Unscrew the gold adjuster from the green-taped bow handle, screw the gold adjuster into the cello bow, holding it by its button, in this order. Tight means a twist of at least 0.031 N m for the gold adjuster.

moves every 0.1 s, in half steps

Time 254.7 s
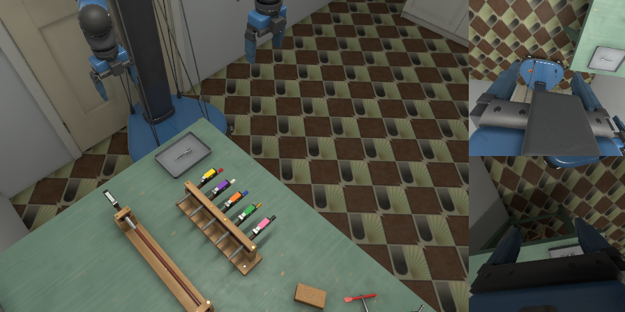C554 R412681442500600500575500566094e384643514 L520652449500600500425500434094e492618519

R500500500500500500495
R500500492499496504500 L502498500
R500502477495490511491 L504494499
R499504463491486518500 L507490496498498500500
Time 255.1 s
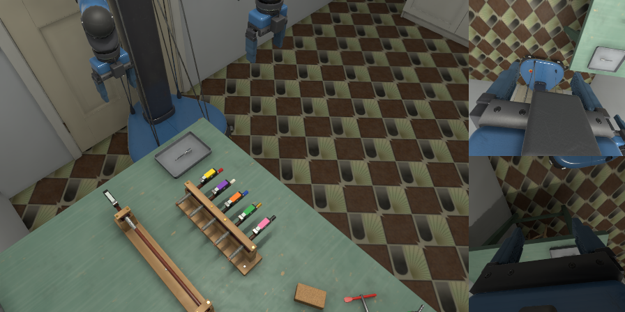C554 R412681439494600498572506569085e385643512 L520651449500600499425500434094e492618519

R502504451490482524495 L510488494496498499500
R505502448489478528500 L512488493496498499500
R507500448490478531495 L512488493
R508496451491478529500 L512486495499498498500
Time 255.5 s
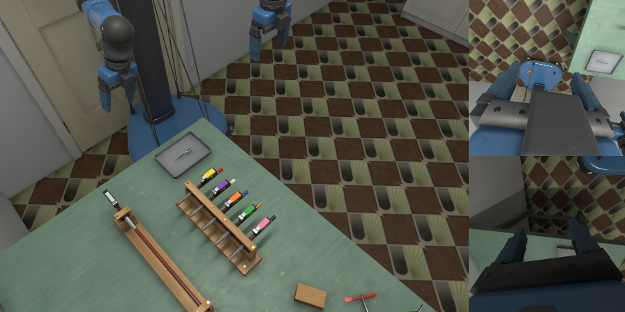C554 R413681427474596488557525578075e389643504 L523648447501600497426499433094e493616518

R512492453491478529495 L512486495497498497500
R513490456493478529500 L511486497496498499500
R516490459493478529495 L511486497496498499500
R520490462495478530500 L512486495
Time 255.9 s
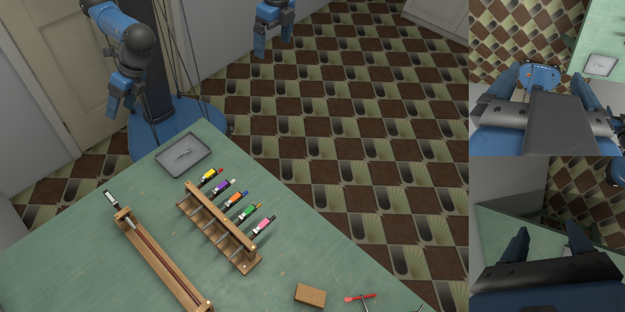C554 R417680418457587477535540585065e395642496 L525645446502600495427498432094e494615518

R521488464495478530496 L512486495498498500500
R523488467495478530500 L512486495496498499500
R524488471496480532495 L511486497
R525486475498480533500 L511486497497498497500
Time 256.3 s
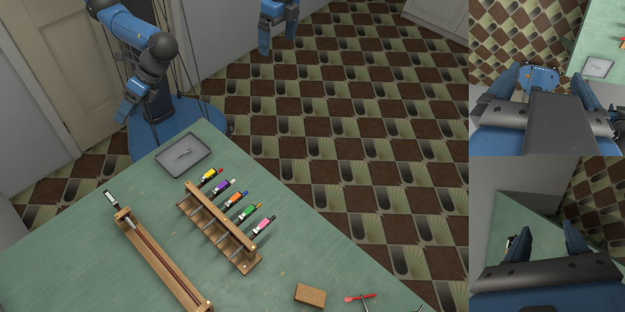C554 R422677411442574466511548587056e402640490 L528642445503600493427497431094e496614517

R526486478499480531495 L511488497
R528486478499480531500 L511488497498498500500
R532486481501480531495 L512486495496498499500
R533486483501480531500 L512486495
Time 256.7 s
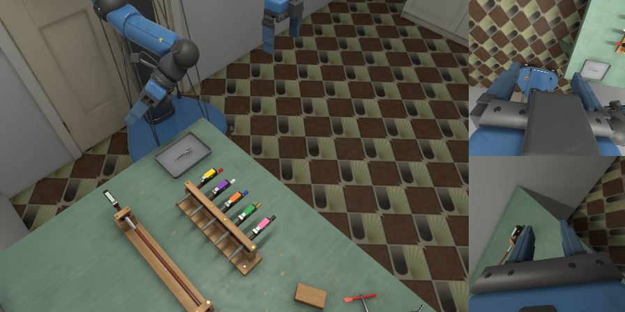C554 R428674406432559457486548587046e409638487 L531640444504599490429496430094e497613516

R532486485501480531496 L511484497496498499500
R534486488501480531500 L511486497
R535486490501480531495 L511486497499498498500
R537484493500480533500 L511486497497498497500
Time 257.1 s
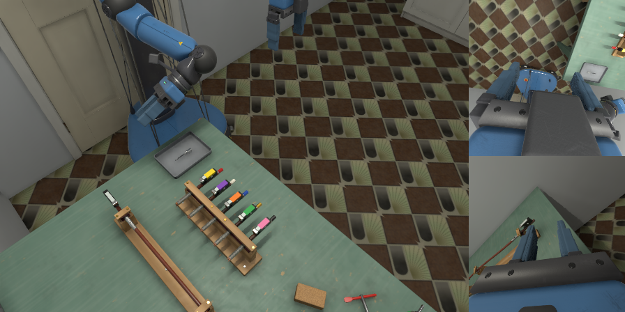C554 R436671404427541446462541583037e416635484 L533637443506599489429496429094e498611515

R536484495500482533495 L511486497
R540484498501482531500 L511486497498500500500
R542484498501480531495 L511486497496498499500
R544484499501480531500 L511486497
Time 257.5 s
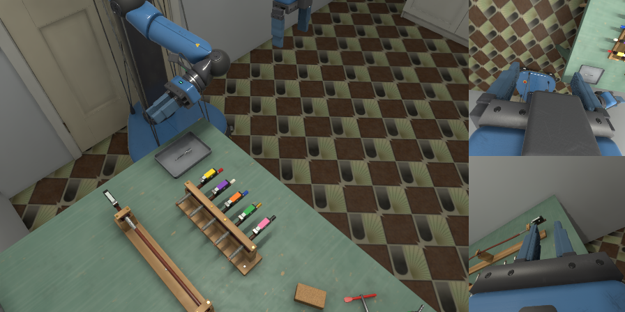C554 R445667403427523435442529576027e423633483 L536634442506599486430494429094e500610515

R543484502502482533496 L513486497499498498500
R544482505500482533500 L513484497497498497500
R546484505501480531495 L511486499
R544486507499482529500 L509486498498498500500
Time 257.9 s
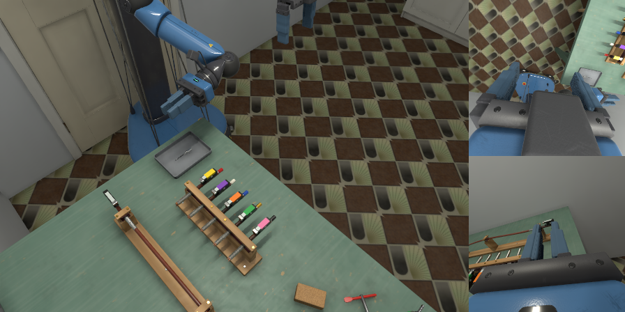C554 R455664404433506426426512567018e429629483 L538631441508598485431494428094e501608514

R535488507499486522500 L507488498498498500500
R522492503500492515500 L504492499
R508496502
R502498500
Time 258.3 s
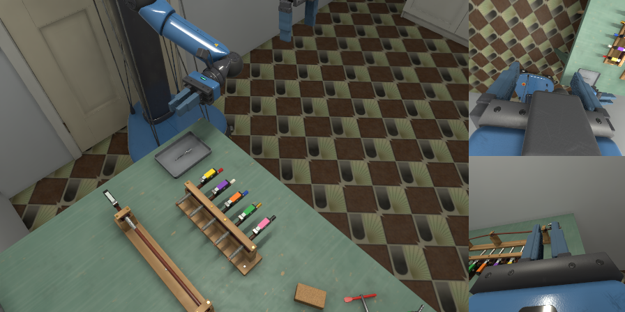C554 R459663405437500422423505563018e432628483 L539629441508598484432494427094e502608514

hold
hold
L500500500 B501500500
B503502499
B506504498
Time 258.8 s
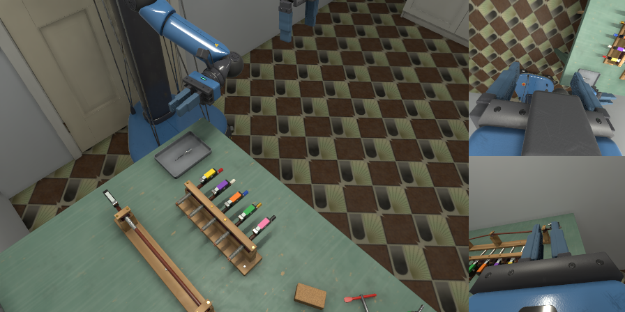C554 R460662404437500423423505563018e433628483 L540629441508598484431494428094e502608514

B509505498
B511506498
B514508497
B517510496
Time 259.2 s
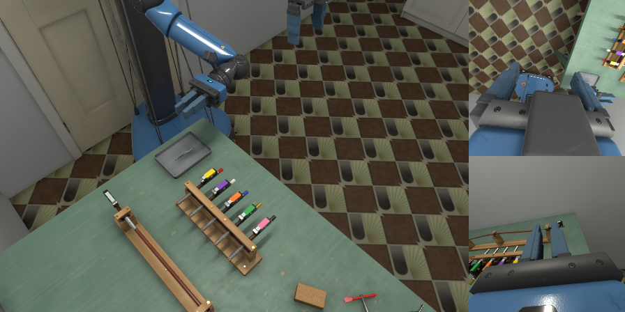C554 R464663402436500423423505564018e438628481 L545629437508598484431494428094e507608511

B520512495
B522513494
B524514494
B526515494
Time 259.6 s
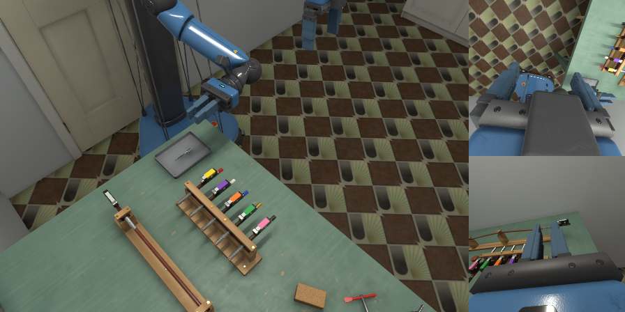C554 R473663397435500424424505565018e447628477 L554629432508598484430494429094e517608506

B528516493
B529516493
B530517493
B532518492
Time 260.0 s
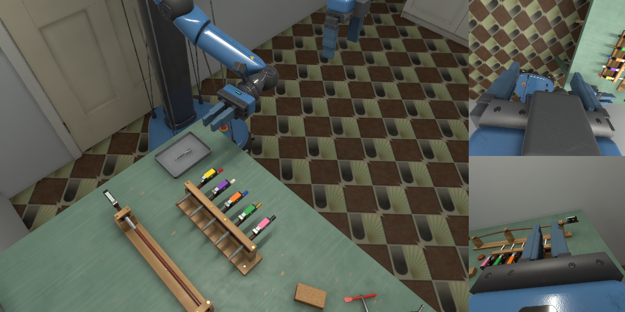C554 R483663391433500426426505567018e459628472 L565630423507598483428494431094e529608499

B533519492
B533519492
B533519492
B533519492
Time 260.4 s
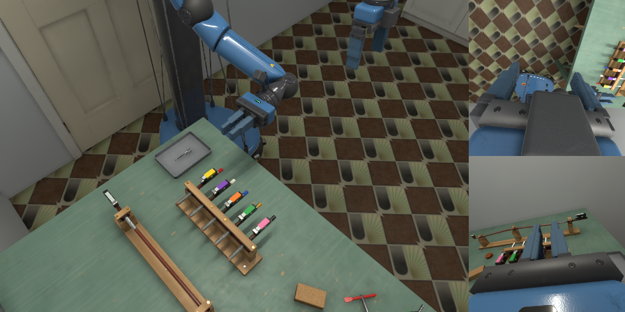C554 R495663384431500427427505569018e472628465 L578630414507598483426494433094e544608491

B533519492
B533519492
B532518492
B531518492
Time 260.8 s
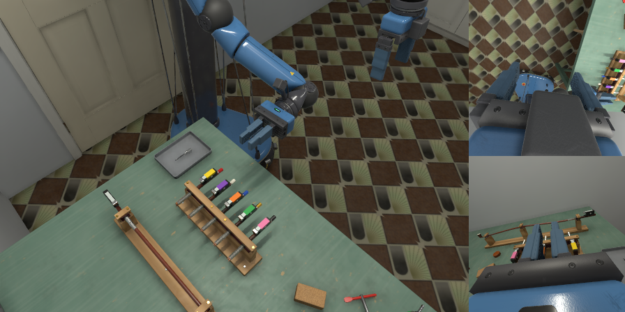C554 R506663376430500429429505570018e486628458 L590630405506598483425494435094e558608482

B530517493
B528516494
B526515494
B525515494
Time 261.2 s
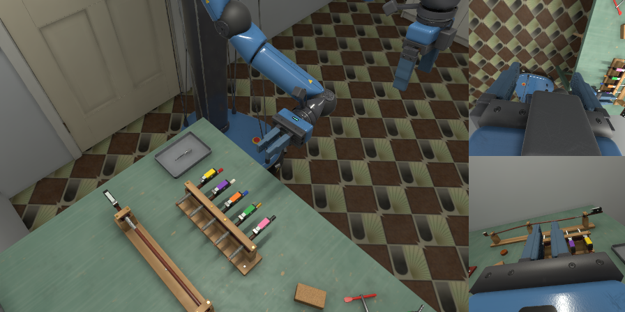C554 R516663370428500430431505572018e497628452 L600630397506598483423494436094e570608474

B523513494
B520512495
B517510496
B515509496
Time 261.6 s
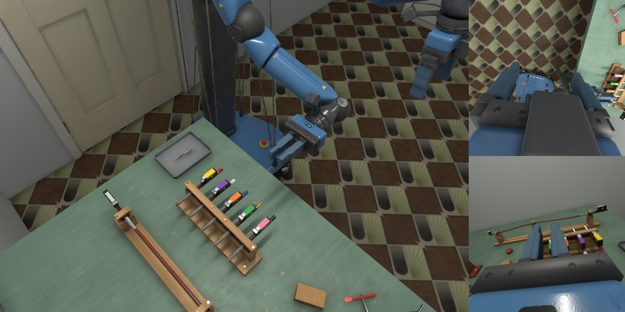C554 R523663365427500432432505573018e506628448 L607630391506598483422494437094e578608469

B513507497
B510506498
B507504498
B504502499
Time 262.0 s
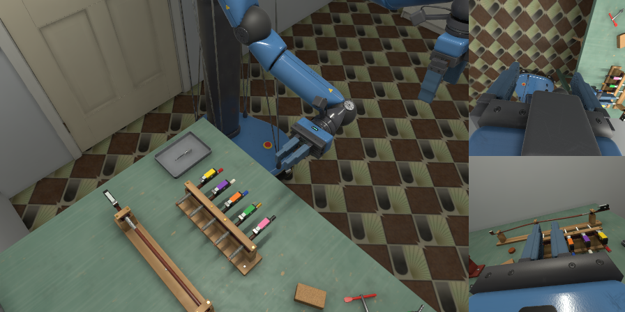C554 R526663363427500432432505573018e510628445 L610630388506598483422494438094e583608466

hold
hold
hold
R500504502 L500504502
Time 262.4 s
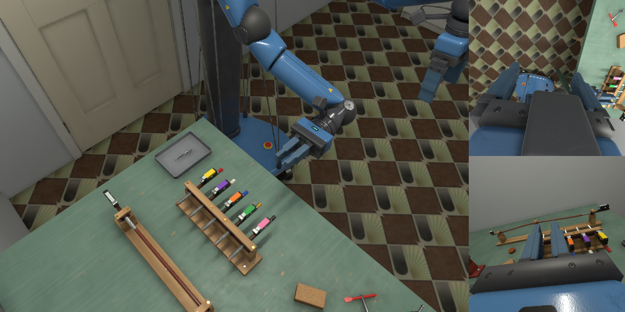C554 R526663363427500432432505573018e510628445 L610630388506598483422494438094e583608465

R500514500e500516500 L500514500e500516500
R502528499e498532501 L502528500e500530498
R500540498e500542500 L500540498e500540500
R500548500e505538497 L500548498e500544502
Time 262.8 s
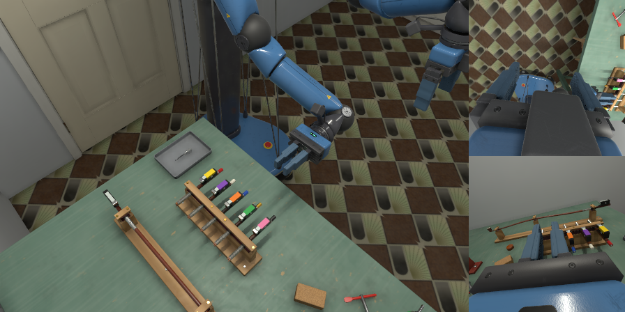C554 R526670363427500432432505573018e510633445 L610637388506598483422494438094e583613465

R500552502e507536496 L500552500e499546504
R500546502e505538497 L500544502e500544502
R500540500e500542500 L500538502e500542500
R500540500e500542500 L500540502e500542500
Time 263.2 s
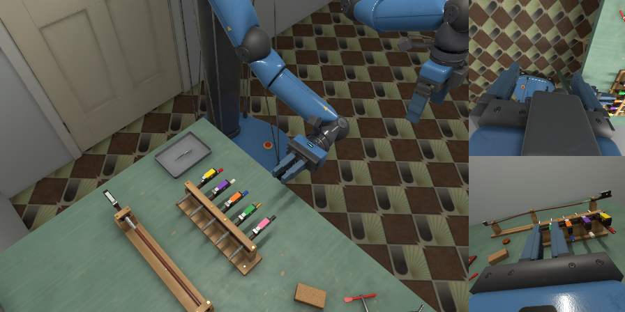C554 R526680363427500432432505573018e511641444 L610647388506598483422494438094e583623466

R500542500e500540500 L500542500e500542500
R500540500e500542500 L500540500e500540500
R500538500e498542501 L500538500e500540498
R500538500e498542501 L498538500e500540500
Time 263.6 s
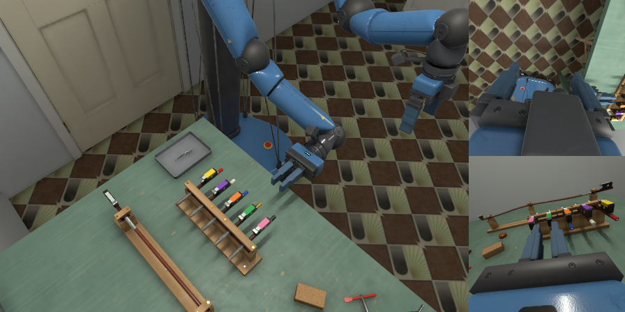C554 R526689363427500432432505573018e511650444 L610656388506598483422494438094e583632466

R500540500e500542500 L498538500e500540500
R500540502e500542500 L500540502e500542500
R500536502e498544501 L500538502e500540500
R500526500e492548506 L500528500e501536496
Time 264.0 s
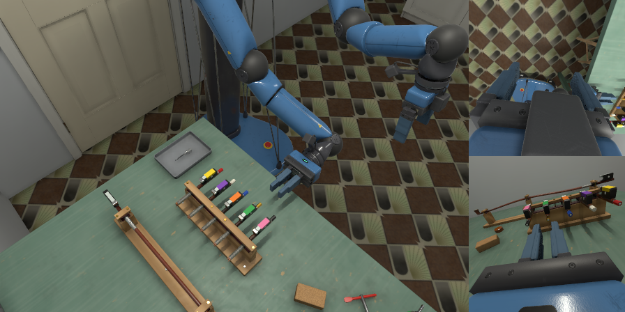C554 R526698363427500432432505573018e511660444 L610665388506598483422494438094e583641466

R500512500e493530504 L500512500
hold
hold
hold
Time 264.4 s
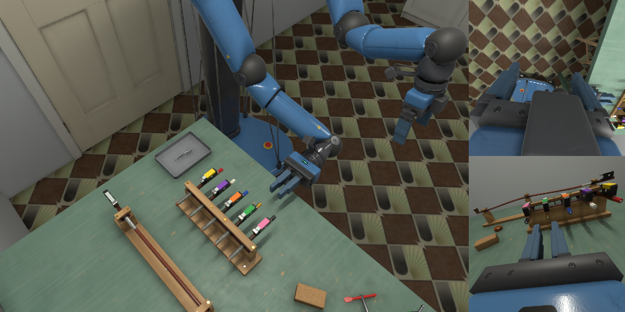C554 R526698363427500432432505573018e510664445 L610665388506598483422494438094e583644465

hold
R491500494488500489500
R481500485476500480500
R474500479473500475500
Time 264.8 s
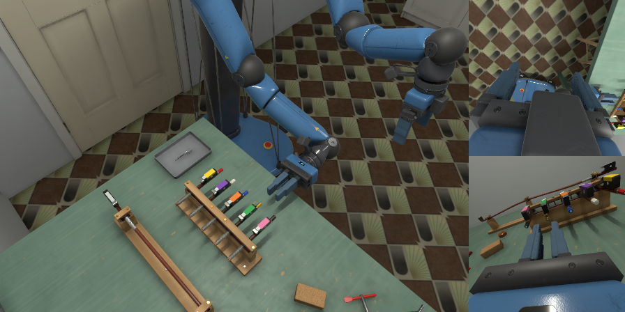C554 R523698361427500432433520572018e509664445 L610666388506598483422494438094e583644465

R471500476473500475500
R469500476473498475500
R469498476473498475500
R475498477473500477500
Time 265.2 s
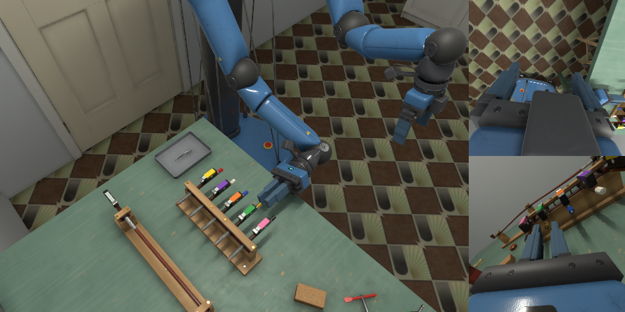C554 R517698355427500431439547564018e504666444 L610666388506598483422494438094e583644465

R478500480473500477500
R485500486473500475500
R488500491475500475500
R495500495485500486500
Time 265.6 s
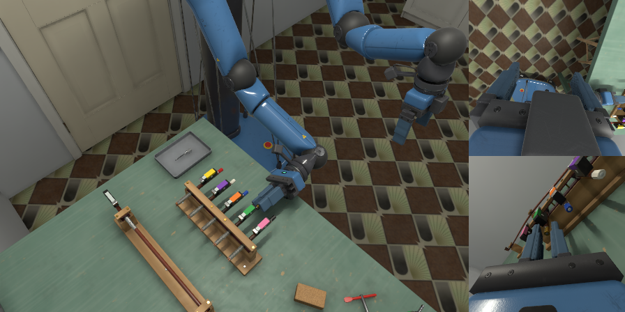C554 R514698352427500431450568554018e503666443 L610666388506598483422494438094e583644465

R498500500
hold
hold
R500500500467500469495
R500500502434500436488
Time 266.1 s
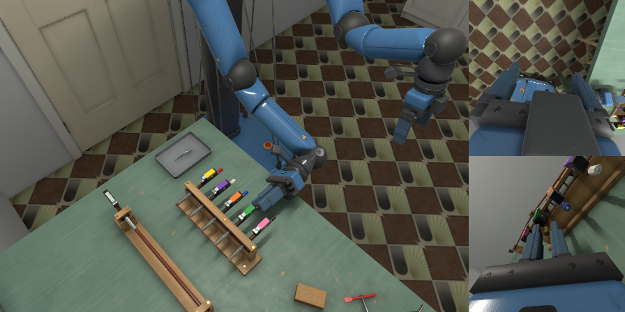C554 R514698352427500431457578546018e503666443 L610666388506598483422494438094e583644465

R500498502421500427500
R500498500428500433500
R500498500455500458500
R500500500488500489500
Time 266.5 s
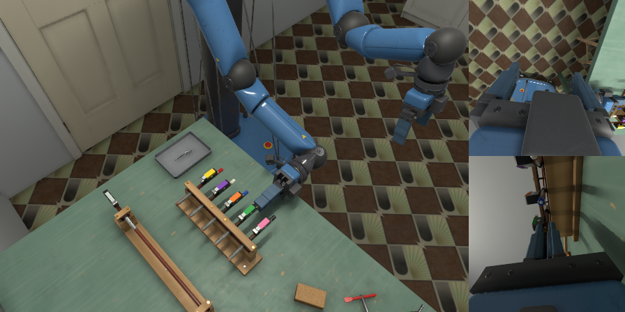C554 R514698352427500431499600501009e503666443 L610666388506598483422494438094e583644465

R500500500525500523500
R500500500553500550497
R500500500570500567500
R500500500579500573500
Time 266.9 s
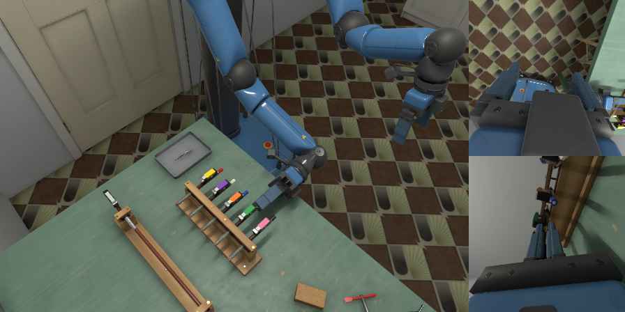C554 R514698352427500431468589533008e503666443 L610666388506598483422494438094e583644465

R500500500581500574500
R500500500580500576500
R500500500580500576500
R500500500581500574500
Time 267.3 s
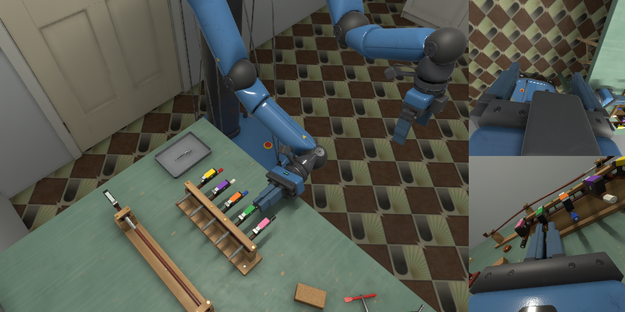C554 R514698352427500432434526570008e503666443 L610666388506598483422494438094e583644465

R500500500581498574500
R500500500580498576500
R500500500580500576500
R500500500580500576500
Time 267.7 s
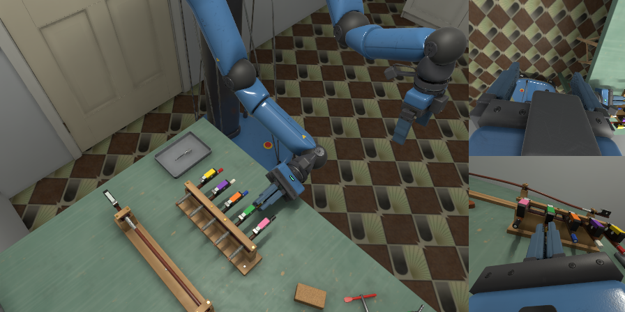C554 R514698352427500432442446561008e503666443 L610666388506598483422494438094e583644465

R500500500580500576500
R500500500581500574500
R500500500581500574500
R500500500575498570506
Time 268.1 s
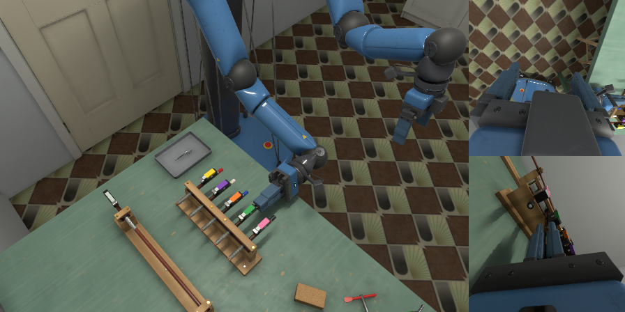C554 R514698353427500432489401512008e503666443 L610666388506598483422494438094e583644465

R500500500550498548500
R500500500522500520500
hold
hold
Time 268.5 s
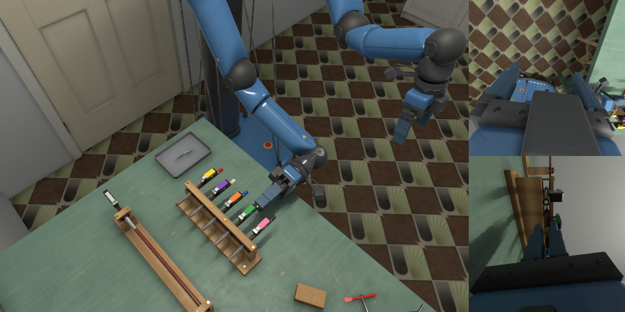C554 R514698352427500432511401489014e503666443 L610666388506598483422494438094e583644465

hold
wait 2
R500500502467500469500
R500500502433500438500
R500500500419500426500
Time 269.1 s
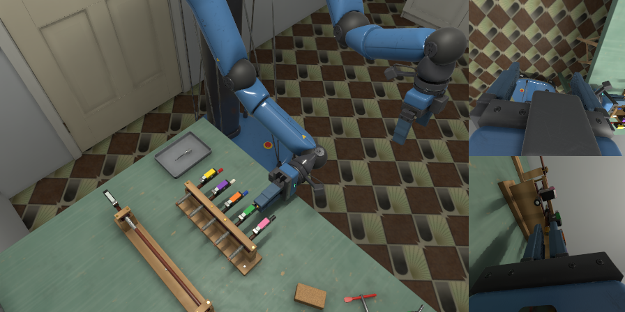C554 R514698353427500431488402513014e503666443 L610666388506598483422494438094e583644465

R500498500420500424500
R500498500420500424500
R500500500420500424500
R500498500420500424500
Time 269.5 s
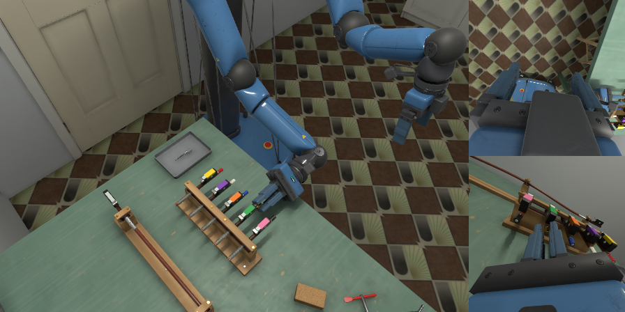C554 R514698353427500431441448562014e503666443 L610666388506598483422494438094e583644465

R500500500420500424500
R500500500420502424500
R500498500420502424500
R500498502419500426500
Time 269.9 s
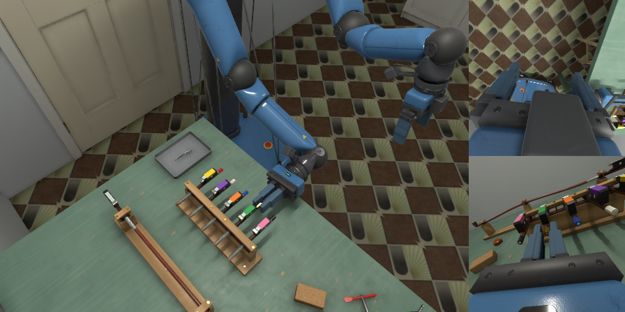C554 R514698352427500432434528570014e503666443 L610666388506598483422494438094e583644465

R498500501419500426500
R500500500420500424500
R500500500420500424492
R500500500423500427500
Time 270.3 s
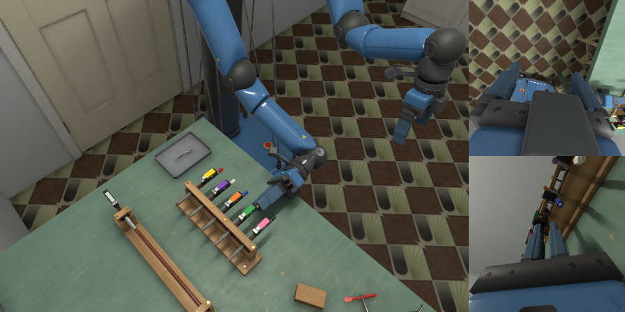C554 R514698353427500431470590532014e503666443 L610666388506598483422494438094e583644465

R500498500432500436500
R500498500458500461500
R500500502490500489500
R500500502525500523500
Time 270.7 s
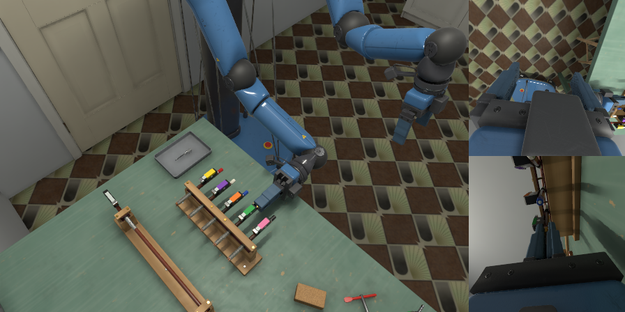C554 R514698352427500431499600501008e503666443 L610666388506598483422494438094e583644465

R500500502553500550500
R500500502570500567500
R500500502579500573500
R500500502580500576500
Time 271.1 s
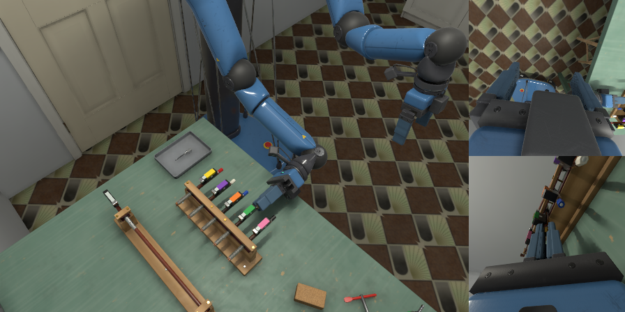C554 R514698352427500431457577546008e503666443 L610666388506598483422494438094e583644465

R500500502580500576500
R500500500581500574500
R500500500581500574500
R500500500580500576500
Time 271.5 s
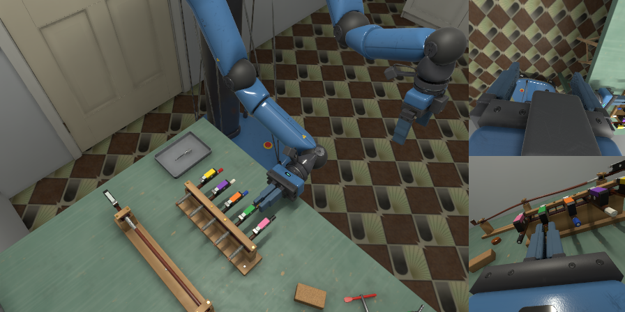C554 R514698353427500432432505573008e503666443 L610666388506598483422494438094e583644465

R500500500580500576500
R500500500581498574500
R500500500581498574500
R500500500580500576500
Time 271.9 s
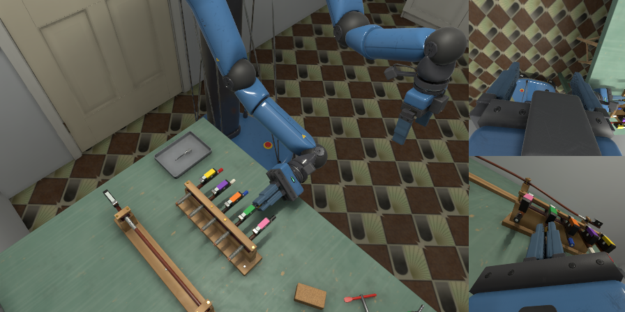C554 R514698353427500431451430551008e503667443 L610666388506598483422494438094e583644465

R500500500580500576500
R500500500580498576500
R500500500575498570505
R500500500549500545500
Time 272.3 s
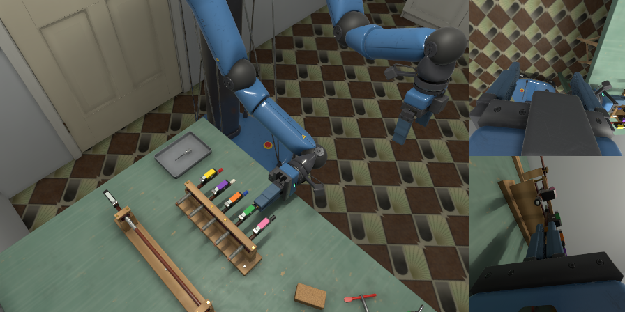C554 R514698353427500431502400498008e503666443 L610666388506598483422494438094e583644465

R500500500520500519500
R500500500507500506500
hold
hold
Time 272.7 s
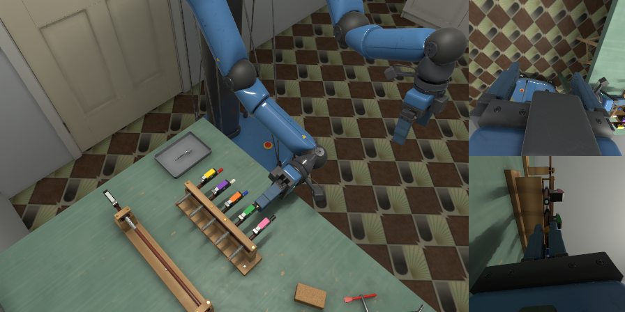C554 R514698353427500432511401488013e503666443 L610666388506598483422494438094e583644465

hold
hold
R500500500467500467500
R500500500432500436500
R500500500419500426500
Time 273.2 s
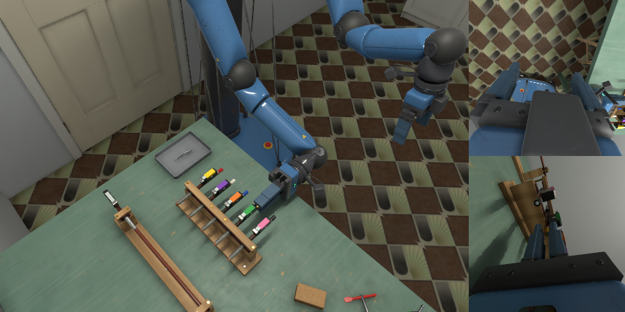C554 R514698353427500431487402513013e503666443 L610666388506598483422494438094e583644465

R500498500419500426500
R500498502420500424500
R500500502420500424500
R500500500420500424500
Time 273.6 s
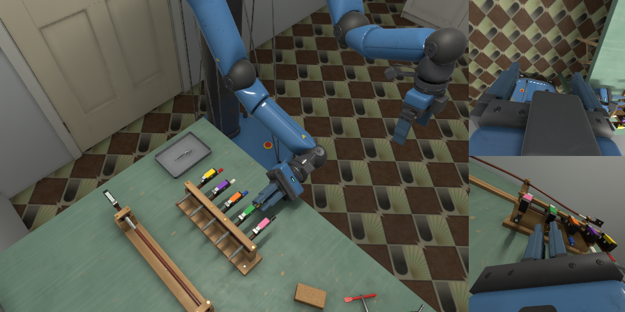C554 R514699353427500431441448562013e502667443 L610666388506598483422494438094e583644465

R500498500420500424500
R500498500420502424500
R500500500420502424500
R500500500420500424500
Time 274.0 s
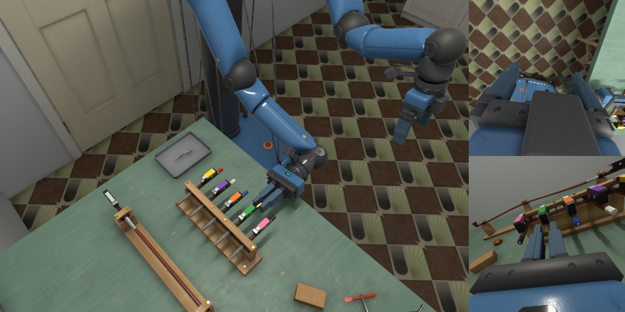C554 R514698353427500432434528570013e503666443 L610666388506598483422494438094e583644465

R500500502419500426500
R500498502420500424500
R500498500420500424493
R500500500423500427500
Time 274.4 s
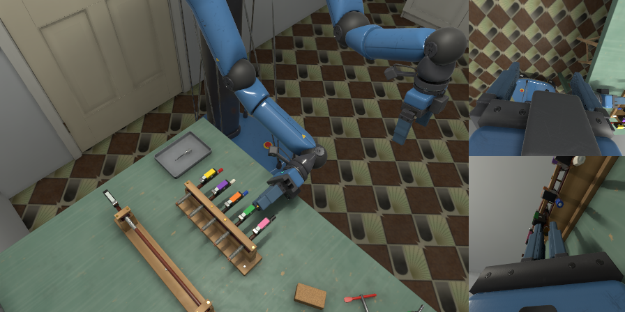C554 R514698353427500431470590532013e503667443 L610666388506598483422494438094e583644465

R500498500432500436500
R500500500458500461500
R500500500490500489500
R500500500525500523500
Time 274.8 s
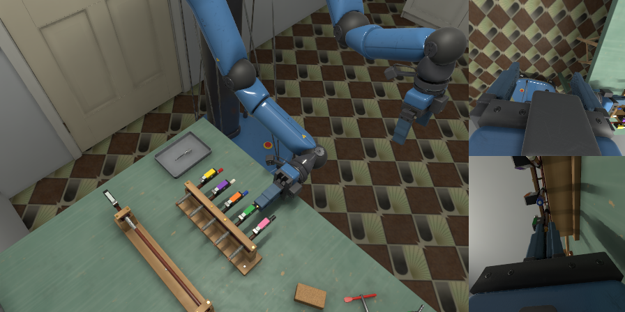C554 R514698353427500431499600501008e503667443 L610666388506598483422494438094e583644465

R500500500553500550500
R500500500570500567497
R500500500579500573504
R500500500581500574500
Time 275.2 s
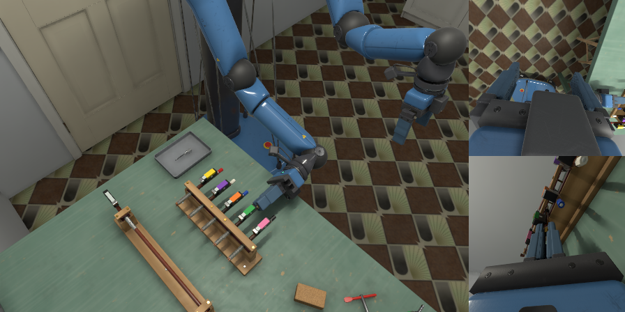C554 R514698353427500431457577546008e503666443 L610666388506598483422494438094e583644465

R500500500580500576500
R500500500580500576500
R500500500580500576500
R500500500580498576500
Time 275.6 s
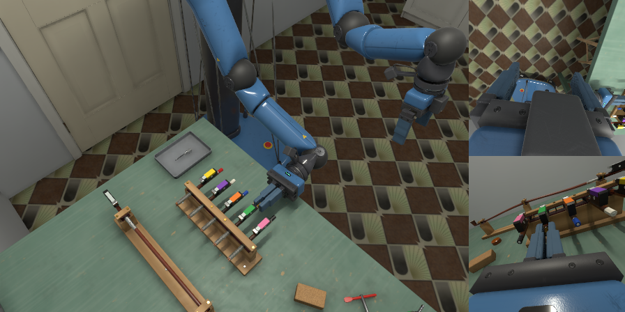C554 R514698353427500432432505573008e503666443 L610666388506598483422494438094e583644465

R500500500581498574500
R500500500581500574500
R500500500580500576500
R500500500580500576500
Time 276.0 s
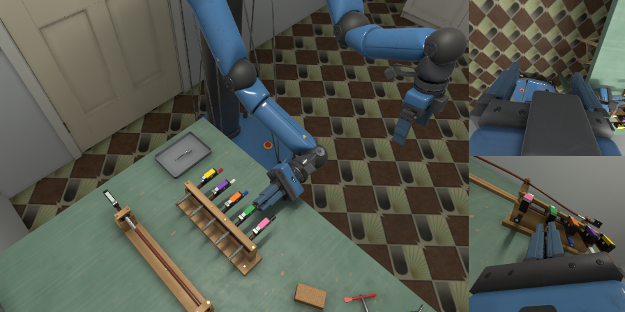C554 R514698353427500432451430552008e503666443 L610666388506598483422494438094e583644465

R500500500580500576500
R500500500581498574500
R500500500575498570510
R500500500548500547505
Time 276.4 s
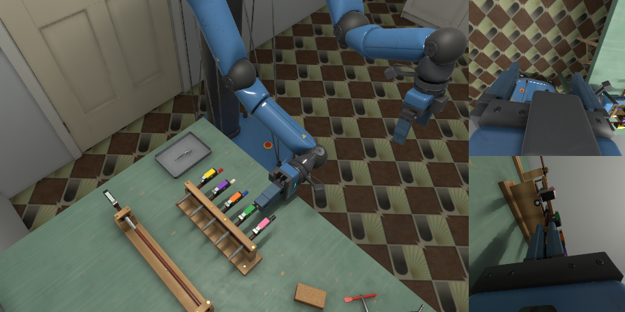C554 R514698353427500431502400499008e503666443 L610666388506598483422494438094e583644465

R498500500522500520500
hold
hold
hold
R502498500500500500500
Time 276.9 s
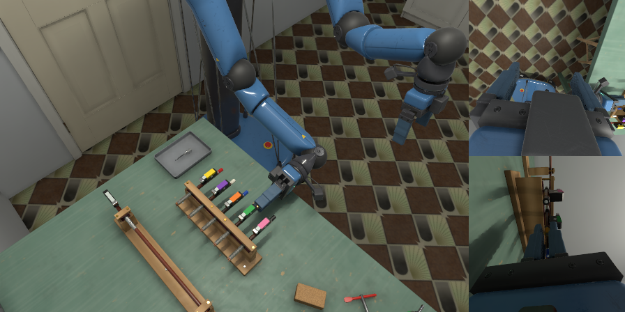C554 R514698353427500431510401489013e502667443 L610666388506598483422494438094e583644465

hold
R500500500
hold
hold
R500498502467500469500
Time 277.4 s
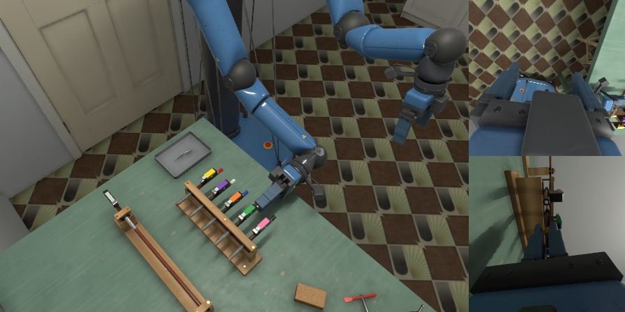C554 R514698353427500431511401489013e503666443 L610666388506598483422494438094e583644465

R500498502432500436500
R500500500420500424500
R500500500422502425500
R500498500420502424500
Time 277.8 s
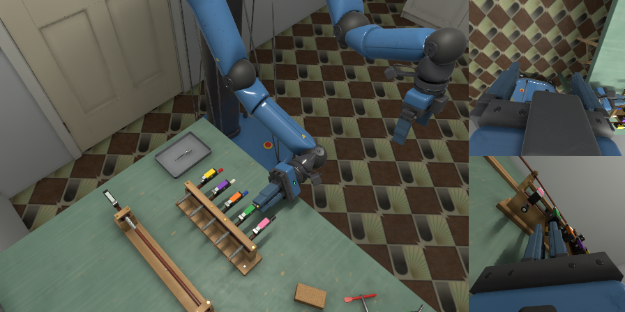C554 R514698353427500431461418541013e503667443 L610666388506598483422494438094e583644465

R500498500420500424500
R500500500419500426500
R500500502419502426500
R500498502420500424500
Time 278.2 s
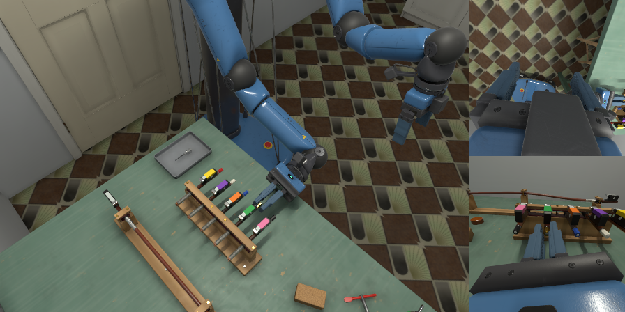C554 R514698353427500432432487572013e503666443 L610666388506598483422494438094e583644465

R500500500420500424500
R500500500420500424500
R500498500420500424500
R500500502420500424500
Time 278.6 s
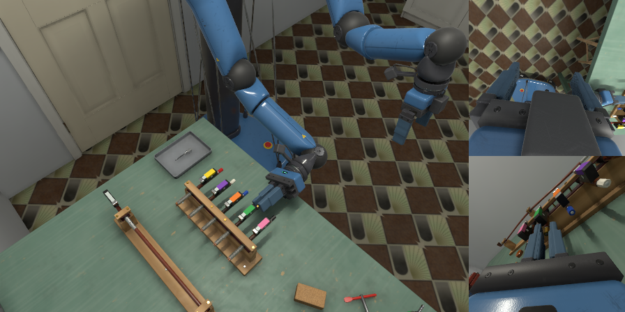C554 R514698353427500431447564555013e502667443 L610666388506598483422494438094e583644465

R500500500420502424493
R500500500423502427500
R500498500432500436500
R498500501458500461500
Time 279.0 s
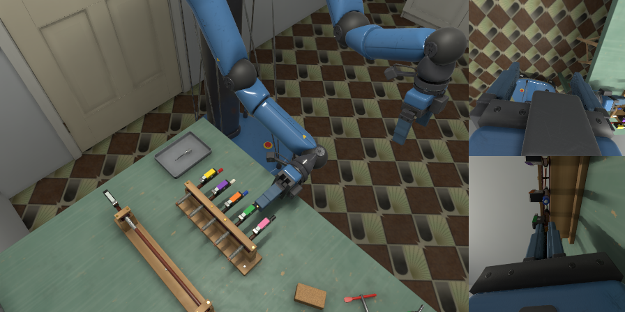C554 R514698353427500431494600506009e503666443 L610666388506598483422494438094e583644465

R498500501490500491500
R500500500525500525500
R500500500553500550497
R500500500570500565500
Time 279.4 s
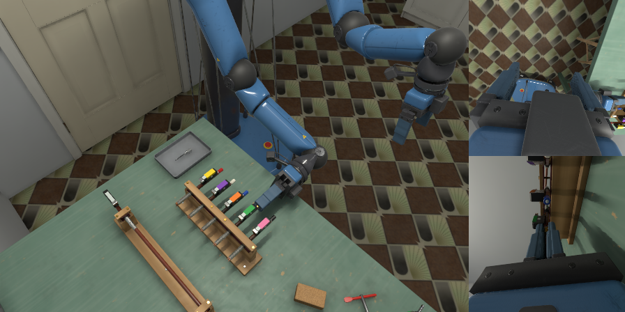C554 R514698353427500431481596520008e503666443 L610666388506598483422494438094e583644465

R500500502579500573500
R500500502580500576500
R500500502580500576500
R500500500581500574500
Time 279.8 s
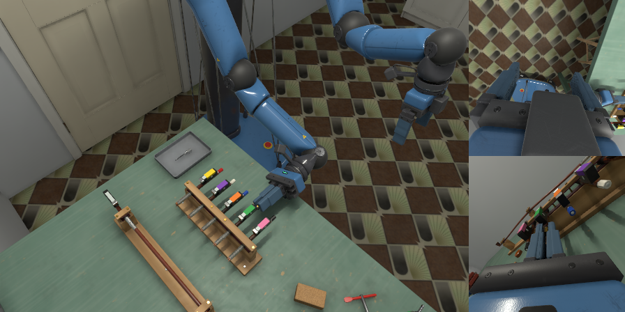C554 R514698353427500432439545565008e503666443 L610666388506598483422494438094e583644465

R500500500581500574500
R500500500580498576500
R500500500580498576500
R500500500580500576500
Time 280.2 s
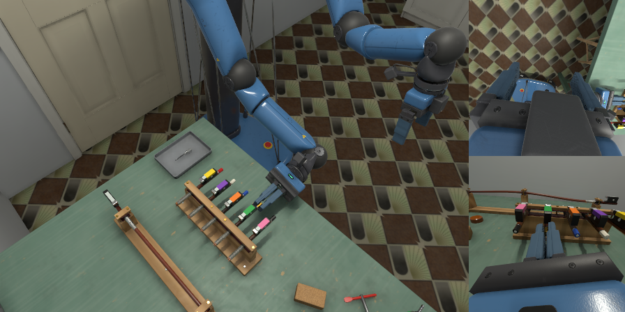C554 R514698353427500431436464568008e503666443 L610666388506598483422494438094e583644465

R500500500580500576500
R500500500581500574500
R500500500581500574500
R500500500580500576500
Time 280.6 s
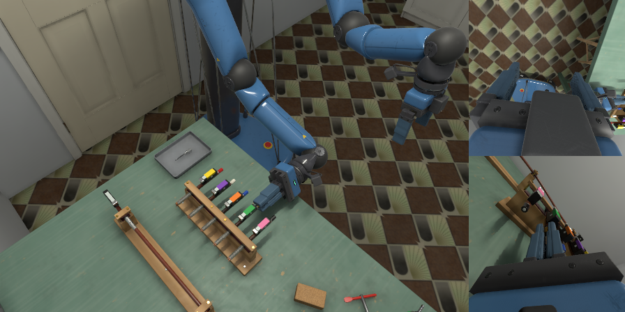C554 R514698353427500432475407527008e503666443 L610666388506598483422494438094e583644465

R500500500575500570506
R500500500550500546500
R500500500522500520500
hold
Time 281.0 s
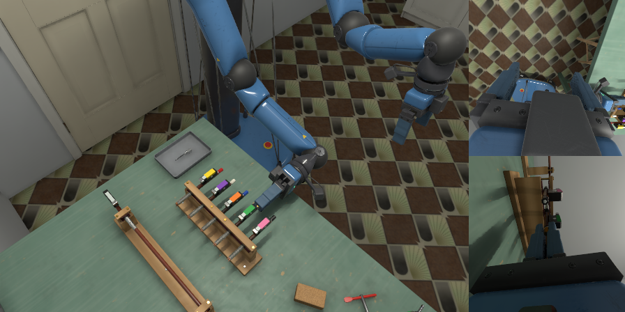C554 R514698353427500432510401489014e503666443 L610666388506598483422494438094e583644465

hold
hold
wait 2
R500500500467500469500
R500500500434500436500
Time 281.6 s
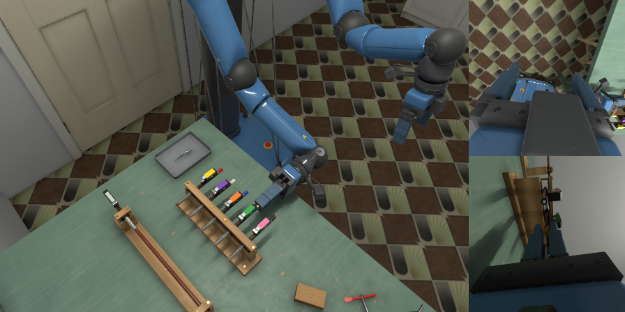C554 R514698353427500432501400499014e503666443 L610666388506598483422494438094e583644465

R500498500422500425500
R498498501419500426500
R500500502419500426500
R500500500420500424500
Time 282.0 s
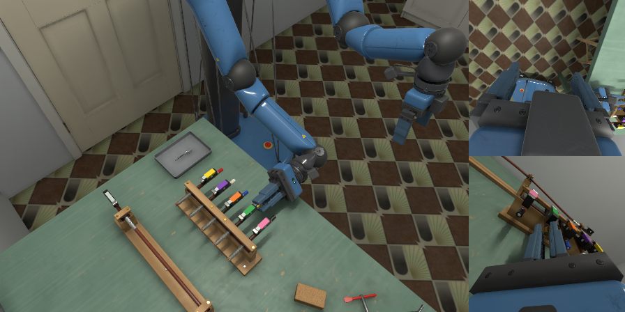C554 R514698353427500431450431553014e503667443 L610666388506598483422494438094e583644465

R500498500420500424500
R500498500420500424500
R500500500420500424500
R500500500420502424500
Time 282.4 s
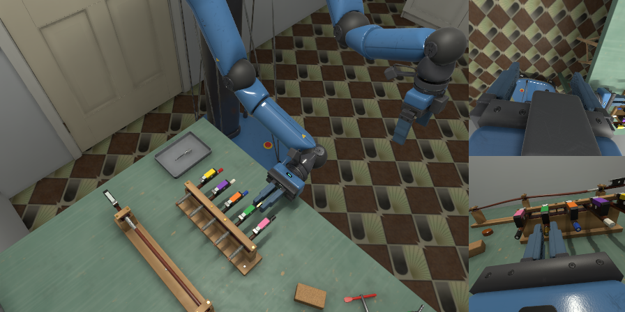C554 R514698353428500431431508572014e502667443 L610666388506598483422494438094e583644465

R500498500420502424500
R500498500420500424500
R500500502420500424500
R500500502420500424492
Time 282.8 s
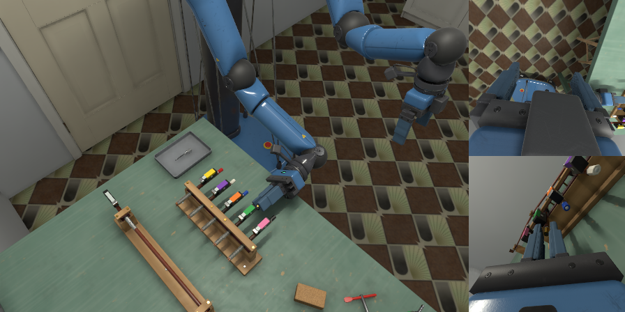C554 R514698353427500431458579545014e502667443 L610666388506598483422494438094e583644465

R500498500423502427500
R500498500432502436500
R500500500458500461500
R500500500490500491500
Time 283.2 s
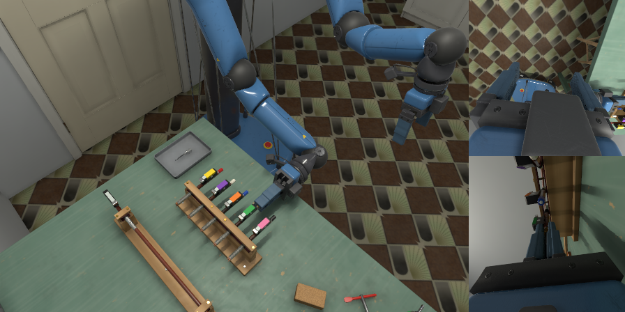C554 R514698353427500431499600501008e503667443 L610666388506598483422494438094e583644465

R500500500525500523500
R500500500553500550500
R500500500570498567500
R500500500579500573500
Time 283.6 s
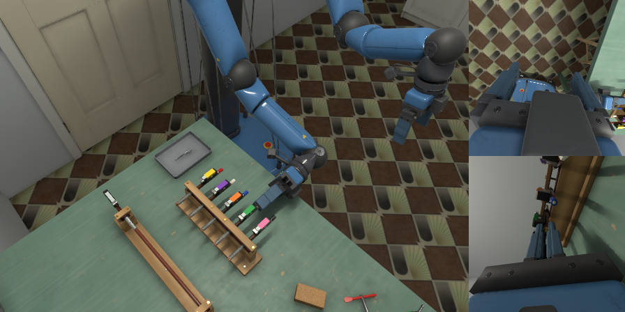C554 R514698353427500431468589533008e503666443 L610666388506598483422494438094e583644465

R500500500581500574500
R500500500580500576500
R500500500580498576500
R500500500581500574500
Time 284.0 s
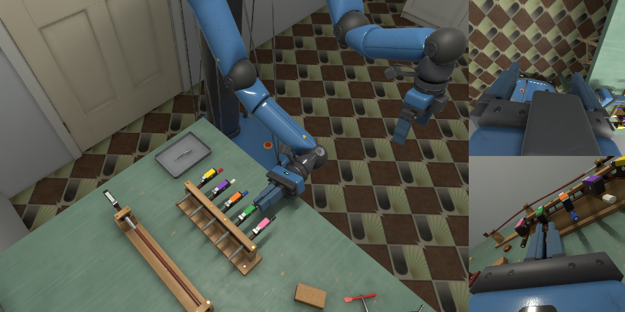C554 R514698353427500431434526570008e503666443 L610666388506598483422494438094e583644465

R500500500580500576500
R500500500580500576500
R500500500580500576500
R500500500581500574500
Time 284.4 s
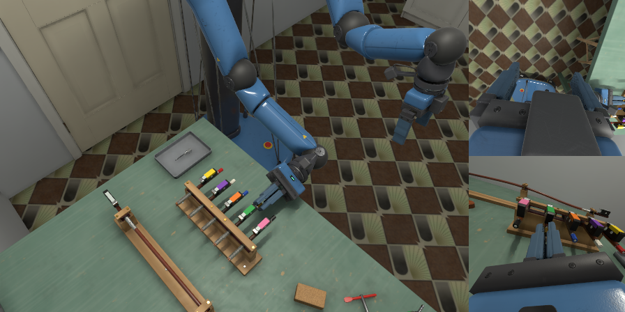C554 R514698353427500432443446562008e503666443 L610666388506598483422494438094e583644465

R500500500581498574500
R500500502580498576500
R500500502580500576500
R500500502575500570505
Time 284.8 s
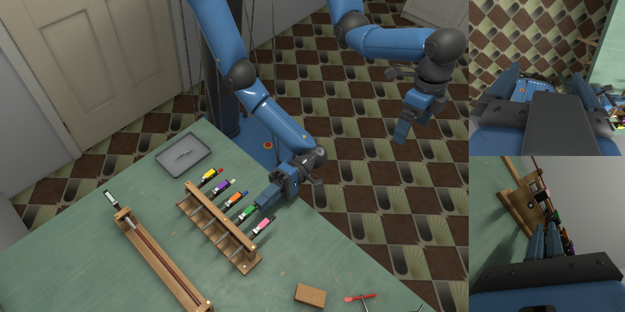C554 R514698353427500431489401512008e503666443 L610666388506598483422494438094e583644465

R500500500549500545500
R500500500522500520500
hold
hold
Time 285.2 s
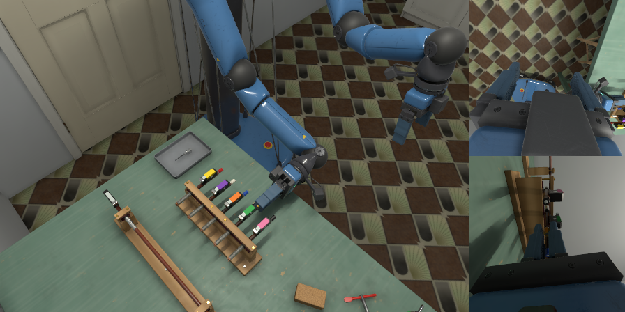C554 R514698353427500431511401489013e503666443 L610666388506598483422494438094e583644465

hold
hold
R498498501467500469500
R498498501434500436500
R500500500420500424500
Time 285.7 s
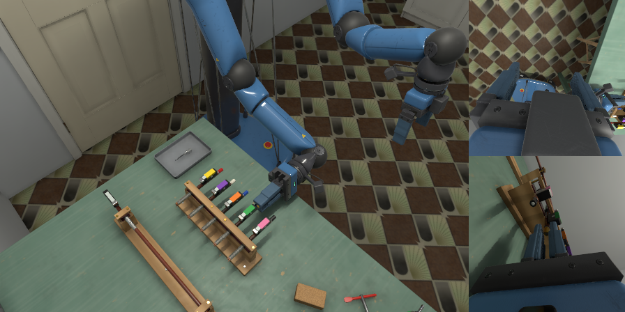C554 R514698353427500431480404521013e502667443 L610666388506598483422494438094e583644465

R500500500420502424500
R500498500420502424500
R500498500420500424500
R500500500419500426500
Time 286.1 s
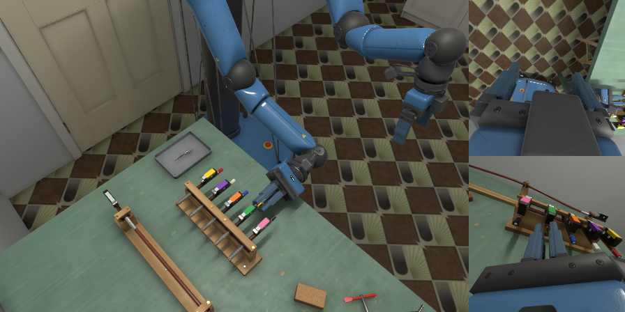C554 R514698353427500431438457565013e502667443 L610666388506598483422494438094e583644465

R500500502419500426500
R500498500420500424500
R500500500420500424500
R500498500420502424500
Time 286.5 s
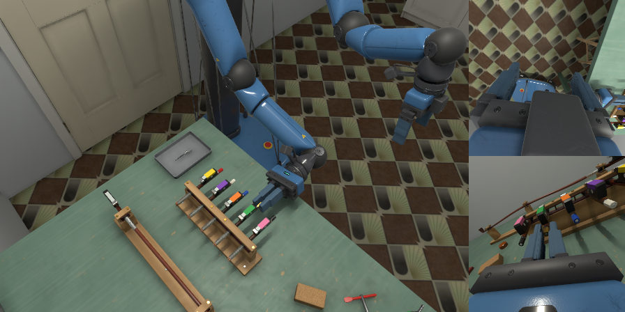C554 R514698353427500431436538567013e502667443 L610666388506598483422494438094e583644465

R500498500420502424500
R500500500420500424500
R500500502421500427493
R500500502423500427500
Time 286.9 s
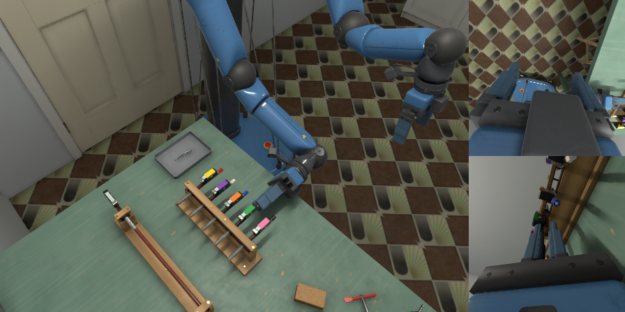C554 R514698353427500431476594525013e503666443 L610666388506598483422494438094e583644465

R500498500430500433500
R500498500456500460500
R500500500490500491500
R500500500527500523500
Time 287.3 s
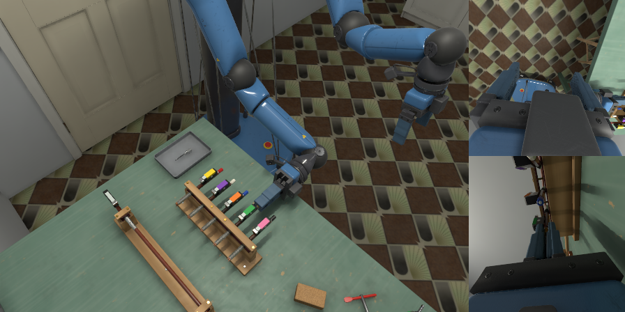C554 R514698353427500431496600504008e503666443 L610666388506598483422494438094e583644465

R500500500555500551500
R500500500570500567497
R500500500577500573500
R500500500579500573500
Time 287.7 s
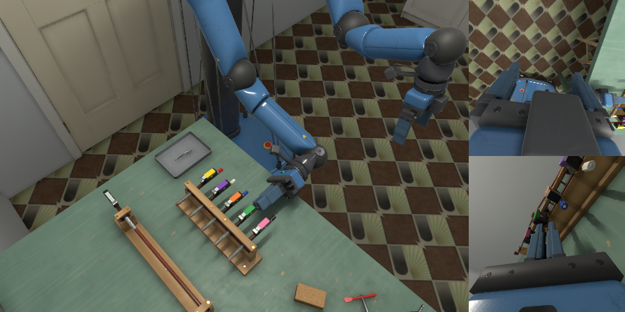C554 R514698353427500432451571552008e503666443 L610666388506598483422494438094e583644465

R500500500581500574500
R500500500580500576500
R500500500580498576500
R500500500580498576500
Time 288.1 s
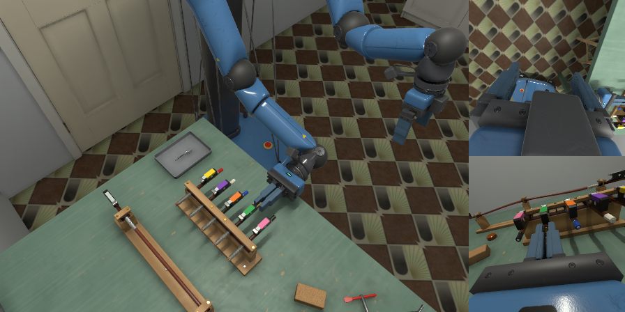C554 R514698353427500431431495573008e503666443 L610666388506598483422494438094e583644465

R500500502580500576500
R500500502580500576500
R500500502580500576500
R500500502580500576500
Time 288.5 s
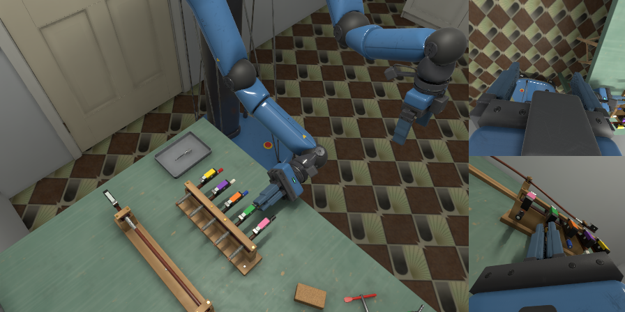C554 R514698353427500431456423546008e503666443 L610666388506598483422494438094e583644465

R500500502580500576500
R500500502580500576500
R500500502575500570506
R500500502550500546500
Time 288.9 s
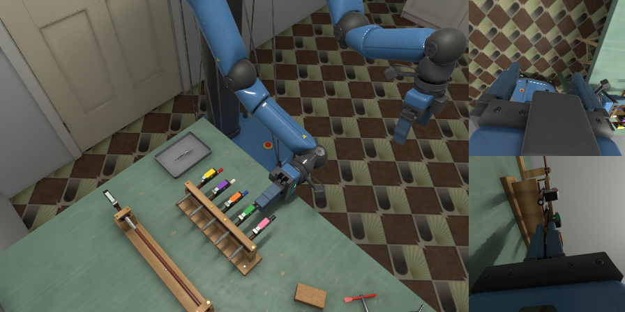C554 R514698353427500431506400494008e503666443 L610666388506598483422494438094e583644465

R500500502522500520500
hold
R500498500
R500498500500500500500
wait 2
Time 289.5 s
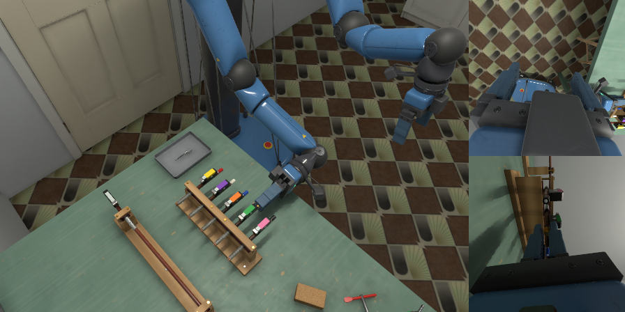C554 R514698353427500431511401489014e503667443 L610666388506598483422494438094e583644465

hold
R500498500467500467500
R500500500432500436500
R500500500419500426500
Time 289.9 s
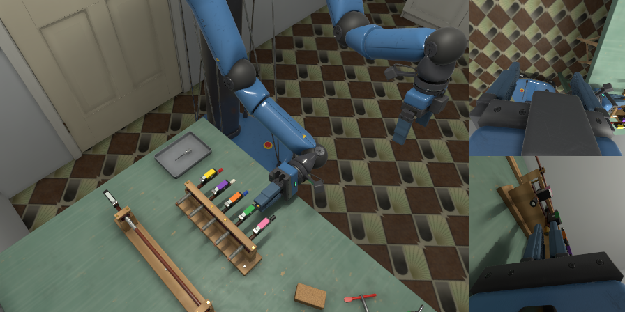C554 R514698353427500431480404521014e503667443 L610666388506598483422494438094e583644465

R500498500419500426500
R500498500420500424500
R500500500420500424500
R500500500420500424500
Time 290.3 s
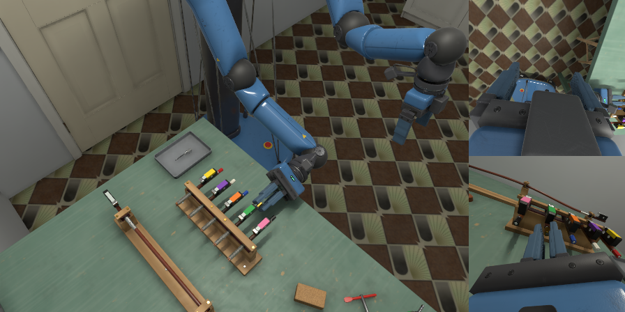C554 R514698353427500431438457566014e503666443 L610666388506598483422494438094e583644465

R500498500420500424500
R498500501420500424500
R498500501420500424500
R500500500420502424500
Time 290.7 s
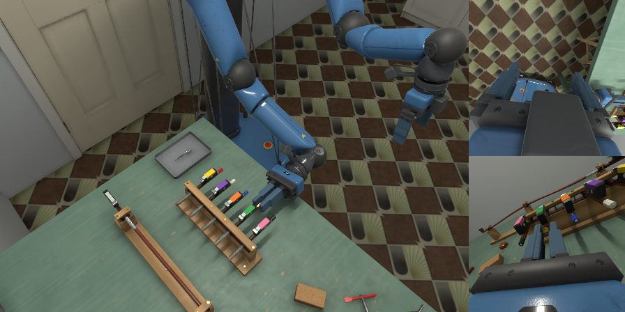C554 R514698353427500431436538567014e502667443 L610666388506598483422494438094e583644465

R500498500420502424500
R500498500422500425500
R500500500421500427492
R500500500423500427500
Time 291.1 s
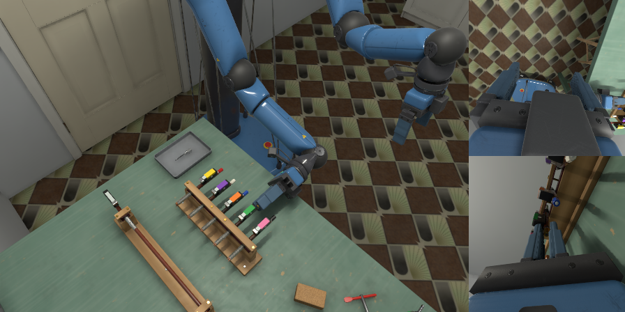C554 R514698353427500431476594525014e503666443 L610666388506598483422494438094e583644465

R500498500430500435500
R500500502456500460500
R500500500490500489500
R500500500527500523500
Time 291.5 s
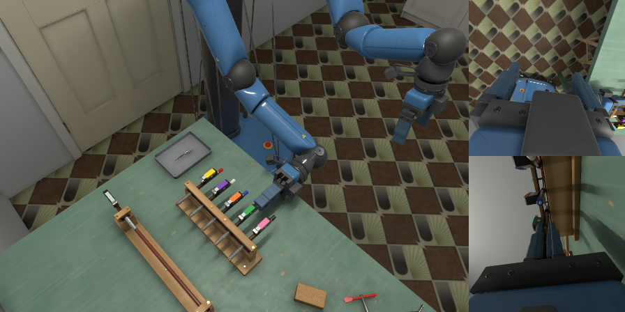C554 R514698353427500431497600504008e503667443 L610666388506598483422494438094e583644465

R500500500555500551500
R500500500570500567500
R500500500577500573500
R500500500581500574500
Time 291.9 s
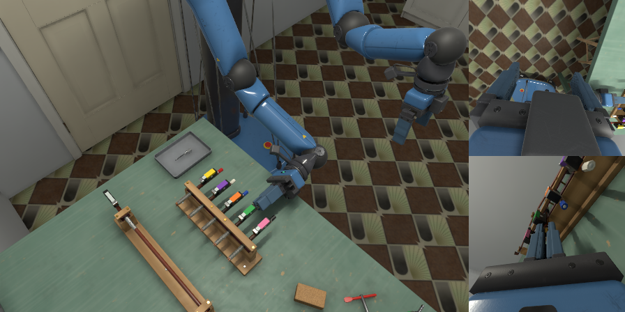C554 R514698353427500432451571552008e503666443 L610666388506598483422494438094e583644465

R500500500581500574500
R500500500580498576500
R500500500580498576500
R500500500580500576500
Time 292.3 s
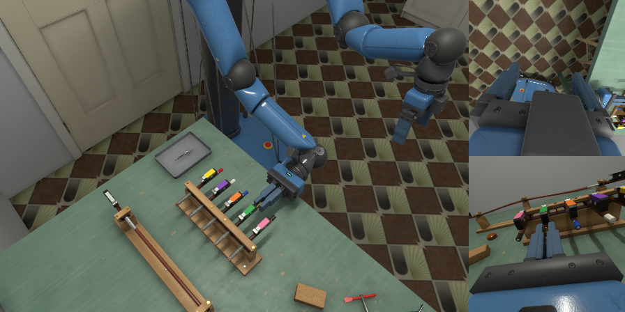C554 R514698353427500431431495573008e502667443 L610666388506598483422494438094e583644465

R500500502580500576500
R500500502580500576500
R500500502580500576500
R500500502580500576500
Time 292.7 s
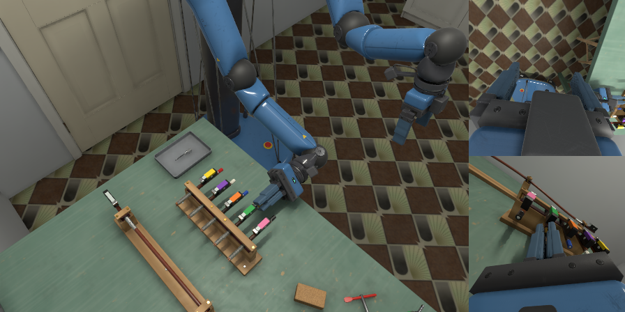C554 R514698353427500431457423546008e503666443 L610666388506598483422494438094e583644465

R500500502581500574500
R500500502581500574500
R500500502575500570505
R500500502548500547500
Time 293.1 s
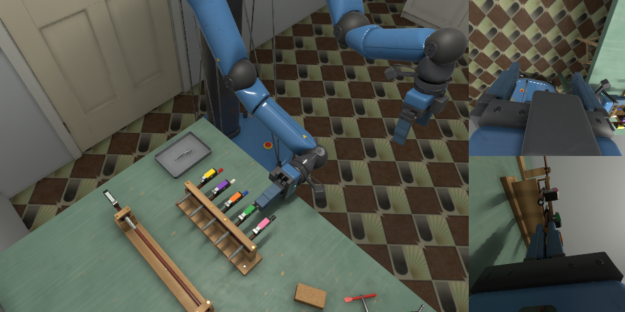C554 R514698353427500432506400494008e503666443 L610666388506598483422494438094e583644465

R500500502522500520500
hold
hold
hold
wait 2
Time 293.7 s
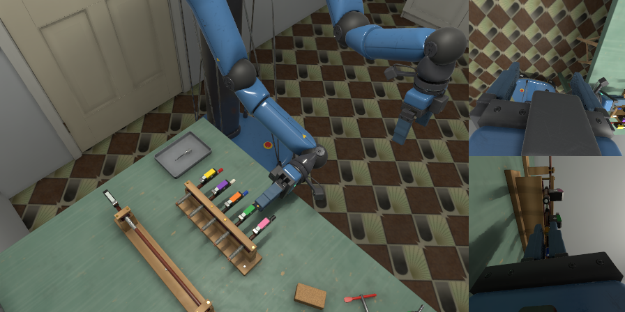C554 R514698353427500432510401489013e503666443 L610666388506598483422494438094e583644465

R500498500467500469500
R500498500433500438500
R500500500419500426500
R500500500420500424500
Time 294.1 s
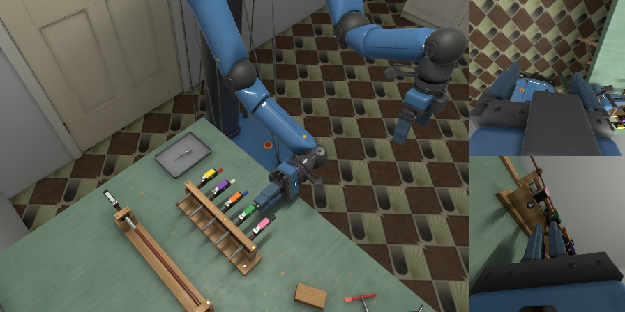C554 R514698353427500431474408528013e503666443 L610666388506598483422494438094e583644465

R500498500420500424500
R500500502420500424500
R500500500420500424500
R500498500420500424500
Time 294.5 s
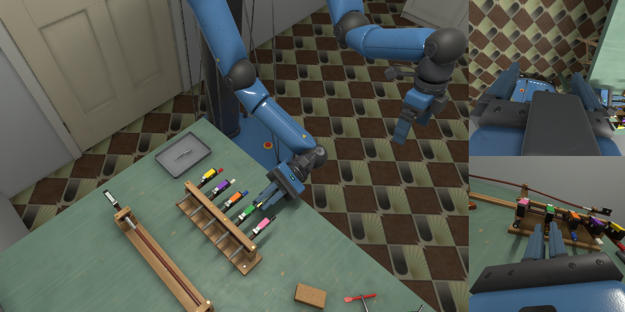C554 R514698353427500431435467568013e503667443 L610666388506598483422494438094e583644465

R500498500420502424500
R500500502420502424500
R500500500420500424500
R500500500419500426500
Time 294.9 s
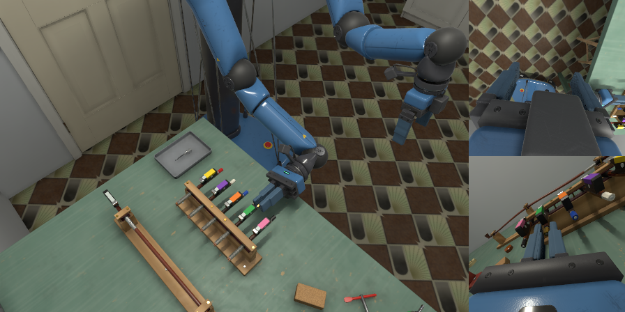C554 R514698353427500431440548564013e503667443 L610666388506598483422494438094e583644465

R498498500419500426500
R500498500420500424493
R500500502423500427500
R500498500432500436500
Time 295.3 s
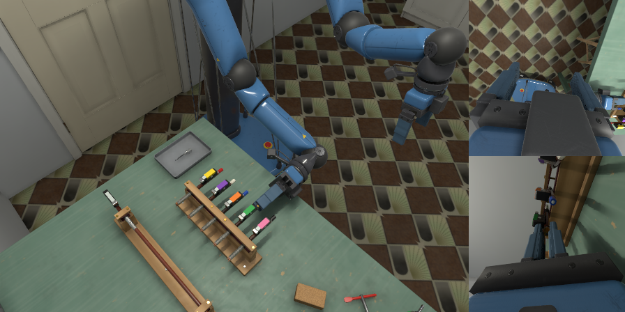C554 R514698353427500431482597518013e503666443 L610666388506598483422494438094e583644465

R500500500458500461500
R500500500490500489500
R500500500525500523500
R500500500553500550497
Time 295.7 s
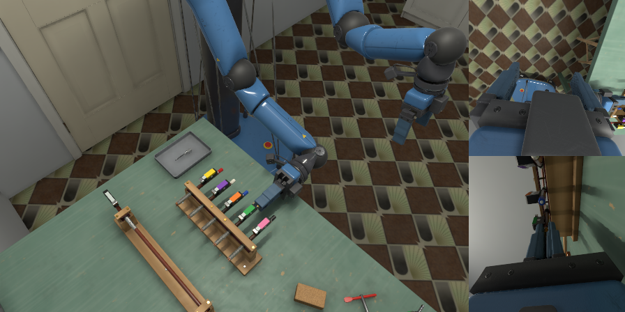C554 R514698353427500431492599508008e503666443 L610666388506598483422494438094e583644465

R500500500570500565500
R500500500579500573500
R500500500580500576500
R500500500580500576500
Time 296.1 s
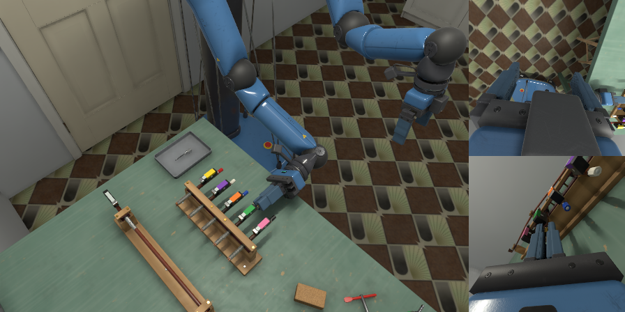C554 R514698353427500431447563557008e503666443 L610666388506598483422494438094e583644465

R500500500580500576500
R500500500580500576500
R500500500581500574500
R500500500581500574500
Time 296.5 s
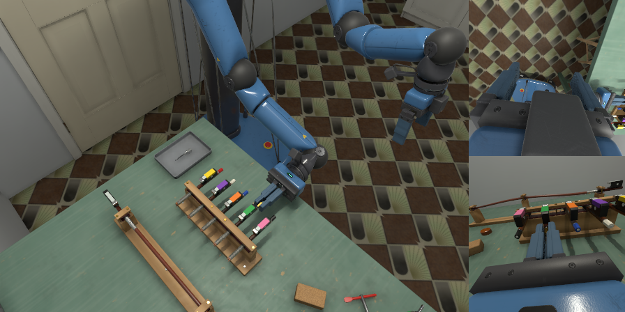C554 R514698353427500432432485572008e503666443 L610666388506598483422494438094e583644465

R500500500580498576500
R500500500580498576500
R500500500580500576500
R500500500580500576500
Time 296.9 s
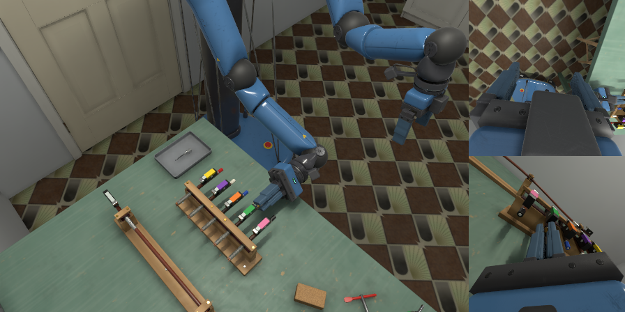C554 R514698353427500432462417540008e503666443 L610666388506598483422494438094e583644465

R500500500581500574500
R500500500575500570506
R500500500550498546500
R500500500522500520500
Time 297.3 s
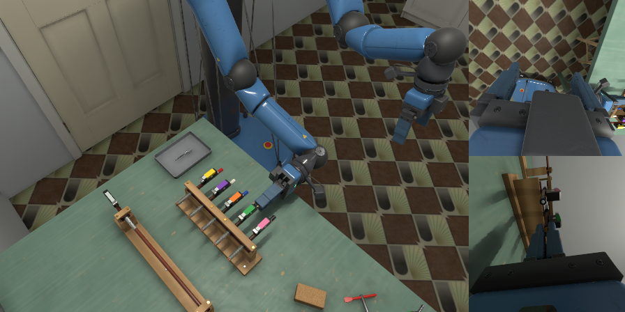C554 R514698353427500431508401491008e503666443 L610666388506598483422494438094e583644465

hold
R500498500
hold
hold
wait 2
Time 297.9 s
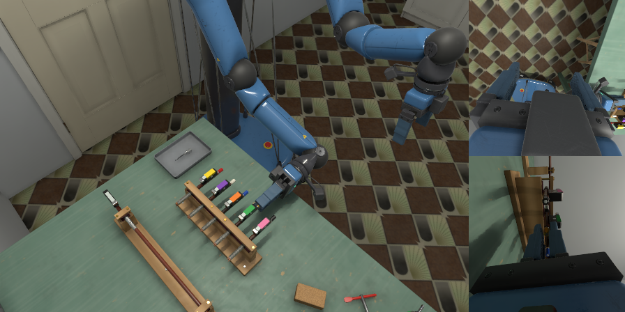C554 R514698353427500432510401489014e503666443 L610666388506598483422494438094e583644465

R500500500467500469500
R500500500434500436500
R500498500421500427500
R500498502419500426500
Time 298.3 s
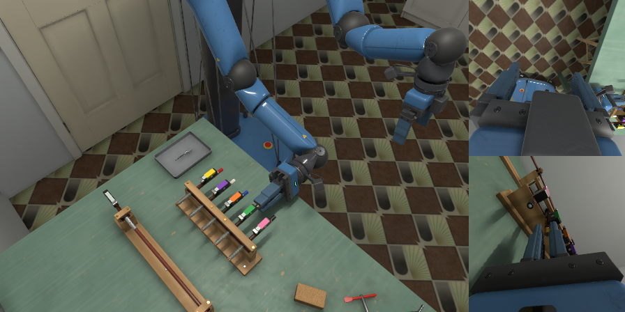C554 R514698353427500432474408528014e503666443 L610666388506598483422494438094e583644465

R500498500420500424500
R500500500420500424500
R500500500420500424500
R500500500420500424500
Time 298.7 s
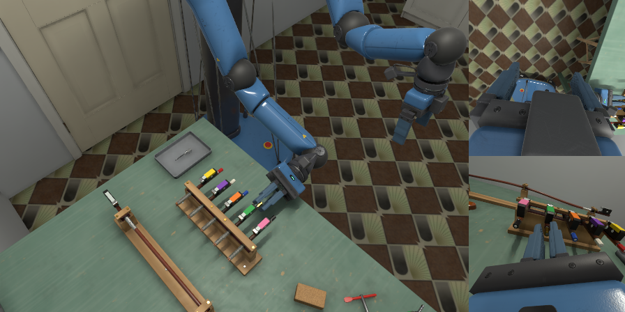C554 R514698353427500431435467568014e503667443 L610666388506598483422494438094e583644465

R500500502420500424500
R500498502420502424500
R500498500420502424500
R500498500420500424500
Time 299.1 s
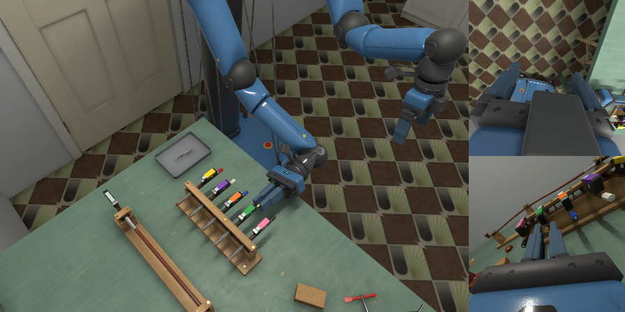C554 R514698353427500431440547564014e503666443 L610666388506598483422494438094e583644465

R500500500419500426500
R500500500419500426492
R500498500423500427500
R498500501432500434500
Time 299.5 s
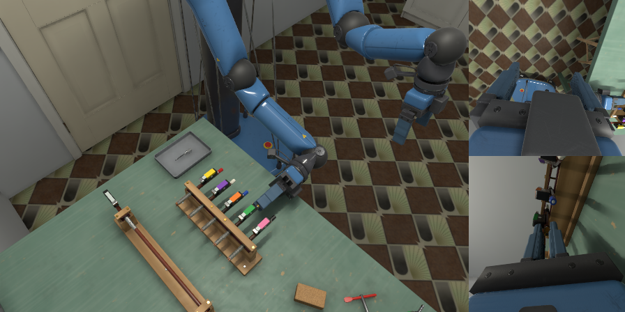C554 R514698353427500431482597518009e503667443 L610666388506598483422494438094e583644465

R500500500458500461500
R500500500490502491500
R500500500525500523500
R500500500553500550500
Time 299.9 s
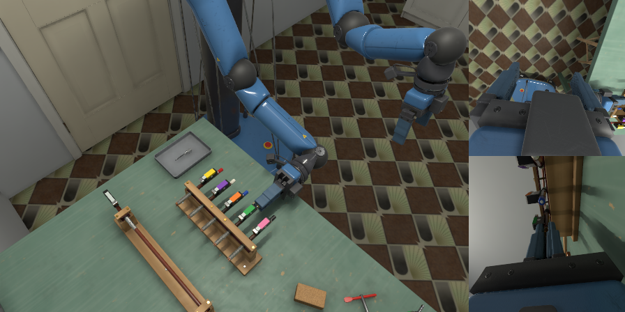C554 R514698353427500431492599508008e503666443 L610666388506598483422494438094e583644465

R500500500570500565500
R500500500579500571500
R500500500580500576500
R500500500580500576500
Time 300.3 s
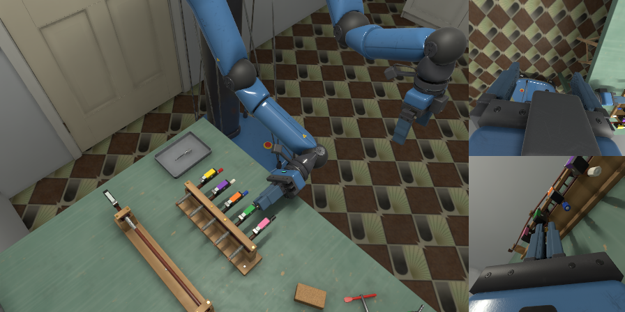C554 R514698353427500432447563557008e503666443 L610666388506598483422494438094e583644465

R500500500580500576500
R500500500580498576500
R500500500581498574500
R500500500581500574500
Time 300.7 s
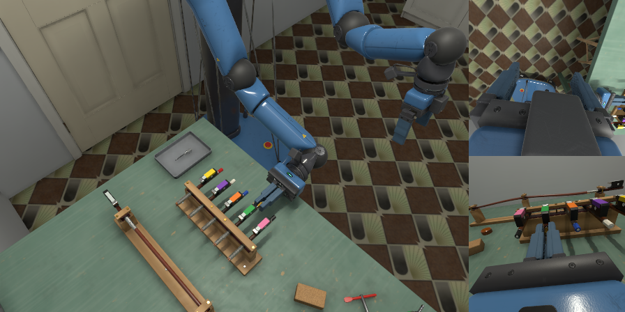C554 R514698353427500431432485572008e503667443 L610666388506598483422494438094e583644465

R500500500580500576500
R500500500580500576500
R500500500580500576500
R500500500580498576500
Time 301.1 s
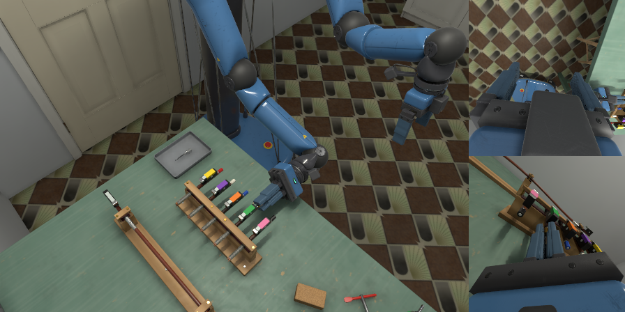C554 R514698353427500432463417540008e503666443 L610666388506598483422494438094e583644465

R500500500581498574500
R500500500575500570505
R500500500550500548500
R500500500522500520500
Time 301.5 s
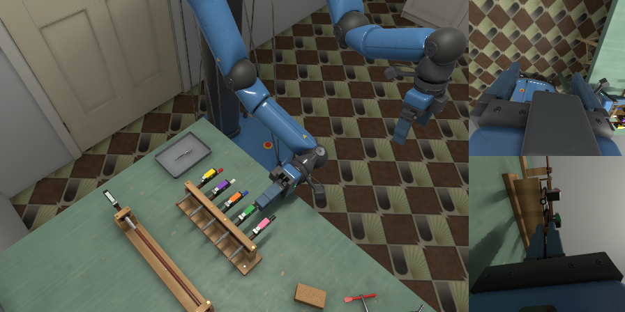C554 R514698353427500431508401491008e503666443 L610666388506598483422494438094e583644465

hold
hold
hold
R500498502500500500500
hold
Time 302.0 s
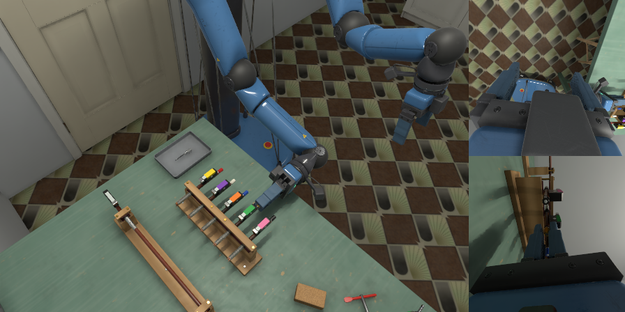C554 R514698353427500431511401489013e503666443 L610666388506598483422494438094e583644465

hold
hold
R500500500467500469500
R500500500432500436500
R500498500420500424500
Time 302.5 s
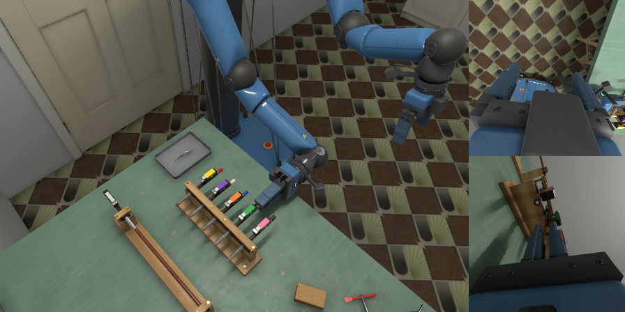C554 R514698353427500431487402514013e503666443 L610666388506598483422494438094e583644465

R498498500420500424500
R500500500419500426500
R500500500419500426500
R500498500420500424500
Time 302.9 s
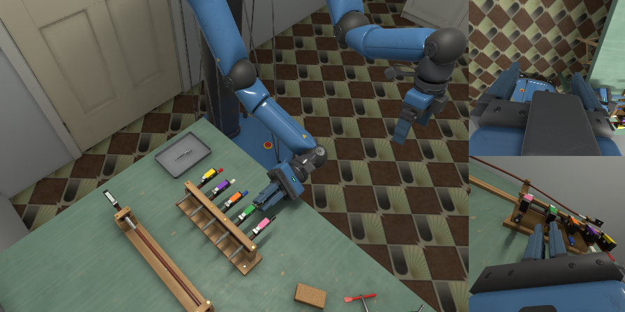C554 R514698353427500431441448562013e503666443 L610666388506598483422494438094e583644465

R500500502420500424500
R500500502422500425500
R500498500420500424500
R500498500420502424500
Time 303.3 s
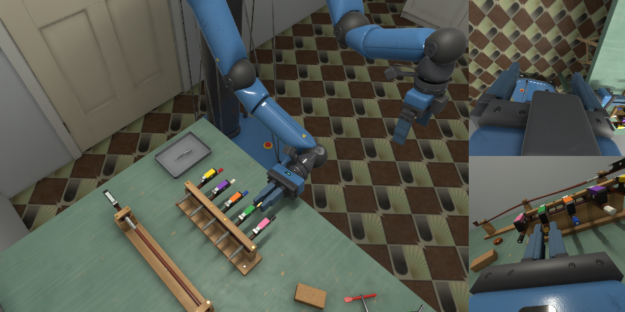C554 R514698353428500431434528569013e503667443 L610666388506598483422494438094e583644465

R500498500420502424500
R500500500420500424500
R500500500420500424493
R500500500423500427500
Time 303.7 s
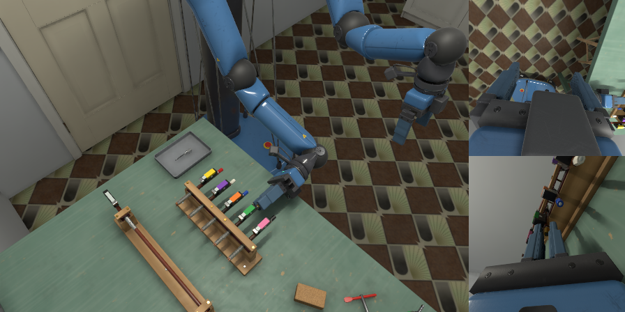C554 R514698353427500431470590532013e503666443 L610666388506598483422494438094e583644465

R500500500432500436500
R500500502458500461500
R500500502490500491500
R500500502525500525500
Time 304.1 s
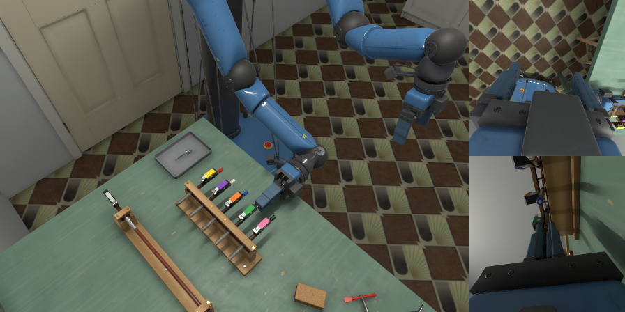C554 R514698353427500431499600501008e503666443 L610666388506598483422494438094e583644465

R500500502553500550497
R500500500570500565500
R500500500577500573500
R500498500580500576500
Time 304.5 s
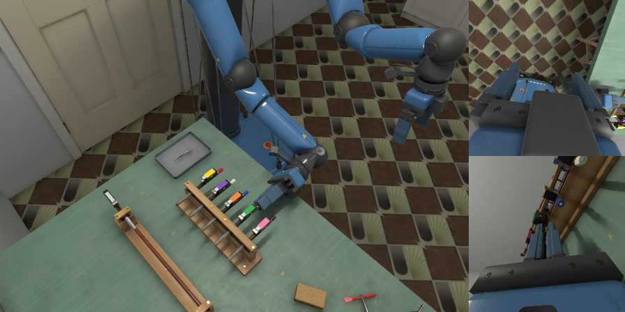C554 R514698353427500431457578546008e503666443 L610666388506598483422494438094e583644465

R500498500580500576500
R500498500580500576500
R500498500580500576500
R500498500580500576500
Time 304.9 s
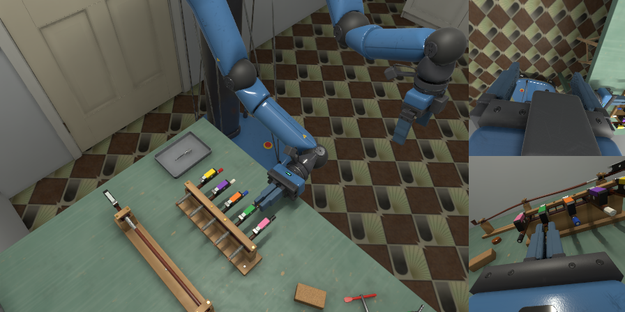C554 R514698353427500432432505573008e503666443 L610666388506598483422494438094e583644465

R500498500578500575500
R500498500579498573500
R500498500581498574500
R500498500580500576500
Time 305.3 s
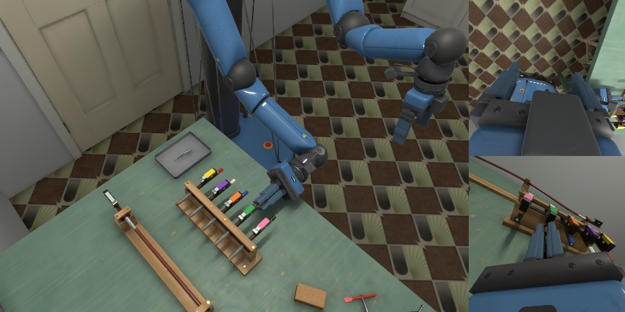C554 R514698353427500431451430552008e503667443 L610666388506598483422494438094e583644465

R500498500580500576500
R500498500580498576500
R500500500575498570506
R500500500548500547500
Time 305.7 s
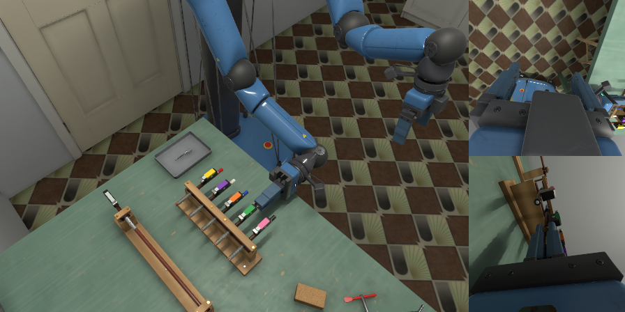C554 R514698353427500431501400498008e503666443 L610666388506598483422494438094e583644465

R500500500520500519500
R500500500507500506500
hold
hold
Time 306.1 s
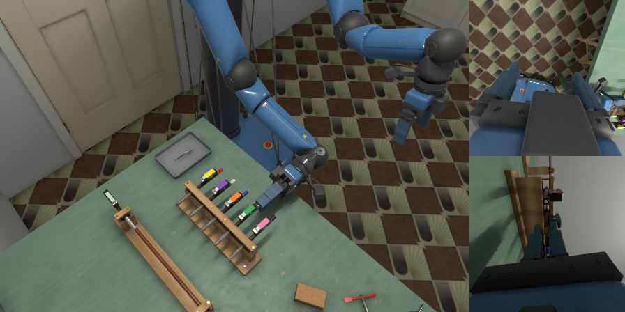C554 R514698353427500432511401489014e503666443 L610666388506598483422494438094e583644465

hold
hold
R500498500467500469500
R500498500432500436500
R500500500420500424500
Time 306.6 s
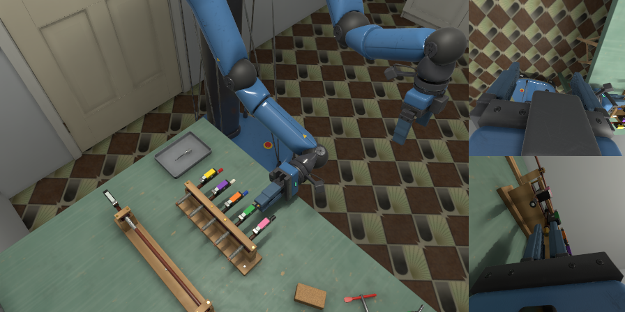C554 R514698353427500432480404521014e503666443 L610666388506598483422494438094e583644465

R500500502419500426500
R500498500419500426500
R500500500420500424500
R500500500420500424500
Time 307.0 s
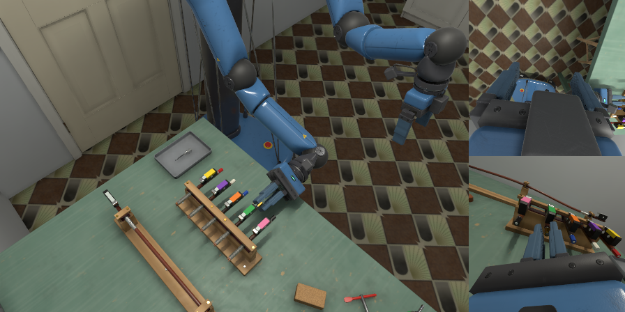C554 R514698353427500431438457566014e503666443 L610666388506598483422494438094e583644465

R500500500420500424500
R500498500420500424500
R500498502420500424500
R500500502420500424500
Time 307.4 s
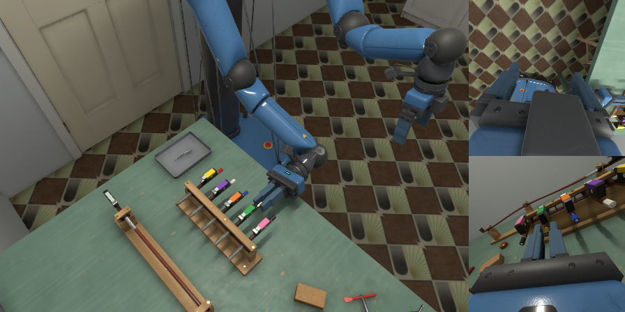C554 R514698353427500431436538567014e503667443 L610666388506598483422494438094e583644465

R500500500420500424500
R500498500420502424500
R500498500422502425492
R500500500423500427500
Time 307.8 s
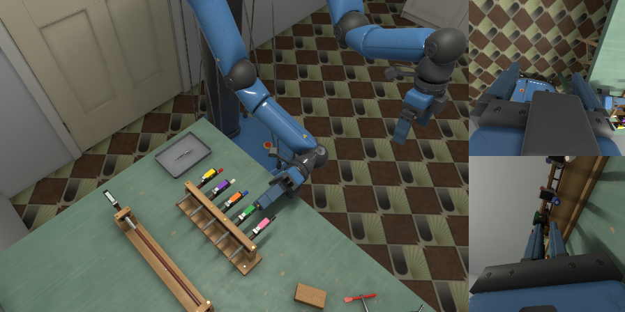C554 R514698353427500431477594525014e503666443 L610666388506598483422494438094e583644465

R498500500432500436500
R498500501458500461500
R500500502490500491500
R500500502525500525500
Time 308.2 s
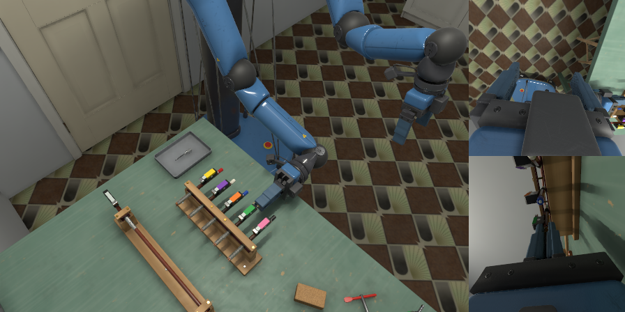C554 R514698353427500431496600504008e503667443 L610666388506598483422494438094e583644465

R500500502553500550497
R500500502570500565500
R500500502579500573500
R500498500580500576500
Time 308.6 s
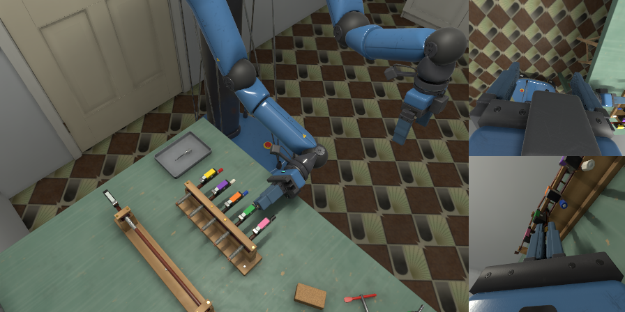C554 R514698353427500431451571551008e503667443 L610666388506598483422494438094e583644465

R500498500580500576500
R500498500580500576500
R500498500580500576500
R500498500580500576500
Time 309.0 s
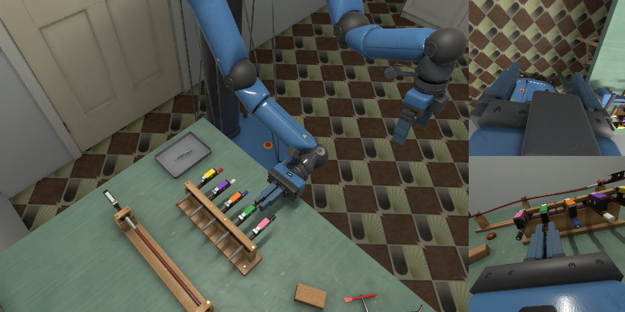C554 R514698353427500432432495573008e503666443 L610666388506598483422494438094e583644465

R500498500578498575500
R500498500578498575500
R500498500580500576500
R500498500580500576500
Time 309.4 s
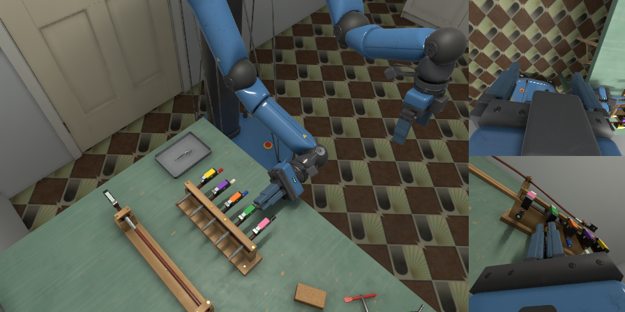C554 R514698353427500432457423546008e503666443 L610666388506598483422494438094e583644465

R500498500580500576500
R500498500580500576500
R500500500575498570506
R500500500549498545500
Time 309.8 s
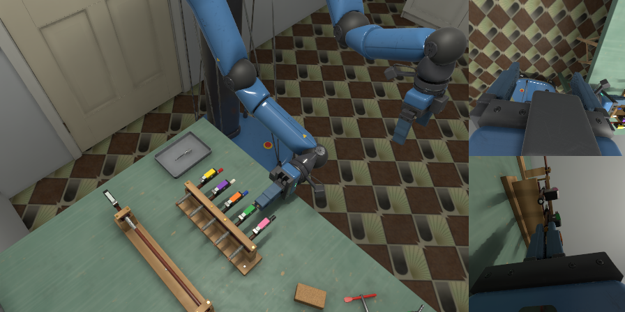C554 R514698353427500431506400494008e503666443 L610666388506598483422494438094e583644465

R500500500520500519500
R500500500507500506500
hold
hold
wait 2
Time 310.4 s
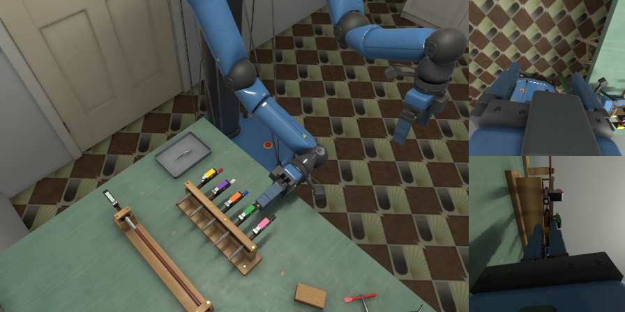C554 R514698353427500431510401489014e503666443 L610666388506598483422494438094e583644465

hold
R500498500467500469500
R500498500433500438500
R500500500420500424500
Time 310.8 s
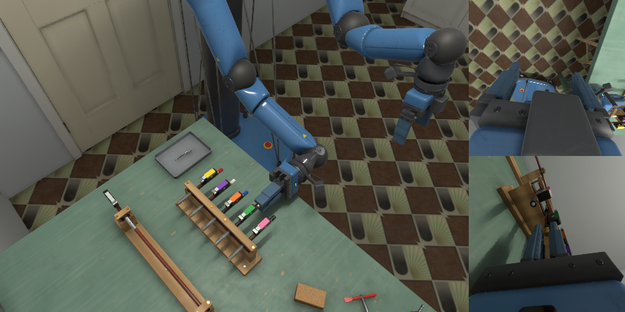C554 R514698353427500431481404521014e503667443 L610666388506598483422494438094e583644465

R500500500420500424500
R500500502420502424500
R500498502420502424500
R500498500420500424500
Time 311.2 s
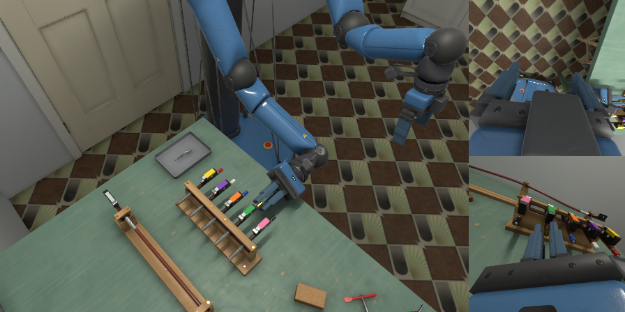C554 R514698353427500431438457566014e503666443 L610666388506598483422494438094e583644465

R500500500419500426500
R500500500419500426500
R500498500420500424500
R498500501420500424500
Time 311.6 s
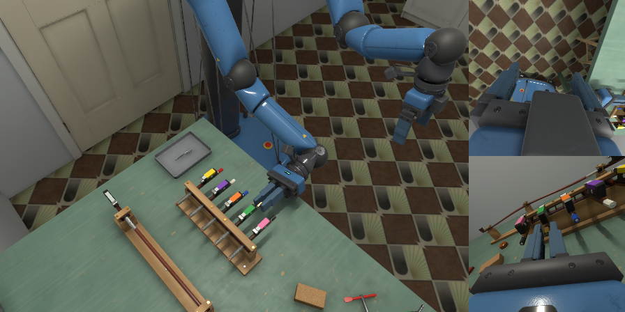C554 R514698353427500431436538567014e503666443 L610666388506598483422494438094e583644465

R498500500420500424500
R500500500420500424500
R500498500420500424492
R500498500423500427500
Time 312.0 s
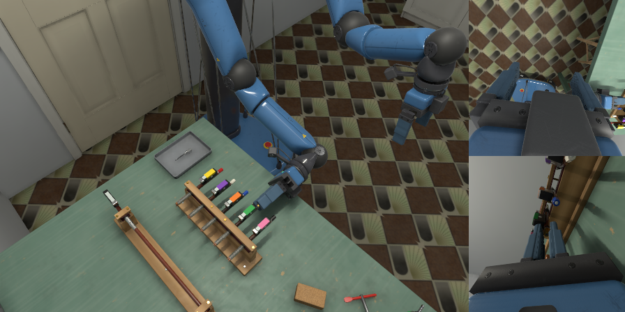C554 R514698353427500431476594525014e503667443 L610666388506598483422494438094e583644465

R500500500432500436500
R500500500458500461500
R500498502490500489500
R500500502525500523500
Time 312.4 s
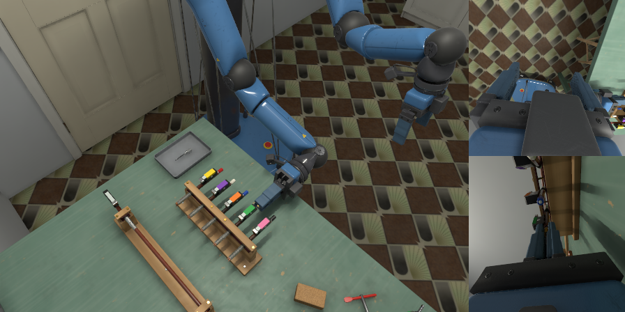C554 R514698353428500431497600504008e503667443 L610666388506598483422494438094e583644465

R500500502553500550500
R500500502570500567497
R500500502579500573500
R500500502580500576500
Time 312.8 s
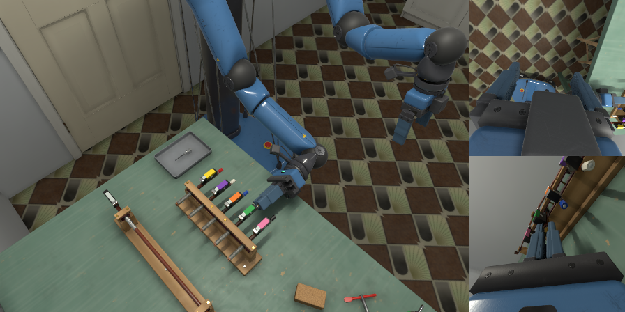C554 R514698353427500431451570552008e503667443 L610666388506598483422494438094e583644465

R500500502580500576500
R500500502580500576500
R500500502578500575500
R500500502580500576500
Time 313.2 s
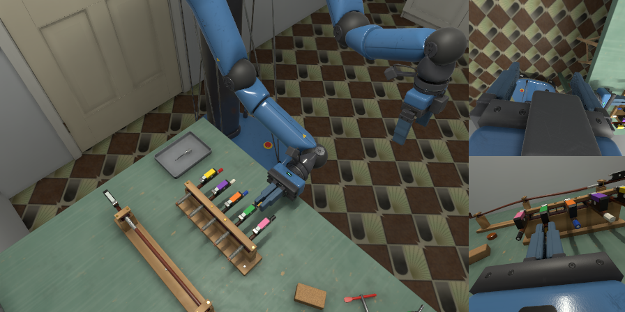C554 R514698353427500431431495572008e503667443 L610666388506598483422494438094e583644465

R500500500580500576500
R500500502581500574500
R500500502581500574500
R500500502580500576500
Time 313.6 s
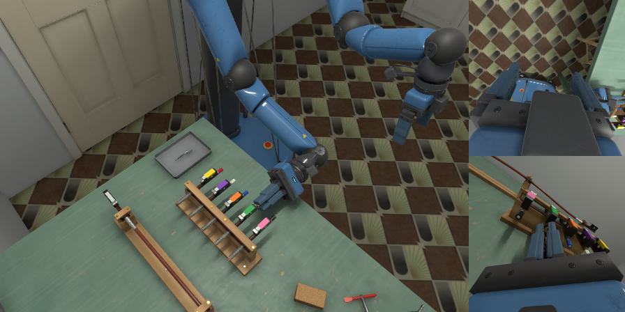C554 R514698353427500431456423546008e503667443 L610666388506598483422494438094e583644465

R500500502580500576500
R500500502580500576500
R500500502575500570506
R500500500550500546500
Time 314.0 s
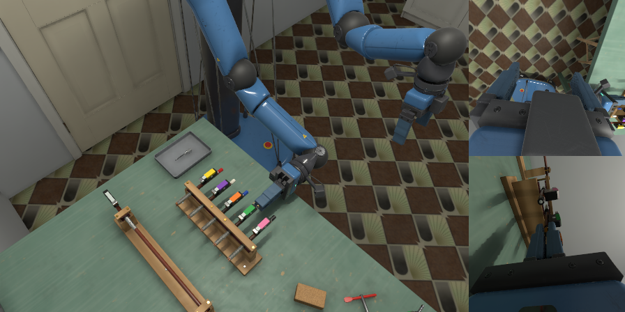C554 R514698353427500432506400494008e503666443 L610666388506598483422494438094e583644465

R500500500522500520500
hold
hold
hold
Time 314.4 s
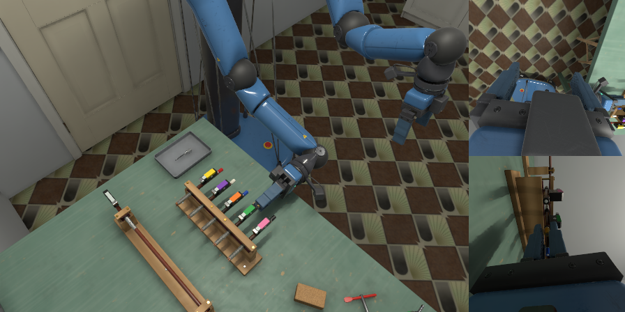C554 R514698353427500432511401489014e503666443 L610666388506598483422494438094e583644465

hold
R500498502
hold
hold
hold
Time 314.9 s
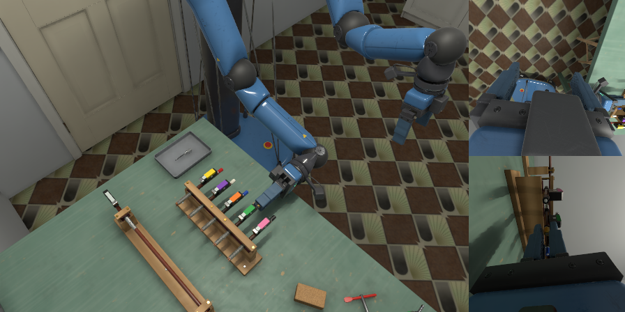C554 R514698353427500432511401489014e503666443 L610666388506598483422494438094e583644465

R500500500467500469500
R500500500434500436500
R500498500420500424500
R500498500420500424500
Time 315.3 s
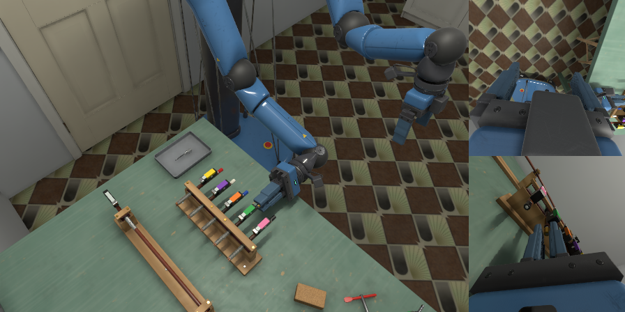C554 R514698353427500431467412535014e503667443 L610666388506598483422494438094e583644465

R500498500419500426500
R500500500420500424500
R500500500420500424500
R500500500420502424500
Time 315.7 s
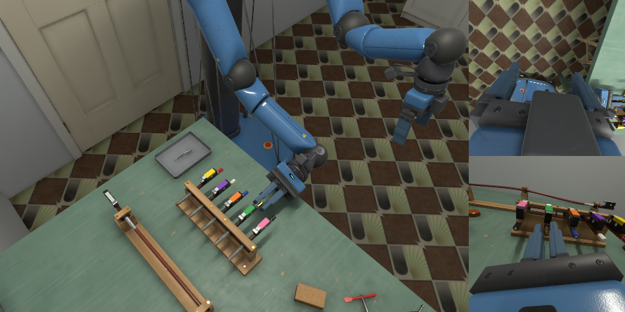C554 R514698353427500431433477571014e503667443 L610666388506598483422494438094e583644465

R500498500420502424500
R500498500420500424500
R500500502420500424500
R500500502420500424500
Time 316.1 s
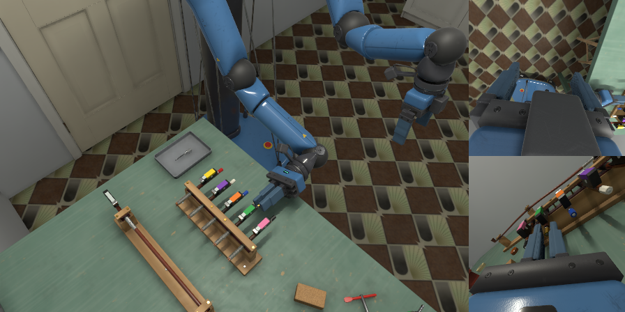C554 R514698353427500431443556560014e503667443 L610666388506598483422494438094e583644465

R500500500420500424500
R500500500419502426492
R500498500423502427500
R500498500432500436500
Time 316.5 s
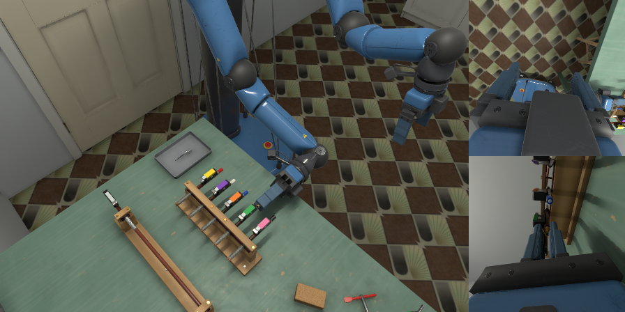C554 R514698353427500431489599512014e503666443 L610666388506598483422494438094e583644465

R500500502458500461500
R500500500490500489500
R500500500525500523500
R500500500553500550500
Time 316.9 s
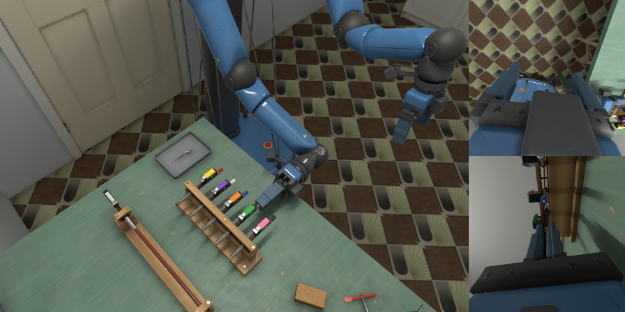C554 R514698353427500431487598514008e503666443 L610666388506598483422494438094e583644465

R500500500570500567497
R500500500577500573500
R500500500581500574500
R500500500580498576500
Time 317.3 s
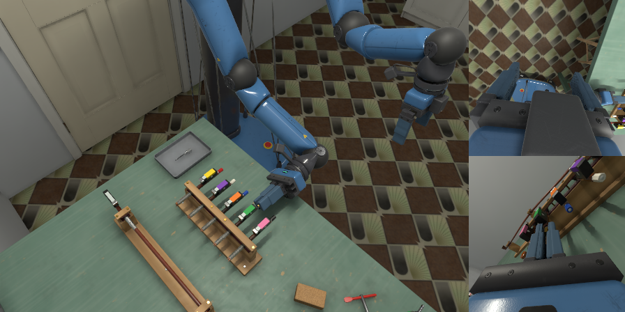C554 R514698353427500432443555561008e503666443 L610666388506598483422494438094e583644465

R500500500580498576500
R500498500580500576500
R500498500580500576500
R500498500580500576500
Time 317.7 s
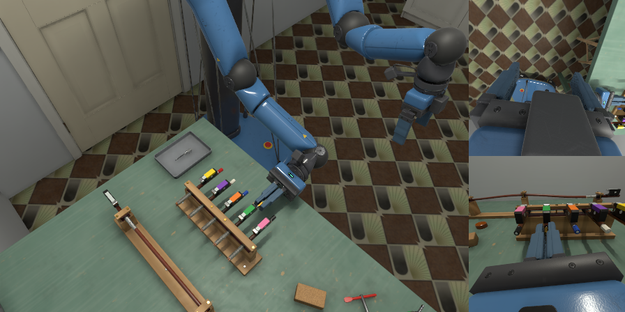C554 R514698353427500431434474570008e503666443 L610666388506598483422494438094e583644465

R500498500581500574500
R500498500581500574500
R500498500578498575500
R500500500580498576500
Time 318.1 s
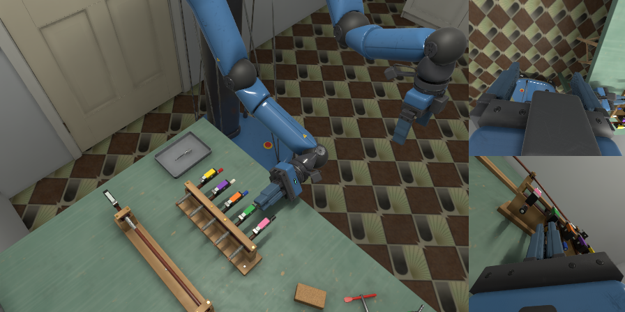C554 R514698353427500431468411534008e503666443 L610666388506598483422494438094e583644465

R500500500580500576500
R500500500575500570506
R500500500550498546500
R500500500522498520500
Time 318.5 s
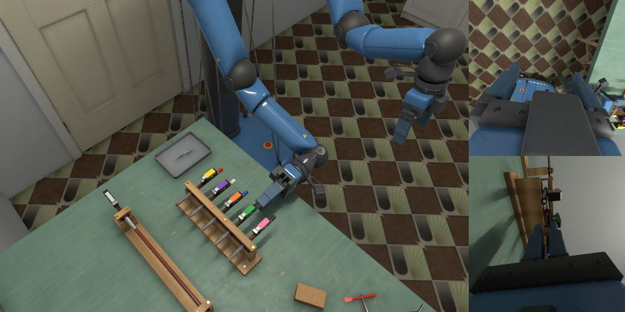C554 R514698353427500431509401490014e503666443 L610666388506598483422494438094e583644465

hold
hold
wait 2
R500498500467500469500
R500498500434500436500
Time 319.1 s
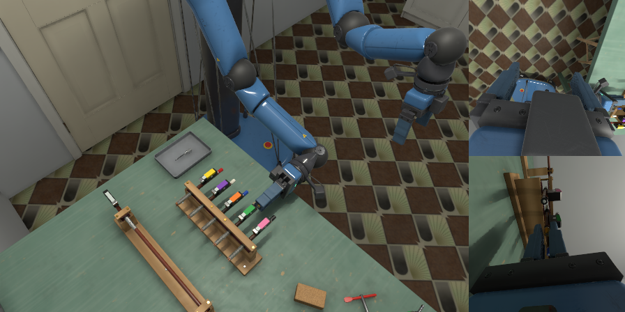C554 R514698353427500431501400499014e503667443 L610666388506598483422494438094e583644465

R500500502420502424500
R500500502420502424500
R500498500419500426500
R500500500419500426500
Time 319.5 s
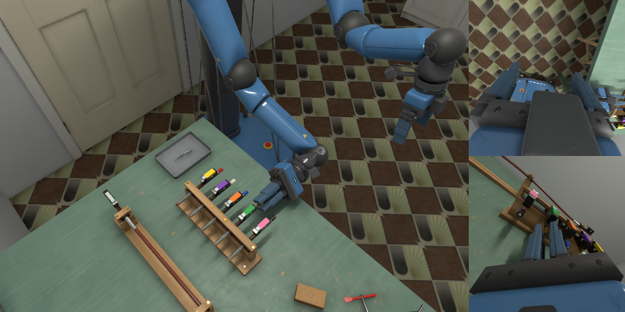C554 R514698353427500431450431553014e503666443 L610666388506598483422494438094e583644465

R500500500420500424500
R500498500420500424500
R500500502420500424500
R500500500420500424500
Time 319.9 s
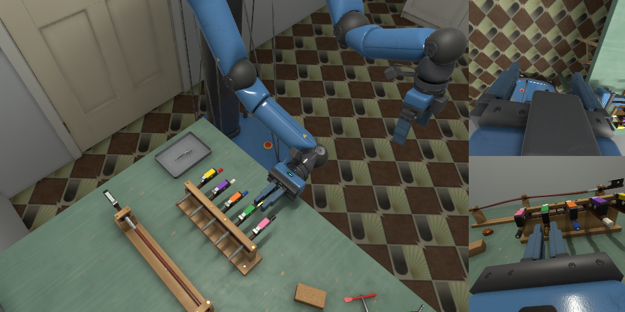C554 R514698353427500431431508572014e503667443 L610666388506598483422494438094e583644465

R500500500420500424500
R500498500420502424500
R500498502420502424500
R500498500422500425492
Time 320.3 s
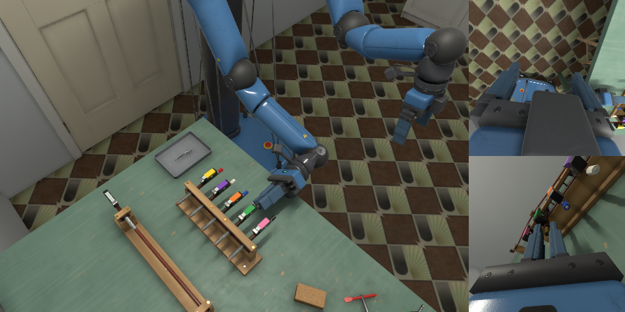C554 R514698353427500432458579545014e503666443 L610666388506598483422494438094e583644465

R498500500423500427500
R498500500430500435500
R500500500456500460500
R502500500490500489500
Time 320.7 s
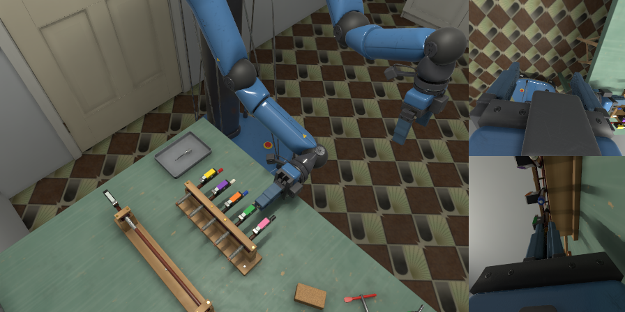C554 R514698353427500431499600500008e503666443 L610666388506598483422494438094e583644465

R502500500527500523500
R500500500555500551497
R500500502570500567500
R500500500577500573500
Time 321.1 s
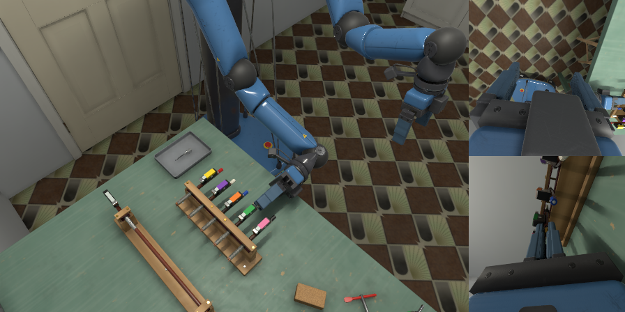C554 R514698353427500431469589533008e503666443 L610666388506598483422494438094e583644465

R502500500581500574500
R502500500581500574500
R500500502580498576500
R500500502580498576500
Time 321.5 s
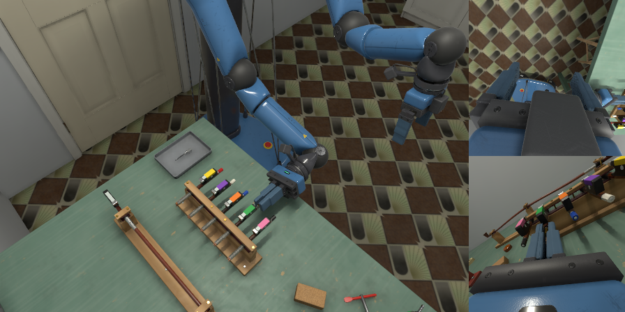C554 R514698353427500431434526570008e503666443 L610666388506598483422494438094e583644465

R501500502580500576500
R501500502580500576500
R501500502580500576500
R500500502581500574500
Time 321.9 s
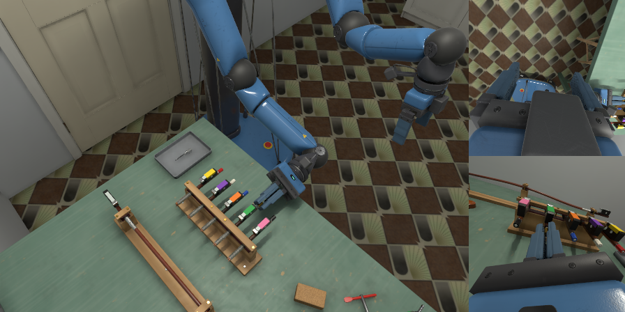C554 R514698353427500431442446561008e503666443 L610666388506598483422494438094e583644465

R500500502580500576500
R500500502580500576500
R501500502580500576500
R501500502575500570506
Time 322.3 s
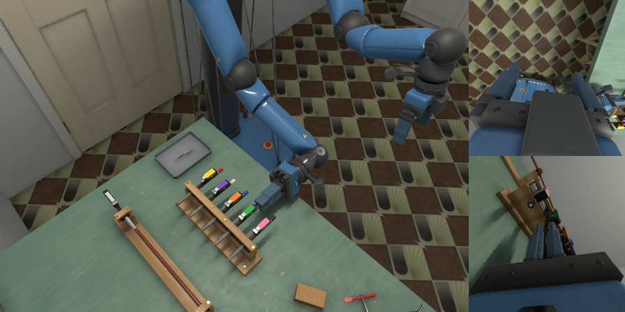C554 R514698353427500432489401513008e503666443 L610666388506598483422494438094e583644465

R501500502550500546500
R500500502522500520500
hold
hold
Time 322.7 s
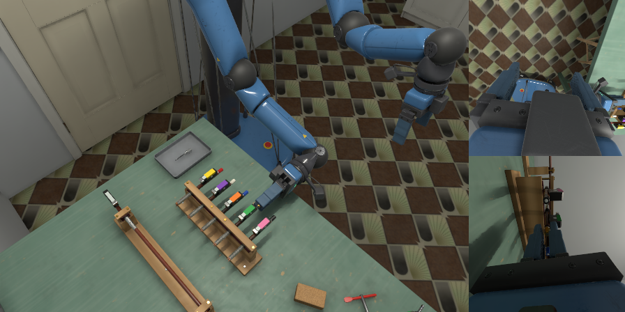C554 R514698353427500432511401489014e503666443 L610666388506598483422494438094e583644465

R500498500500500500500
hold
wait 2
R500498500467500467500
R500498500432500436500
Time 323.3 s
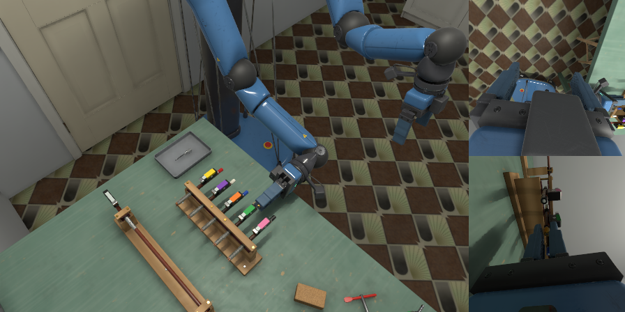C554 R514698353427500431501400499014e503666443 L610666388506598483422494438094e583644465

R500500500419500426500
R500500500420500424500
R500500500420500424500
R500500502420500424500
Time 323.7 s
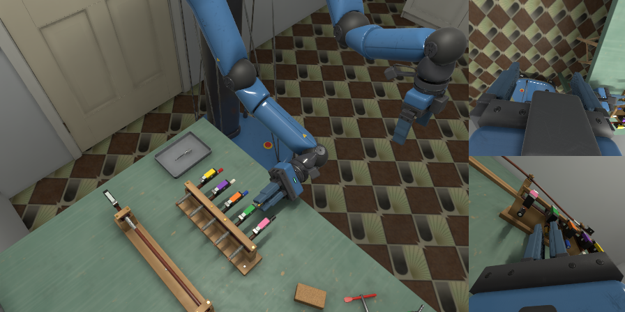C554 R514698353427500431450431553014e503666443 L610666388506598483422494438094e583644465

R500498500420500424500
R500498500420500424500
R500498500420502424500
R500500500420502424500
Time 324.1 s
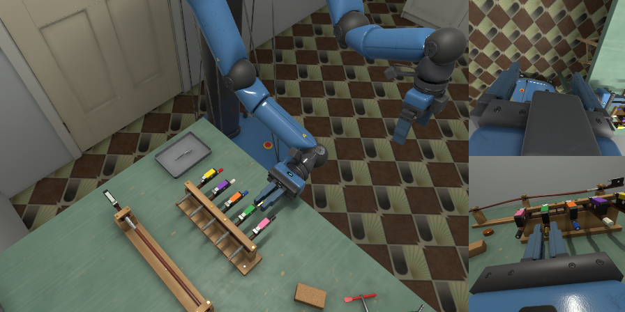C554 R514698353427500431432508572014e503667443 L610666388506598483422494438094e583644465

R500500500421500427500
R500500502419500426500
R500500502420500424500
R500498500420500424492
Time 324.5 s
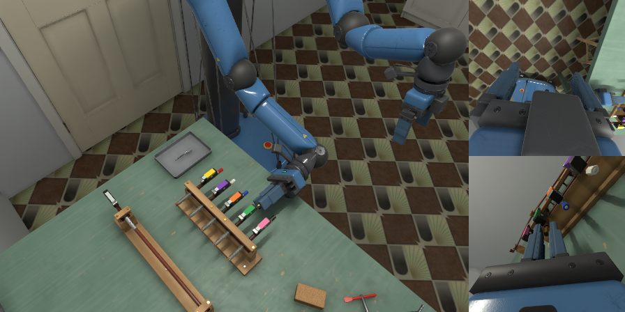C554 R514698353427500431458579544014e503666443 L610666388506598483422494438094e583644465

R500500500423500427500
R500498500432500436500
R500500500458500461500
R500500500490500489500
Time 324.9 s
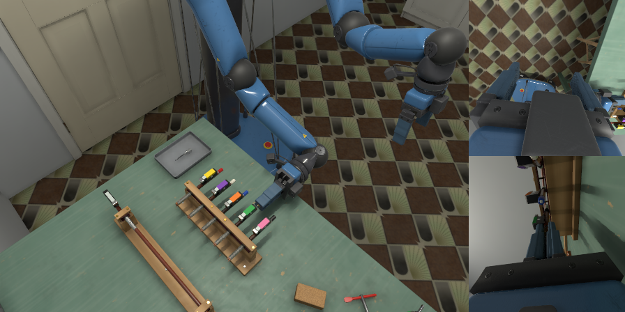C554 R514698353427500431499600501008e503666443 L610666388506598483422494438094e583644465

R500500500525500523500
R500500500553500550500
R500500500570500567500
R500500500577500573500
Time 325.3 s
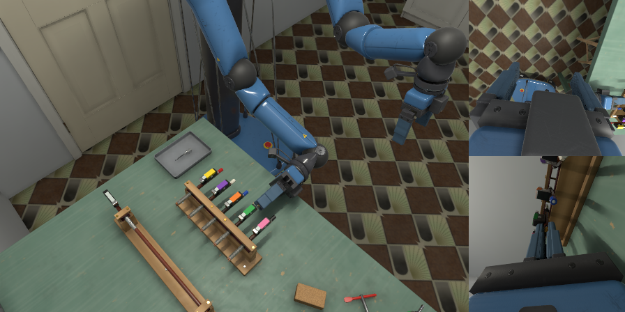C554 R514698353427500431468589533008e503666443 L610666388506598483422494438094e583644465

R500500500581500574500
R500498500580500576500
R500500500580500576500
R500498500580500576500
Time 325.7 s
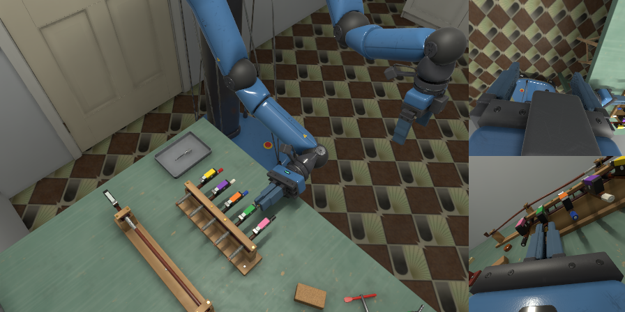C554 R514698353427500432434526570008e503666443 L610666388506598483422494438094e583644465

R500498500580498576500
R500498500580498576500
R500498500578500575500
R500498500578500575500
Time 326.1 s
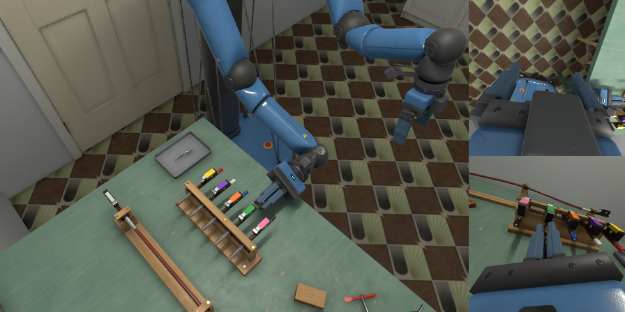C554 R514698353427500431442446561008e503666443 L610666388506598483422494438094e583644465

R500498500580500576500
R500500500580500576500
R500500500580500576500
R500500500575498570505
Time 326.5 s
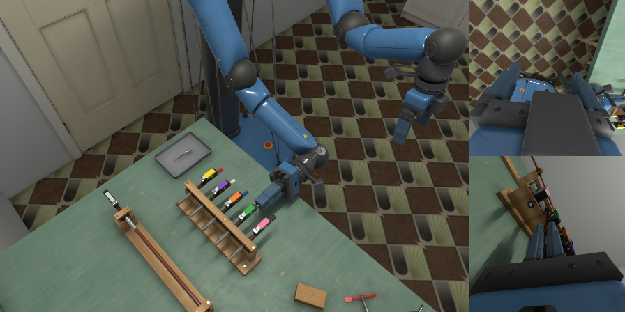C554 R514698353427500432489401512008e503666443 L610666388506598483422494438094e583644465

R500500500550498546500
R500500500522500520500
hold
hold
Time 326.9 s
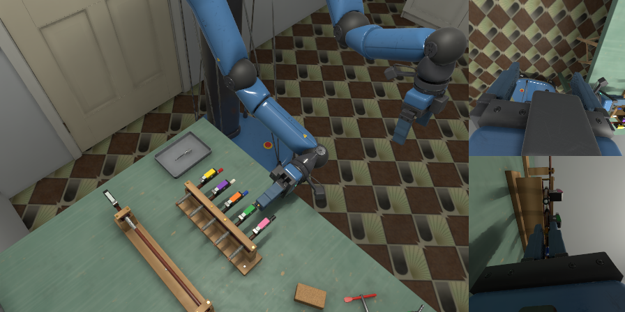C554 R515698353427500431510401489013e503666443 L610666388506598483422494438094e583644465

hold
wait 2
R500498500467500469500
R500498500433500438500
R500500500421500427500
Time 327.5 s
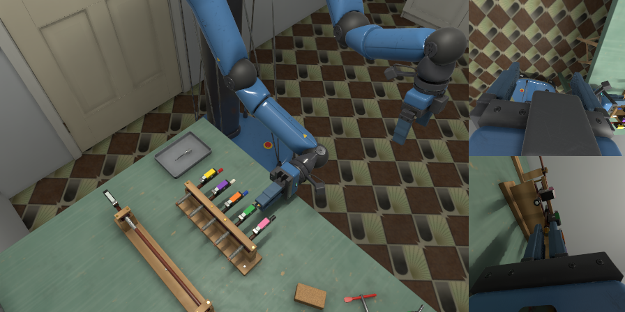C554 R515698353427500431487402514013e503666443 L610666388506598483422494438094e583644465

R500500502420500424500
R500498502420500424500
R500500500420500424500
R500500500420500424500
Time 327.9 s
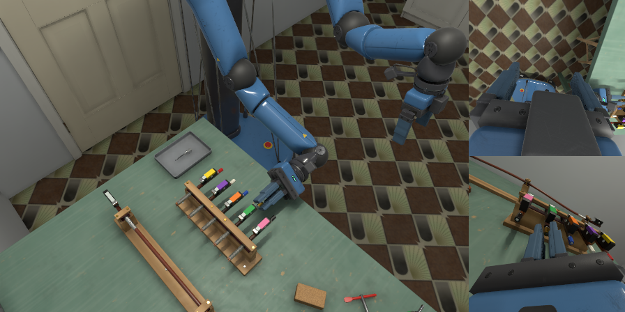C554 R515698353427500431441448562013e503666443 L610666388506598483422494438094e583644465

R500498500420500424500
R500498500420502424500
R500498500420502424500
R500500500420500424500
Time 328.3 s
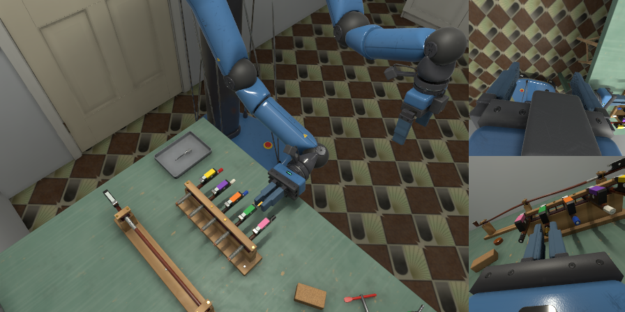C554 R515698353427500432434528570013e503666443 L610666388506598483422494438094e583644465

R498500501420500424500
R498500501420500424500
R500500500420500424493
R500498500423502427500
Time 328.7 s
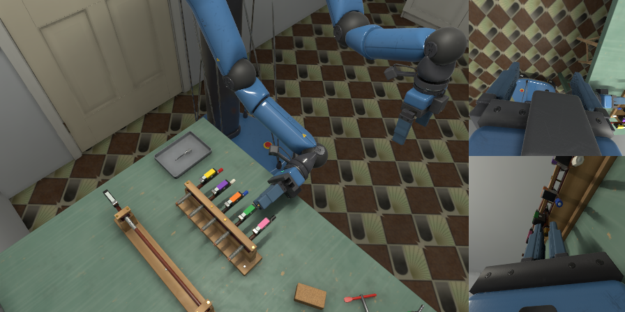C554 R514698353428500431470590532013e503667443 L610666388506598483422494438094e583644465

R500498500432502436500
R500500500458500461500
hold
R500500500505500505500
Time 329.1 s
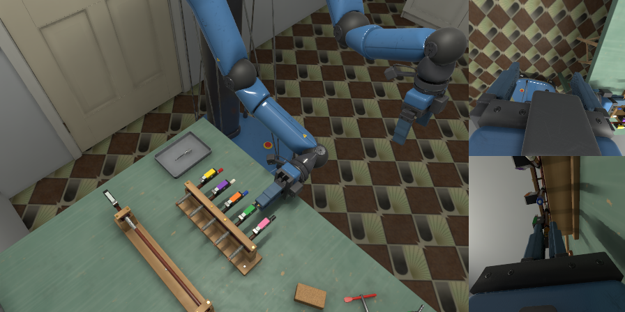C554 R514698353427500431500600500009e503667443 L610666388506598483422494438094e583644465

R500498500520500519500
R501500502544500540500
R501500502563500561497
R501500502573500570500
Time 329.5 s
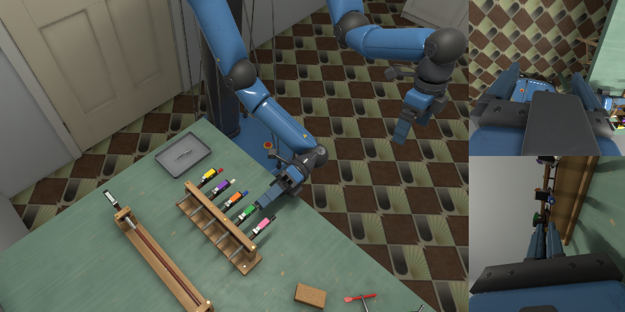C554 R514698353427500431472591529008e503666443 L610666388506598483422494438094e583644465

R501500502577500571500
R501500502577500573500
R501500502577500573500
R503500503577500571500
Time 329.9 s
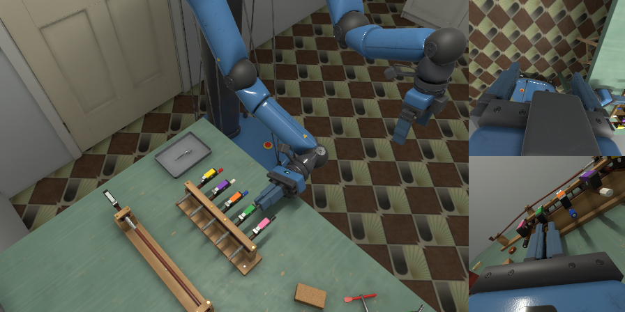C554 R514698353427500432436535568008e503666443 L610666388506598483422494438094e583644465

R503500503577500571500
R503500505577498573500
R503500505577498573500
R503500505577500571500
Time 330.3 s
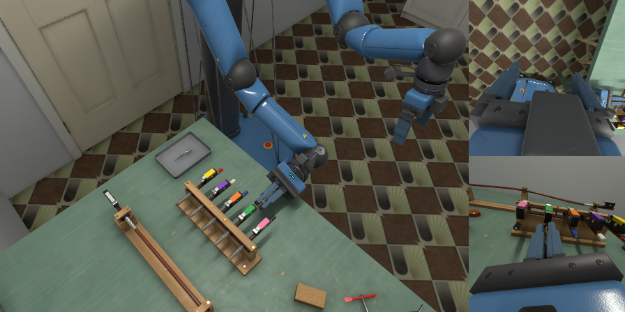C554 R514698353427500431438457566008e503666443 L610666388506598483422494438094e583644465

R505500505577500571500
R505500505577500573500
R505500505577500573500
R505500505577500571500
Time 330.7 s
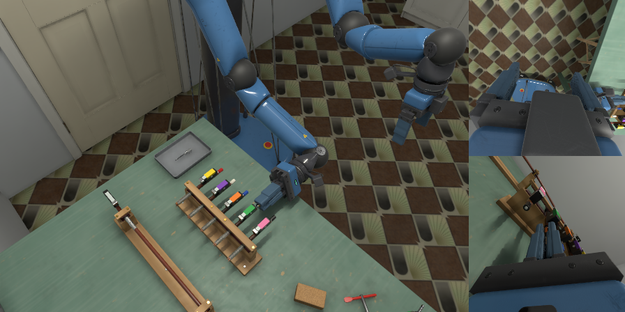C554 R514698353427500432478405524008e503666443 L610666388506598483422494438094e583644465

R505500505572500565500
R505500505543498542500
R505498505515498514500
hold
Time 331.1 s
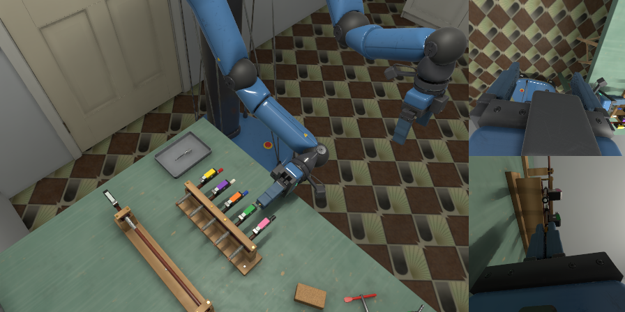C554 R515698354428500431510401490008e503667444 L610666388506598483422494438094e583644465

hold
hold
hold
hold
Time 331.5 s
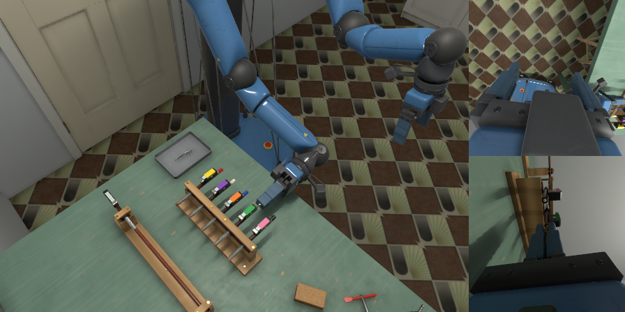C554 R515698354428500431509401490008e503667444 L610666388506598483422494438094e583644465

hold
R498498500
hold
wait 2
R507498506
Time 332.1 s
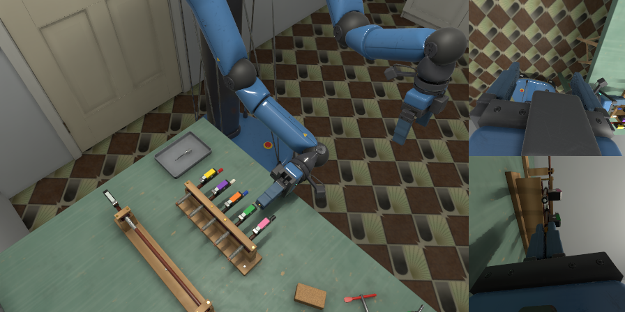C554 R515698354428500431509401490008e503667444 L610666388506598483422494438094e583644465

R513498514
R522498520
R527500525
R530500528
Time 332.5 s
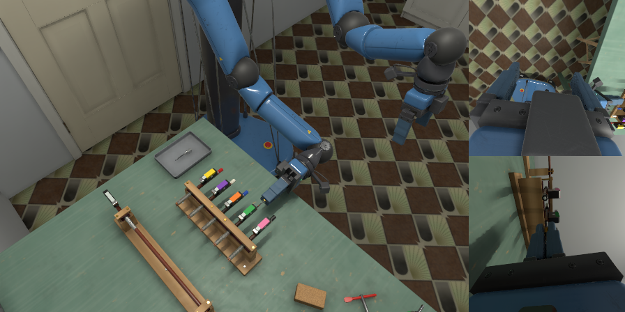C554 R519698358427500431509401490008e505666445 L610666388506598483422494438094e583644465

R528500530
R525498525
R520496519
R516484510496500493500
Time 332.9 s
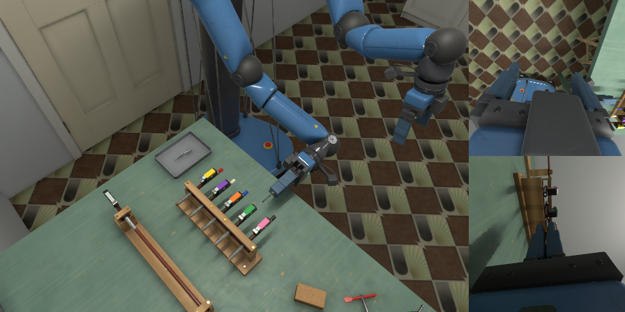C554 R525698363428500431509401490008e508665446 L610666388506598483422494438094e583644465

R512472503489498485500
R507458496483496477500
R500448490480494472500
R494442484479492470500
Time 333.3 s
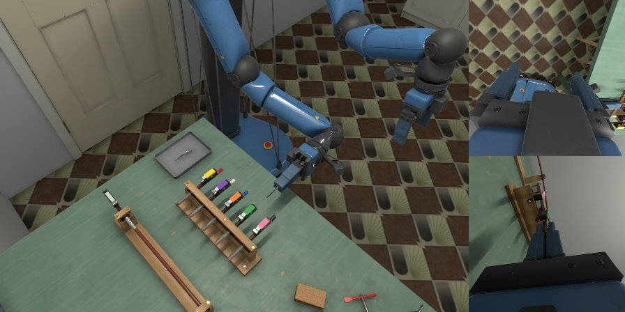C554 R527689362430504429493400501008e504668449 L610666388506598483422494438094e583644465

R485442476478492472500
R473440467478490474500
R461440457475488475500
R447444450475488477500
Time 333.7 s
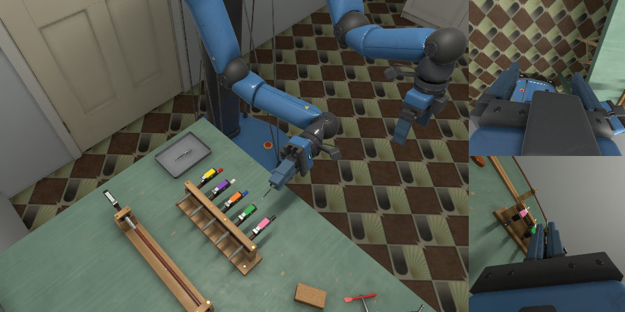C554 R521676355437506423471406517008e497672451 L610666388506598483422494438094e583644465

R434448440476488482500
R429456439476488488500
R423466437480488491500
R419476437483486494500
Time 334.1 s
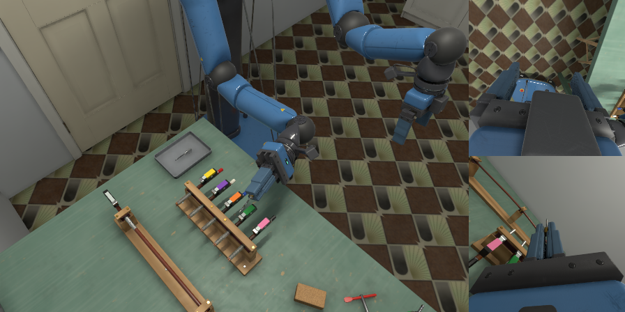C554 R506667342444499417459414529008e488674452 L610666388506598483422494438094e583644465

R417482438484486498500
R416490442486486499500
R413494443488484499500
R410500447490482500500
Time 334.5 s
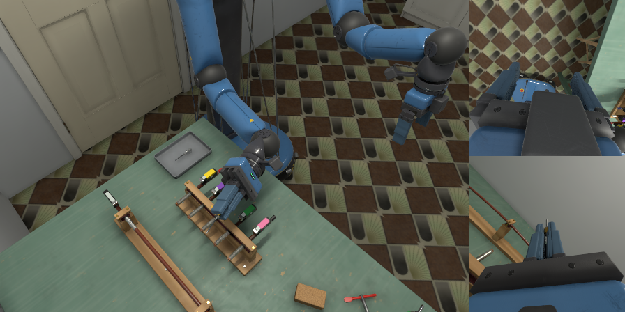C554 R487664328453491412453418533008e480676452 L610666388506598483422494438094e583644465

R410502449492482500500
R409504453492480498500
R405506458495478497500
R403504466497476497500
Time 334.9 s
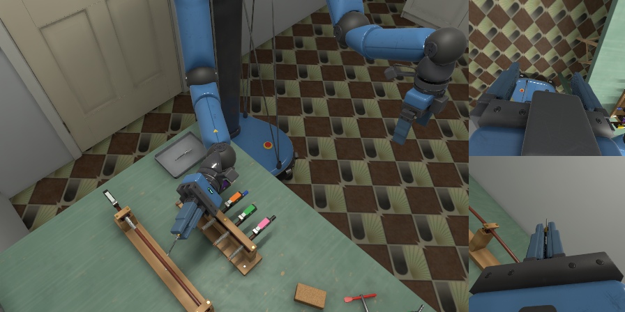C554 R467664318467487407447421530008e473676451 L610666388506598483422494438094e583644465

R404502472497476495500
R402502480498472493500
R401496486497470495500
R400496496500470494500
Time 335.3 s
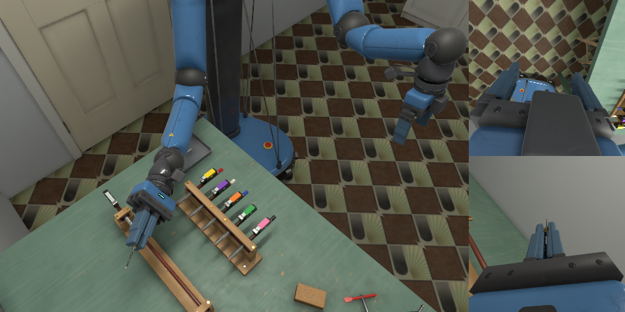C554 R446664313486485402439423520008e465676449 L610666388506598483422494438094e583644465

R402502506504468491500
R404512519509466490500
R408514531511466490500
R415522543513468489500
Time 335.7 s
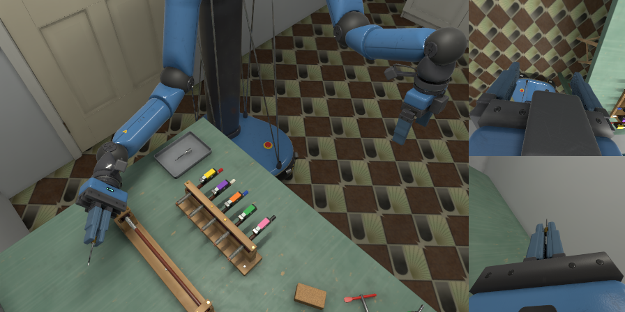C554 R424666316510490401431428500008e455673446 L610666388506598483422494438094e583644465

R420526550516470487500
R428530558518470486500
R435534564518472484500
R443538570519474482500
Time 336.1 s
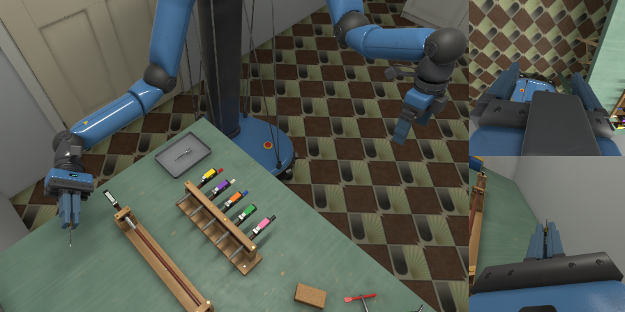C554 R408673329531500405426437476008e443670445 L610666388506598483422494438094e583644465

R452538577519474480500
R460538579520476478500
R468538581520478478500
R477536583518478476500
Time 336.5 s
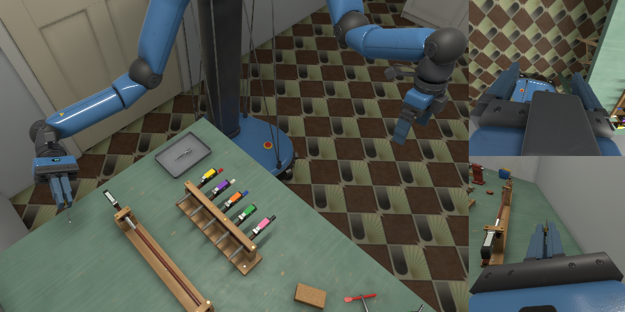C554 R398681347547507412423455455008e433667447 L610666388506598483422494438094e583644465

R486536583517478473500
R492536582517480473500
R499538580517482473500
R509540572516482471500
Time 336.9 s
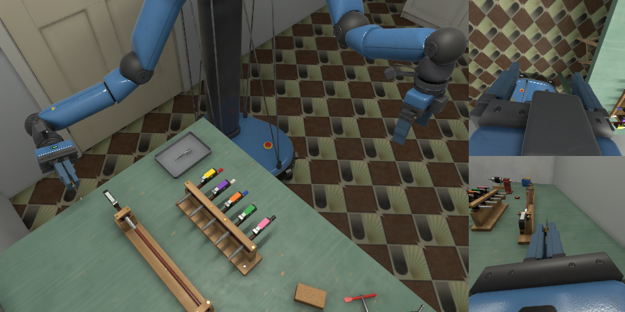C554 R396689365561507421424478439008e427665450 L610666388506598483422494438094e583644465

R516540562514484470500
R523538541511488474500
R523534522509492480500
R516520508507496489500
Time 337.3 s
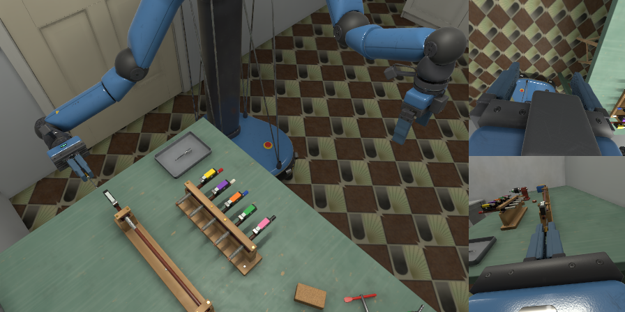C554 R400697375569500427427498431008e424664451 L610666388506598483422494438094e583644465

R506506501
hold
hold
R500500500472500530500
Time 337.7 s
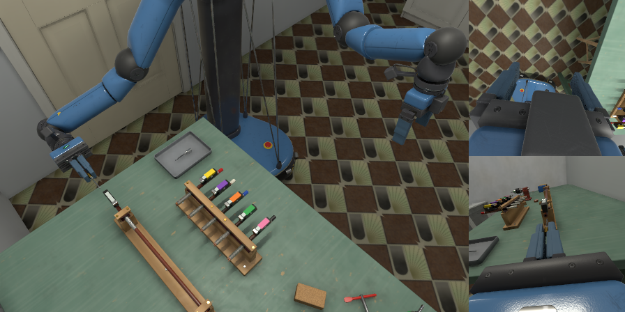C554 R400698375569500428428496431008e424664451 L610666388506598483422494438094e583644465

R500500500444500560500
R500498500433500570500
R500498500436500566500
R502500499453500548500
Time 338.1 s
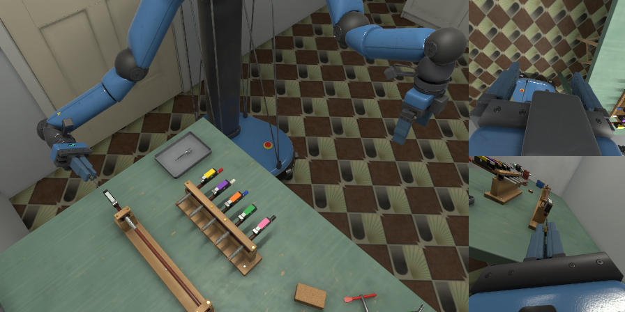C554 R400698375569500428445434448008e424664451 L610666388506598483422494438094e583644465

R507500496472500530500
R510498494480500522500
R512498495483500518500
R509500496483500518500
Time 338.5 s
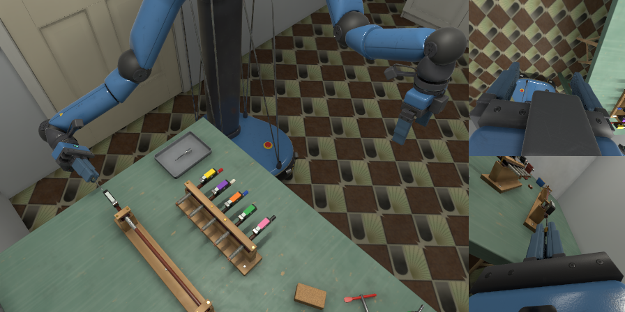C554 R402698374569500428458419460008e426665451 L610666388506598483422494438094e583644465

R505500497483500518500
R502500499489500512500
hold
hold
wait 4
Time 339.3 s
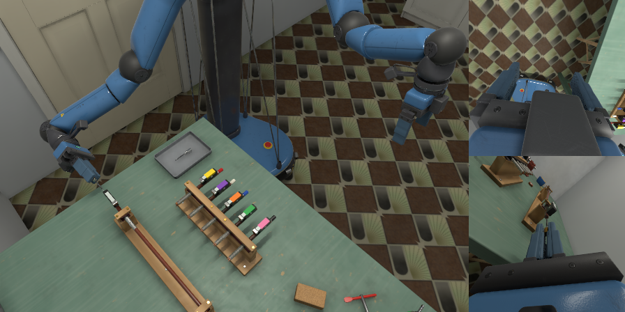C554 R403698374569500428464414465008e426665451 L610666388506598483422494438094e583644465

hold
R505500497
R510500494
R510500494
R505500495
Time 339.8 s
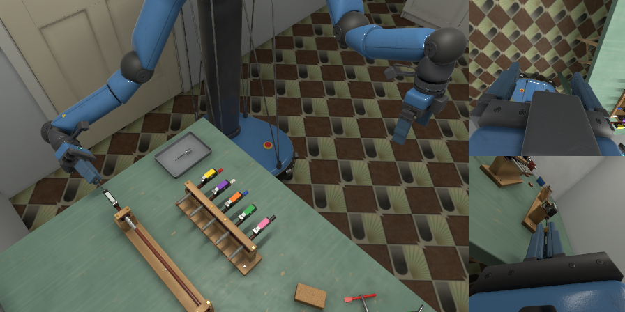C554 R404698373569500428464414465008e427666451 L610666388506598483422494438094e583644465

R503500495
R503500497
R503500497
R505500497
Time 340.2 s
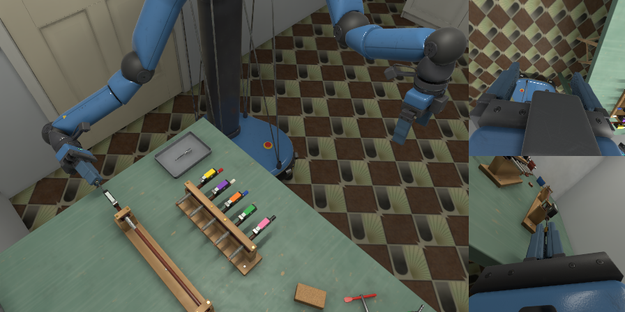C554 R405699372569500428464414465008e428666451 L610666388506598483422494438094e583644465

R503498497
hold
hold
hold
R505500495
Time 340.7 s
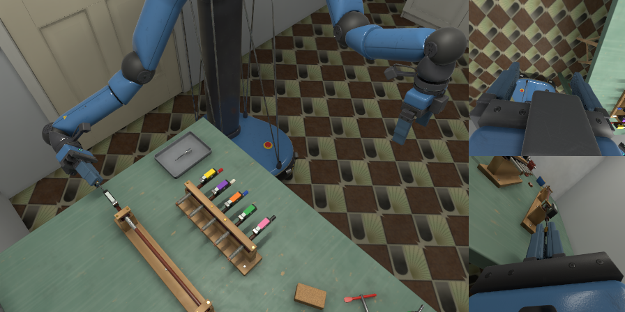C554 R405698371569500428464414465008e428666451 L610666388506598483422494438094e583644465

R511500490
R516500485
R519498482
R519498482
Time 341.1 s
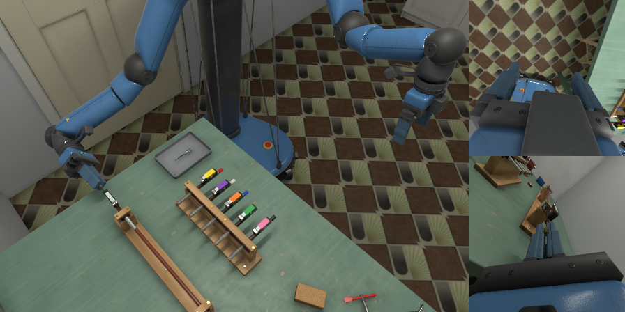C554 R409698368569500428464414465008e430667450 L610666388506598483422494438094e583644465

R516500485
R511500488
R508500492
R508500494
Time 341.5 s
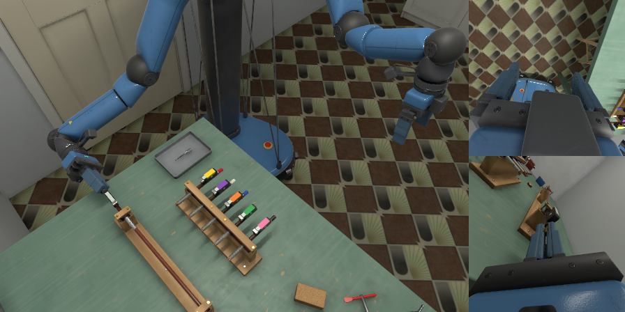C554 R411699365569500428464414465008e432667449 L610666388506598483422494438094e583644465

R505498497503500497500
R502498499515500483500
R502498500531500467500
R502498500550500447500
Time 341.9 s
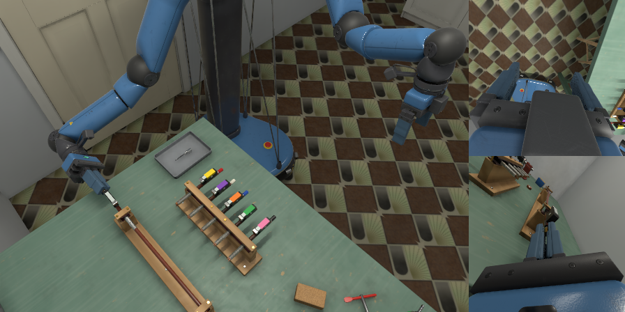C554 R412699365569500427453424455008e432667449 L610666388506598483422494438094e583644465

R502498500567500430500
R502498500575500422500
R502498500576500420500
R502498500576500420500
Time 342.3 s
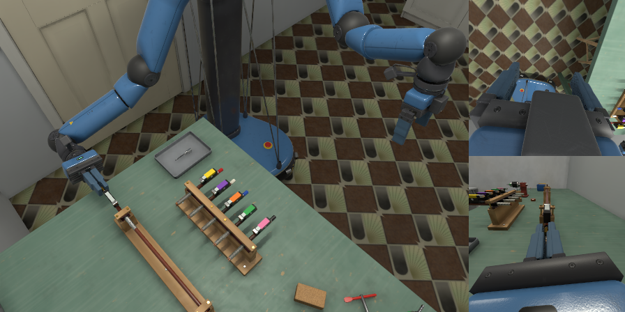C554 R412699365569500427428491432008e432668449 L610666388506598483422494438094e583644465

R502498500576500420500
R502498500576500420500
R502498500576500420500
R502498500576498420500
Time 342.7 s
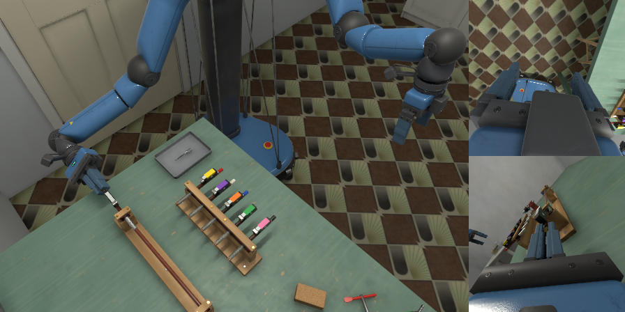C554 R412699365568500427447568450008e432668449 L610666388506598483422494438094e583644465

R502500500574498419500
R502500500576500420500
R502500500576500420500
R502500500576498420500
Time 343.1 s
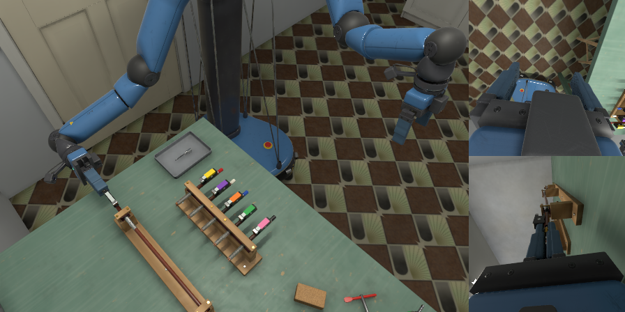C554 R412699365568500427501600501008e432667449 L610666388506598483422494438094e583644465

R502500500576498420500
R502500500576498420500
R502500500576500420500
R502500500575500422500
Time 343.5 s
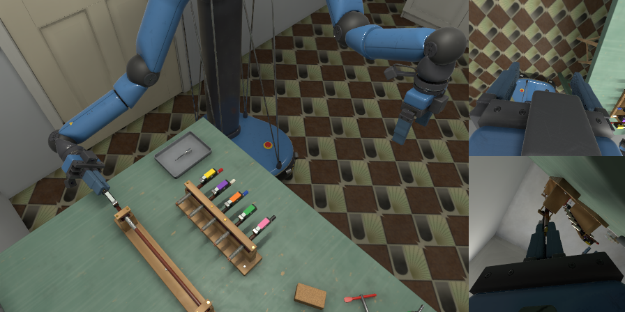C554 R412699365568500427555566551008e432667449 L610666388506598483422494438094e583644465

R502500500576498420500
R502500500576498420500
R502500500576498420500
R502500500576500420500
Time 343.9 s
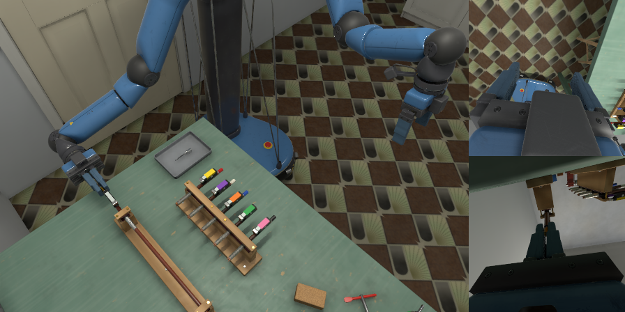C554 R412699365569500427572489568008e432667449 L610666388506598483422494438094e583644465

R502500500576500420500
R502500500575498422500
R502498500576498420500
R502498500576498420500
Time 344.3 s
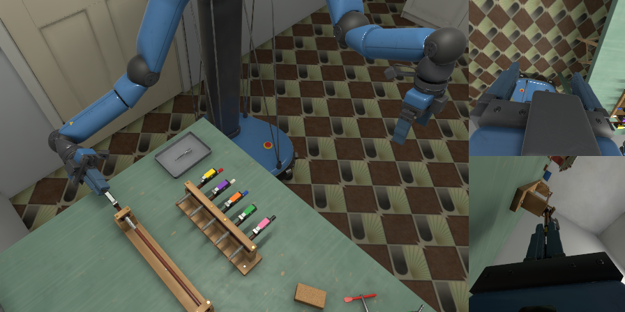C554 R412699365569500427543419540008e432668449 L610666388506598483422494438094e583644465

R502498500570500425506
R502498500547500452500
R502498500519498480500
R502498500506498493500
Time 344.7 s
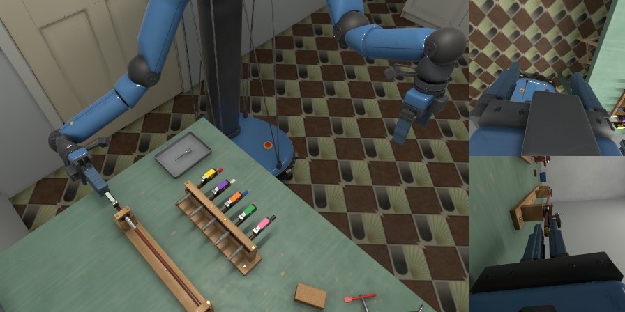C554 R412699365569500427508401507014e432668449 L610666388506598483422494438094e583644465

R500500500500500498500
hold
hold
hold
hold
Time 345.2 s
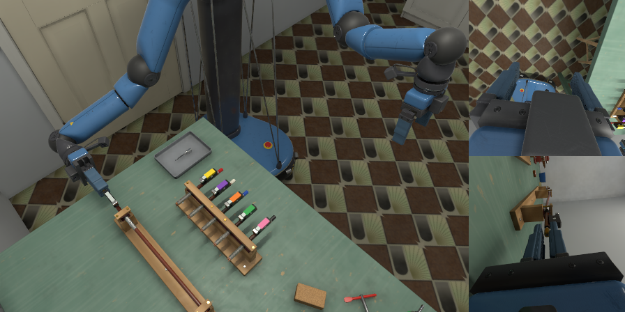C554 R412699365569500427507400507014e432667449 L610666388506598483422494438094e583644465

R500498500469500533500
R500498500436500566500
R500500500424500580500
R500500502424500580500
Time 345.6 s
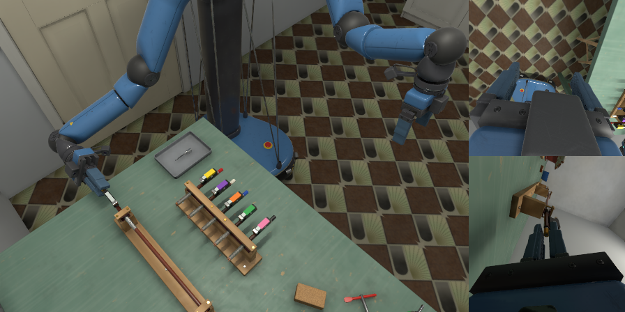C554 R412699364569500428544420542014e432667449 L610666388506598483422494438094e583644465

R500500502424500580500
R500500500424502580500
R500498500424502580500
R500498500424500580500
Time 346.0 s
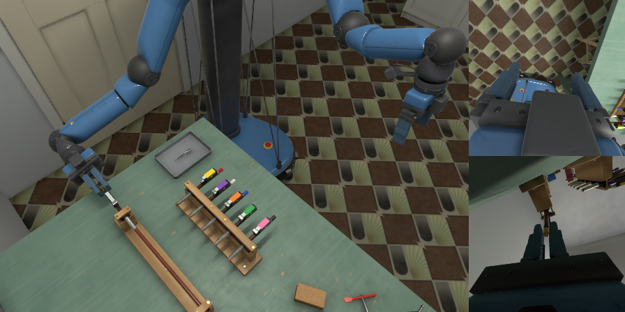C554 R412699365569500427572491568014e432668449 L610666388506598483422494438094e583644465

R500500500424500580500
R500500500424500580500
R500500502427500579500
R500498502424500580500
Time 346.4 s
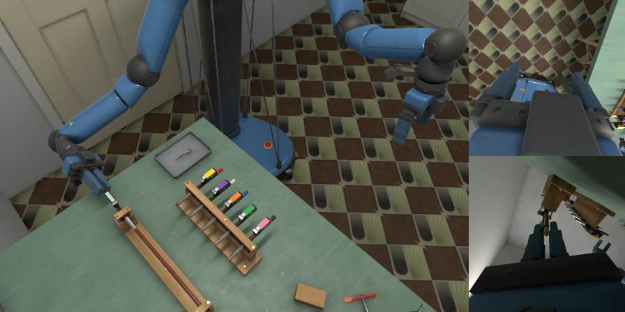C554 R412699365569500428553568551014e432667449 L610666388506598483422494438094e583644465

R500498500424500580500
R500500500424502580500
R500500500424502580500
R500500502424500580500
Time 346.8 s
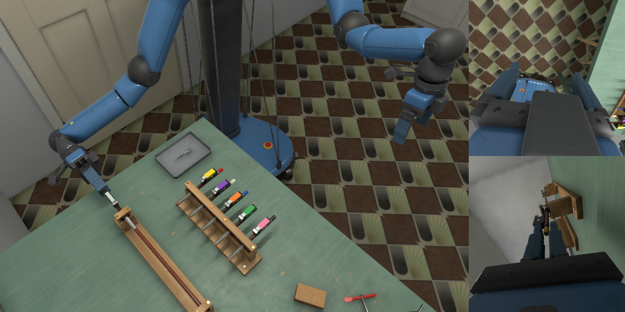C554 R412699365569500427499600499014e432668449 L610666388506598483422494438094e583644465

R500498500424500580500
R500500500424500580500
R500500500425500578500
R498498501424500580500
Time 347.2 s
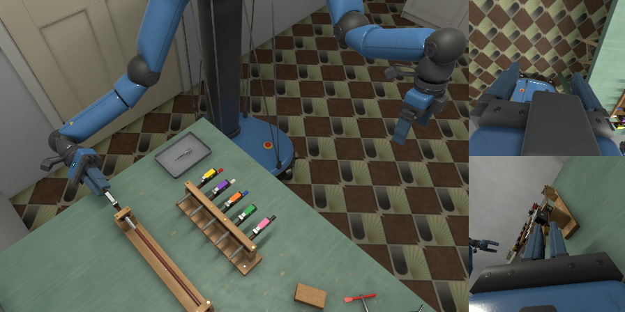C554 R412699365569500427446567449014e432667449 L610666388506598483422494438094e583644465

R500498502424500580500
R500500500424500580500
R500500500424500580500
R500500500424500580500
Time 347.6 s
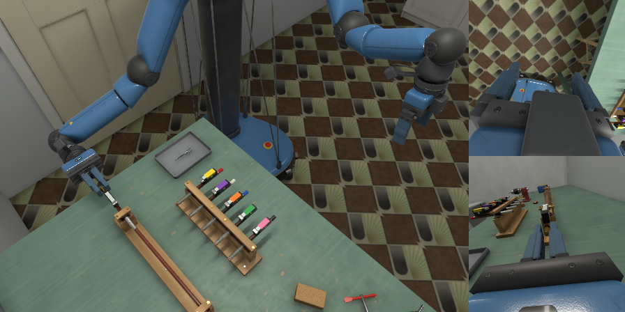C554 R412698365569500427428489432014e432667449 L610666388506598483422494438094e583644465

R500500500425500578500
R500498500427500577492
R500498502438500565500
R500500502455500549500
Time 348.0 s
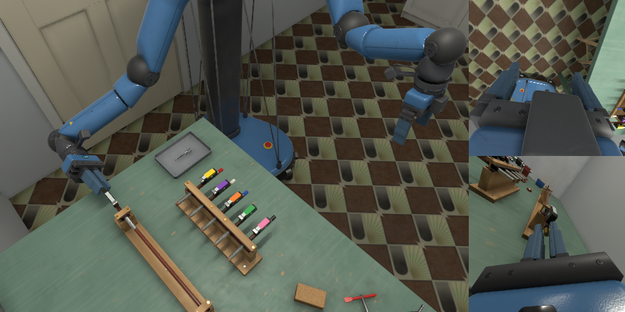C554 R412698365569500428454423456014e432667449 L610666388506598483422494438094e583644465

R500500500475500527500
R500500500494500507500
R500500500514500485500
R500500500531500467500
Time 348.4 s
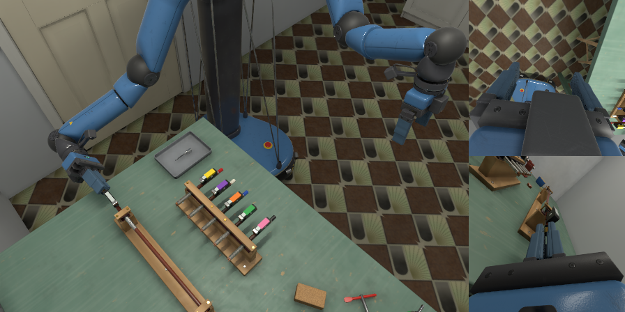C554 R412698365569500428459417461008e432667449 L610666388506598483422494438094e583644465

R500500500553500445500
R500500500567500428500
R500500500573500421500
R500500500576500420500
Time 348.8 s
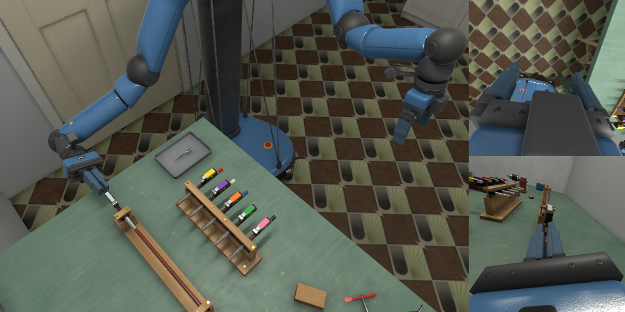C554 R411698365569500427430471434008e432667449 L610666388506598483422494438094e583644465

R500500500576500420500
R502500500576500420500
R502500500576498420500
R502500500576498420500
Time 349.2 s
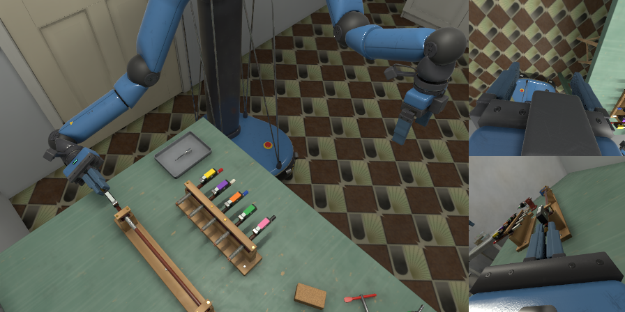C554 R411698365569500427438551441008e432667449 L610666388506598483422494438094e583644465

R502500500576498420500
R502500500575500422500
R501500502575500422500
R501500502576498420500
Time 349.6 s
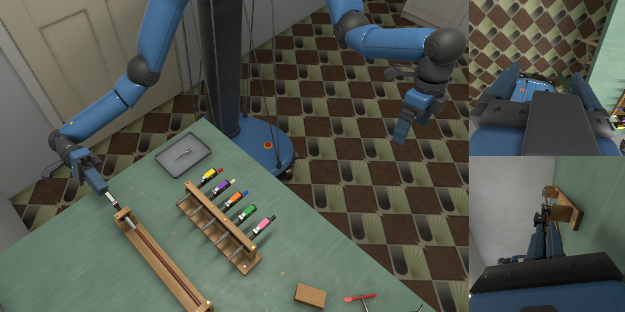C554 R411699365568500427486598487008e432668449 L610666388506598483422494438094e583644465

R502498500576498420500
R502498500576498420500
R502498500576500420500
R502498500576500420500
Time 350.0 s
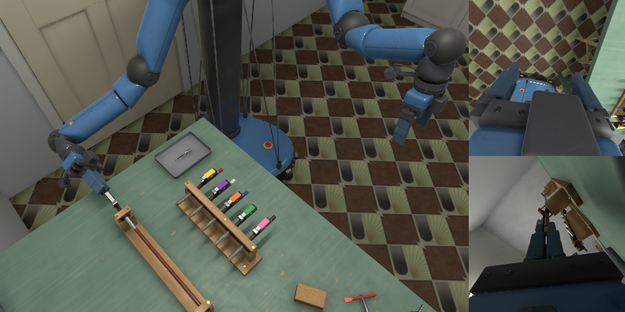C554 R411699365568500427543580541008e432667449 L610666388506598483422494438094e583644465

R502498500576498420500
R502498500574498419500
R502498500576500420500
R502498500575500422500
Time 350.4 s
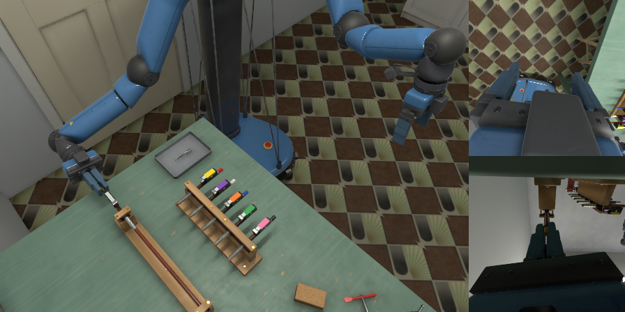C554 R411699365569500427572510568008e432667449 L610666388506598483422494438094e583644465

R502498500576500420500
R502498500574498419500
R500498500574498419500
R500498500576500420500
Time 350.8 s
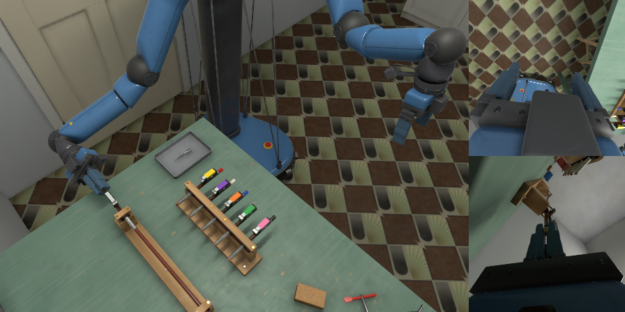C554 R412699365569500428554433551008e432667449 L610666388506598483422494438094e583644465

R500498500576500420500
R500498500570500425505
R500498500545500451500
R500498500520500478500
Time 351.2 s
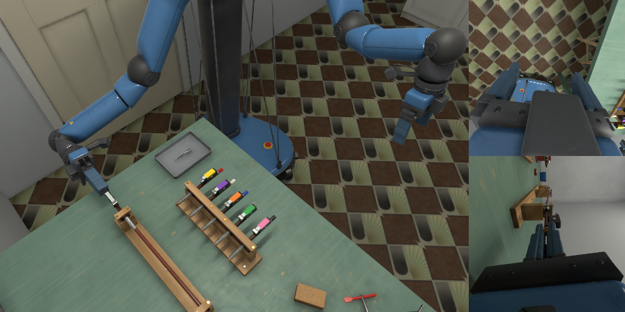C554 R412698365569500427510401509013e432668449 L610666388506598483422494438094e583644465

hold
hold
hold
hold
R500500500469500533500
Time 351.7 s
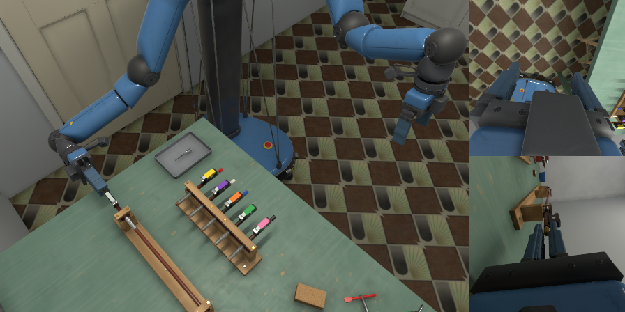C554 R412698365569500427507400507013e432667449 L610666388506598483422494438094e583644465

R500500500436500566500
R500500500425500578500
R500500500424500580500
R500498500424500582500
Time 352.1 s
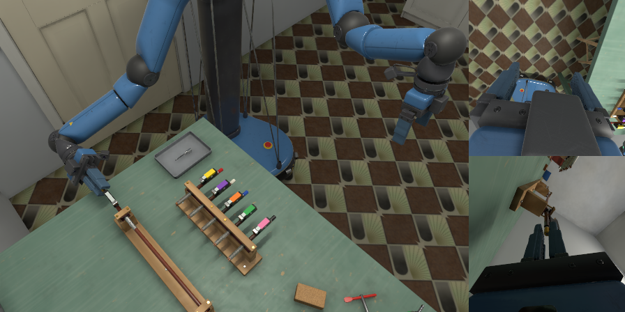C554 R412699365569499427555435552013e432667449 L610666388506598483422494438094e583644465

R500498500426500581500
R501500502424500580500
R501500502424500580500
R500500500424502580500
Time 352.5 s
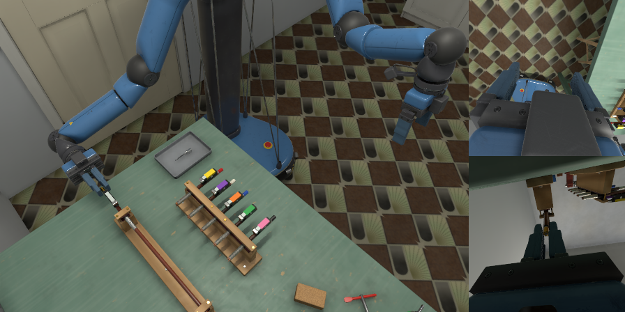C554 R412698365569500428572512569013e432667449 L610666388506598483422494438094e583644465

R500500500424502580500
R500500500424500580500
R500498500424500580500
R500498500425500578500
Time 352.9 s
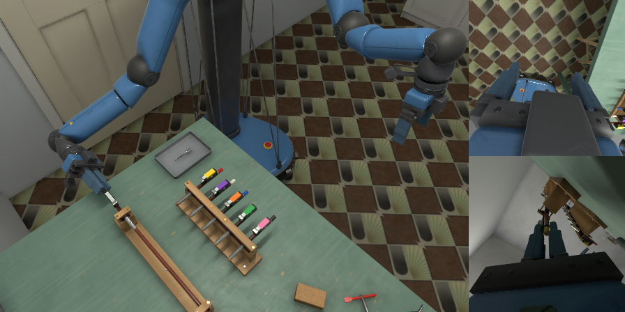C554 R412698365569500427542582539013e432667449 L610666388506598483422494438094e583644465

R500500500425500578500
R500500500424500580500
R500500502424502580500
R500500502424502580500
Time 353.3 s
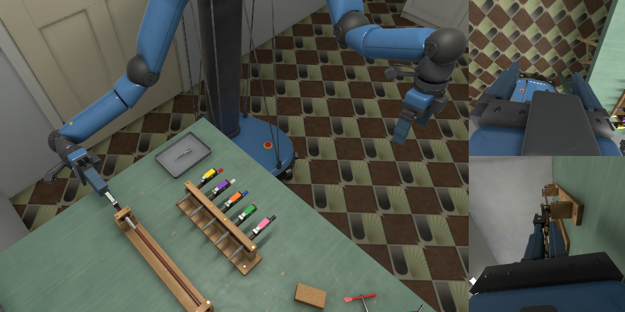C554 R412699365569500427484598485013e432667449 L610666388506598483422494438094e583644465

R500498500424500580500
R500498500426500581500
R500500500424500580500
R500500500425500578500
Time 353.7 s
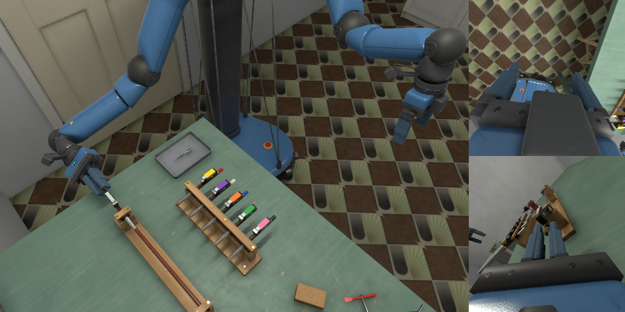C554 R412699365569500427437549440013e432667449 L610666388506598483422494438094e583644465

R500498500425500578500
R500500500424500580500
R500500500424500580500
R500500500424500580500
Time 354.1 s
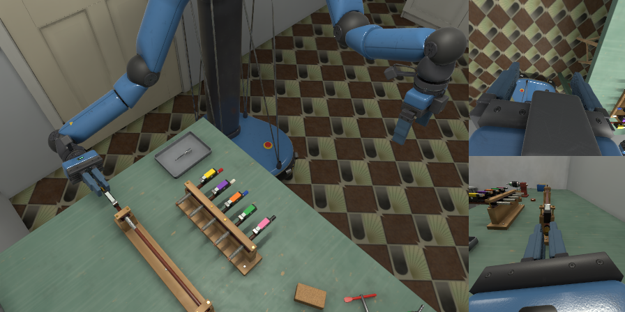C554 R412699365569500427431469435013e432667449 L610666388506598483422494438094e583644465

R500500500427500577493
R500498502438500565500
R500498502455500549500
R500500500475500527500
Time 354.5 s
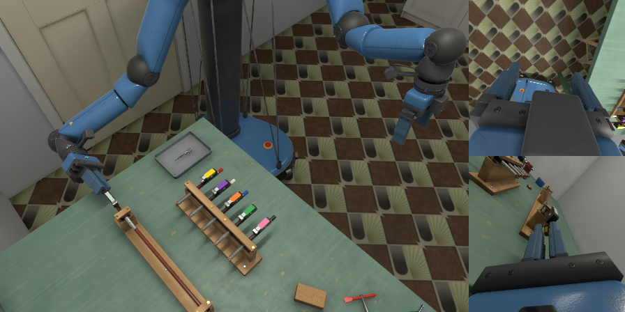C554 R412698365569500428460417462012e432667449 L610666388506598483422494438094e583644465

R500500500494500507500
R500500500514500485500
R500500500531500467500
R500500500551500445497
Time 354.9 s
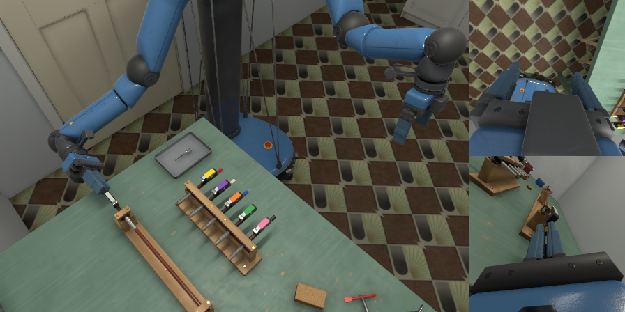C554 R412698365569500428453424456008e432667449 L610666388506598483422494438094e583644465

R500500500567500428500
R500500500575500422500
R500500500576500420500
R500500500576500420500
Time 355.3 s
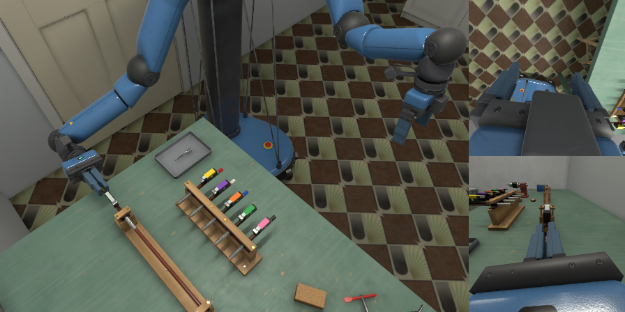C554 R412698365569500427428491432008e432667449 L610666388506598483422494438094e583644465

R502500500576498420500
R502500500576498420500
R502500500576500420500
R502500500576500420500
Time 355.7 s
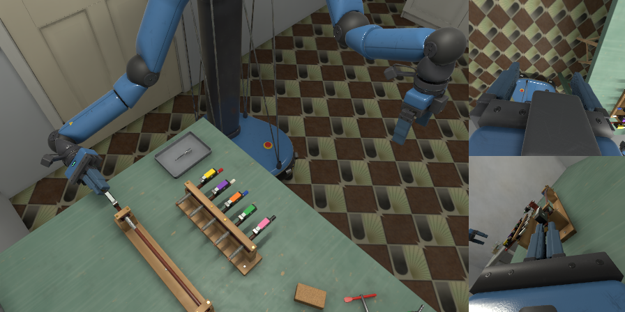C554 R411698365569500427447568450008e432667449 L610666388506598483422494438094e583644465

R502500500576498420500
R502500500576498420500
R502500500576498420500
R502500500575500422500
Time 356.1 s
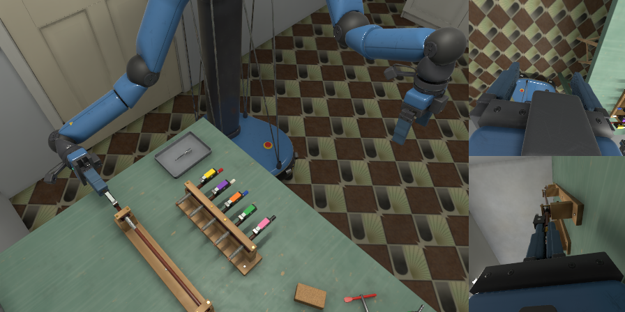C554 R411699365569499427501600500008e432667449 L610666388506598483422494438094e583644465

R502498500575500422500
R502498500576498420500
R502498500576498420500
R502498500576498420500
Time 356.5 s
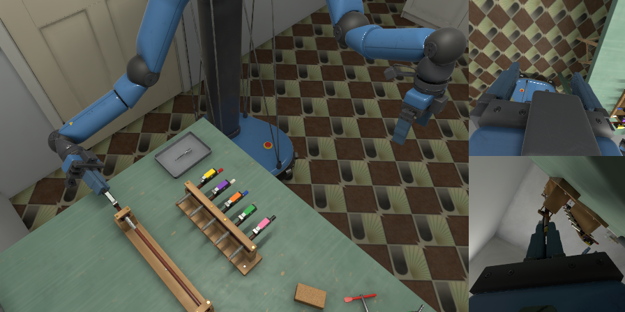C554 R412699365569500427554566551008e432667449 L610666388506598483422494438094e583644465

R502498500576500420500
R502498500576500420500
R502498500576500420500
R502498500574498419500
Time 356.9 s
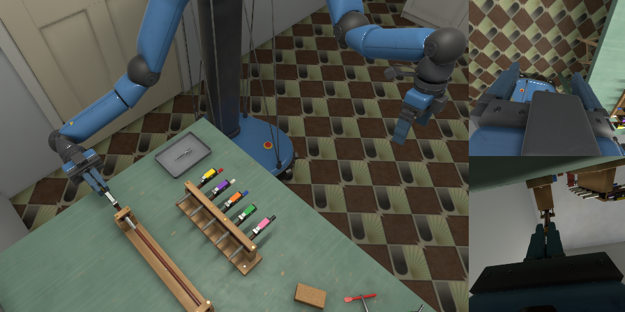C554 R412699365568500427572489568008e432668449 L610666388506598483422494438094e583644465

R502498500574498419500
R500498500576498420500
R500498500576500420500
R500498500575500422500
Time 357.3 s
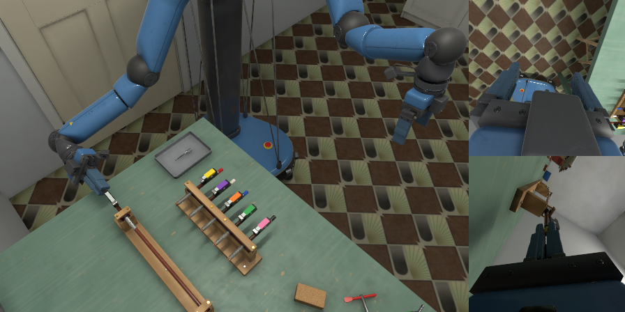C554 R412699365569500427543419540008e432667449 L610666388506598483422494438094e583644465

R500498500570500425506
R500498500546500450500
R500498500520500478500
hold
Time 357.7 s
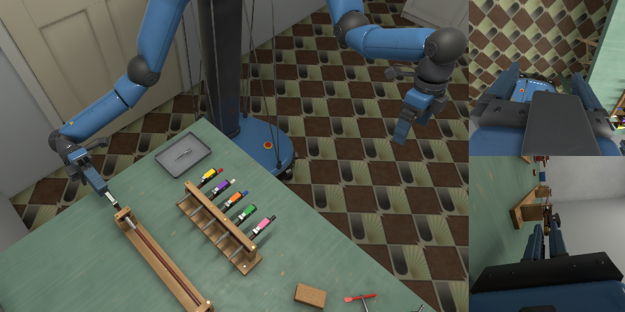C554 R412698365568500427508401507014e432668449 L610666388506598483422494438094e583644465

R502500500
hold
hold
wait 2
R500500500469500533500
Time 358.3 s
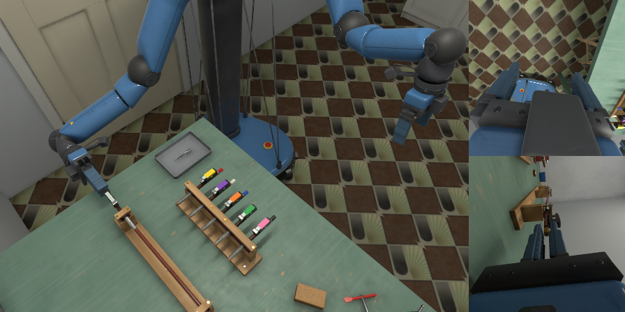C554 R412698365568500427507401507014e432668449 L610666388506598483422494438094e583644465

R500500500436500566500
R500500500424500580500
R500498500426500581500
R500498502426500581500
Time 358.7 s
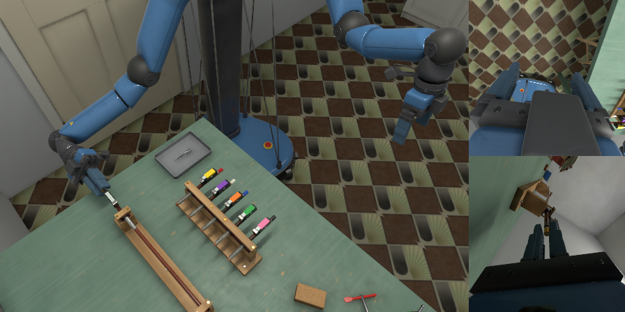C554 R412698364569500427555435552014e432667449 L610666388506598483422494438094e583644465

R500500502424500580500
R500500500424500580500
R500500500424500580500
R500500500424500580500
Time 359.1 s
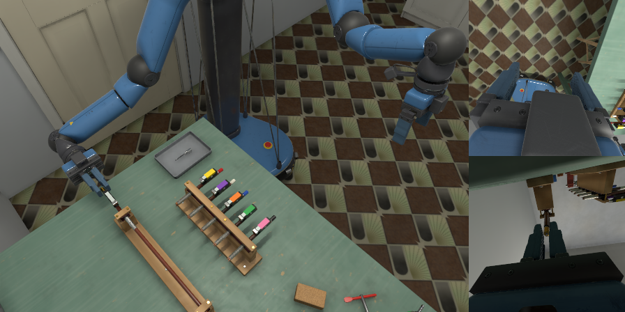C554 R412699365569500427572512568014e432667449 L610666388506598483422494438094e583644465

R500498500424500580500
R500498500424500580500
R500500500425500578500
R500500500424500580500
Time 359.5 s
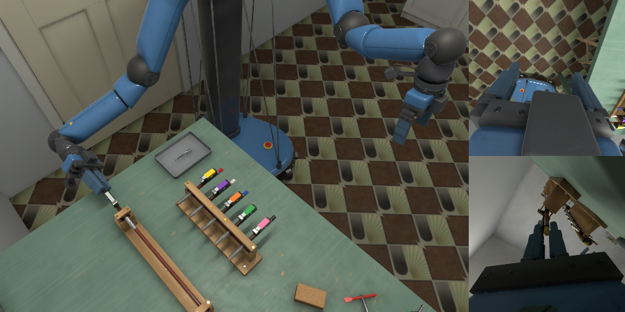C554 R412698364569500428542582540014e432667449 L610666388506598483422494438094e583644465

R500500500424502580500
R500500502424502580500
R500498502424500580500
R500498500424500580500
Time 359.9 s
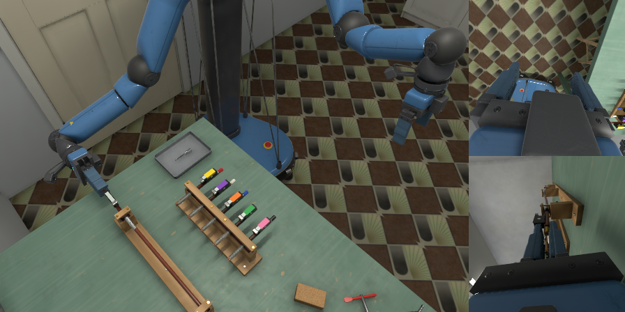C554 R412698365569500427484598485014e432667449 L610666388506598483422494438094e583644465

R500500500424500580500
R500500500425500578500
R500500500425500578500
R500500500424500580500
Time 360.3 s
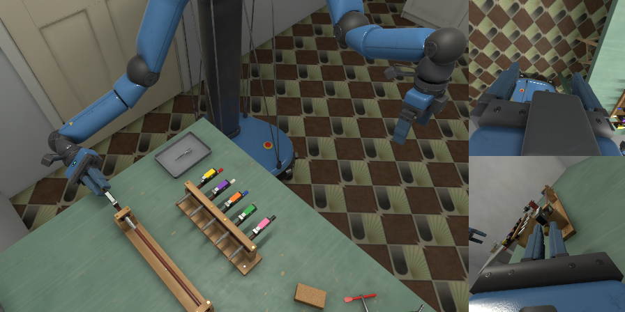C554 R412699364569500427437550440014e432667449 L610666388506598483422494438094e583644465

R500500500424500580500
R500498500424500580500
R500498500424500580500
R500500502424500580500
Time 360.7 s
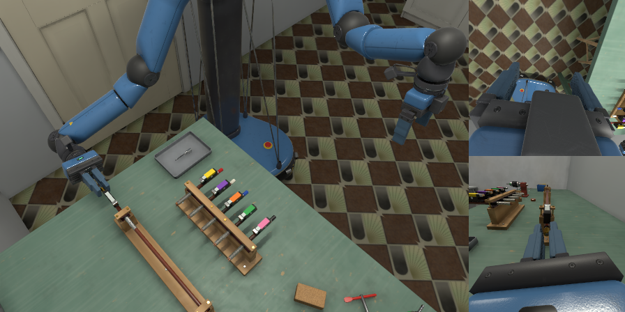C554 R412698364569500428431469434014e432667449 L610666388506598483422494438094e583644465

R500500502427500577492
R500500500438500565500
R500500500453500548500
R500498500475500527500
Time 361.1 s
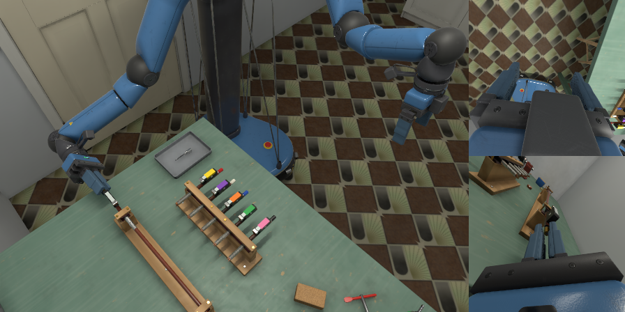C554 R412699364569500428460416462009e432667449 L610666388506598483422494438094e583644465

R500498500494500507500
R500498500514500485500
R500498500531500467497
R500498500553500445500
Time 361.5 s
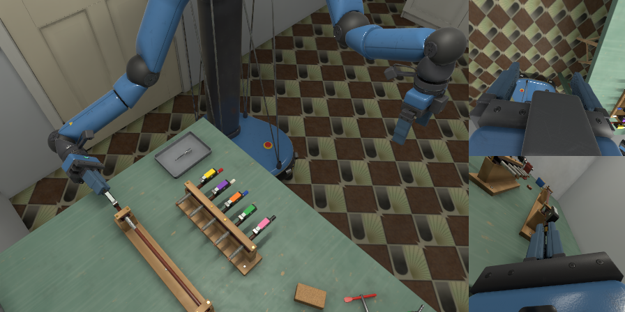C554 R412699364569500428453424456008e432667449 L610666388506598483422494438094e583644465

R500498500567500428500
R500498500573500421500
R500498500576500420500
R500498500576500420500
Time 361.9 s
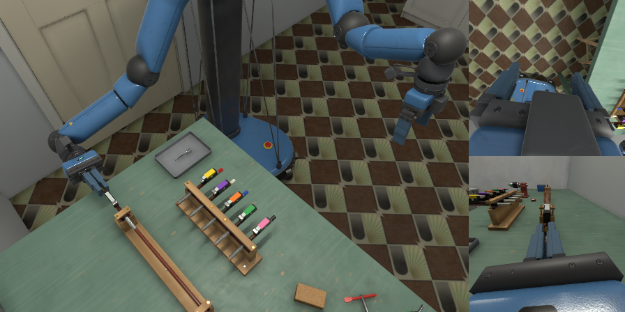C554 R412699364569500428428492431008e432667449 L610666388506598483422494438094e583644465

R500498500576500420500
R500498500576500420500
R500498500575500422500
R500498500576500420500
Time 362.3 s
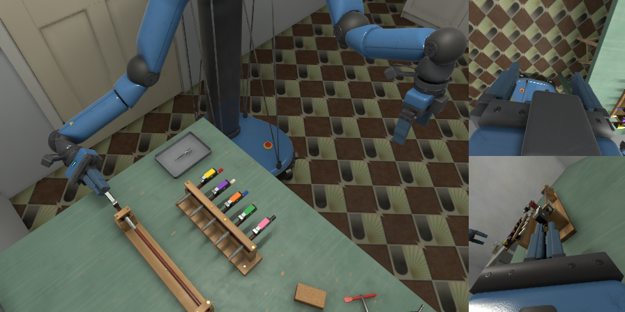C554 R412699364569500427447568450008e432667449 L610666388506598483422494438094e583644465

R500498500576500420500
R500498500576500420500
R500498500576500420500
R500498500576500420500
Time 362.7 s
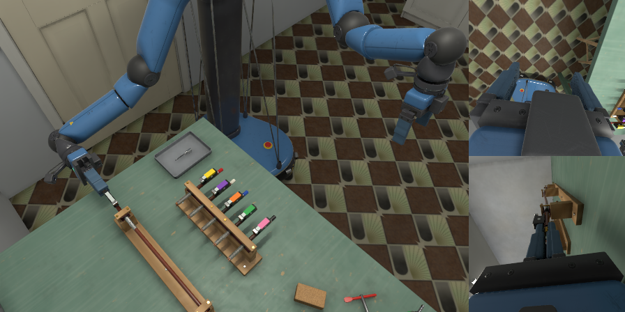C554 R412699364569500427501600501008e432667449 L610666388506598483422494438094e583644465

R500500500574500419500
R500500500574500419500
R500500500576500420500
R500500500576498420500
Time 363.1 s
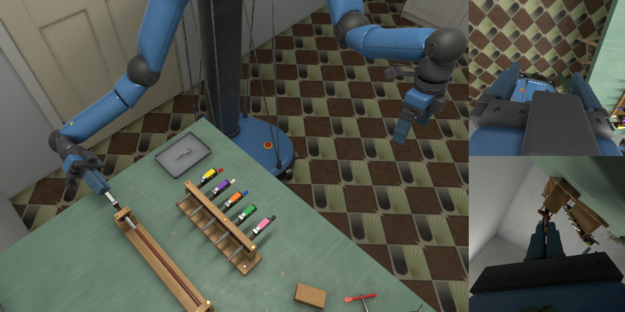C554 R412699364569500427555566551008e432667449 L610666388506598483422494438094e583644465

R500500500576498420500
R500500500576500420500
R500500500576500420500
R500500500576500420500
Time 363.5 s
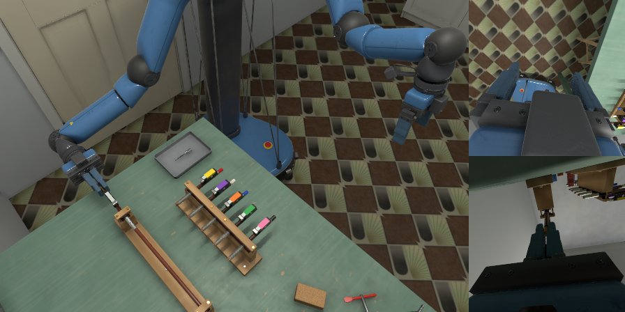C554 R412699364569500427572489568008e432667449 L610666388506598483422494438094e583644465

R500500500576500420500
R500500500576500420500
R500500500576498420500
R500500500576498420500
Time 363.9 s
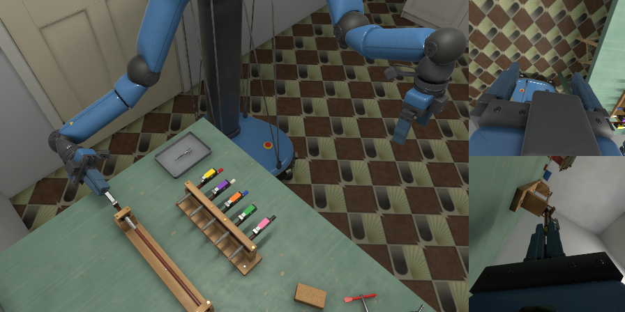C554 R412699364569500427543419540008e432667449 L610666388506598483422494438094e583644465

R500500500570500425506
R500500500547500452500
R500500500519500480500
R500498500506500493500
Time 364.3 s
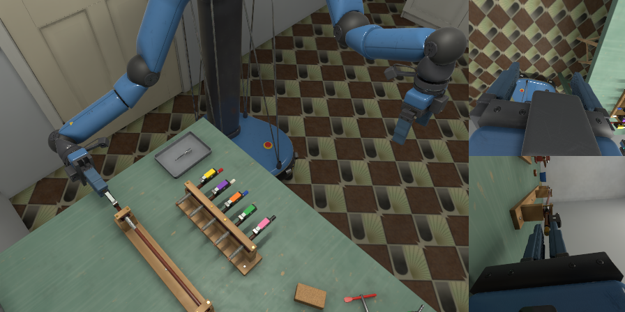C554 R412699364569500427508401507014e432667449 L610666388506598483422494438094e583644465

hold
hold
hold
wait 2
R500500500467500533500
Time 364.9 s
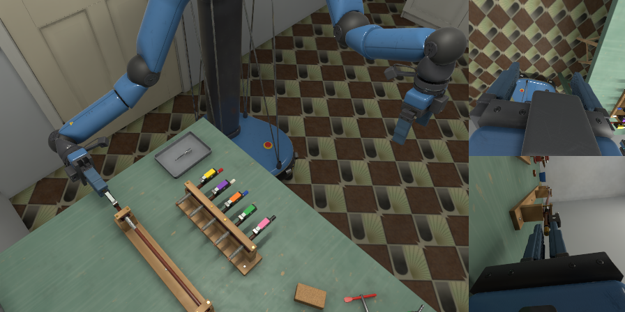C554 R412698364569500427507400507014e432667449 L610666388506598483422494438094e583644465

R500500502436500568500
R500498502426500581500
R502498500424500580500
R502500500424500580500
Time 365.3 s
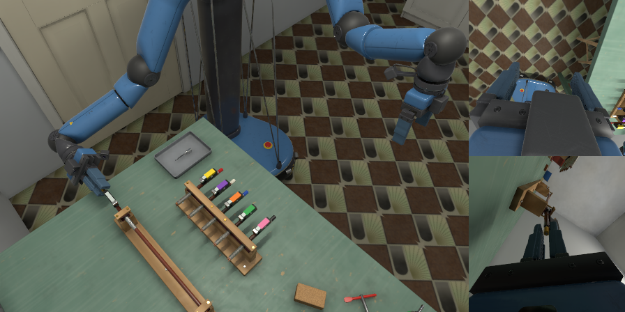C554 R412698364569500427555435552014e432667449 L610666388506598483422494438094e583644465

R500500500424500580500
R500500500424500580500
R500500500425500578500
R500500500424500580500
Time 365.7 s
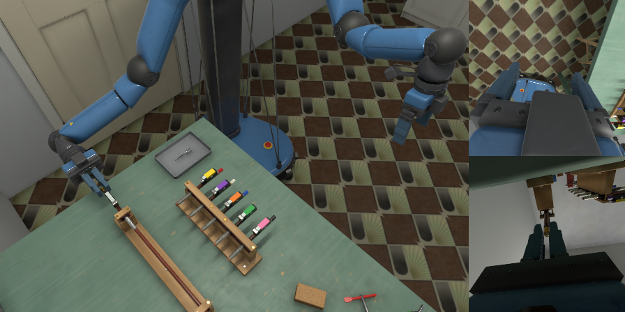C554 R412699364569500428572512569014e432667449 L610666388506598483422494438094e583644465

R500498500424502580500
R500498500424502580500
R500500502424500580500
R500500502424500580500
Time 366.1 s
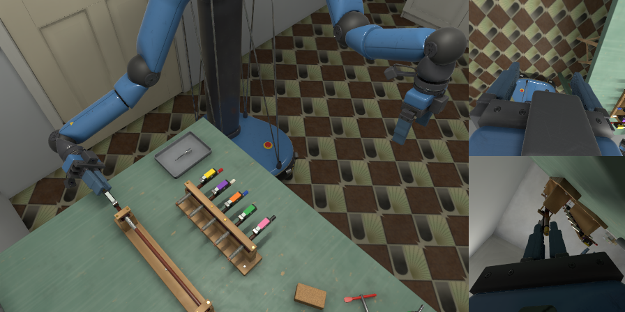C554 R412698364569500427542582540014e432667449 L610666388506598483422494438094e583644465

R500500500425500578500
R500500500425500578500
R500498500424500580500
R500498500424502580500
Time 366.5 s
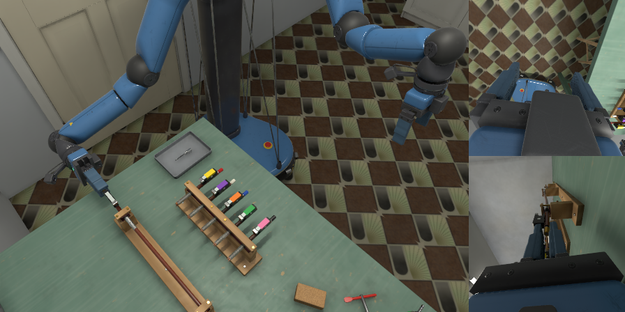C554 R412699364569500428485598485014e432667449 L610666388506598483422494438094e583644465

R500500500424502580500
R500500500424500580500
R500500500424500580500
R500500500424500580500
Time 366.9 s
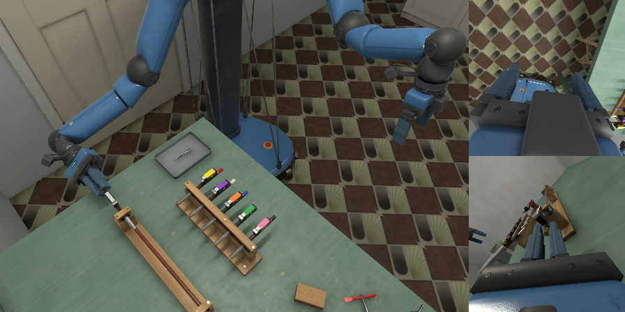C554 R412699364569500427437550440014e432667449 L610666388506598483422494438094e583644465

R500500502424500580500
R500498502424500580500
R500498500424500580500
R500500500424500580500
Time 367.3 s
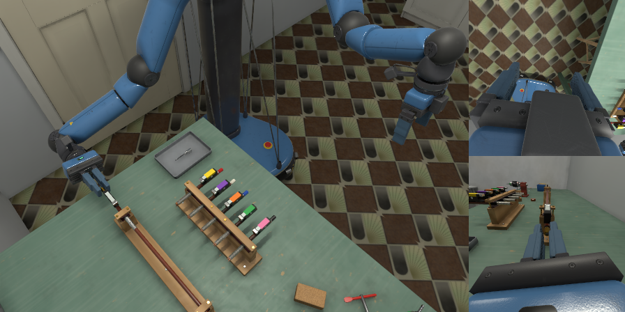C554 R412698364569500428431469435014e432667449 L610666388506598483422494438094e583644465

R500500500427500577492
R500500500438500565500
R500498500453500548500
R500498500475500527500
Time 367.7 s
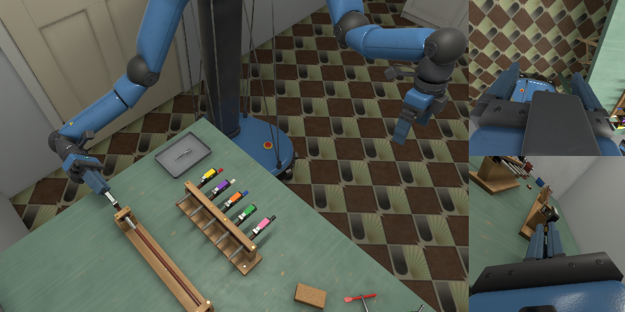C554 R412699364569500427460416462009e432667449 L610666388506598483422494438094e583644465

R500498500494500507500
R500498500514500485500
R500498500531500467500
R500498500551500445500
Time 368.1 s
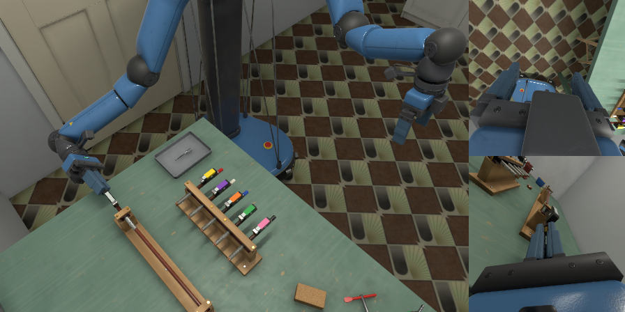C554 R412699364569500428453423456008e432667449 L610666388506598483422494438094e583644465

R500498500567500428500
R500498500575500422500
R500498500576500420500
R500498500576500420500
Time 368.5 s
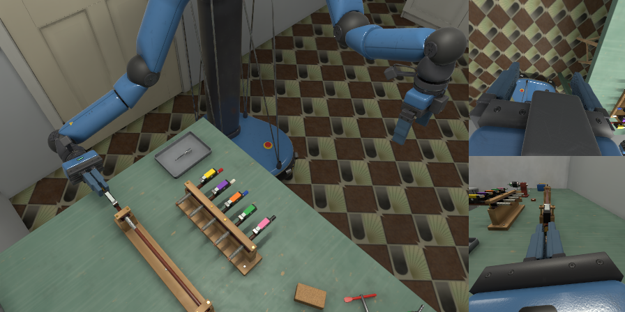C554 R412699364569500428428491431008e432667449 L610666388506598483422494438094e583644465

R500498500576500420500
R500498500576500420500
R500498500576500420500
R500498500576500420500
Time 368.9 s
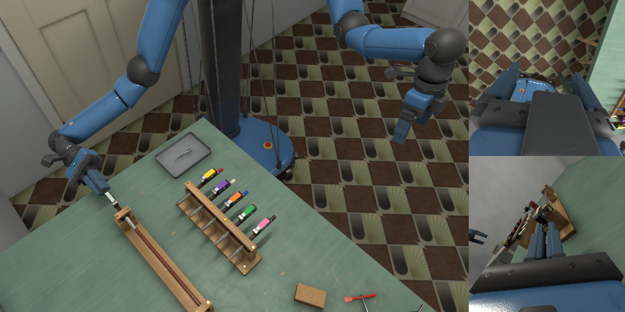C554 R412699364569500428447568450008e432667449 L610666388506598483422494438094e583644465

R500498500576500420500
R500498500575500422500
R500498500573500421500
R500500500574500419500
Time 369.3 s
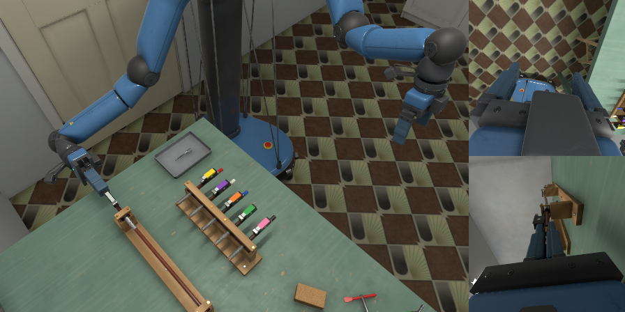C554 R412699364569500427501600501008e432667449 L610666388506598483422494438094e583644465

R500500500576500420500
R500500500576500420500
R500500500576500420500
R500500500576500420500
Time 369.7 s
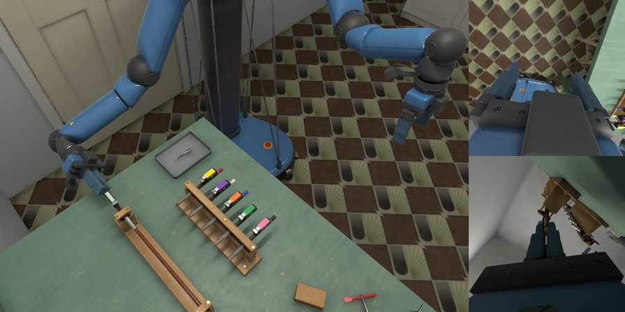C554 R412699364569500427554566551008e432667449 L610666388506598483422494438094e583644465

R500500500576500420500
R500500500576498420500
R500500500576498420500
R500500500576500420500
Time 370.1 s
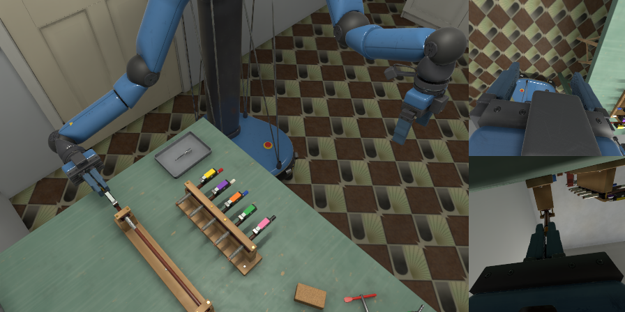C554 R412699364569500428572489569008e432667449 L610666388506598483422494438094e583644465

R500500500576500420500
R500500500576500420500
R500500500576500420500
R500500500576500420500
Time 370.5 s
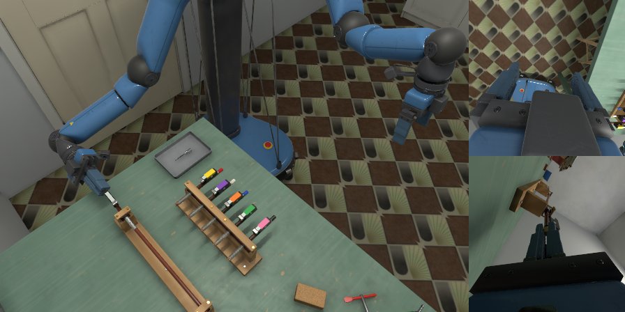C554 R412699364569500427543419540008e432667449 L610666388506598483422494438094e583644465

R500500500570498425505
R500500500545498451500
R500500500520500478500
hold
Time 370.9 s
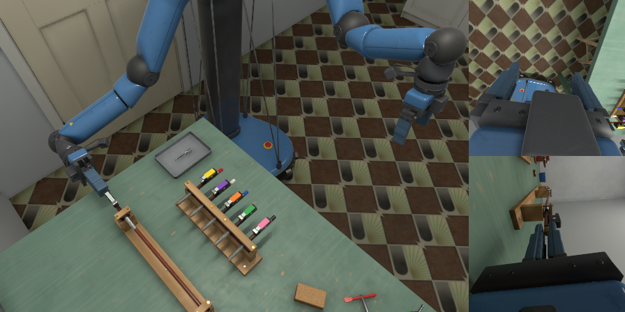C554 R412699364569500427508401508013e432667449 L610666388506598483422494438094e583644465

hold
R500498502
hold
hold
hold
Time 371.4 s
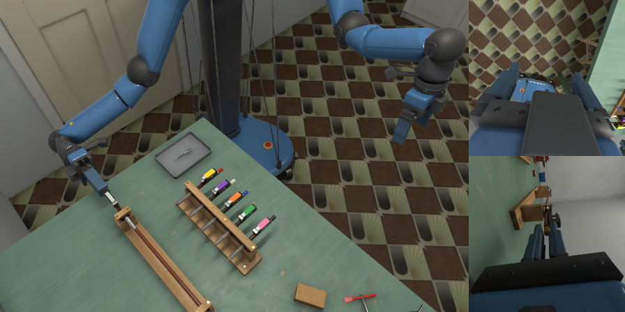C554 R412699364569500427507401507013e432667449 L610666388506598483422494438094e583644465

R502500500469500533500
R502500500438500567500
R500498500427500579500
R500498500424500580500
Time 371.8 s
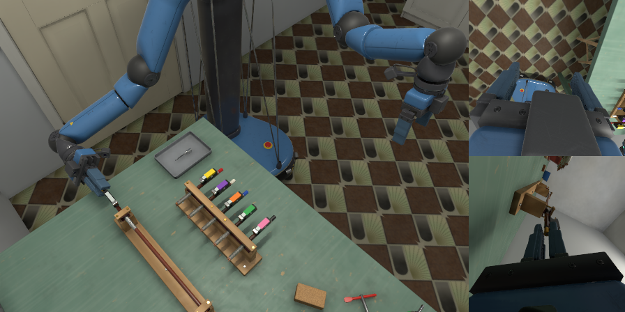C554 R412698364569500427549427547013e432667449 L610666388506598483422494438094e583644465

R500500500424500580500
R500500500424500580500
R500498500424500580500
R500500500424500580500
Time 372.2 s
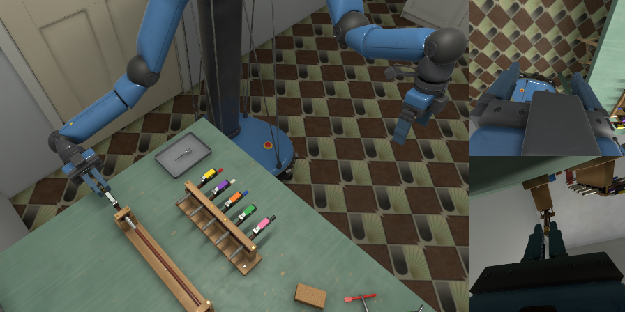C554 R412698364569500428572502569013e432667449 L610666388506598483422494438094e583644465

R500500500424502580500
R500500500424502580500
R500500502424500580500
R500498502424500580500
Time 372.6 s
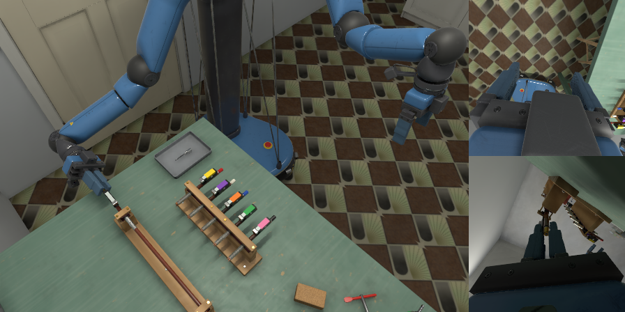C554 R412699364569500428548575545013e432667449 L610666388506598483422494438094e583644465

R500498500424500580500
R500500500424500580500
R500500500424500580500
R500500500424500580500
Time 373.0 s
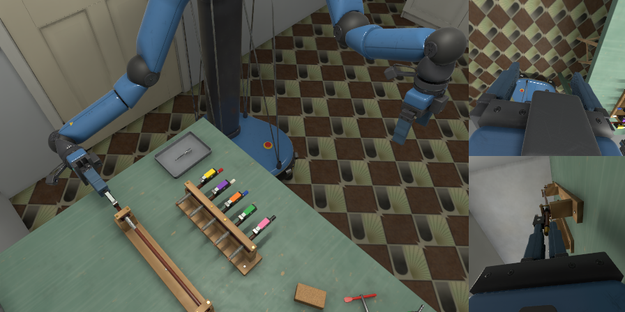C554 R412699364569500428492599492013e432667449 L610666388506598483422494438094e583644465

R500500500425500578500
R500498500424500580500
R500498500424502580500
R500500500424500580500
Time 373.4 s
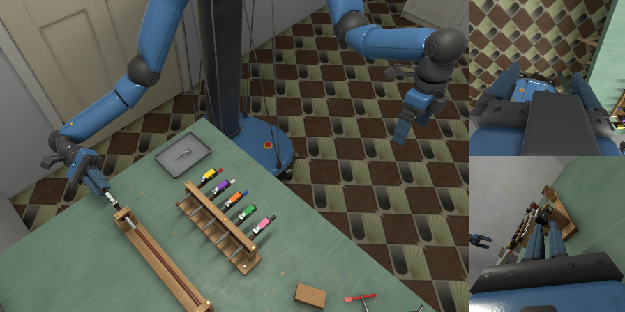C554 R412699364569500427441558444013e432667449 L610666388506598483422494438094e583644465

R500500502424500580500
R500498502424500580500
R500500500425500578500
R500500500424500580500
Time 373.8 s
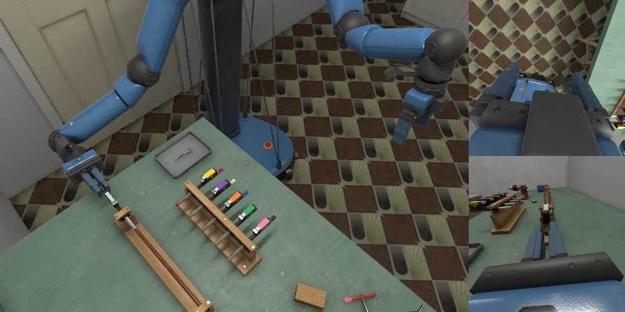C554 R412699364569500427429479433013e432667449 L610666388506598483422494438094e583644465

R500500500424500580500
R500500500427500577493
R500498500438500565500
R500498500452500550500
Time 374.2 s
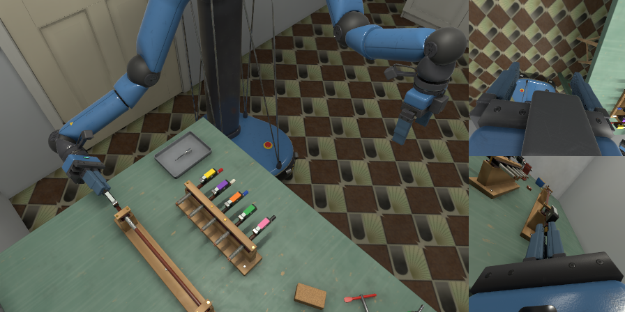C554 R412699364569500427457419459009e432667449 L610666388506598483422494438094e583644465

R500500500475500527500
R500500500495500505500
R500500500514500485497
R500498500531500467500
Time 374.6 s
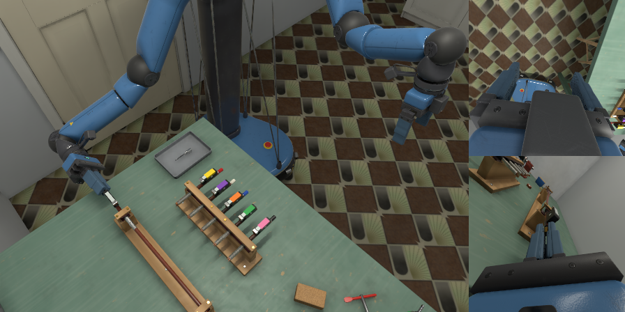C554 R412699364569500427456420459008e432667449 L610666388506598483422494438094e583644465

R500500500553500445500
R500500500567500428500
R500500500573500421500
R500500500576500420500
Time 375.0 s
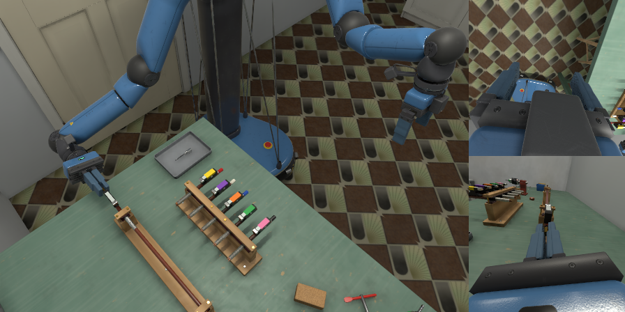C554 R412699364569500427429481433008e432667449 L610666388506598483422494438094e583644465

R500500500576500420500
R500500500576500420500
R500500500576500420500
R500500500576500420500
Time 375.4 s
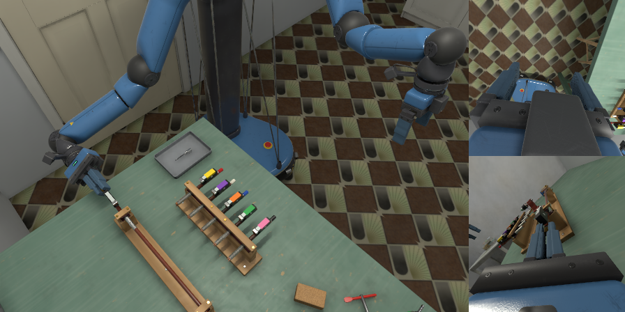C554 R412699364569500427442560445008e432667449 L610666388506598483422494438094e583644465

R500500500576498420500
R500500500576498420500
R500500500576500420500
R500498500575500422500
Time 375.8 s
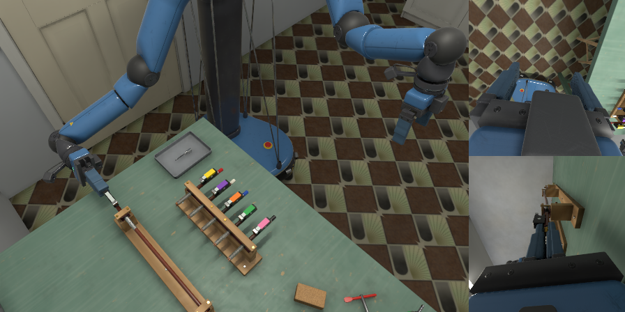C554 R412699364569500427494600494008e432667449 L610666388506598483422494438094e583644465

R500498500576500420500
R500500500576500420500
R500500500576500420500
R500500500576500420500
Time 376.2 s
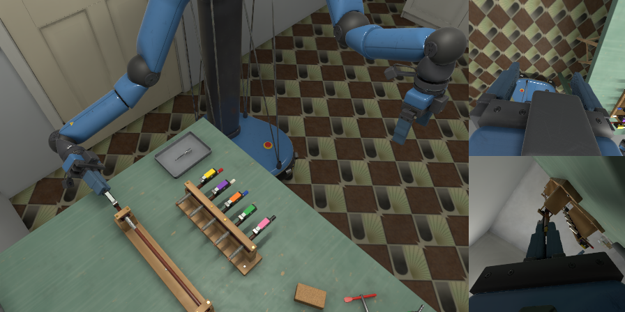C554 R412699364569500427549573547008e432667449 L610666388506598483422494438094e583644465

R500500500575498422500
R500500500575498422500
R500498500576500420500
R500498500576500420500
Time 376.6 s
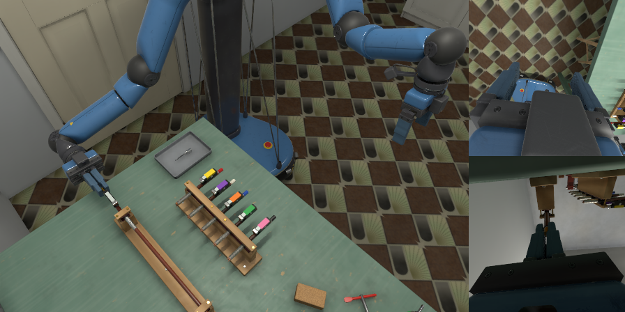C554 R412699364569500427573499569008e432667449 L610666388506598483422494438094e583644465

R500498500576500420500
R500500500576500420500
R500500500576500420500
R500500500576500420500
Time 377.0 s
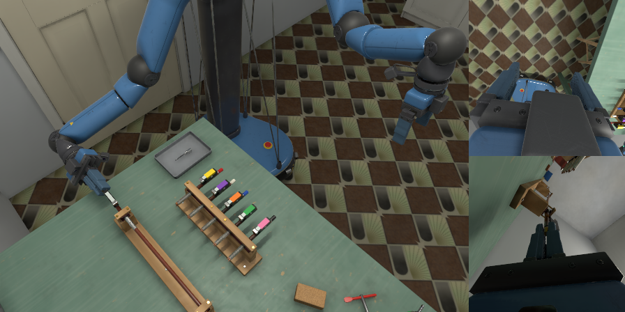C554 R412699364569500427549425546008e432667449 L610666388506598483422494438094e583644465

R500500500576500420500
R500500500570500425506
R500500500545500451500
R500498500519500480500
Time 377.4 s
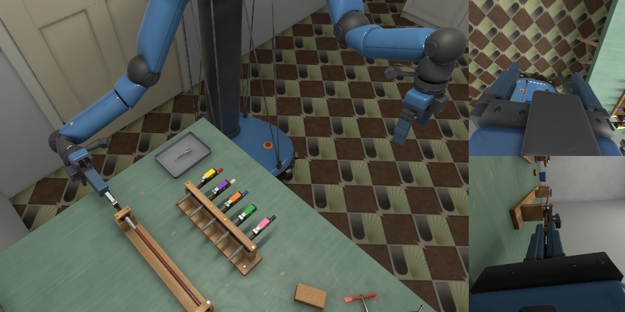C554 R412699364569500427509401508010e432667449 L610666388506598483422494438094e583644465

R500498500506500493500
hold
hold
hold
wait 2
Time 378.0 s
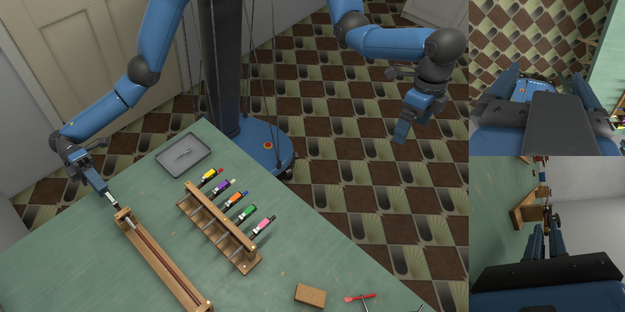C554 R412698364569500427507400507014e432667449 L610666388506598483422494438094e583644465

R500500502468500535500
R500500502436500568500
R500500500425500578500
R500500500424500580500
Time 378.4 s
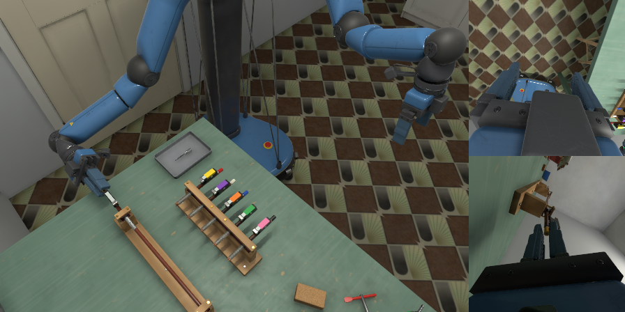C554 R412699364569500427549427547014e432667449 L610666388506598483422494438094e583644465

R502500500424500580500
R502500500424500580500
R500498500426500581500
R500498500426500581500
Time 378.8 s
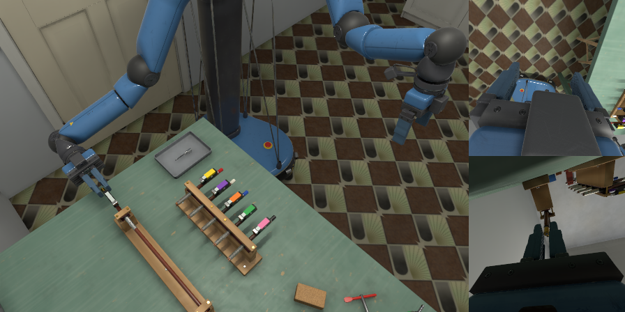C554 R412698364569500428572502569014e432667449 L610666388506598483422494438094e583644465

R500500500424500580500
R500500500424500580500
R500500502424500580500
R500500502424500580500
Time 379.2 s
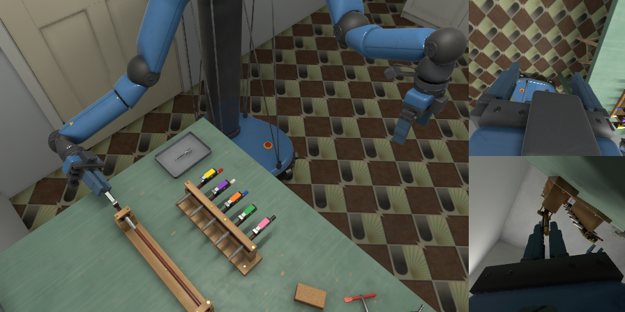C554 R412699364569500428547575546014e432667449 L610666388506598483422494438094e583644465

R500500500425500578500
R500498500424500580500
R500498500424500580500
R500500500422500580500
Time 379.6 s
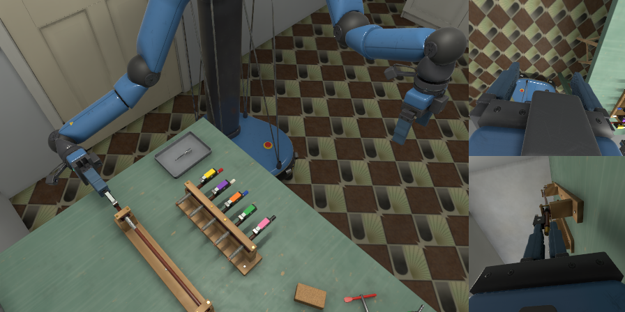C554 R412698364569500428492599493014e432667449 L610666388506598483422494438094e583644465

R500500500422500580500
R500500500424500580500
R500500500424500580500
R500500500425500578500
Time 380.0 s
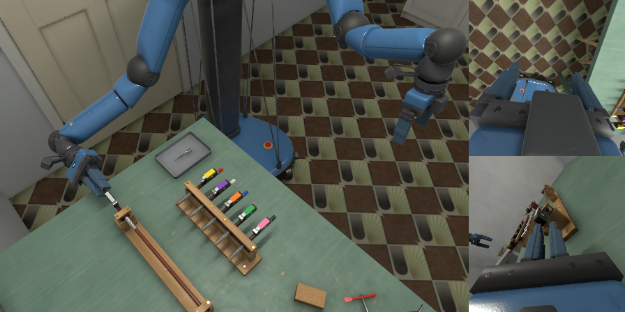C554 R412699364569500428441558444014e432667449 L610666388506598483422494438094e583644465

R500498502425500578500
R500498502424500580500
R500500500424502580500
R500500500424500580500
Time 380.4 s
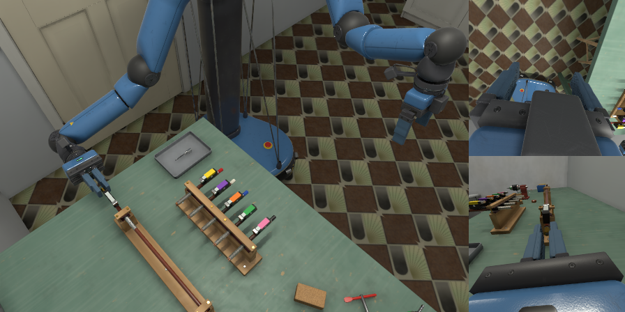C554 R412699364569500427429479433014e432667449 L610666388506598483422494438094e583644465

R500500500425500578500
R500498500427500577492
R500498500438500565500
R500500500453500548500
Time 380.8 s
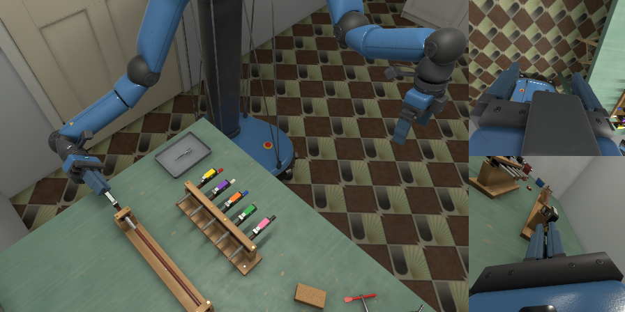C554 R412699364569500427457419459009e432667449 L610666388506598483422494438094e583644465

R500500500475500527500
R500500500494500507500
R500500500514500485500
R500500500533500467500
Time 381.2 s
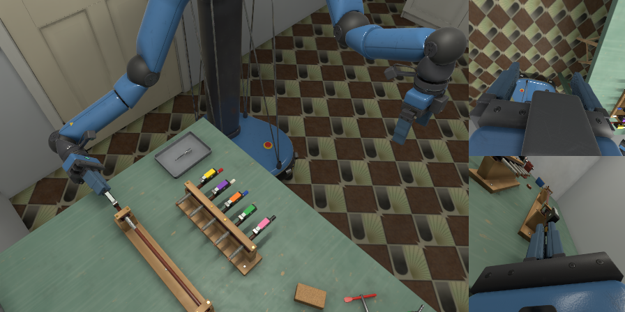C554 R412699364569500427456420459008e432667449 L610666388506598483422494438094e583644465

R500500500553500445500
R500500500567500428500
R500500500573500421500
R500500500576500420500
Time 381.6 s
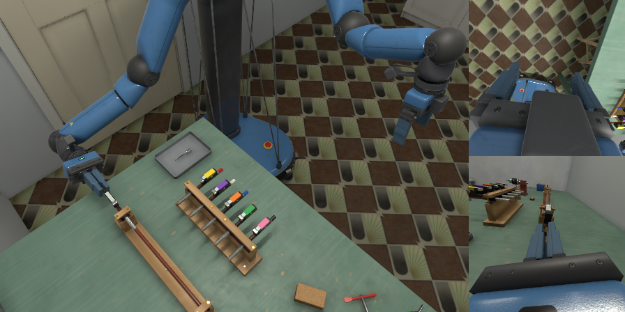C554 R412699364569500427429481432008e432667449 L610666388506598483422494438094e583644465

R500500500576500420500
R500500500576500420500
R500500500576500420500
R500500500576500420500
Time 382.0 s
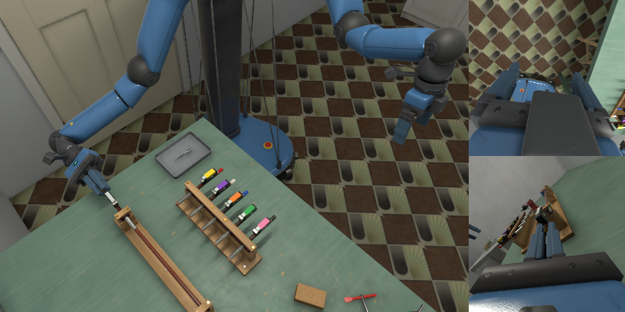C554 R412699364569500427442560445008e432667449 L610666388506598483422494438094e583644465

R500500500576498420500
R500500500576498420500
R500500500575500422500
R500500500575500422500
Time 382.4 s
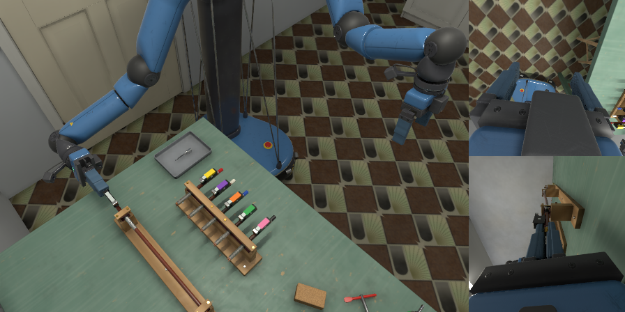C554 R412699364569500427493600493008e432667449 L610666388506598483422494438094e583644465

R500500500576500420500
R500500500576500420500
R500500500576500420500
R500500500576498420500
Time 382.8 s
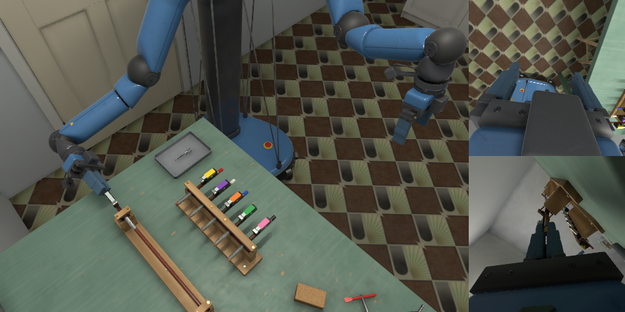C554 R412699364569500427549574546008e432667449 L610666388506598483422494438094e583644465

R500498500576498420500
R500498500576500420500
R500498500576500420500
R500498500576500420500
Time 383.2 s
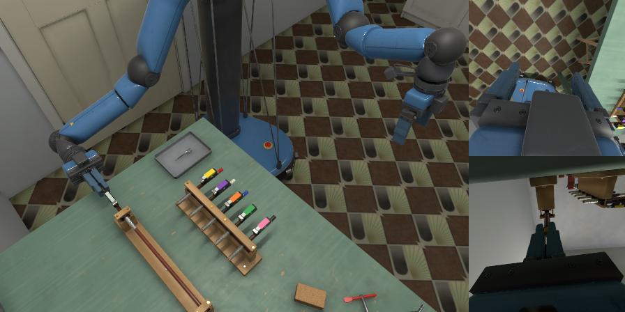C554 R412699364569500427573499569008e432668449 L610666388506598483422494438094e583644465

R500498500576500420500
R500498500574500419500
R500498500574498419500
R500498500576498420500
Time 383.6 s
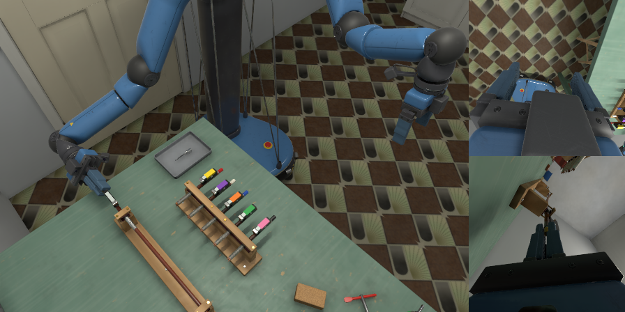C554 R412699364569500428548426546008e432667449 L610666388506598483422494438094e583644465

R500498500576500420500
R500500500570500427505
R500500500545500451500
R500500500520500478500
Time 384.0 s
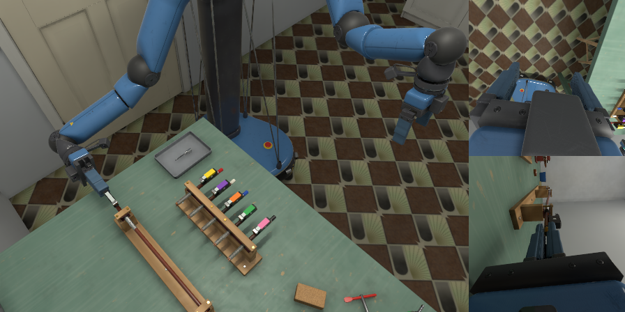C554 R412699364569500427509401508013e432667449 L610666388506598483422494438094e583644465

hold
hold
R500498502500500500500
hold
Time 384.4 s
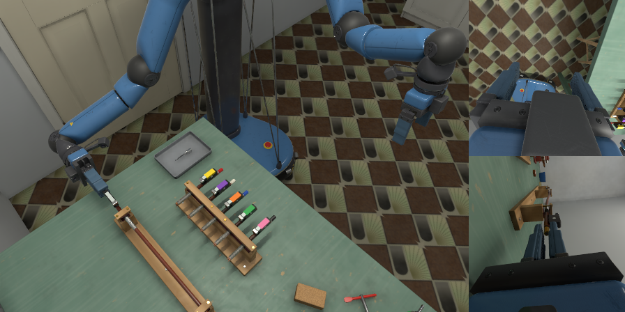C554 R412698364569500427507400507013e432667449 L610666388506598483422494438094e583644465

R502500500
hold
R500500500
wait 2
R500498500469500533500
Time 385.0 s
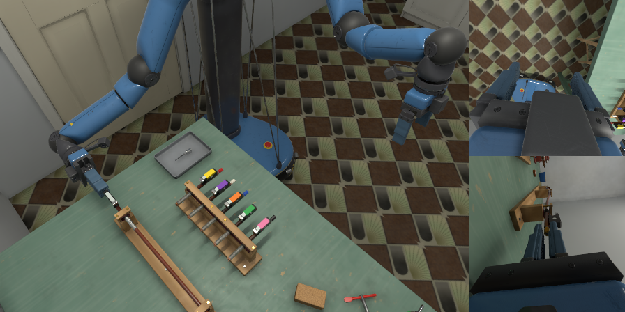C554 R412699364569500427507400507013e432667449 L610666388506598483422494438094e583644465

R500498500436500566500
R500500500424500580500
R500500500424500580500
R500500502424500580500
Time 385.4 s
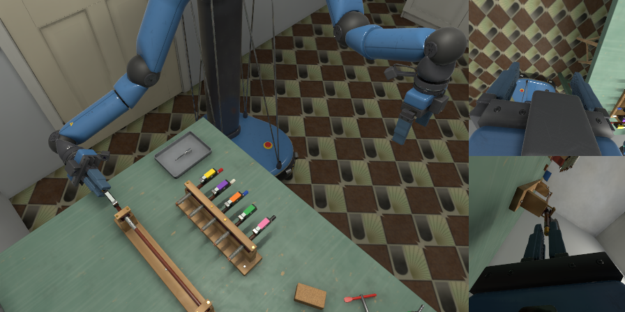C554 R412699364569500428555435552013e432667449 L610666388506598483422494438094e583644465

R500500502424500580500
R500500500424500580500
R500498500424502580500
R500498500424502580500
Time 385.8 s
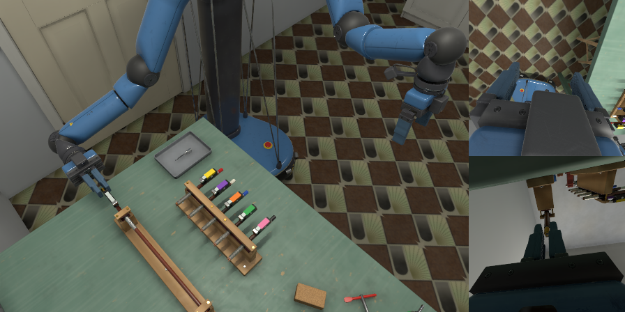C554 R412699364569500427572513568013e432667449 L610666388506598483422494438094e583644465

R500500500427500579500
R500500500427500579500
R500500500424500580500
R500500500424500580500
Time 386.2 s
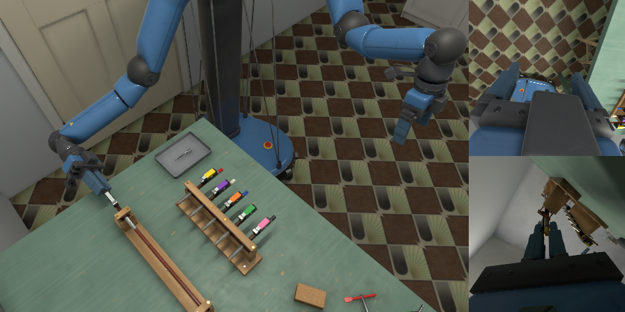C554 R412699364569500428542581540013e432667449 L610666388506598483422494438094e583644465

R500498500424500580500
R501498502424500580500
R501500502424500580500
R500500500424500580500
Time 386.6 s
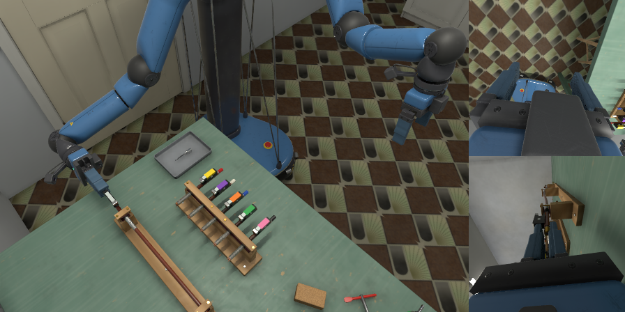C554 R412699364569500428484598485013e432667449 L610666388506598483422494438094e583644465

R500500500424500580500
R500500500422500580500
R500500500425500578500
R500498500425500578500
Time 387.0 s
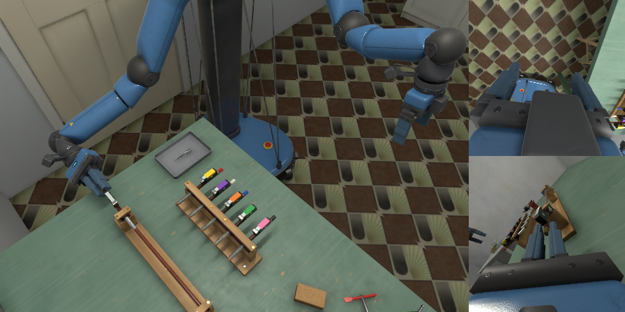C554 R412699364569500428437550440013e432667449 L610666388506598483422494438094e583644465

R500498500424500580500
R500498500424500580500
R500500502424500580500
R500500502424500580500
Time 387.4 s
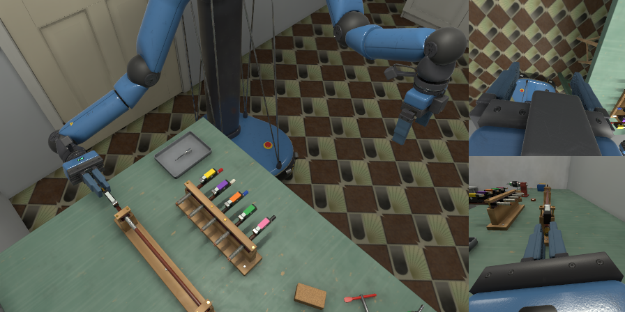C554 R412698364569500428431469434013e432667449 L610666388506598483422494438094e583644465

R500500500427500577493
R500500500438500565500
R500500500453500548500
R500500500475500527500
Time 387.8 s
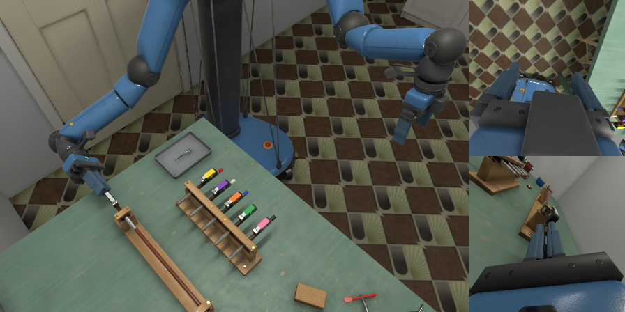C554 R412699364569500427460417462008e432667449 L610666388506598483422494438094e583644465

R500500500494500507500
R500500500514500485497
R500500500531500467500
R500500500553500445500
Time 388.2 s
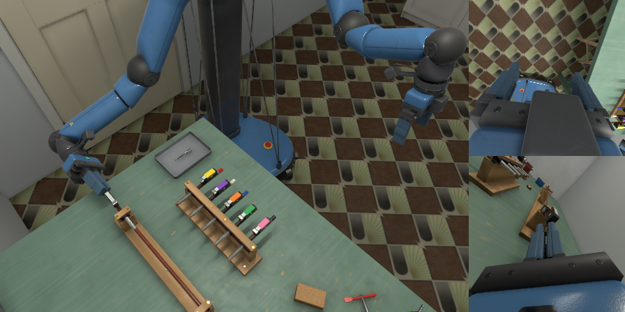C554 R412699364569500427453423456008e432667449 L610666388506598483422494438094e583644465

R500500500569500429500
R500500500573500421500
R500500500576500420500
R500500500576500420500
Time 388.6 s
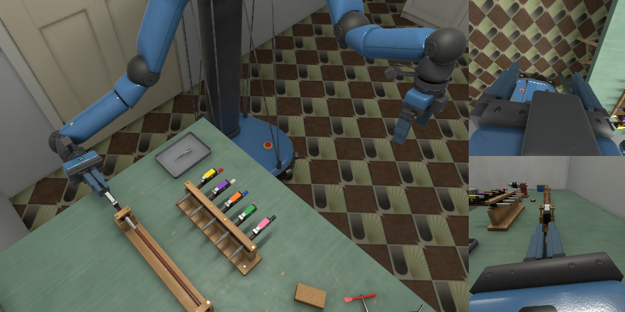C554 R412699364569500427428492431008e432667449 L610666388506598483422494438094e583644465

R500500500576500420500
R500500500576500420500
R500500500576500420500
R500500500576500420500
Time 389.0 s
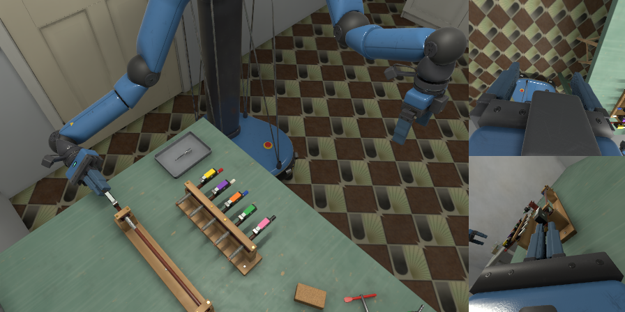C554 R412699364569500427447568450008e432667449 L610666388506598483422494438094e583644465

R500500500576500420500
R500500500576500420500
R500500500575498422500
R500500500576498420500
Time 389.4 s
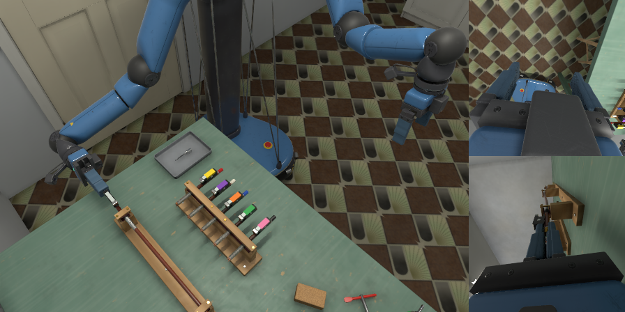C554 R412699364569500427501600501008e432667449 L610666388506598483422494438094e583644465

R500500500576500420500
R500500500575500422500
R500500500576500420500
R500500500576500420500
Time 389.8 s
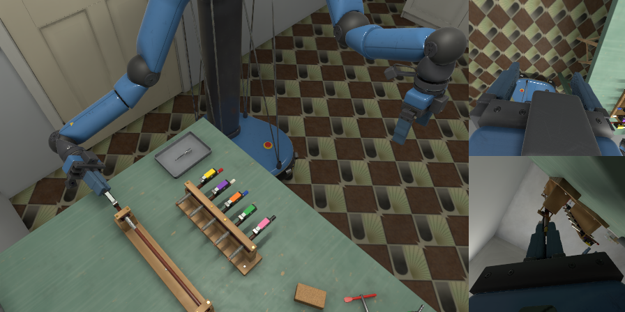C554 R412699364569500427555566551008e432667449 L610666388506598483422494438094e583644465

R500500500576500420500
R500500500576498420500
R500500500576498420500
R500500500575500422500
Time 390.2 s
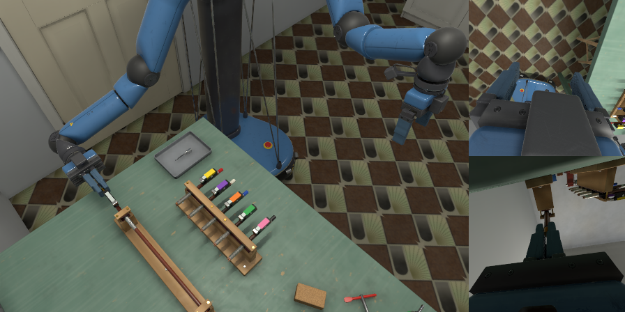C554 R412699364569500428572489568008e432667449 L610666388506598483422494438094e583644465

R500500500575500422500
R500500500576500420500
R500500500576500420500
R500500500576500420500
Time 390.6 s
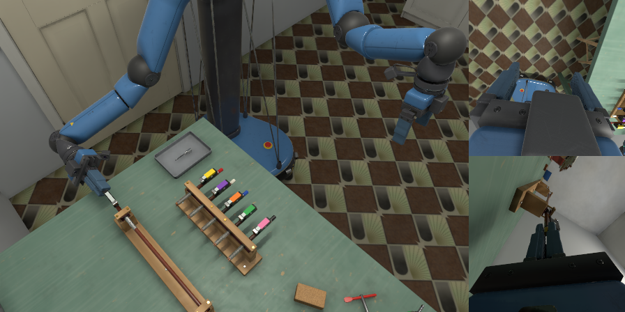C554 R412699364569500427543419540008e432668449 L610666388506598483422494438094e583644465

R500500500570498425506
R500500500546498450500
R500500500520500478500
hold
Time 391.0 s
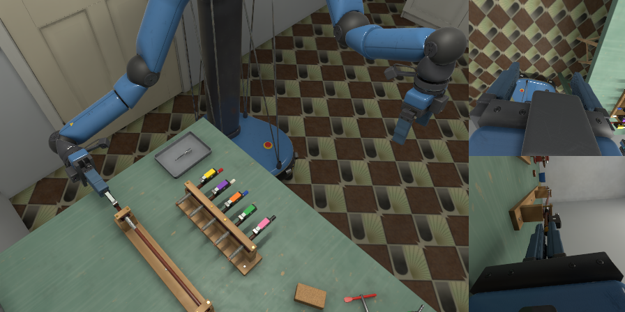C554 R412699364569500427507401507014e432667449 L610666388506598483422494438094e583644465

hold
hold
hold
R500498502469500533500
R500498502438500567500
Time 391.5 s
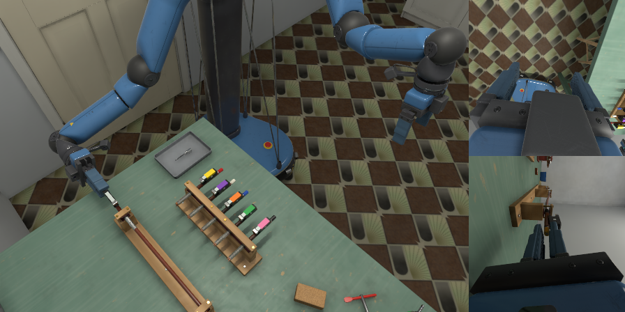C554 R412699364569500427524406523014e432667449 L610666388506598483422494438094e583644465

R500500500427500579500
R500500500424500580500
R500498500424500580500
R500498500424500580500
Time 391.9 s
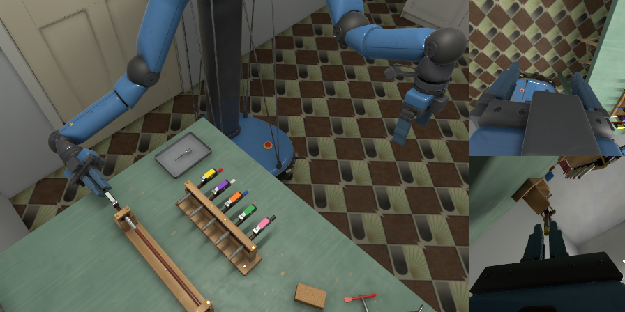C554 R412698364569500428567461563014e432667449 L610666388506598483422494438094e583644465

R500500500424500580500
R500500500424500580500
R500500500424500580500
R500500500424502580500
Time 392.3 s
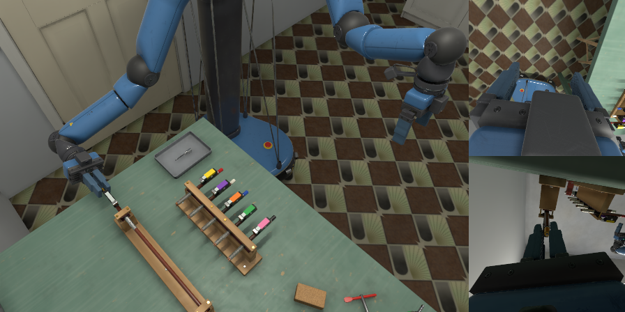C554 R412699364569500428566542563014e432667449 L610666388506598483422494438094e583644465

R500500500424502580500
R501498502424500580500
R500498502424500580500
R500500500424500580500
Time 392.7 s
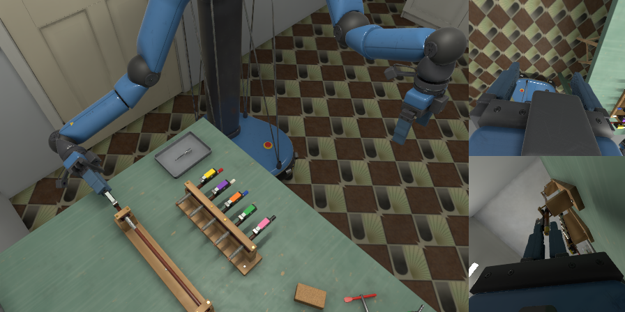C554 R412699364569500427522595521014e432667449 L610666388506598483422494438094e583644465

R500500500424500580500
R500500500424500580500
R500500500424500580500
R500498500424500580500
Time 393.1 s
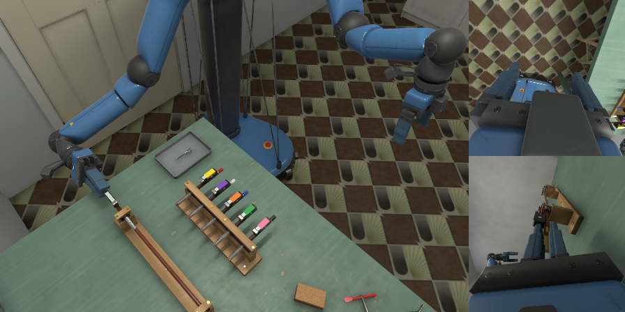C554 R412699364569500428463586465014e432667449 L610666388506598483422494438094e583644465

R500498500425500578500
R500500502425500578500
R500500500424500580500
R500500500424500580500
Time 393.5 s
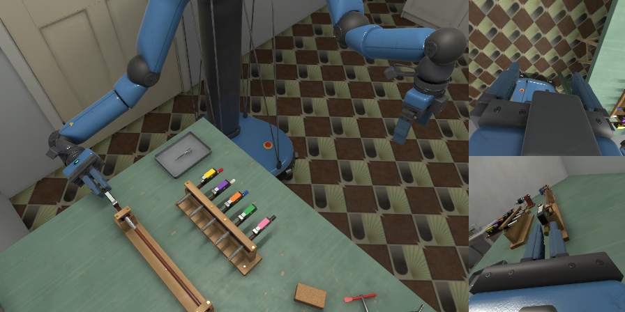C554 R412699364569500428429520433014e432667449 L610666388506598483422494438094e583644465

R500500500424500580500
R500498502424500580500
R500498500424500580500
R500500500427500577500
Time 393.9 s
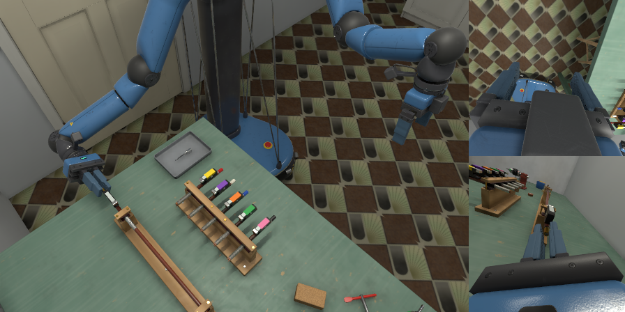C554 R412698364569500427441442444014e432667449 L610666388506598483422494438094e583644465

R500500500438500565500
R500500500453500548500
R500500500475500527500
R500498500492500508500
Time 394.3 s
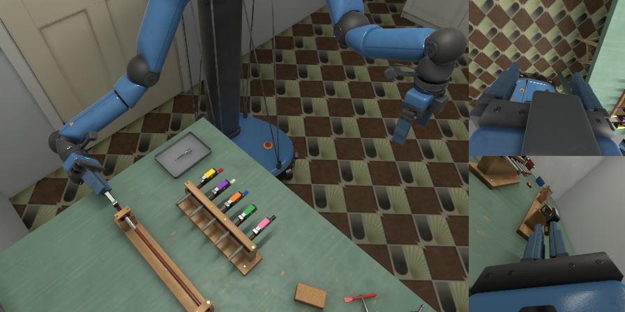C554 R412699364569500427463414465014e432667449 L610666388506598483422494438094e583644465

hold
R501500502500500500496
hold
R500500500
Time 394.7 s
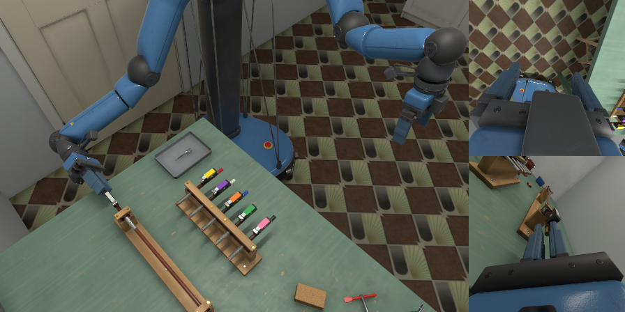C554 R412699364569500427464414465010e432668449 L610666388506598483422494438094e583644465

hold
R500498500500500500497
hold
R500500500503500497500
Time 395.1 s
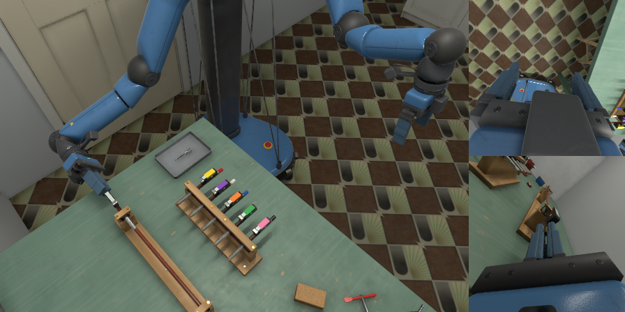C554 R412699364569500427463414465008e432668449 L610666388506598483422494438094e583644465

R500500500515500483500
R500500500531500467500
R500500500552500447500
R500500500567500430500
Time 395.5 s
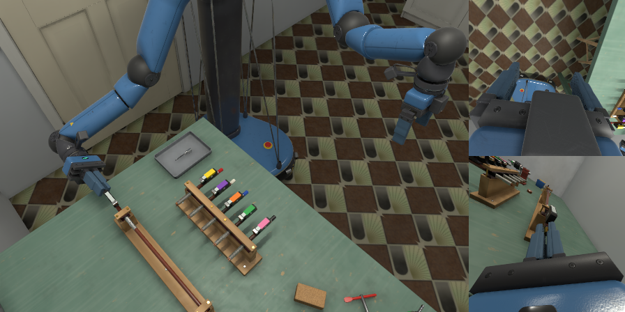C554 R412699364569500427440443443008e432667449 L610666388506598483422494438094e583644465

R500500500573500421500
R500500500576500420500
R500500500576500420500
R500500500576500420500
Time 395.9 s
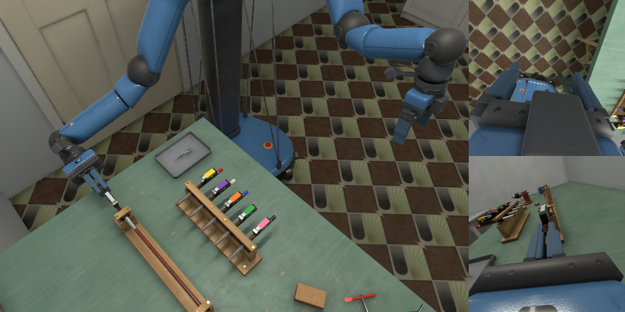C554 R412699364569500427429523433008e432667449 L610666388506598483422494438094e583644465

R500500500576500420500
R500500500576500420500
R500500500576500420500
R500500500576500420500
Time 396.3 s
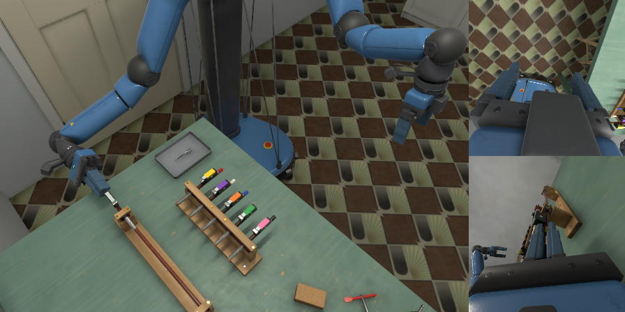C554 R412699364569500427465587467008e432667449 L610666388506598483422494438094e583644465

R500500500575500422500
R500498500576498420500
R500498500576498420500
R500498500576500420500
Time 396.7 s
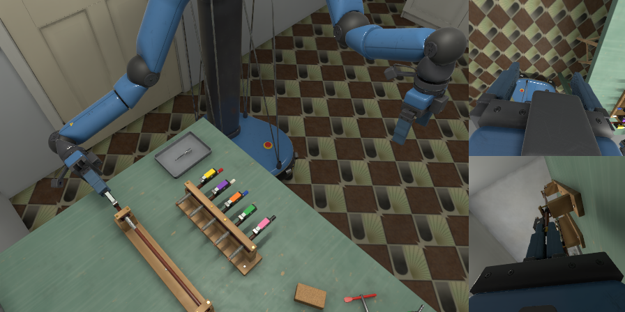C554 R412699364569500428523595522008e432667449 L610666388506598483422494438094e583644465

R500498502576500420500
R500500502576500420500
R500498500575500422500
R500498500575500422500
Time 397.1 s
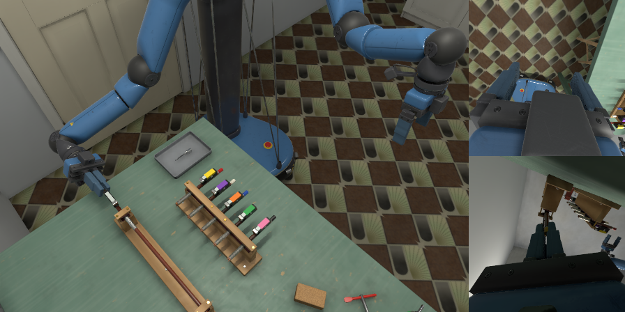C554 R412699364569500427566540563008e432668449 L610666388506598483422494438094e583644465

R500498500576500420500
R500498500576500420500
R500498500574500419500
R500498500574500419500
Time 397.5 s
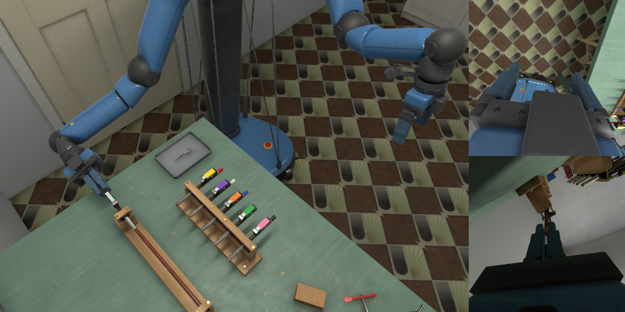C554 R412699364569500427566459563008e432668449 L610666388506598483422494438094e583644465

R500498502576500420500
R500498502576498420500
R500498500574500419500
R500498500570500425505
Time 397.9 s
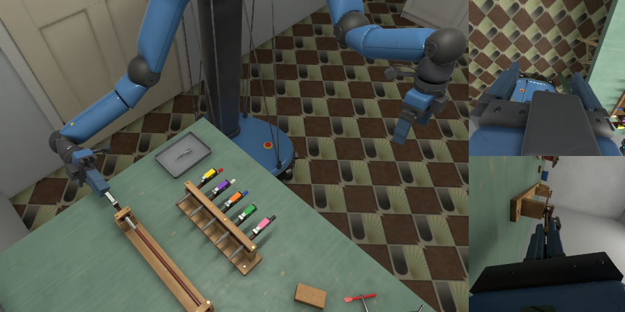C554 R412699364568500427523405522008e432668449 L610666388506598483422494438094e583644465

R500498500548500450500
R500500500520500478500
hold
hold
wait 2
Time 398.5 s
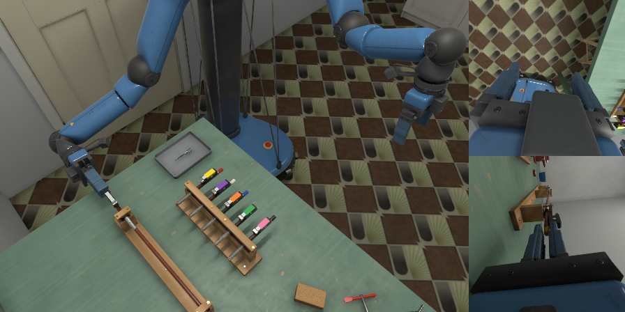C554 R412699364569500427507400507013e432667449 L610666388506598483422494438094e583644465

R500498502469500533500
R500498502436500566500
R500500500425500578500
R500500500424500580500
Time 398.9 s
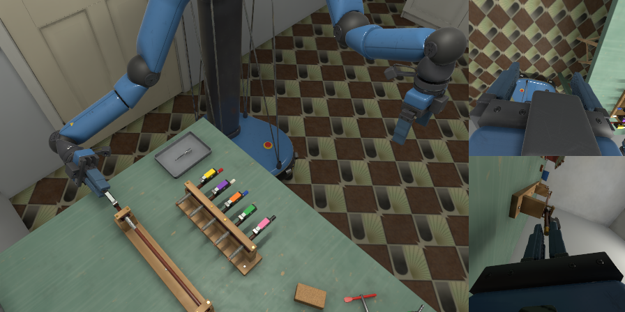C554 R412699364569500427544420542013e432667449 L610666388506598483422494438094e583644465

R500500500424500580500
R500500500424500580500
R500498500424500580500
R500498500424502580500
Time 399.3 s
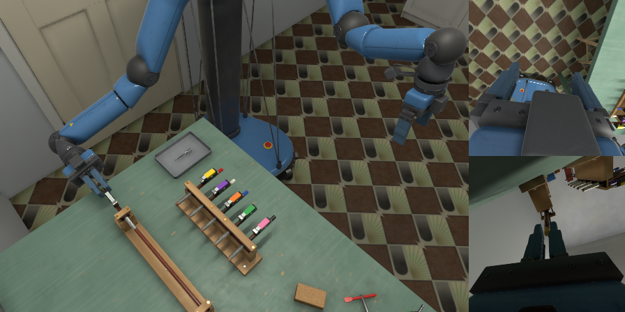C554 R412699364569500428572491569013e432667448 L610666388506598483422494438094e583644465

R500500500424502580500
R501500502424500580500
R500498502426500581500
R500500500424502580500
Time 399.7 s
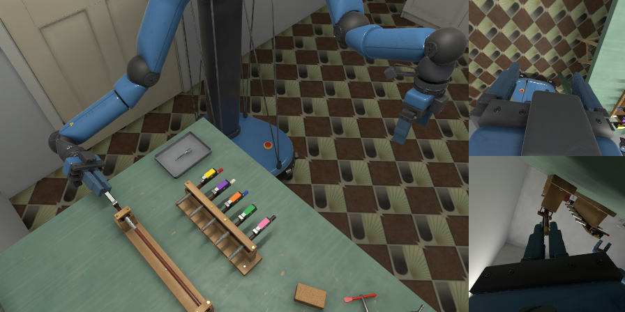C554 R412698364569500428553568551013e432667449 L610666388506598483422494438094e583644465

R500500500424500580500
R500500500427500577500
R500498500438500565500
R500500500455500547500
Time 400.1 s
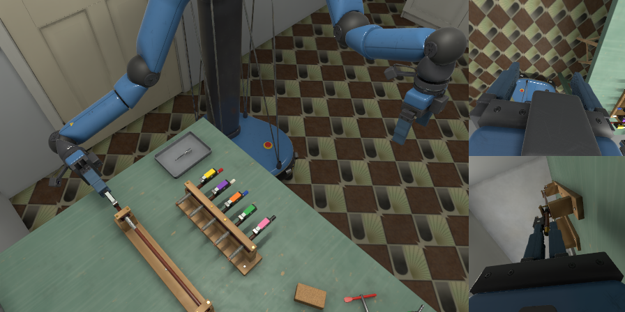C554 R412698364569500428504600504013e432667449 L610666388506598483422494438094e583644465

R500500500475500525500
hold
hold
R500498502500500500496
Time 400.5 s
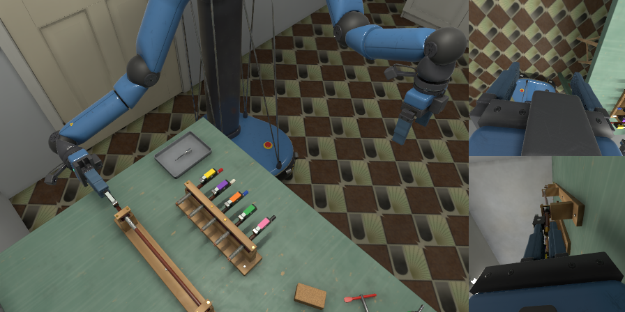C554 R412699364569500428493599493013e432667449 L610666388506598483422494438094e583644465

hold
hold
R500500500500500500497
hold
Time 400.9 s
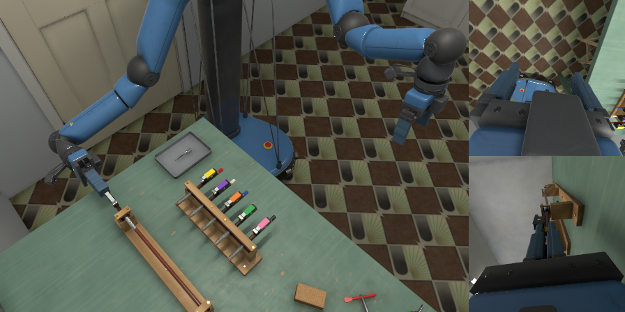C554 R412699364569500428493599493008e432667449 L610666388506598483422494438094e583644465

hold
hold
hold
R502500500511500490500
R502500500522500477500
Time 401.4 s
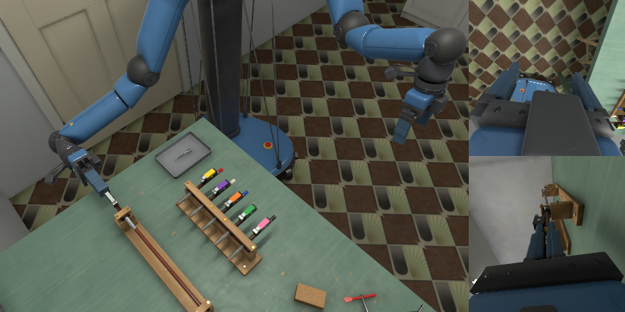C554 R412699364569500428496600496008e432667449 L610666388506598483422494438094e583644465

R500500500543500453500
R500498500564500432500
R500498500575500424500
R500500500575500422500
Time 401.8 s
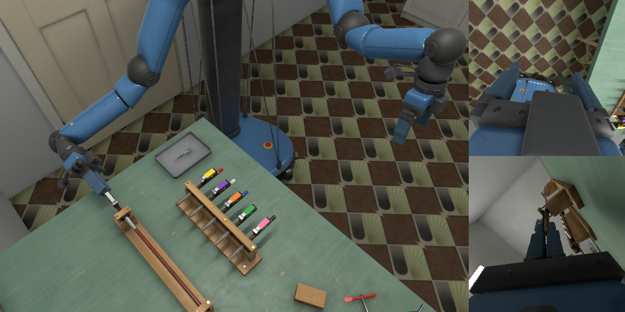C554 R412699364569500427539584537008e432668449 L610666388506598483422494438094e583644465

R500500500576500420500
R502498500576500418500
R502498500576500420500
R500500500576500420500
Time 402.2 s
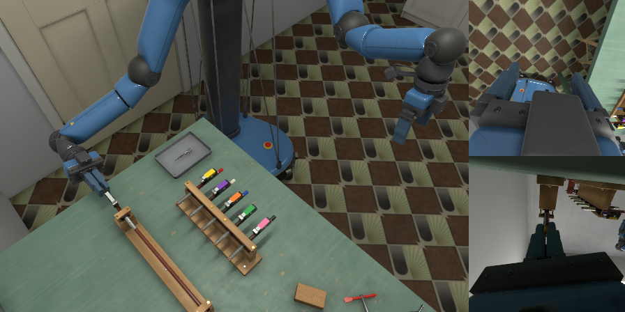C554 R412698364569500427572517568009e433668449 L610666388506598483422494438094e583644465

R500500500576498420500
R502500500576498420500
R500500500576500420500
R500500500570500425500
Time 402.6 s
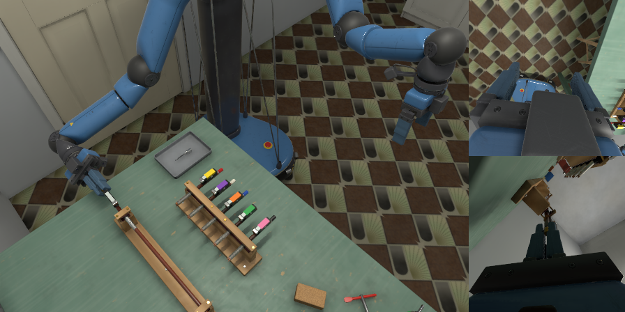C554 R412699364569500428557439554009e432667449 L610666388506598483422494438094e583644465

R500498500543500453500
R500498500515500483500
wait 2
R500500500500500500512
hold
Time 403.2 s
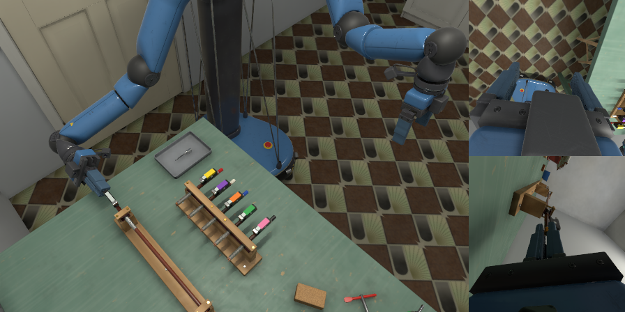C554 R412699364569500427542419540009e432667449 L610666388506598483422494438094e583644465

hold
hold
hold
hold
R500498502
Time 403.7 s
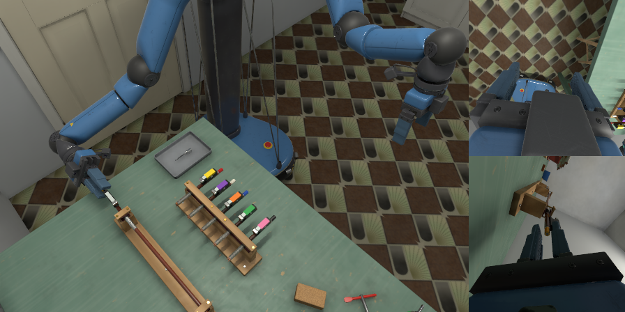C554 R412699364569500427542419540021e432667449 L610666388506598483422494438094e583644465

R494498509
R488498516500500500506
R477500525
R467500533500500500511
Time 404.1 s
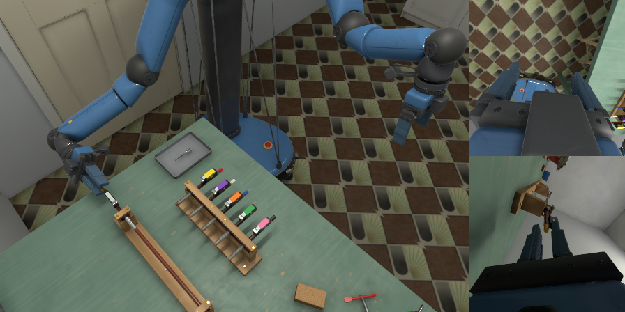C554 R410699367569500427542419540021e431667450 L610666388506598483422494438094e583644465

R464500536
R467498535
R474498529
R481498520
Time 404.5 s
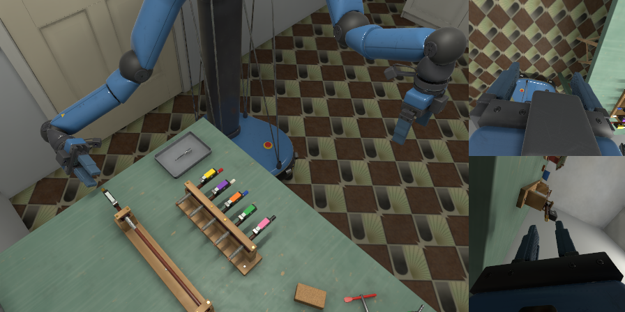C554 R402698374569500427542419540032e426665452 L610666388506598483422494438094e583644465

R491500510
R497500503
hold
hold
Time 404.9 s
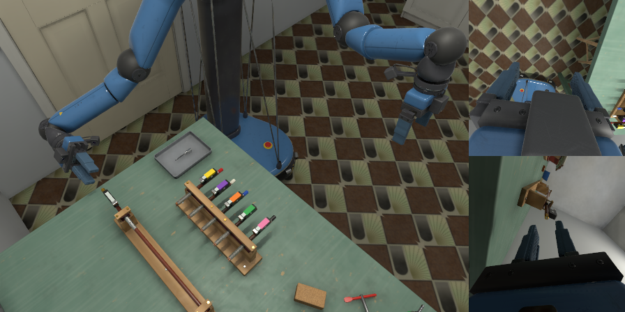C554 R401698376569500427542419540032e425665452 L610666388506598483422494438094e583644465

hold
hold
hold
hold
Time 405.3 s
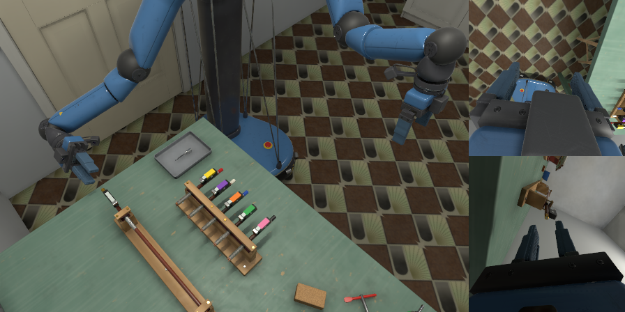C554 R401698376569500427542419540032e425665452 L610666388506598483422494438094e583644465

hold
hold
hold
hold
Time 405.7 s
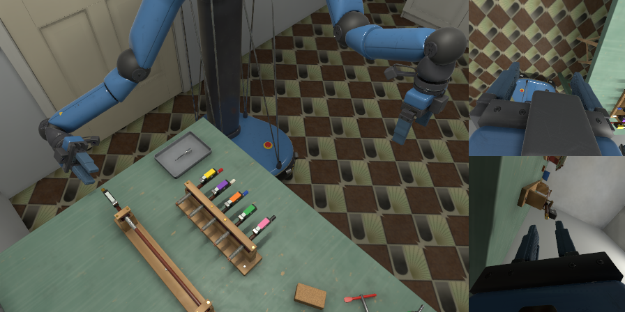C554 R401698376569500427542419540032e425665452 L610666388506598483422494438094e583644465

done
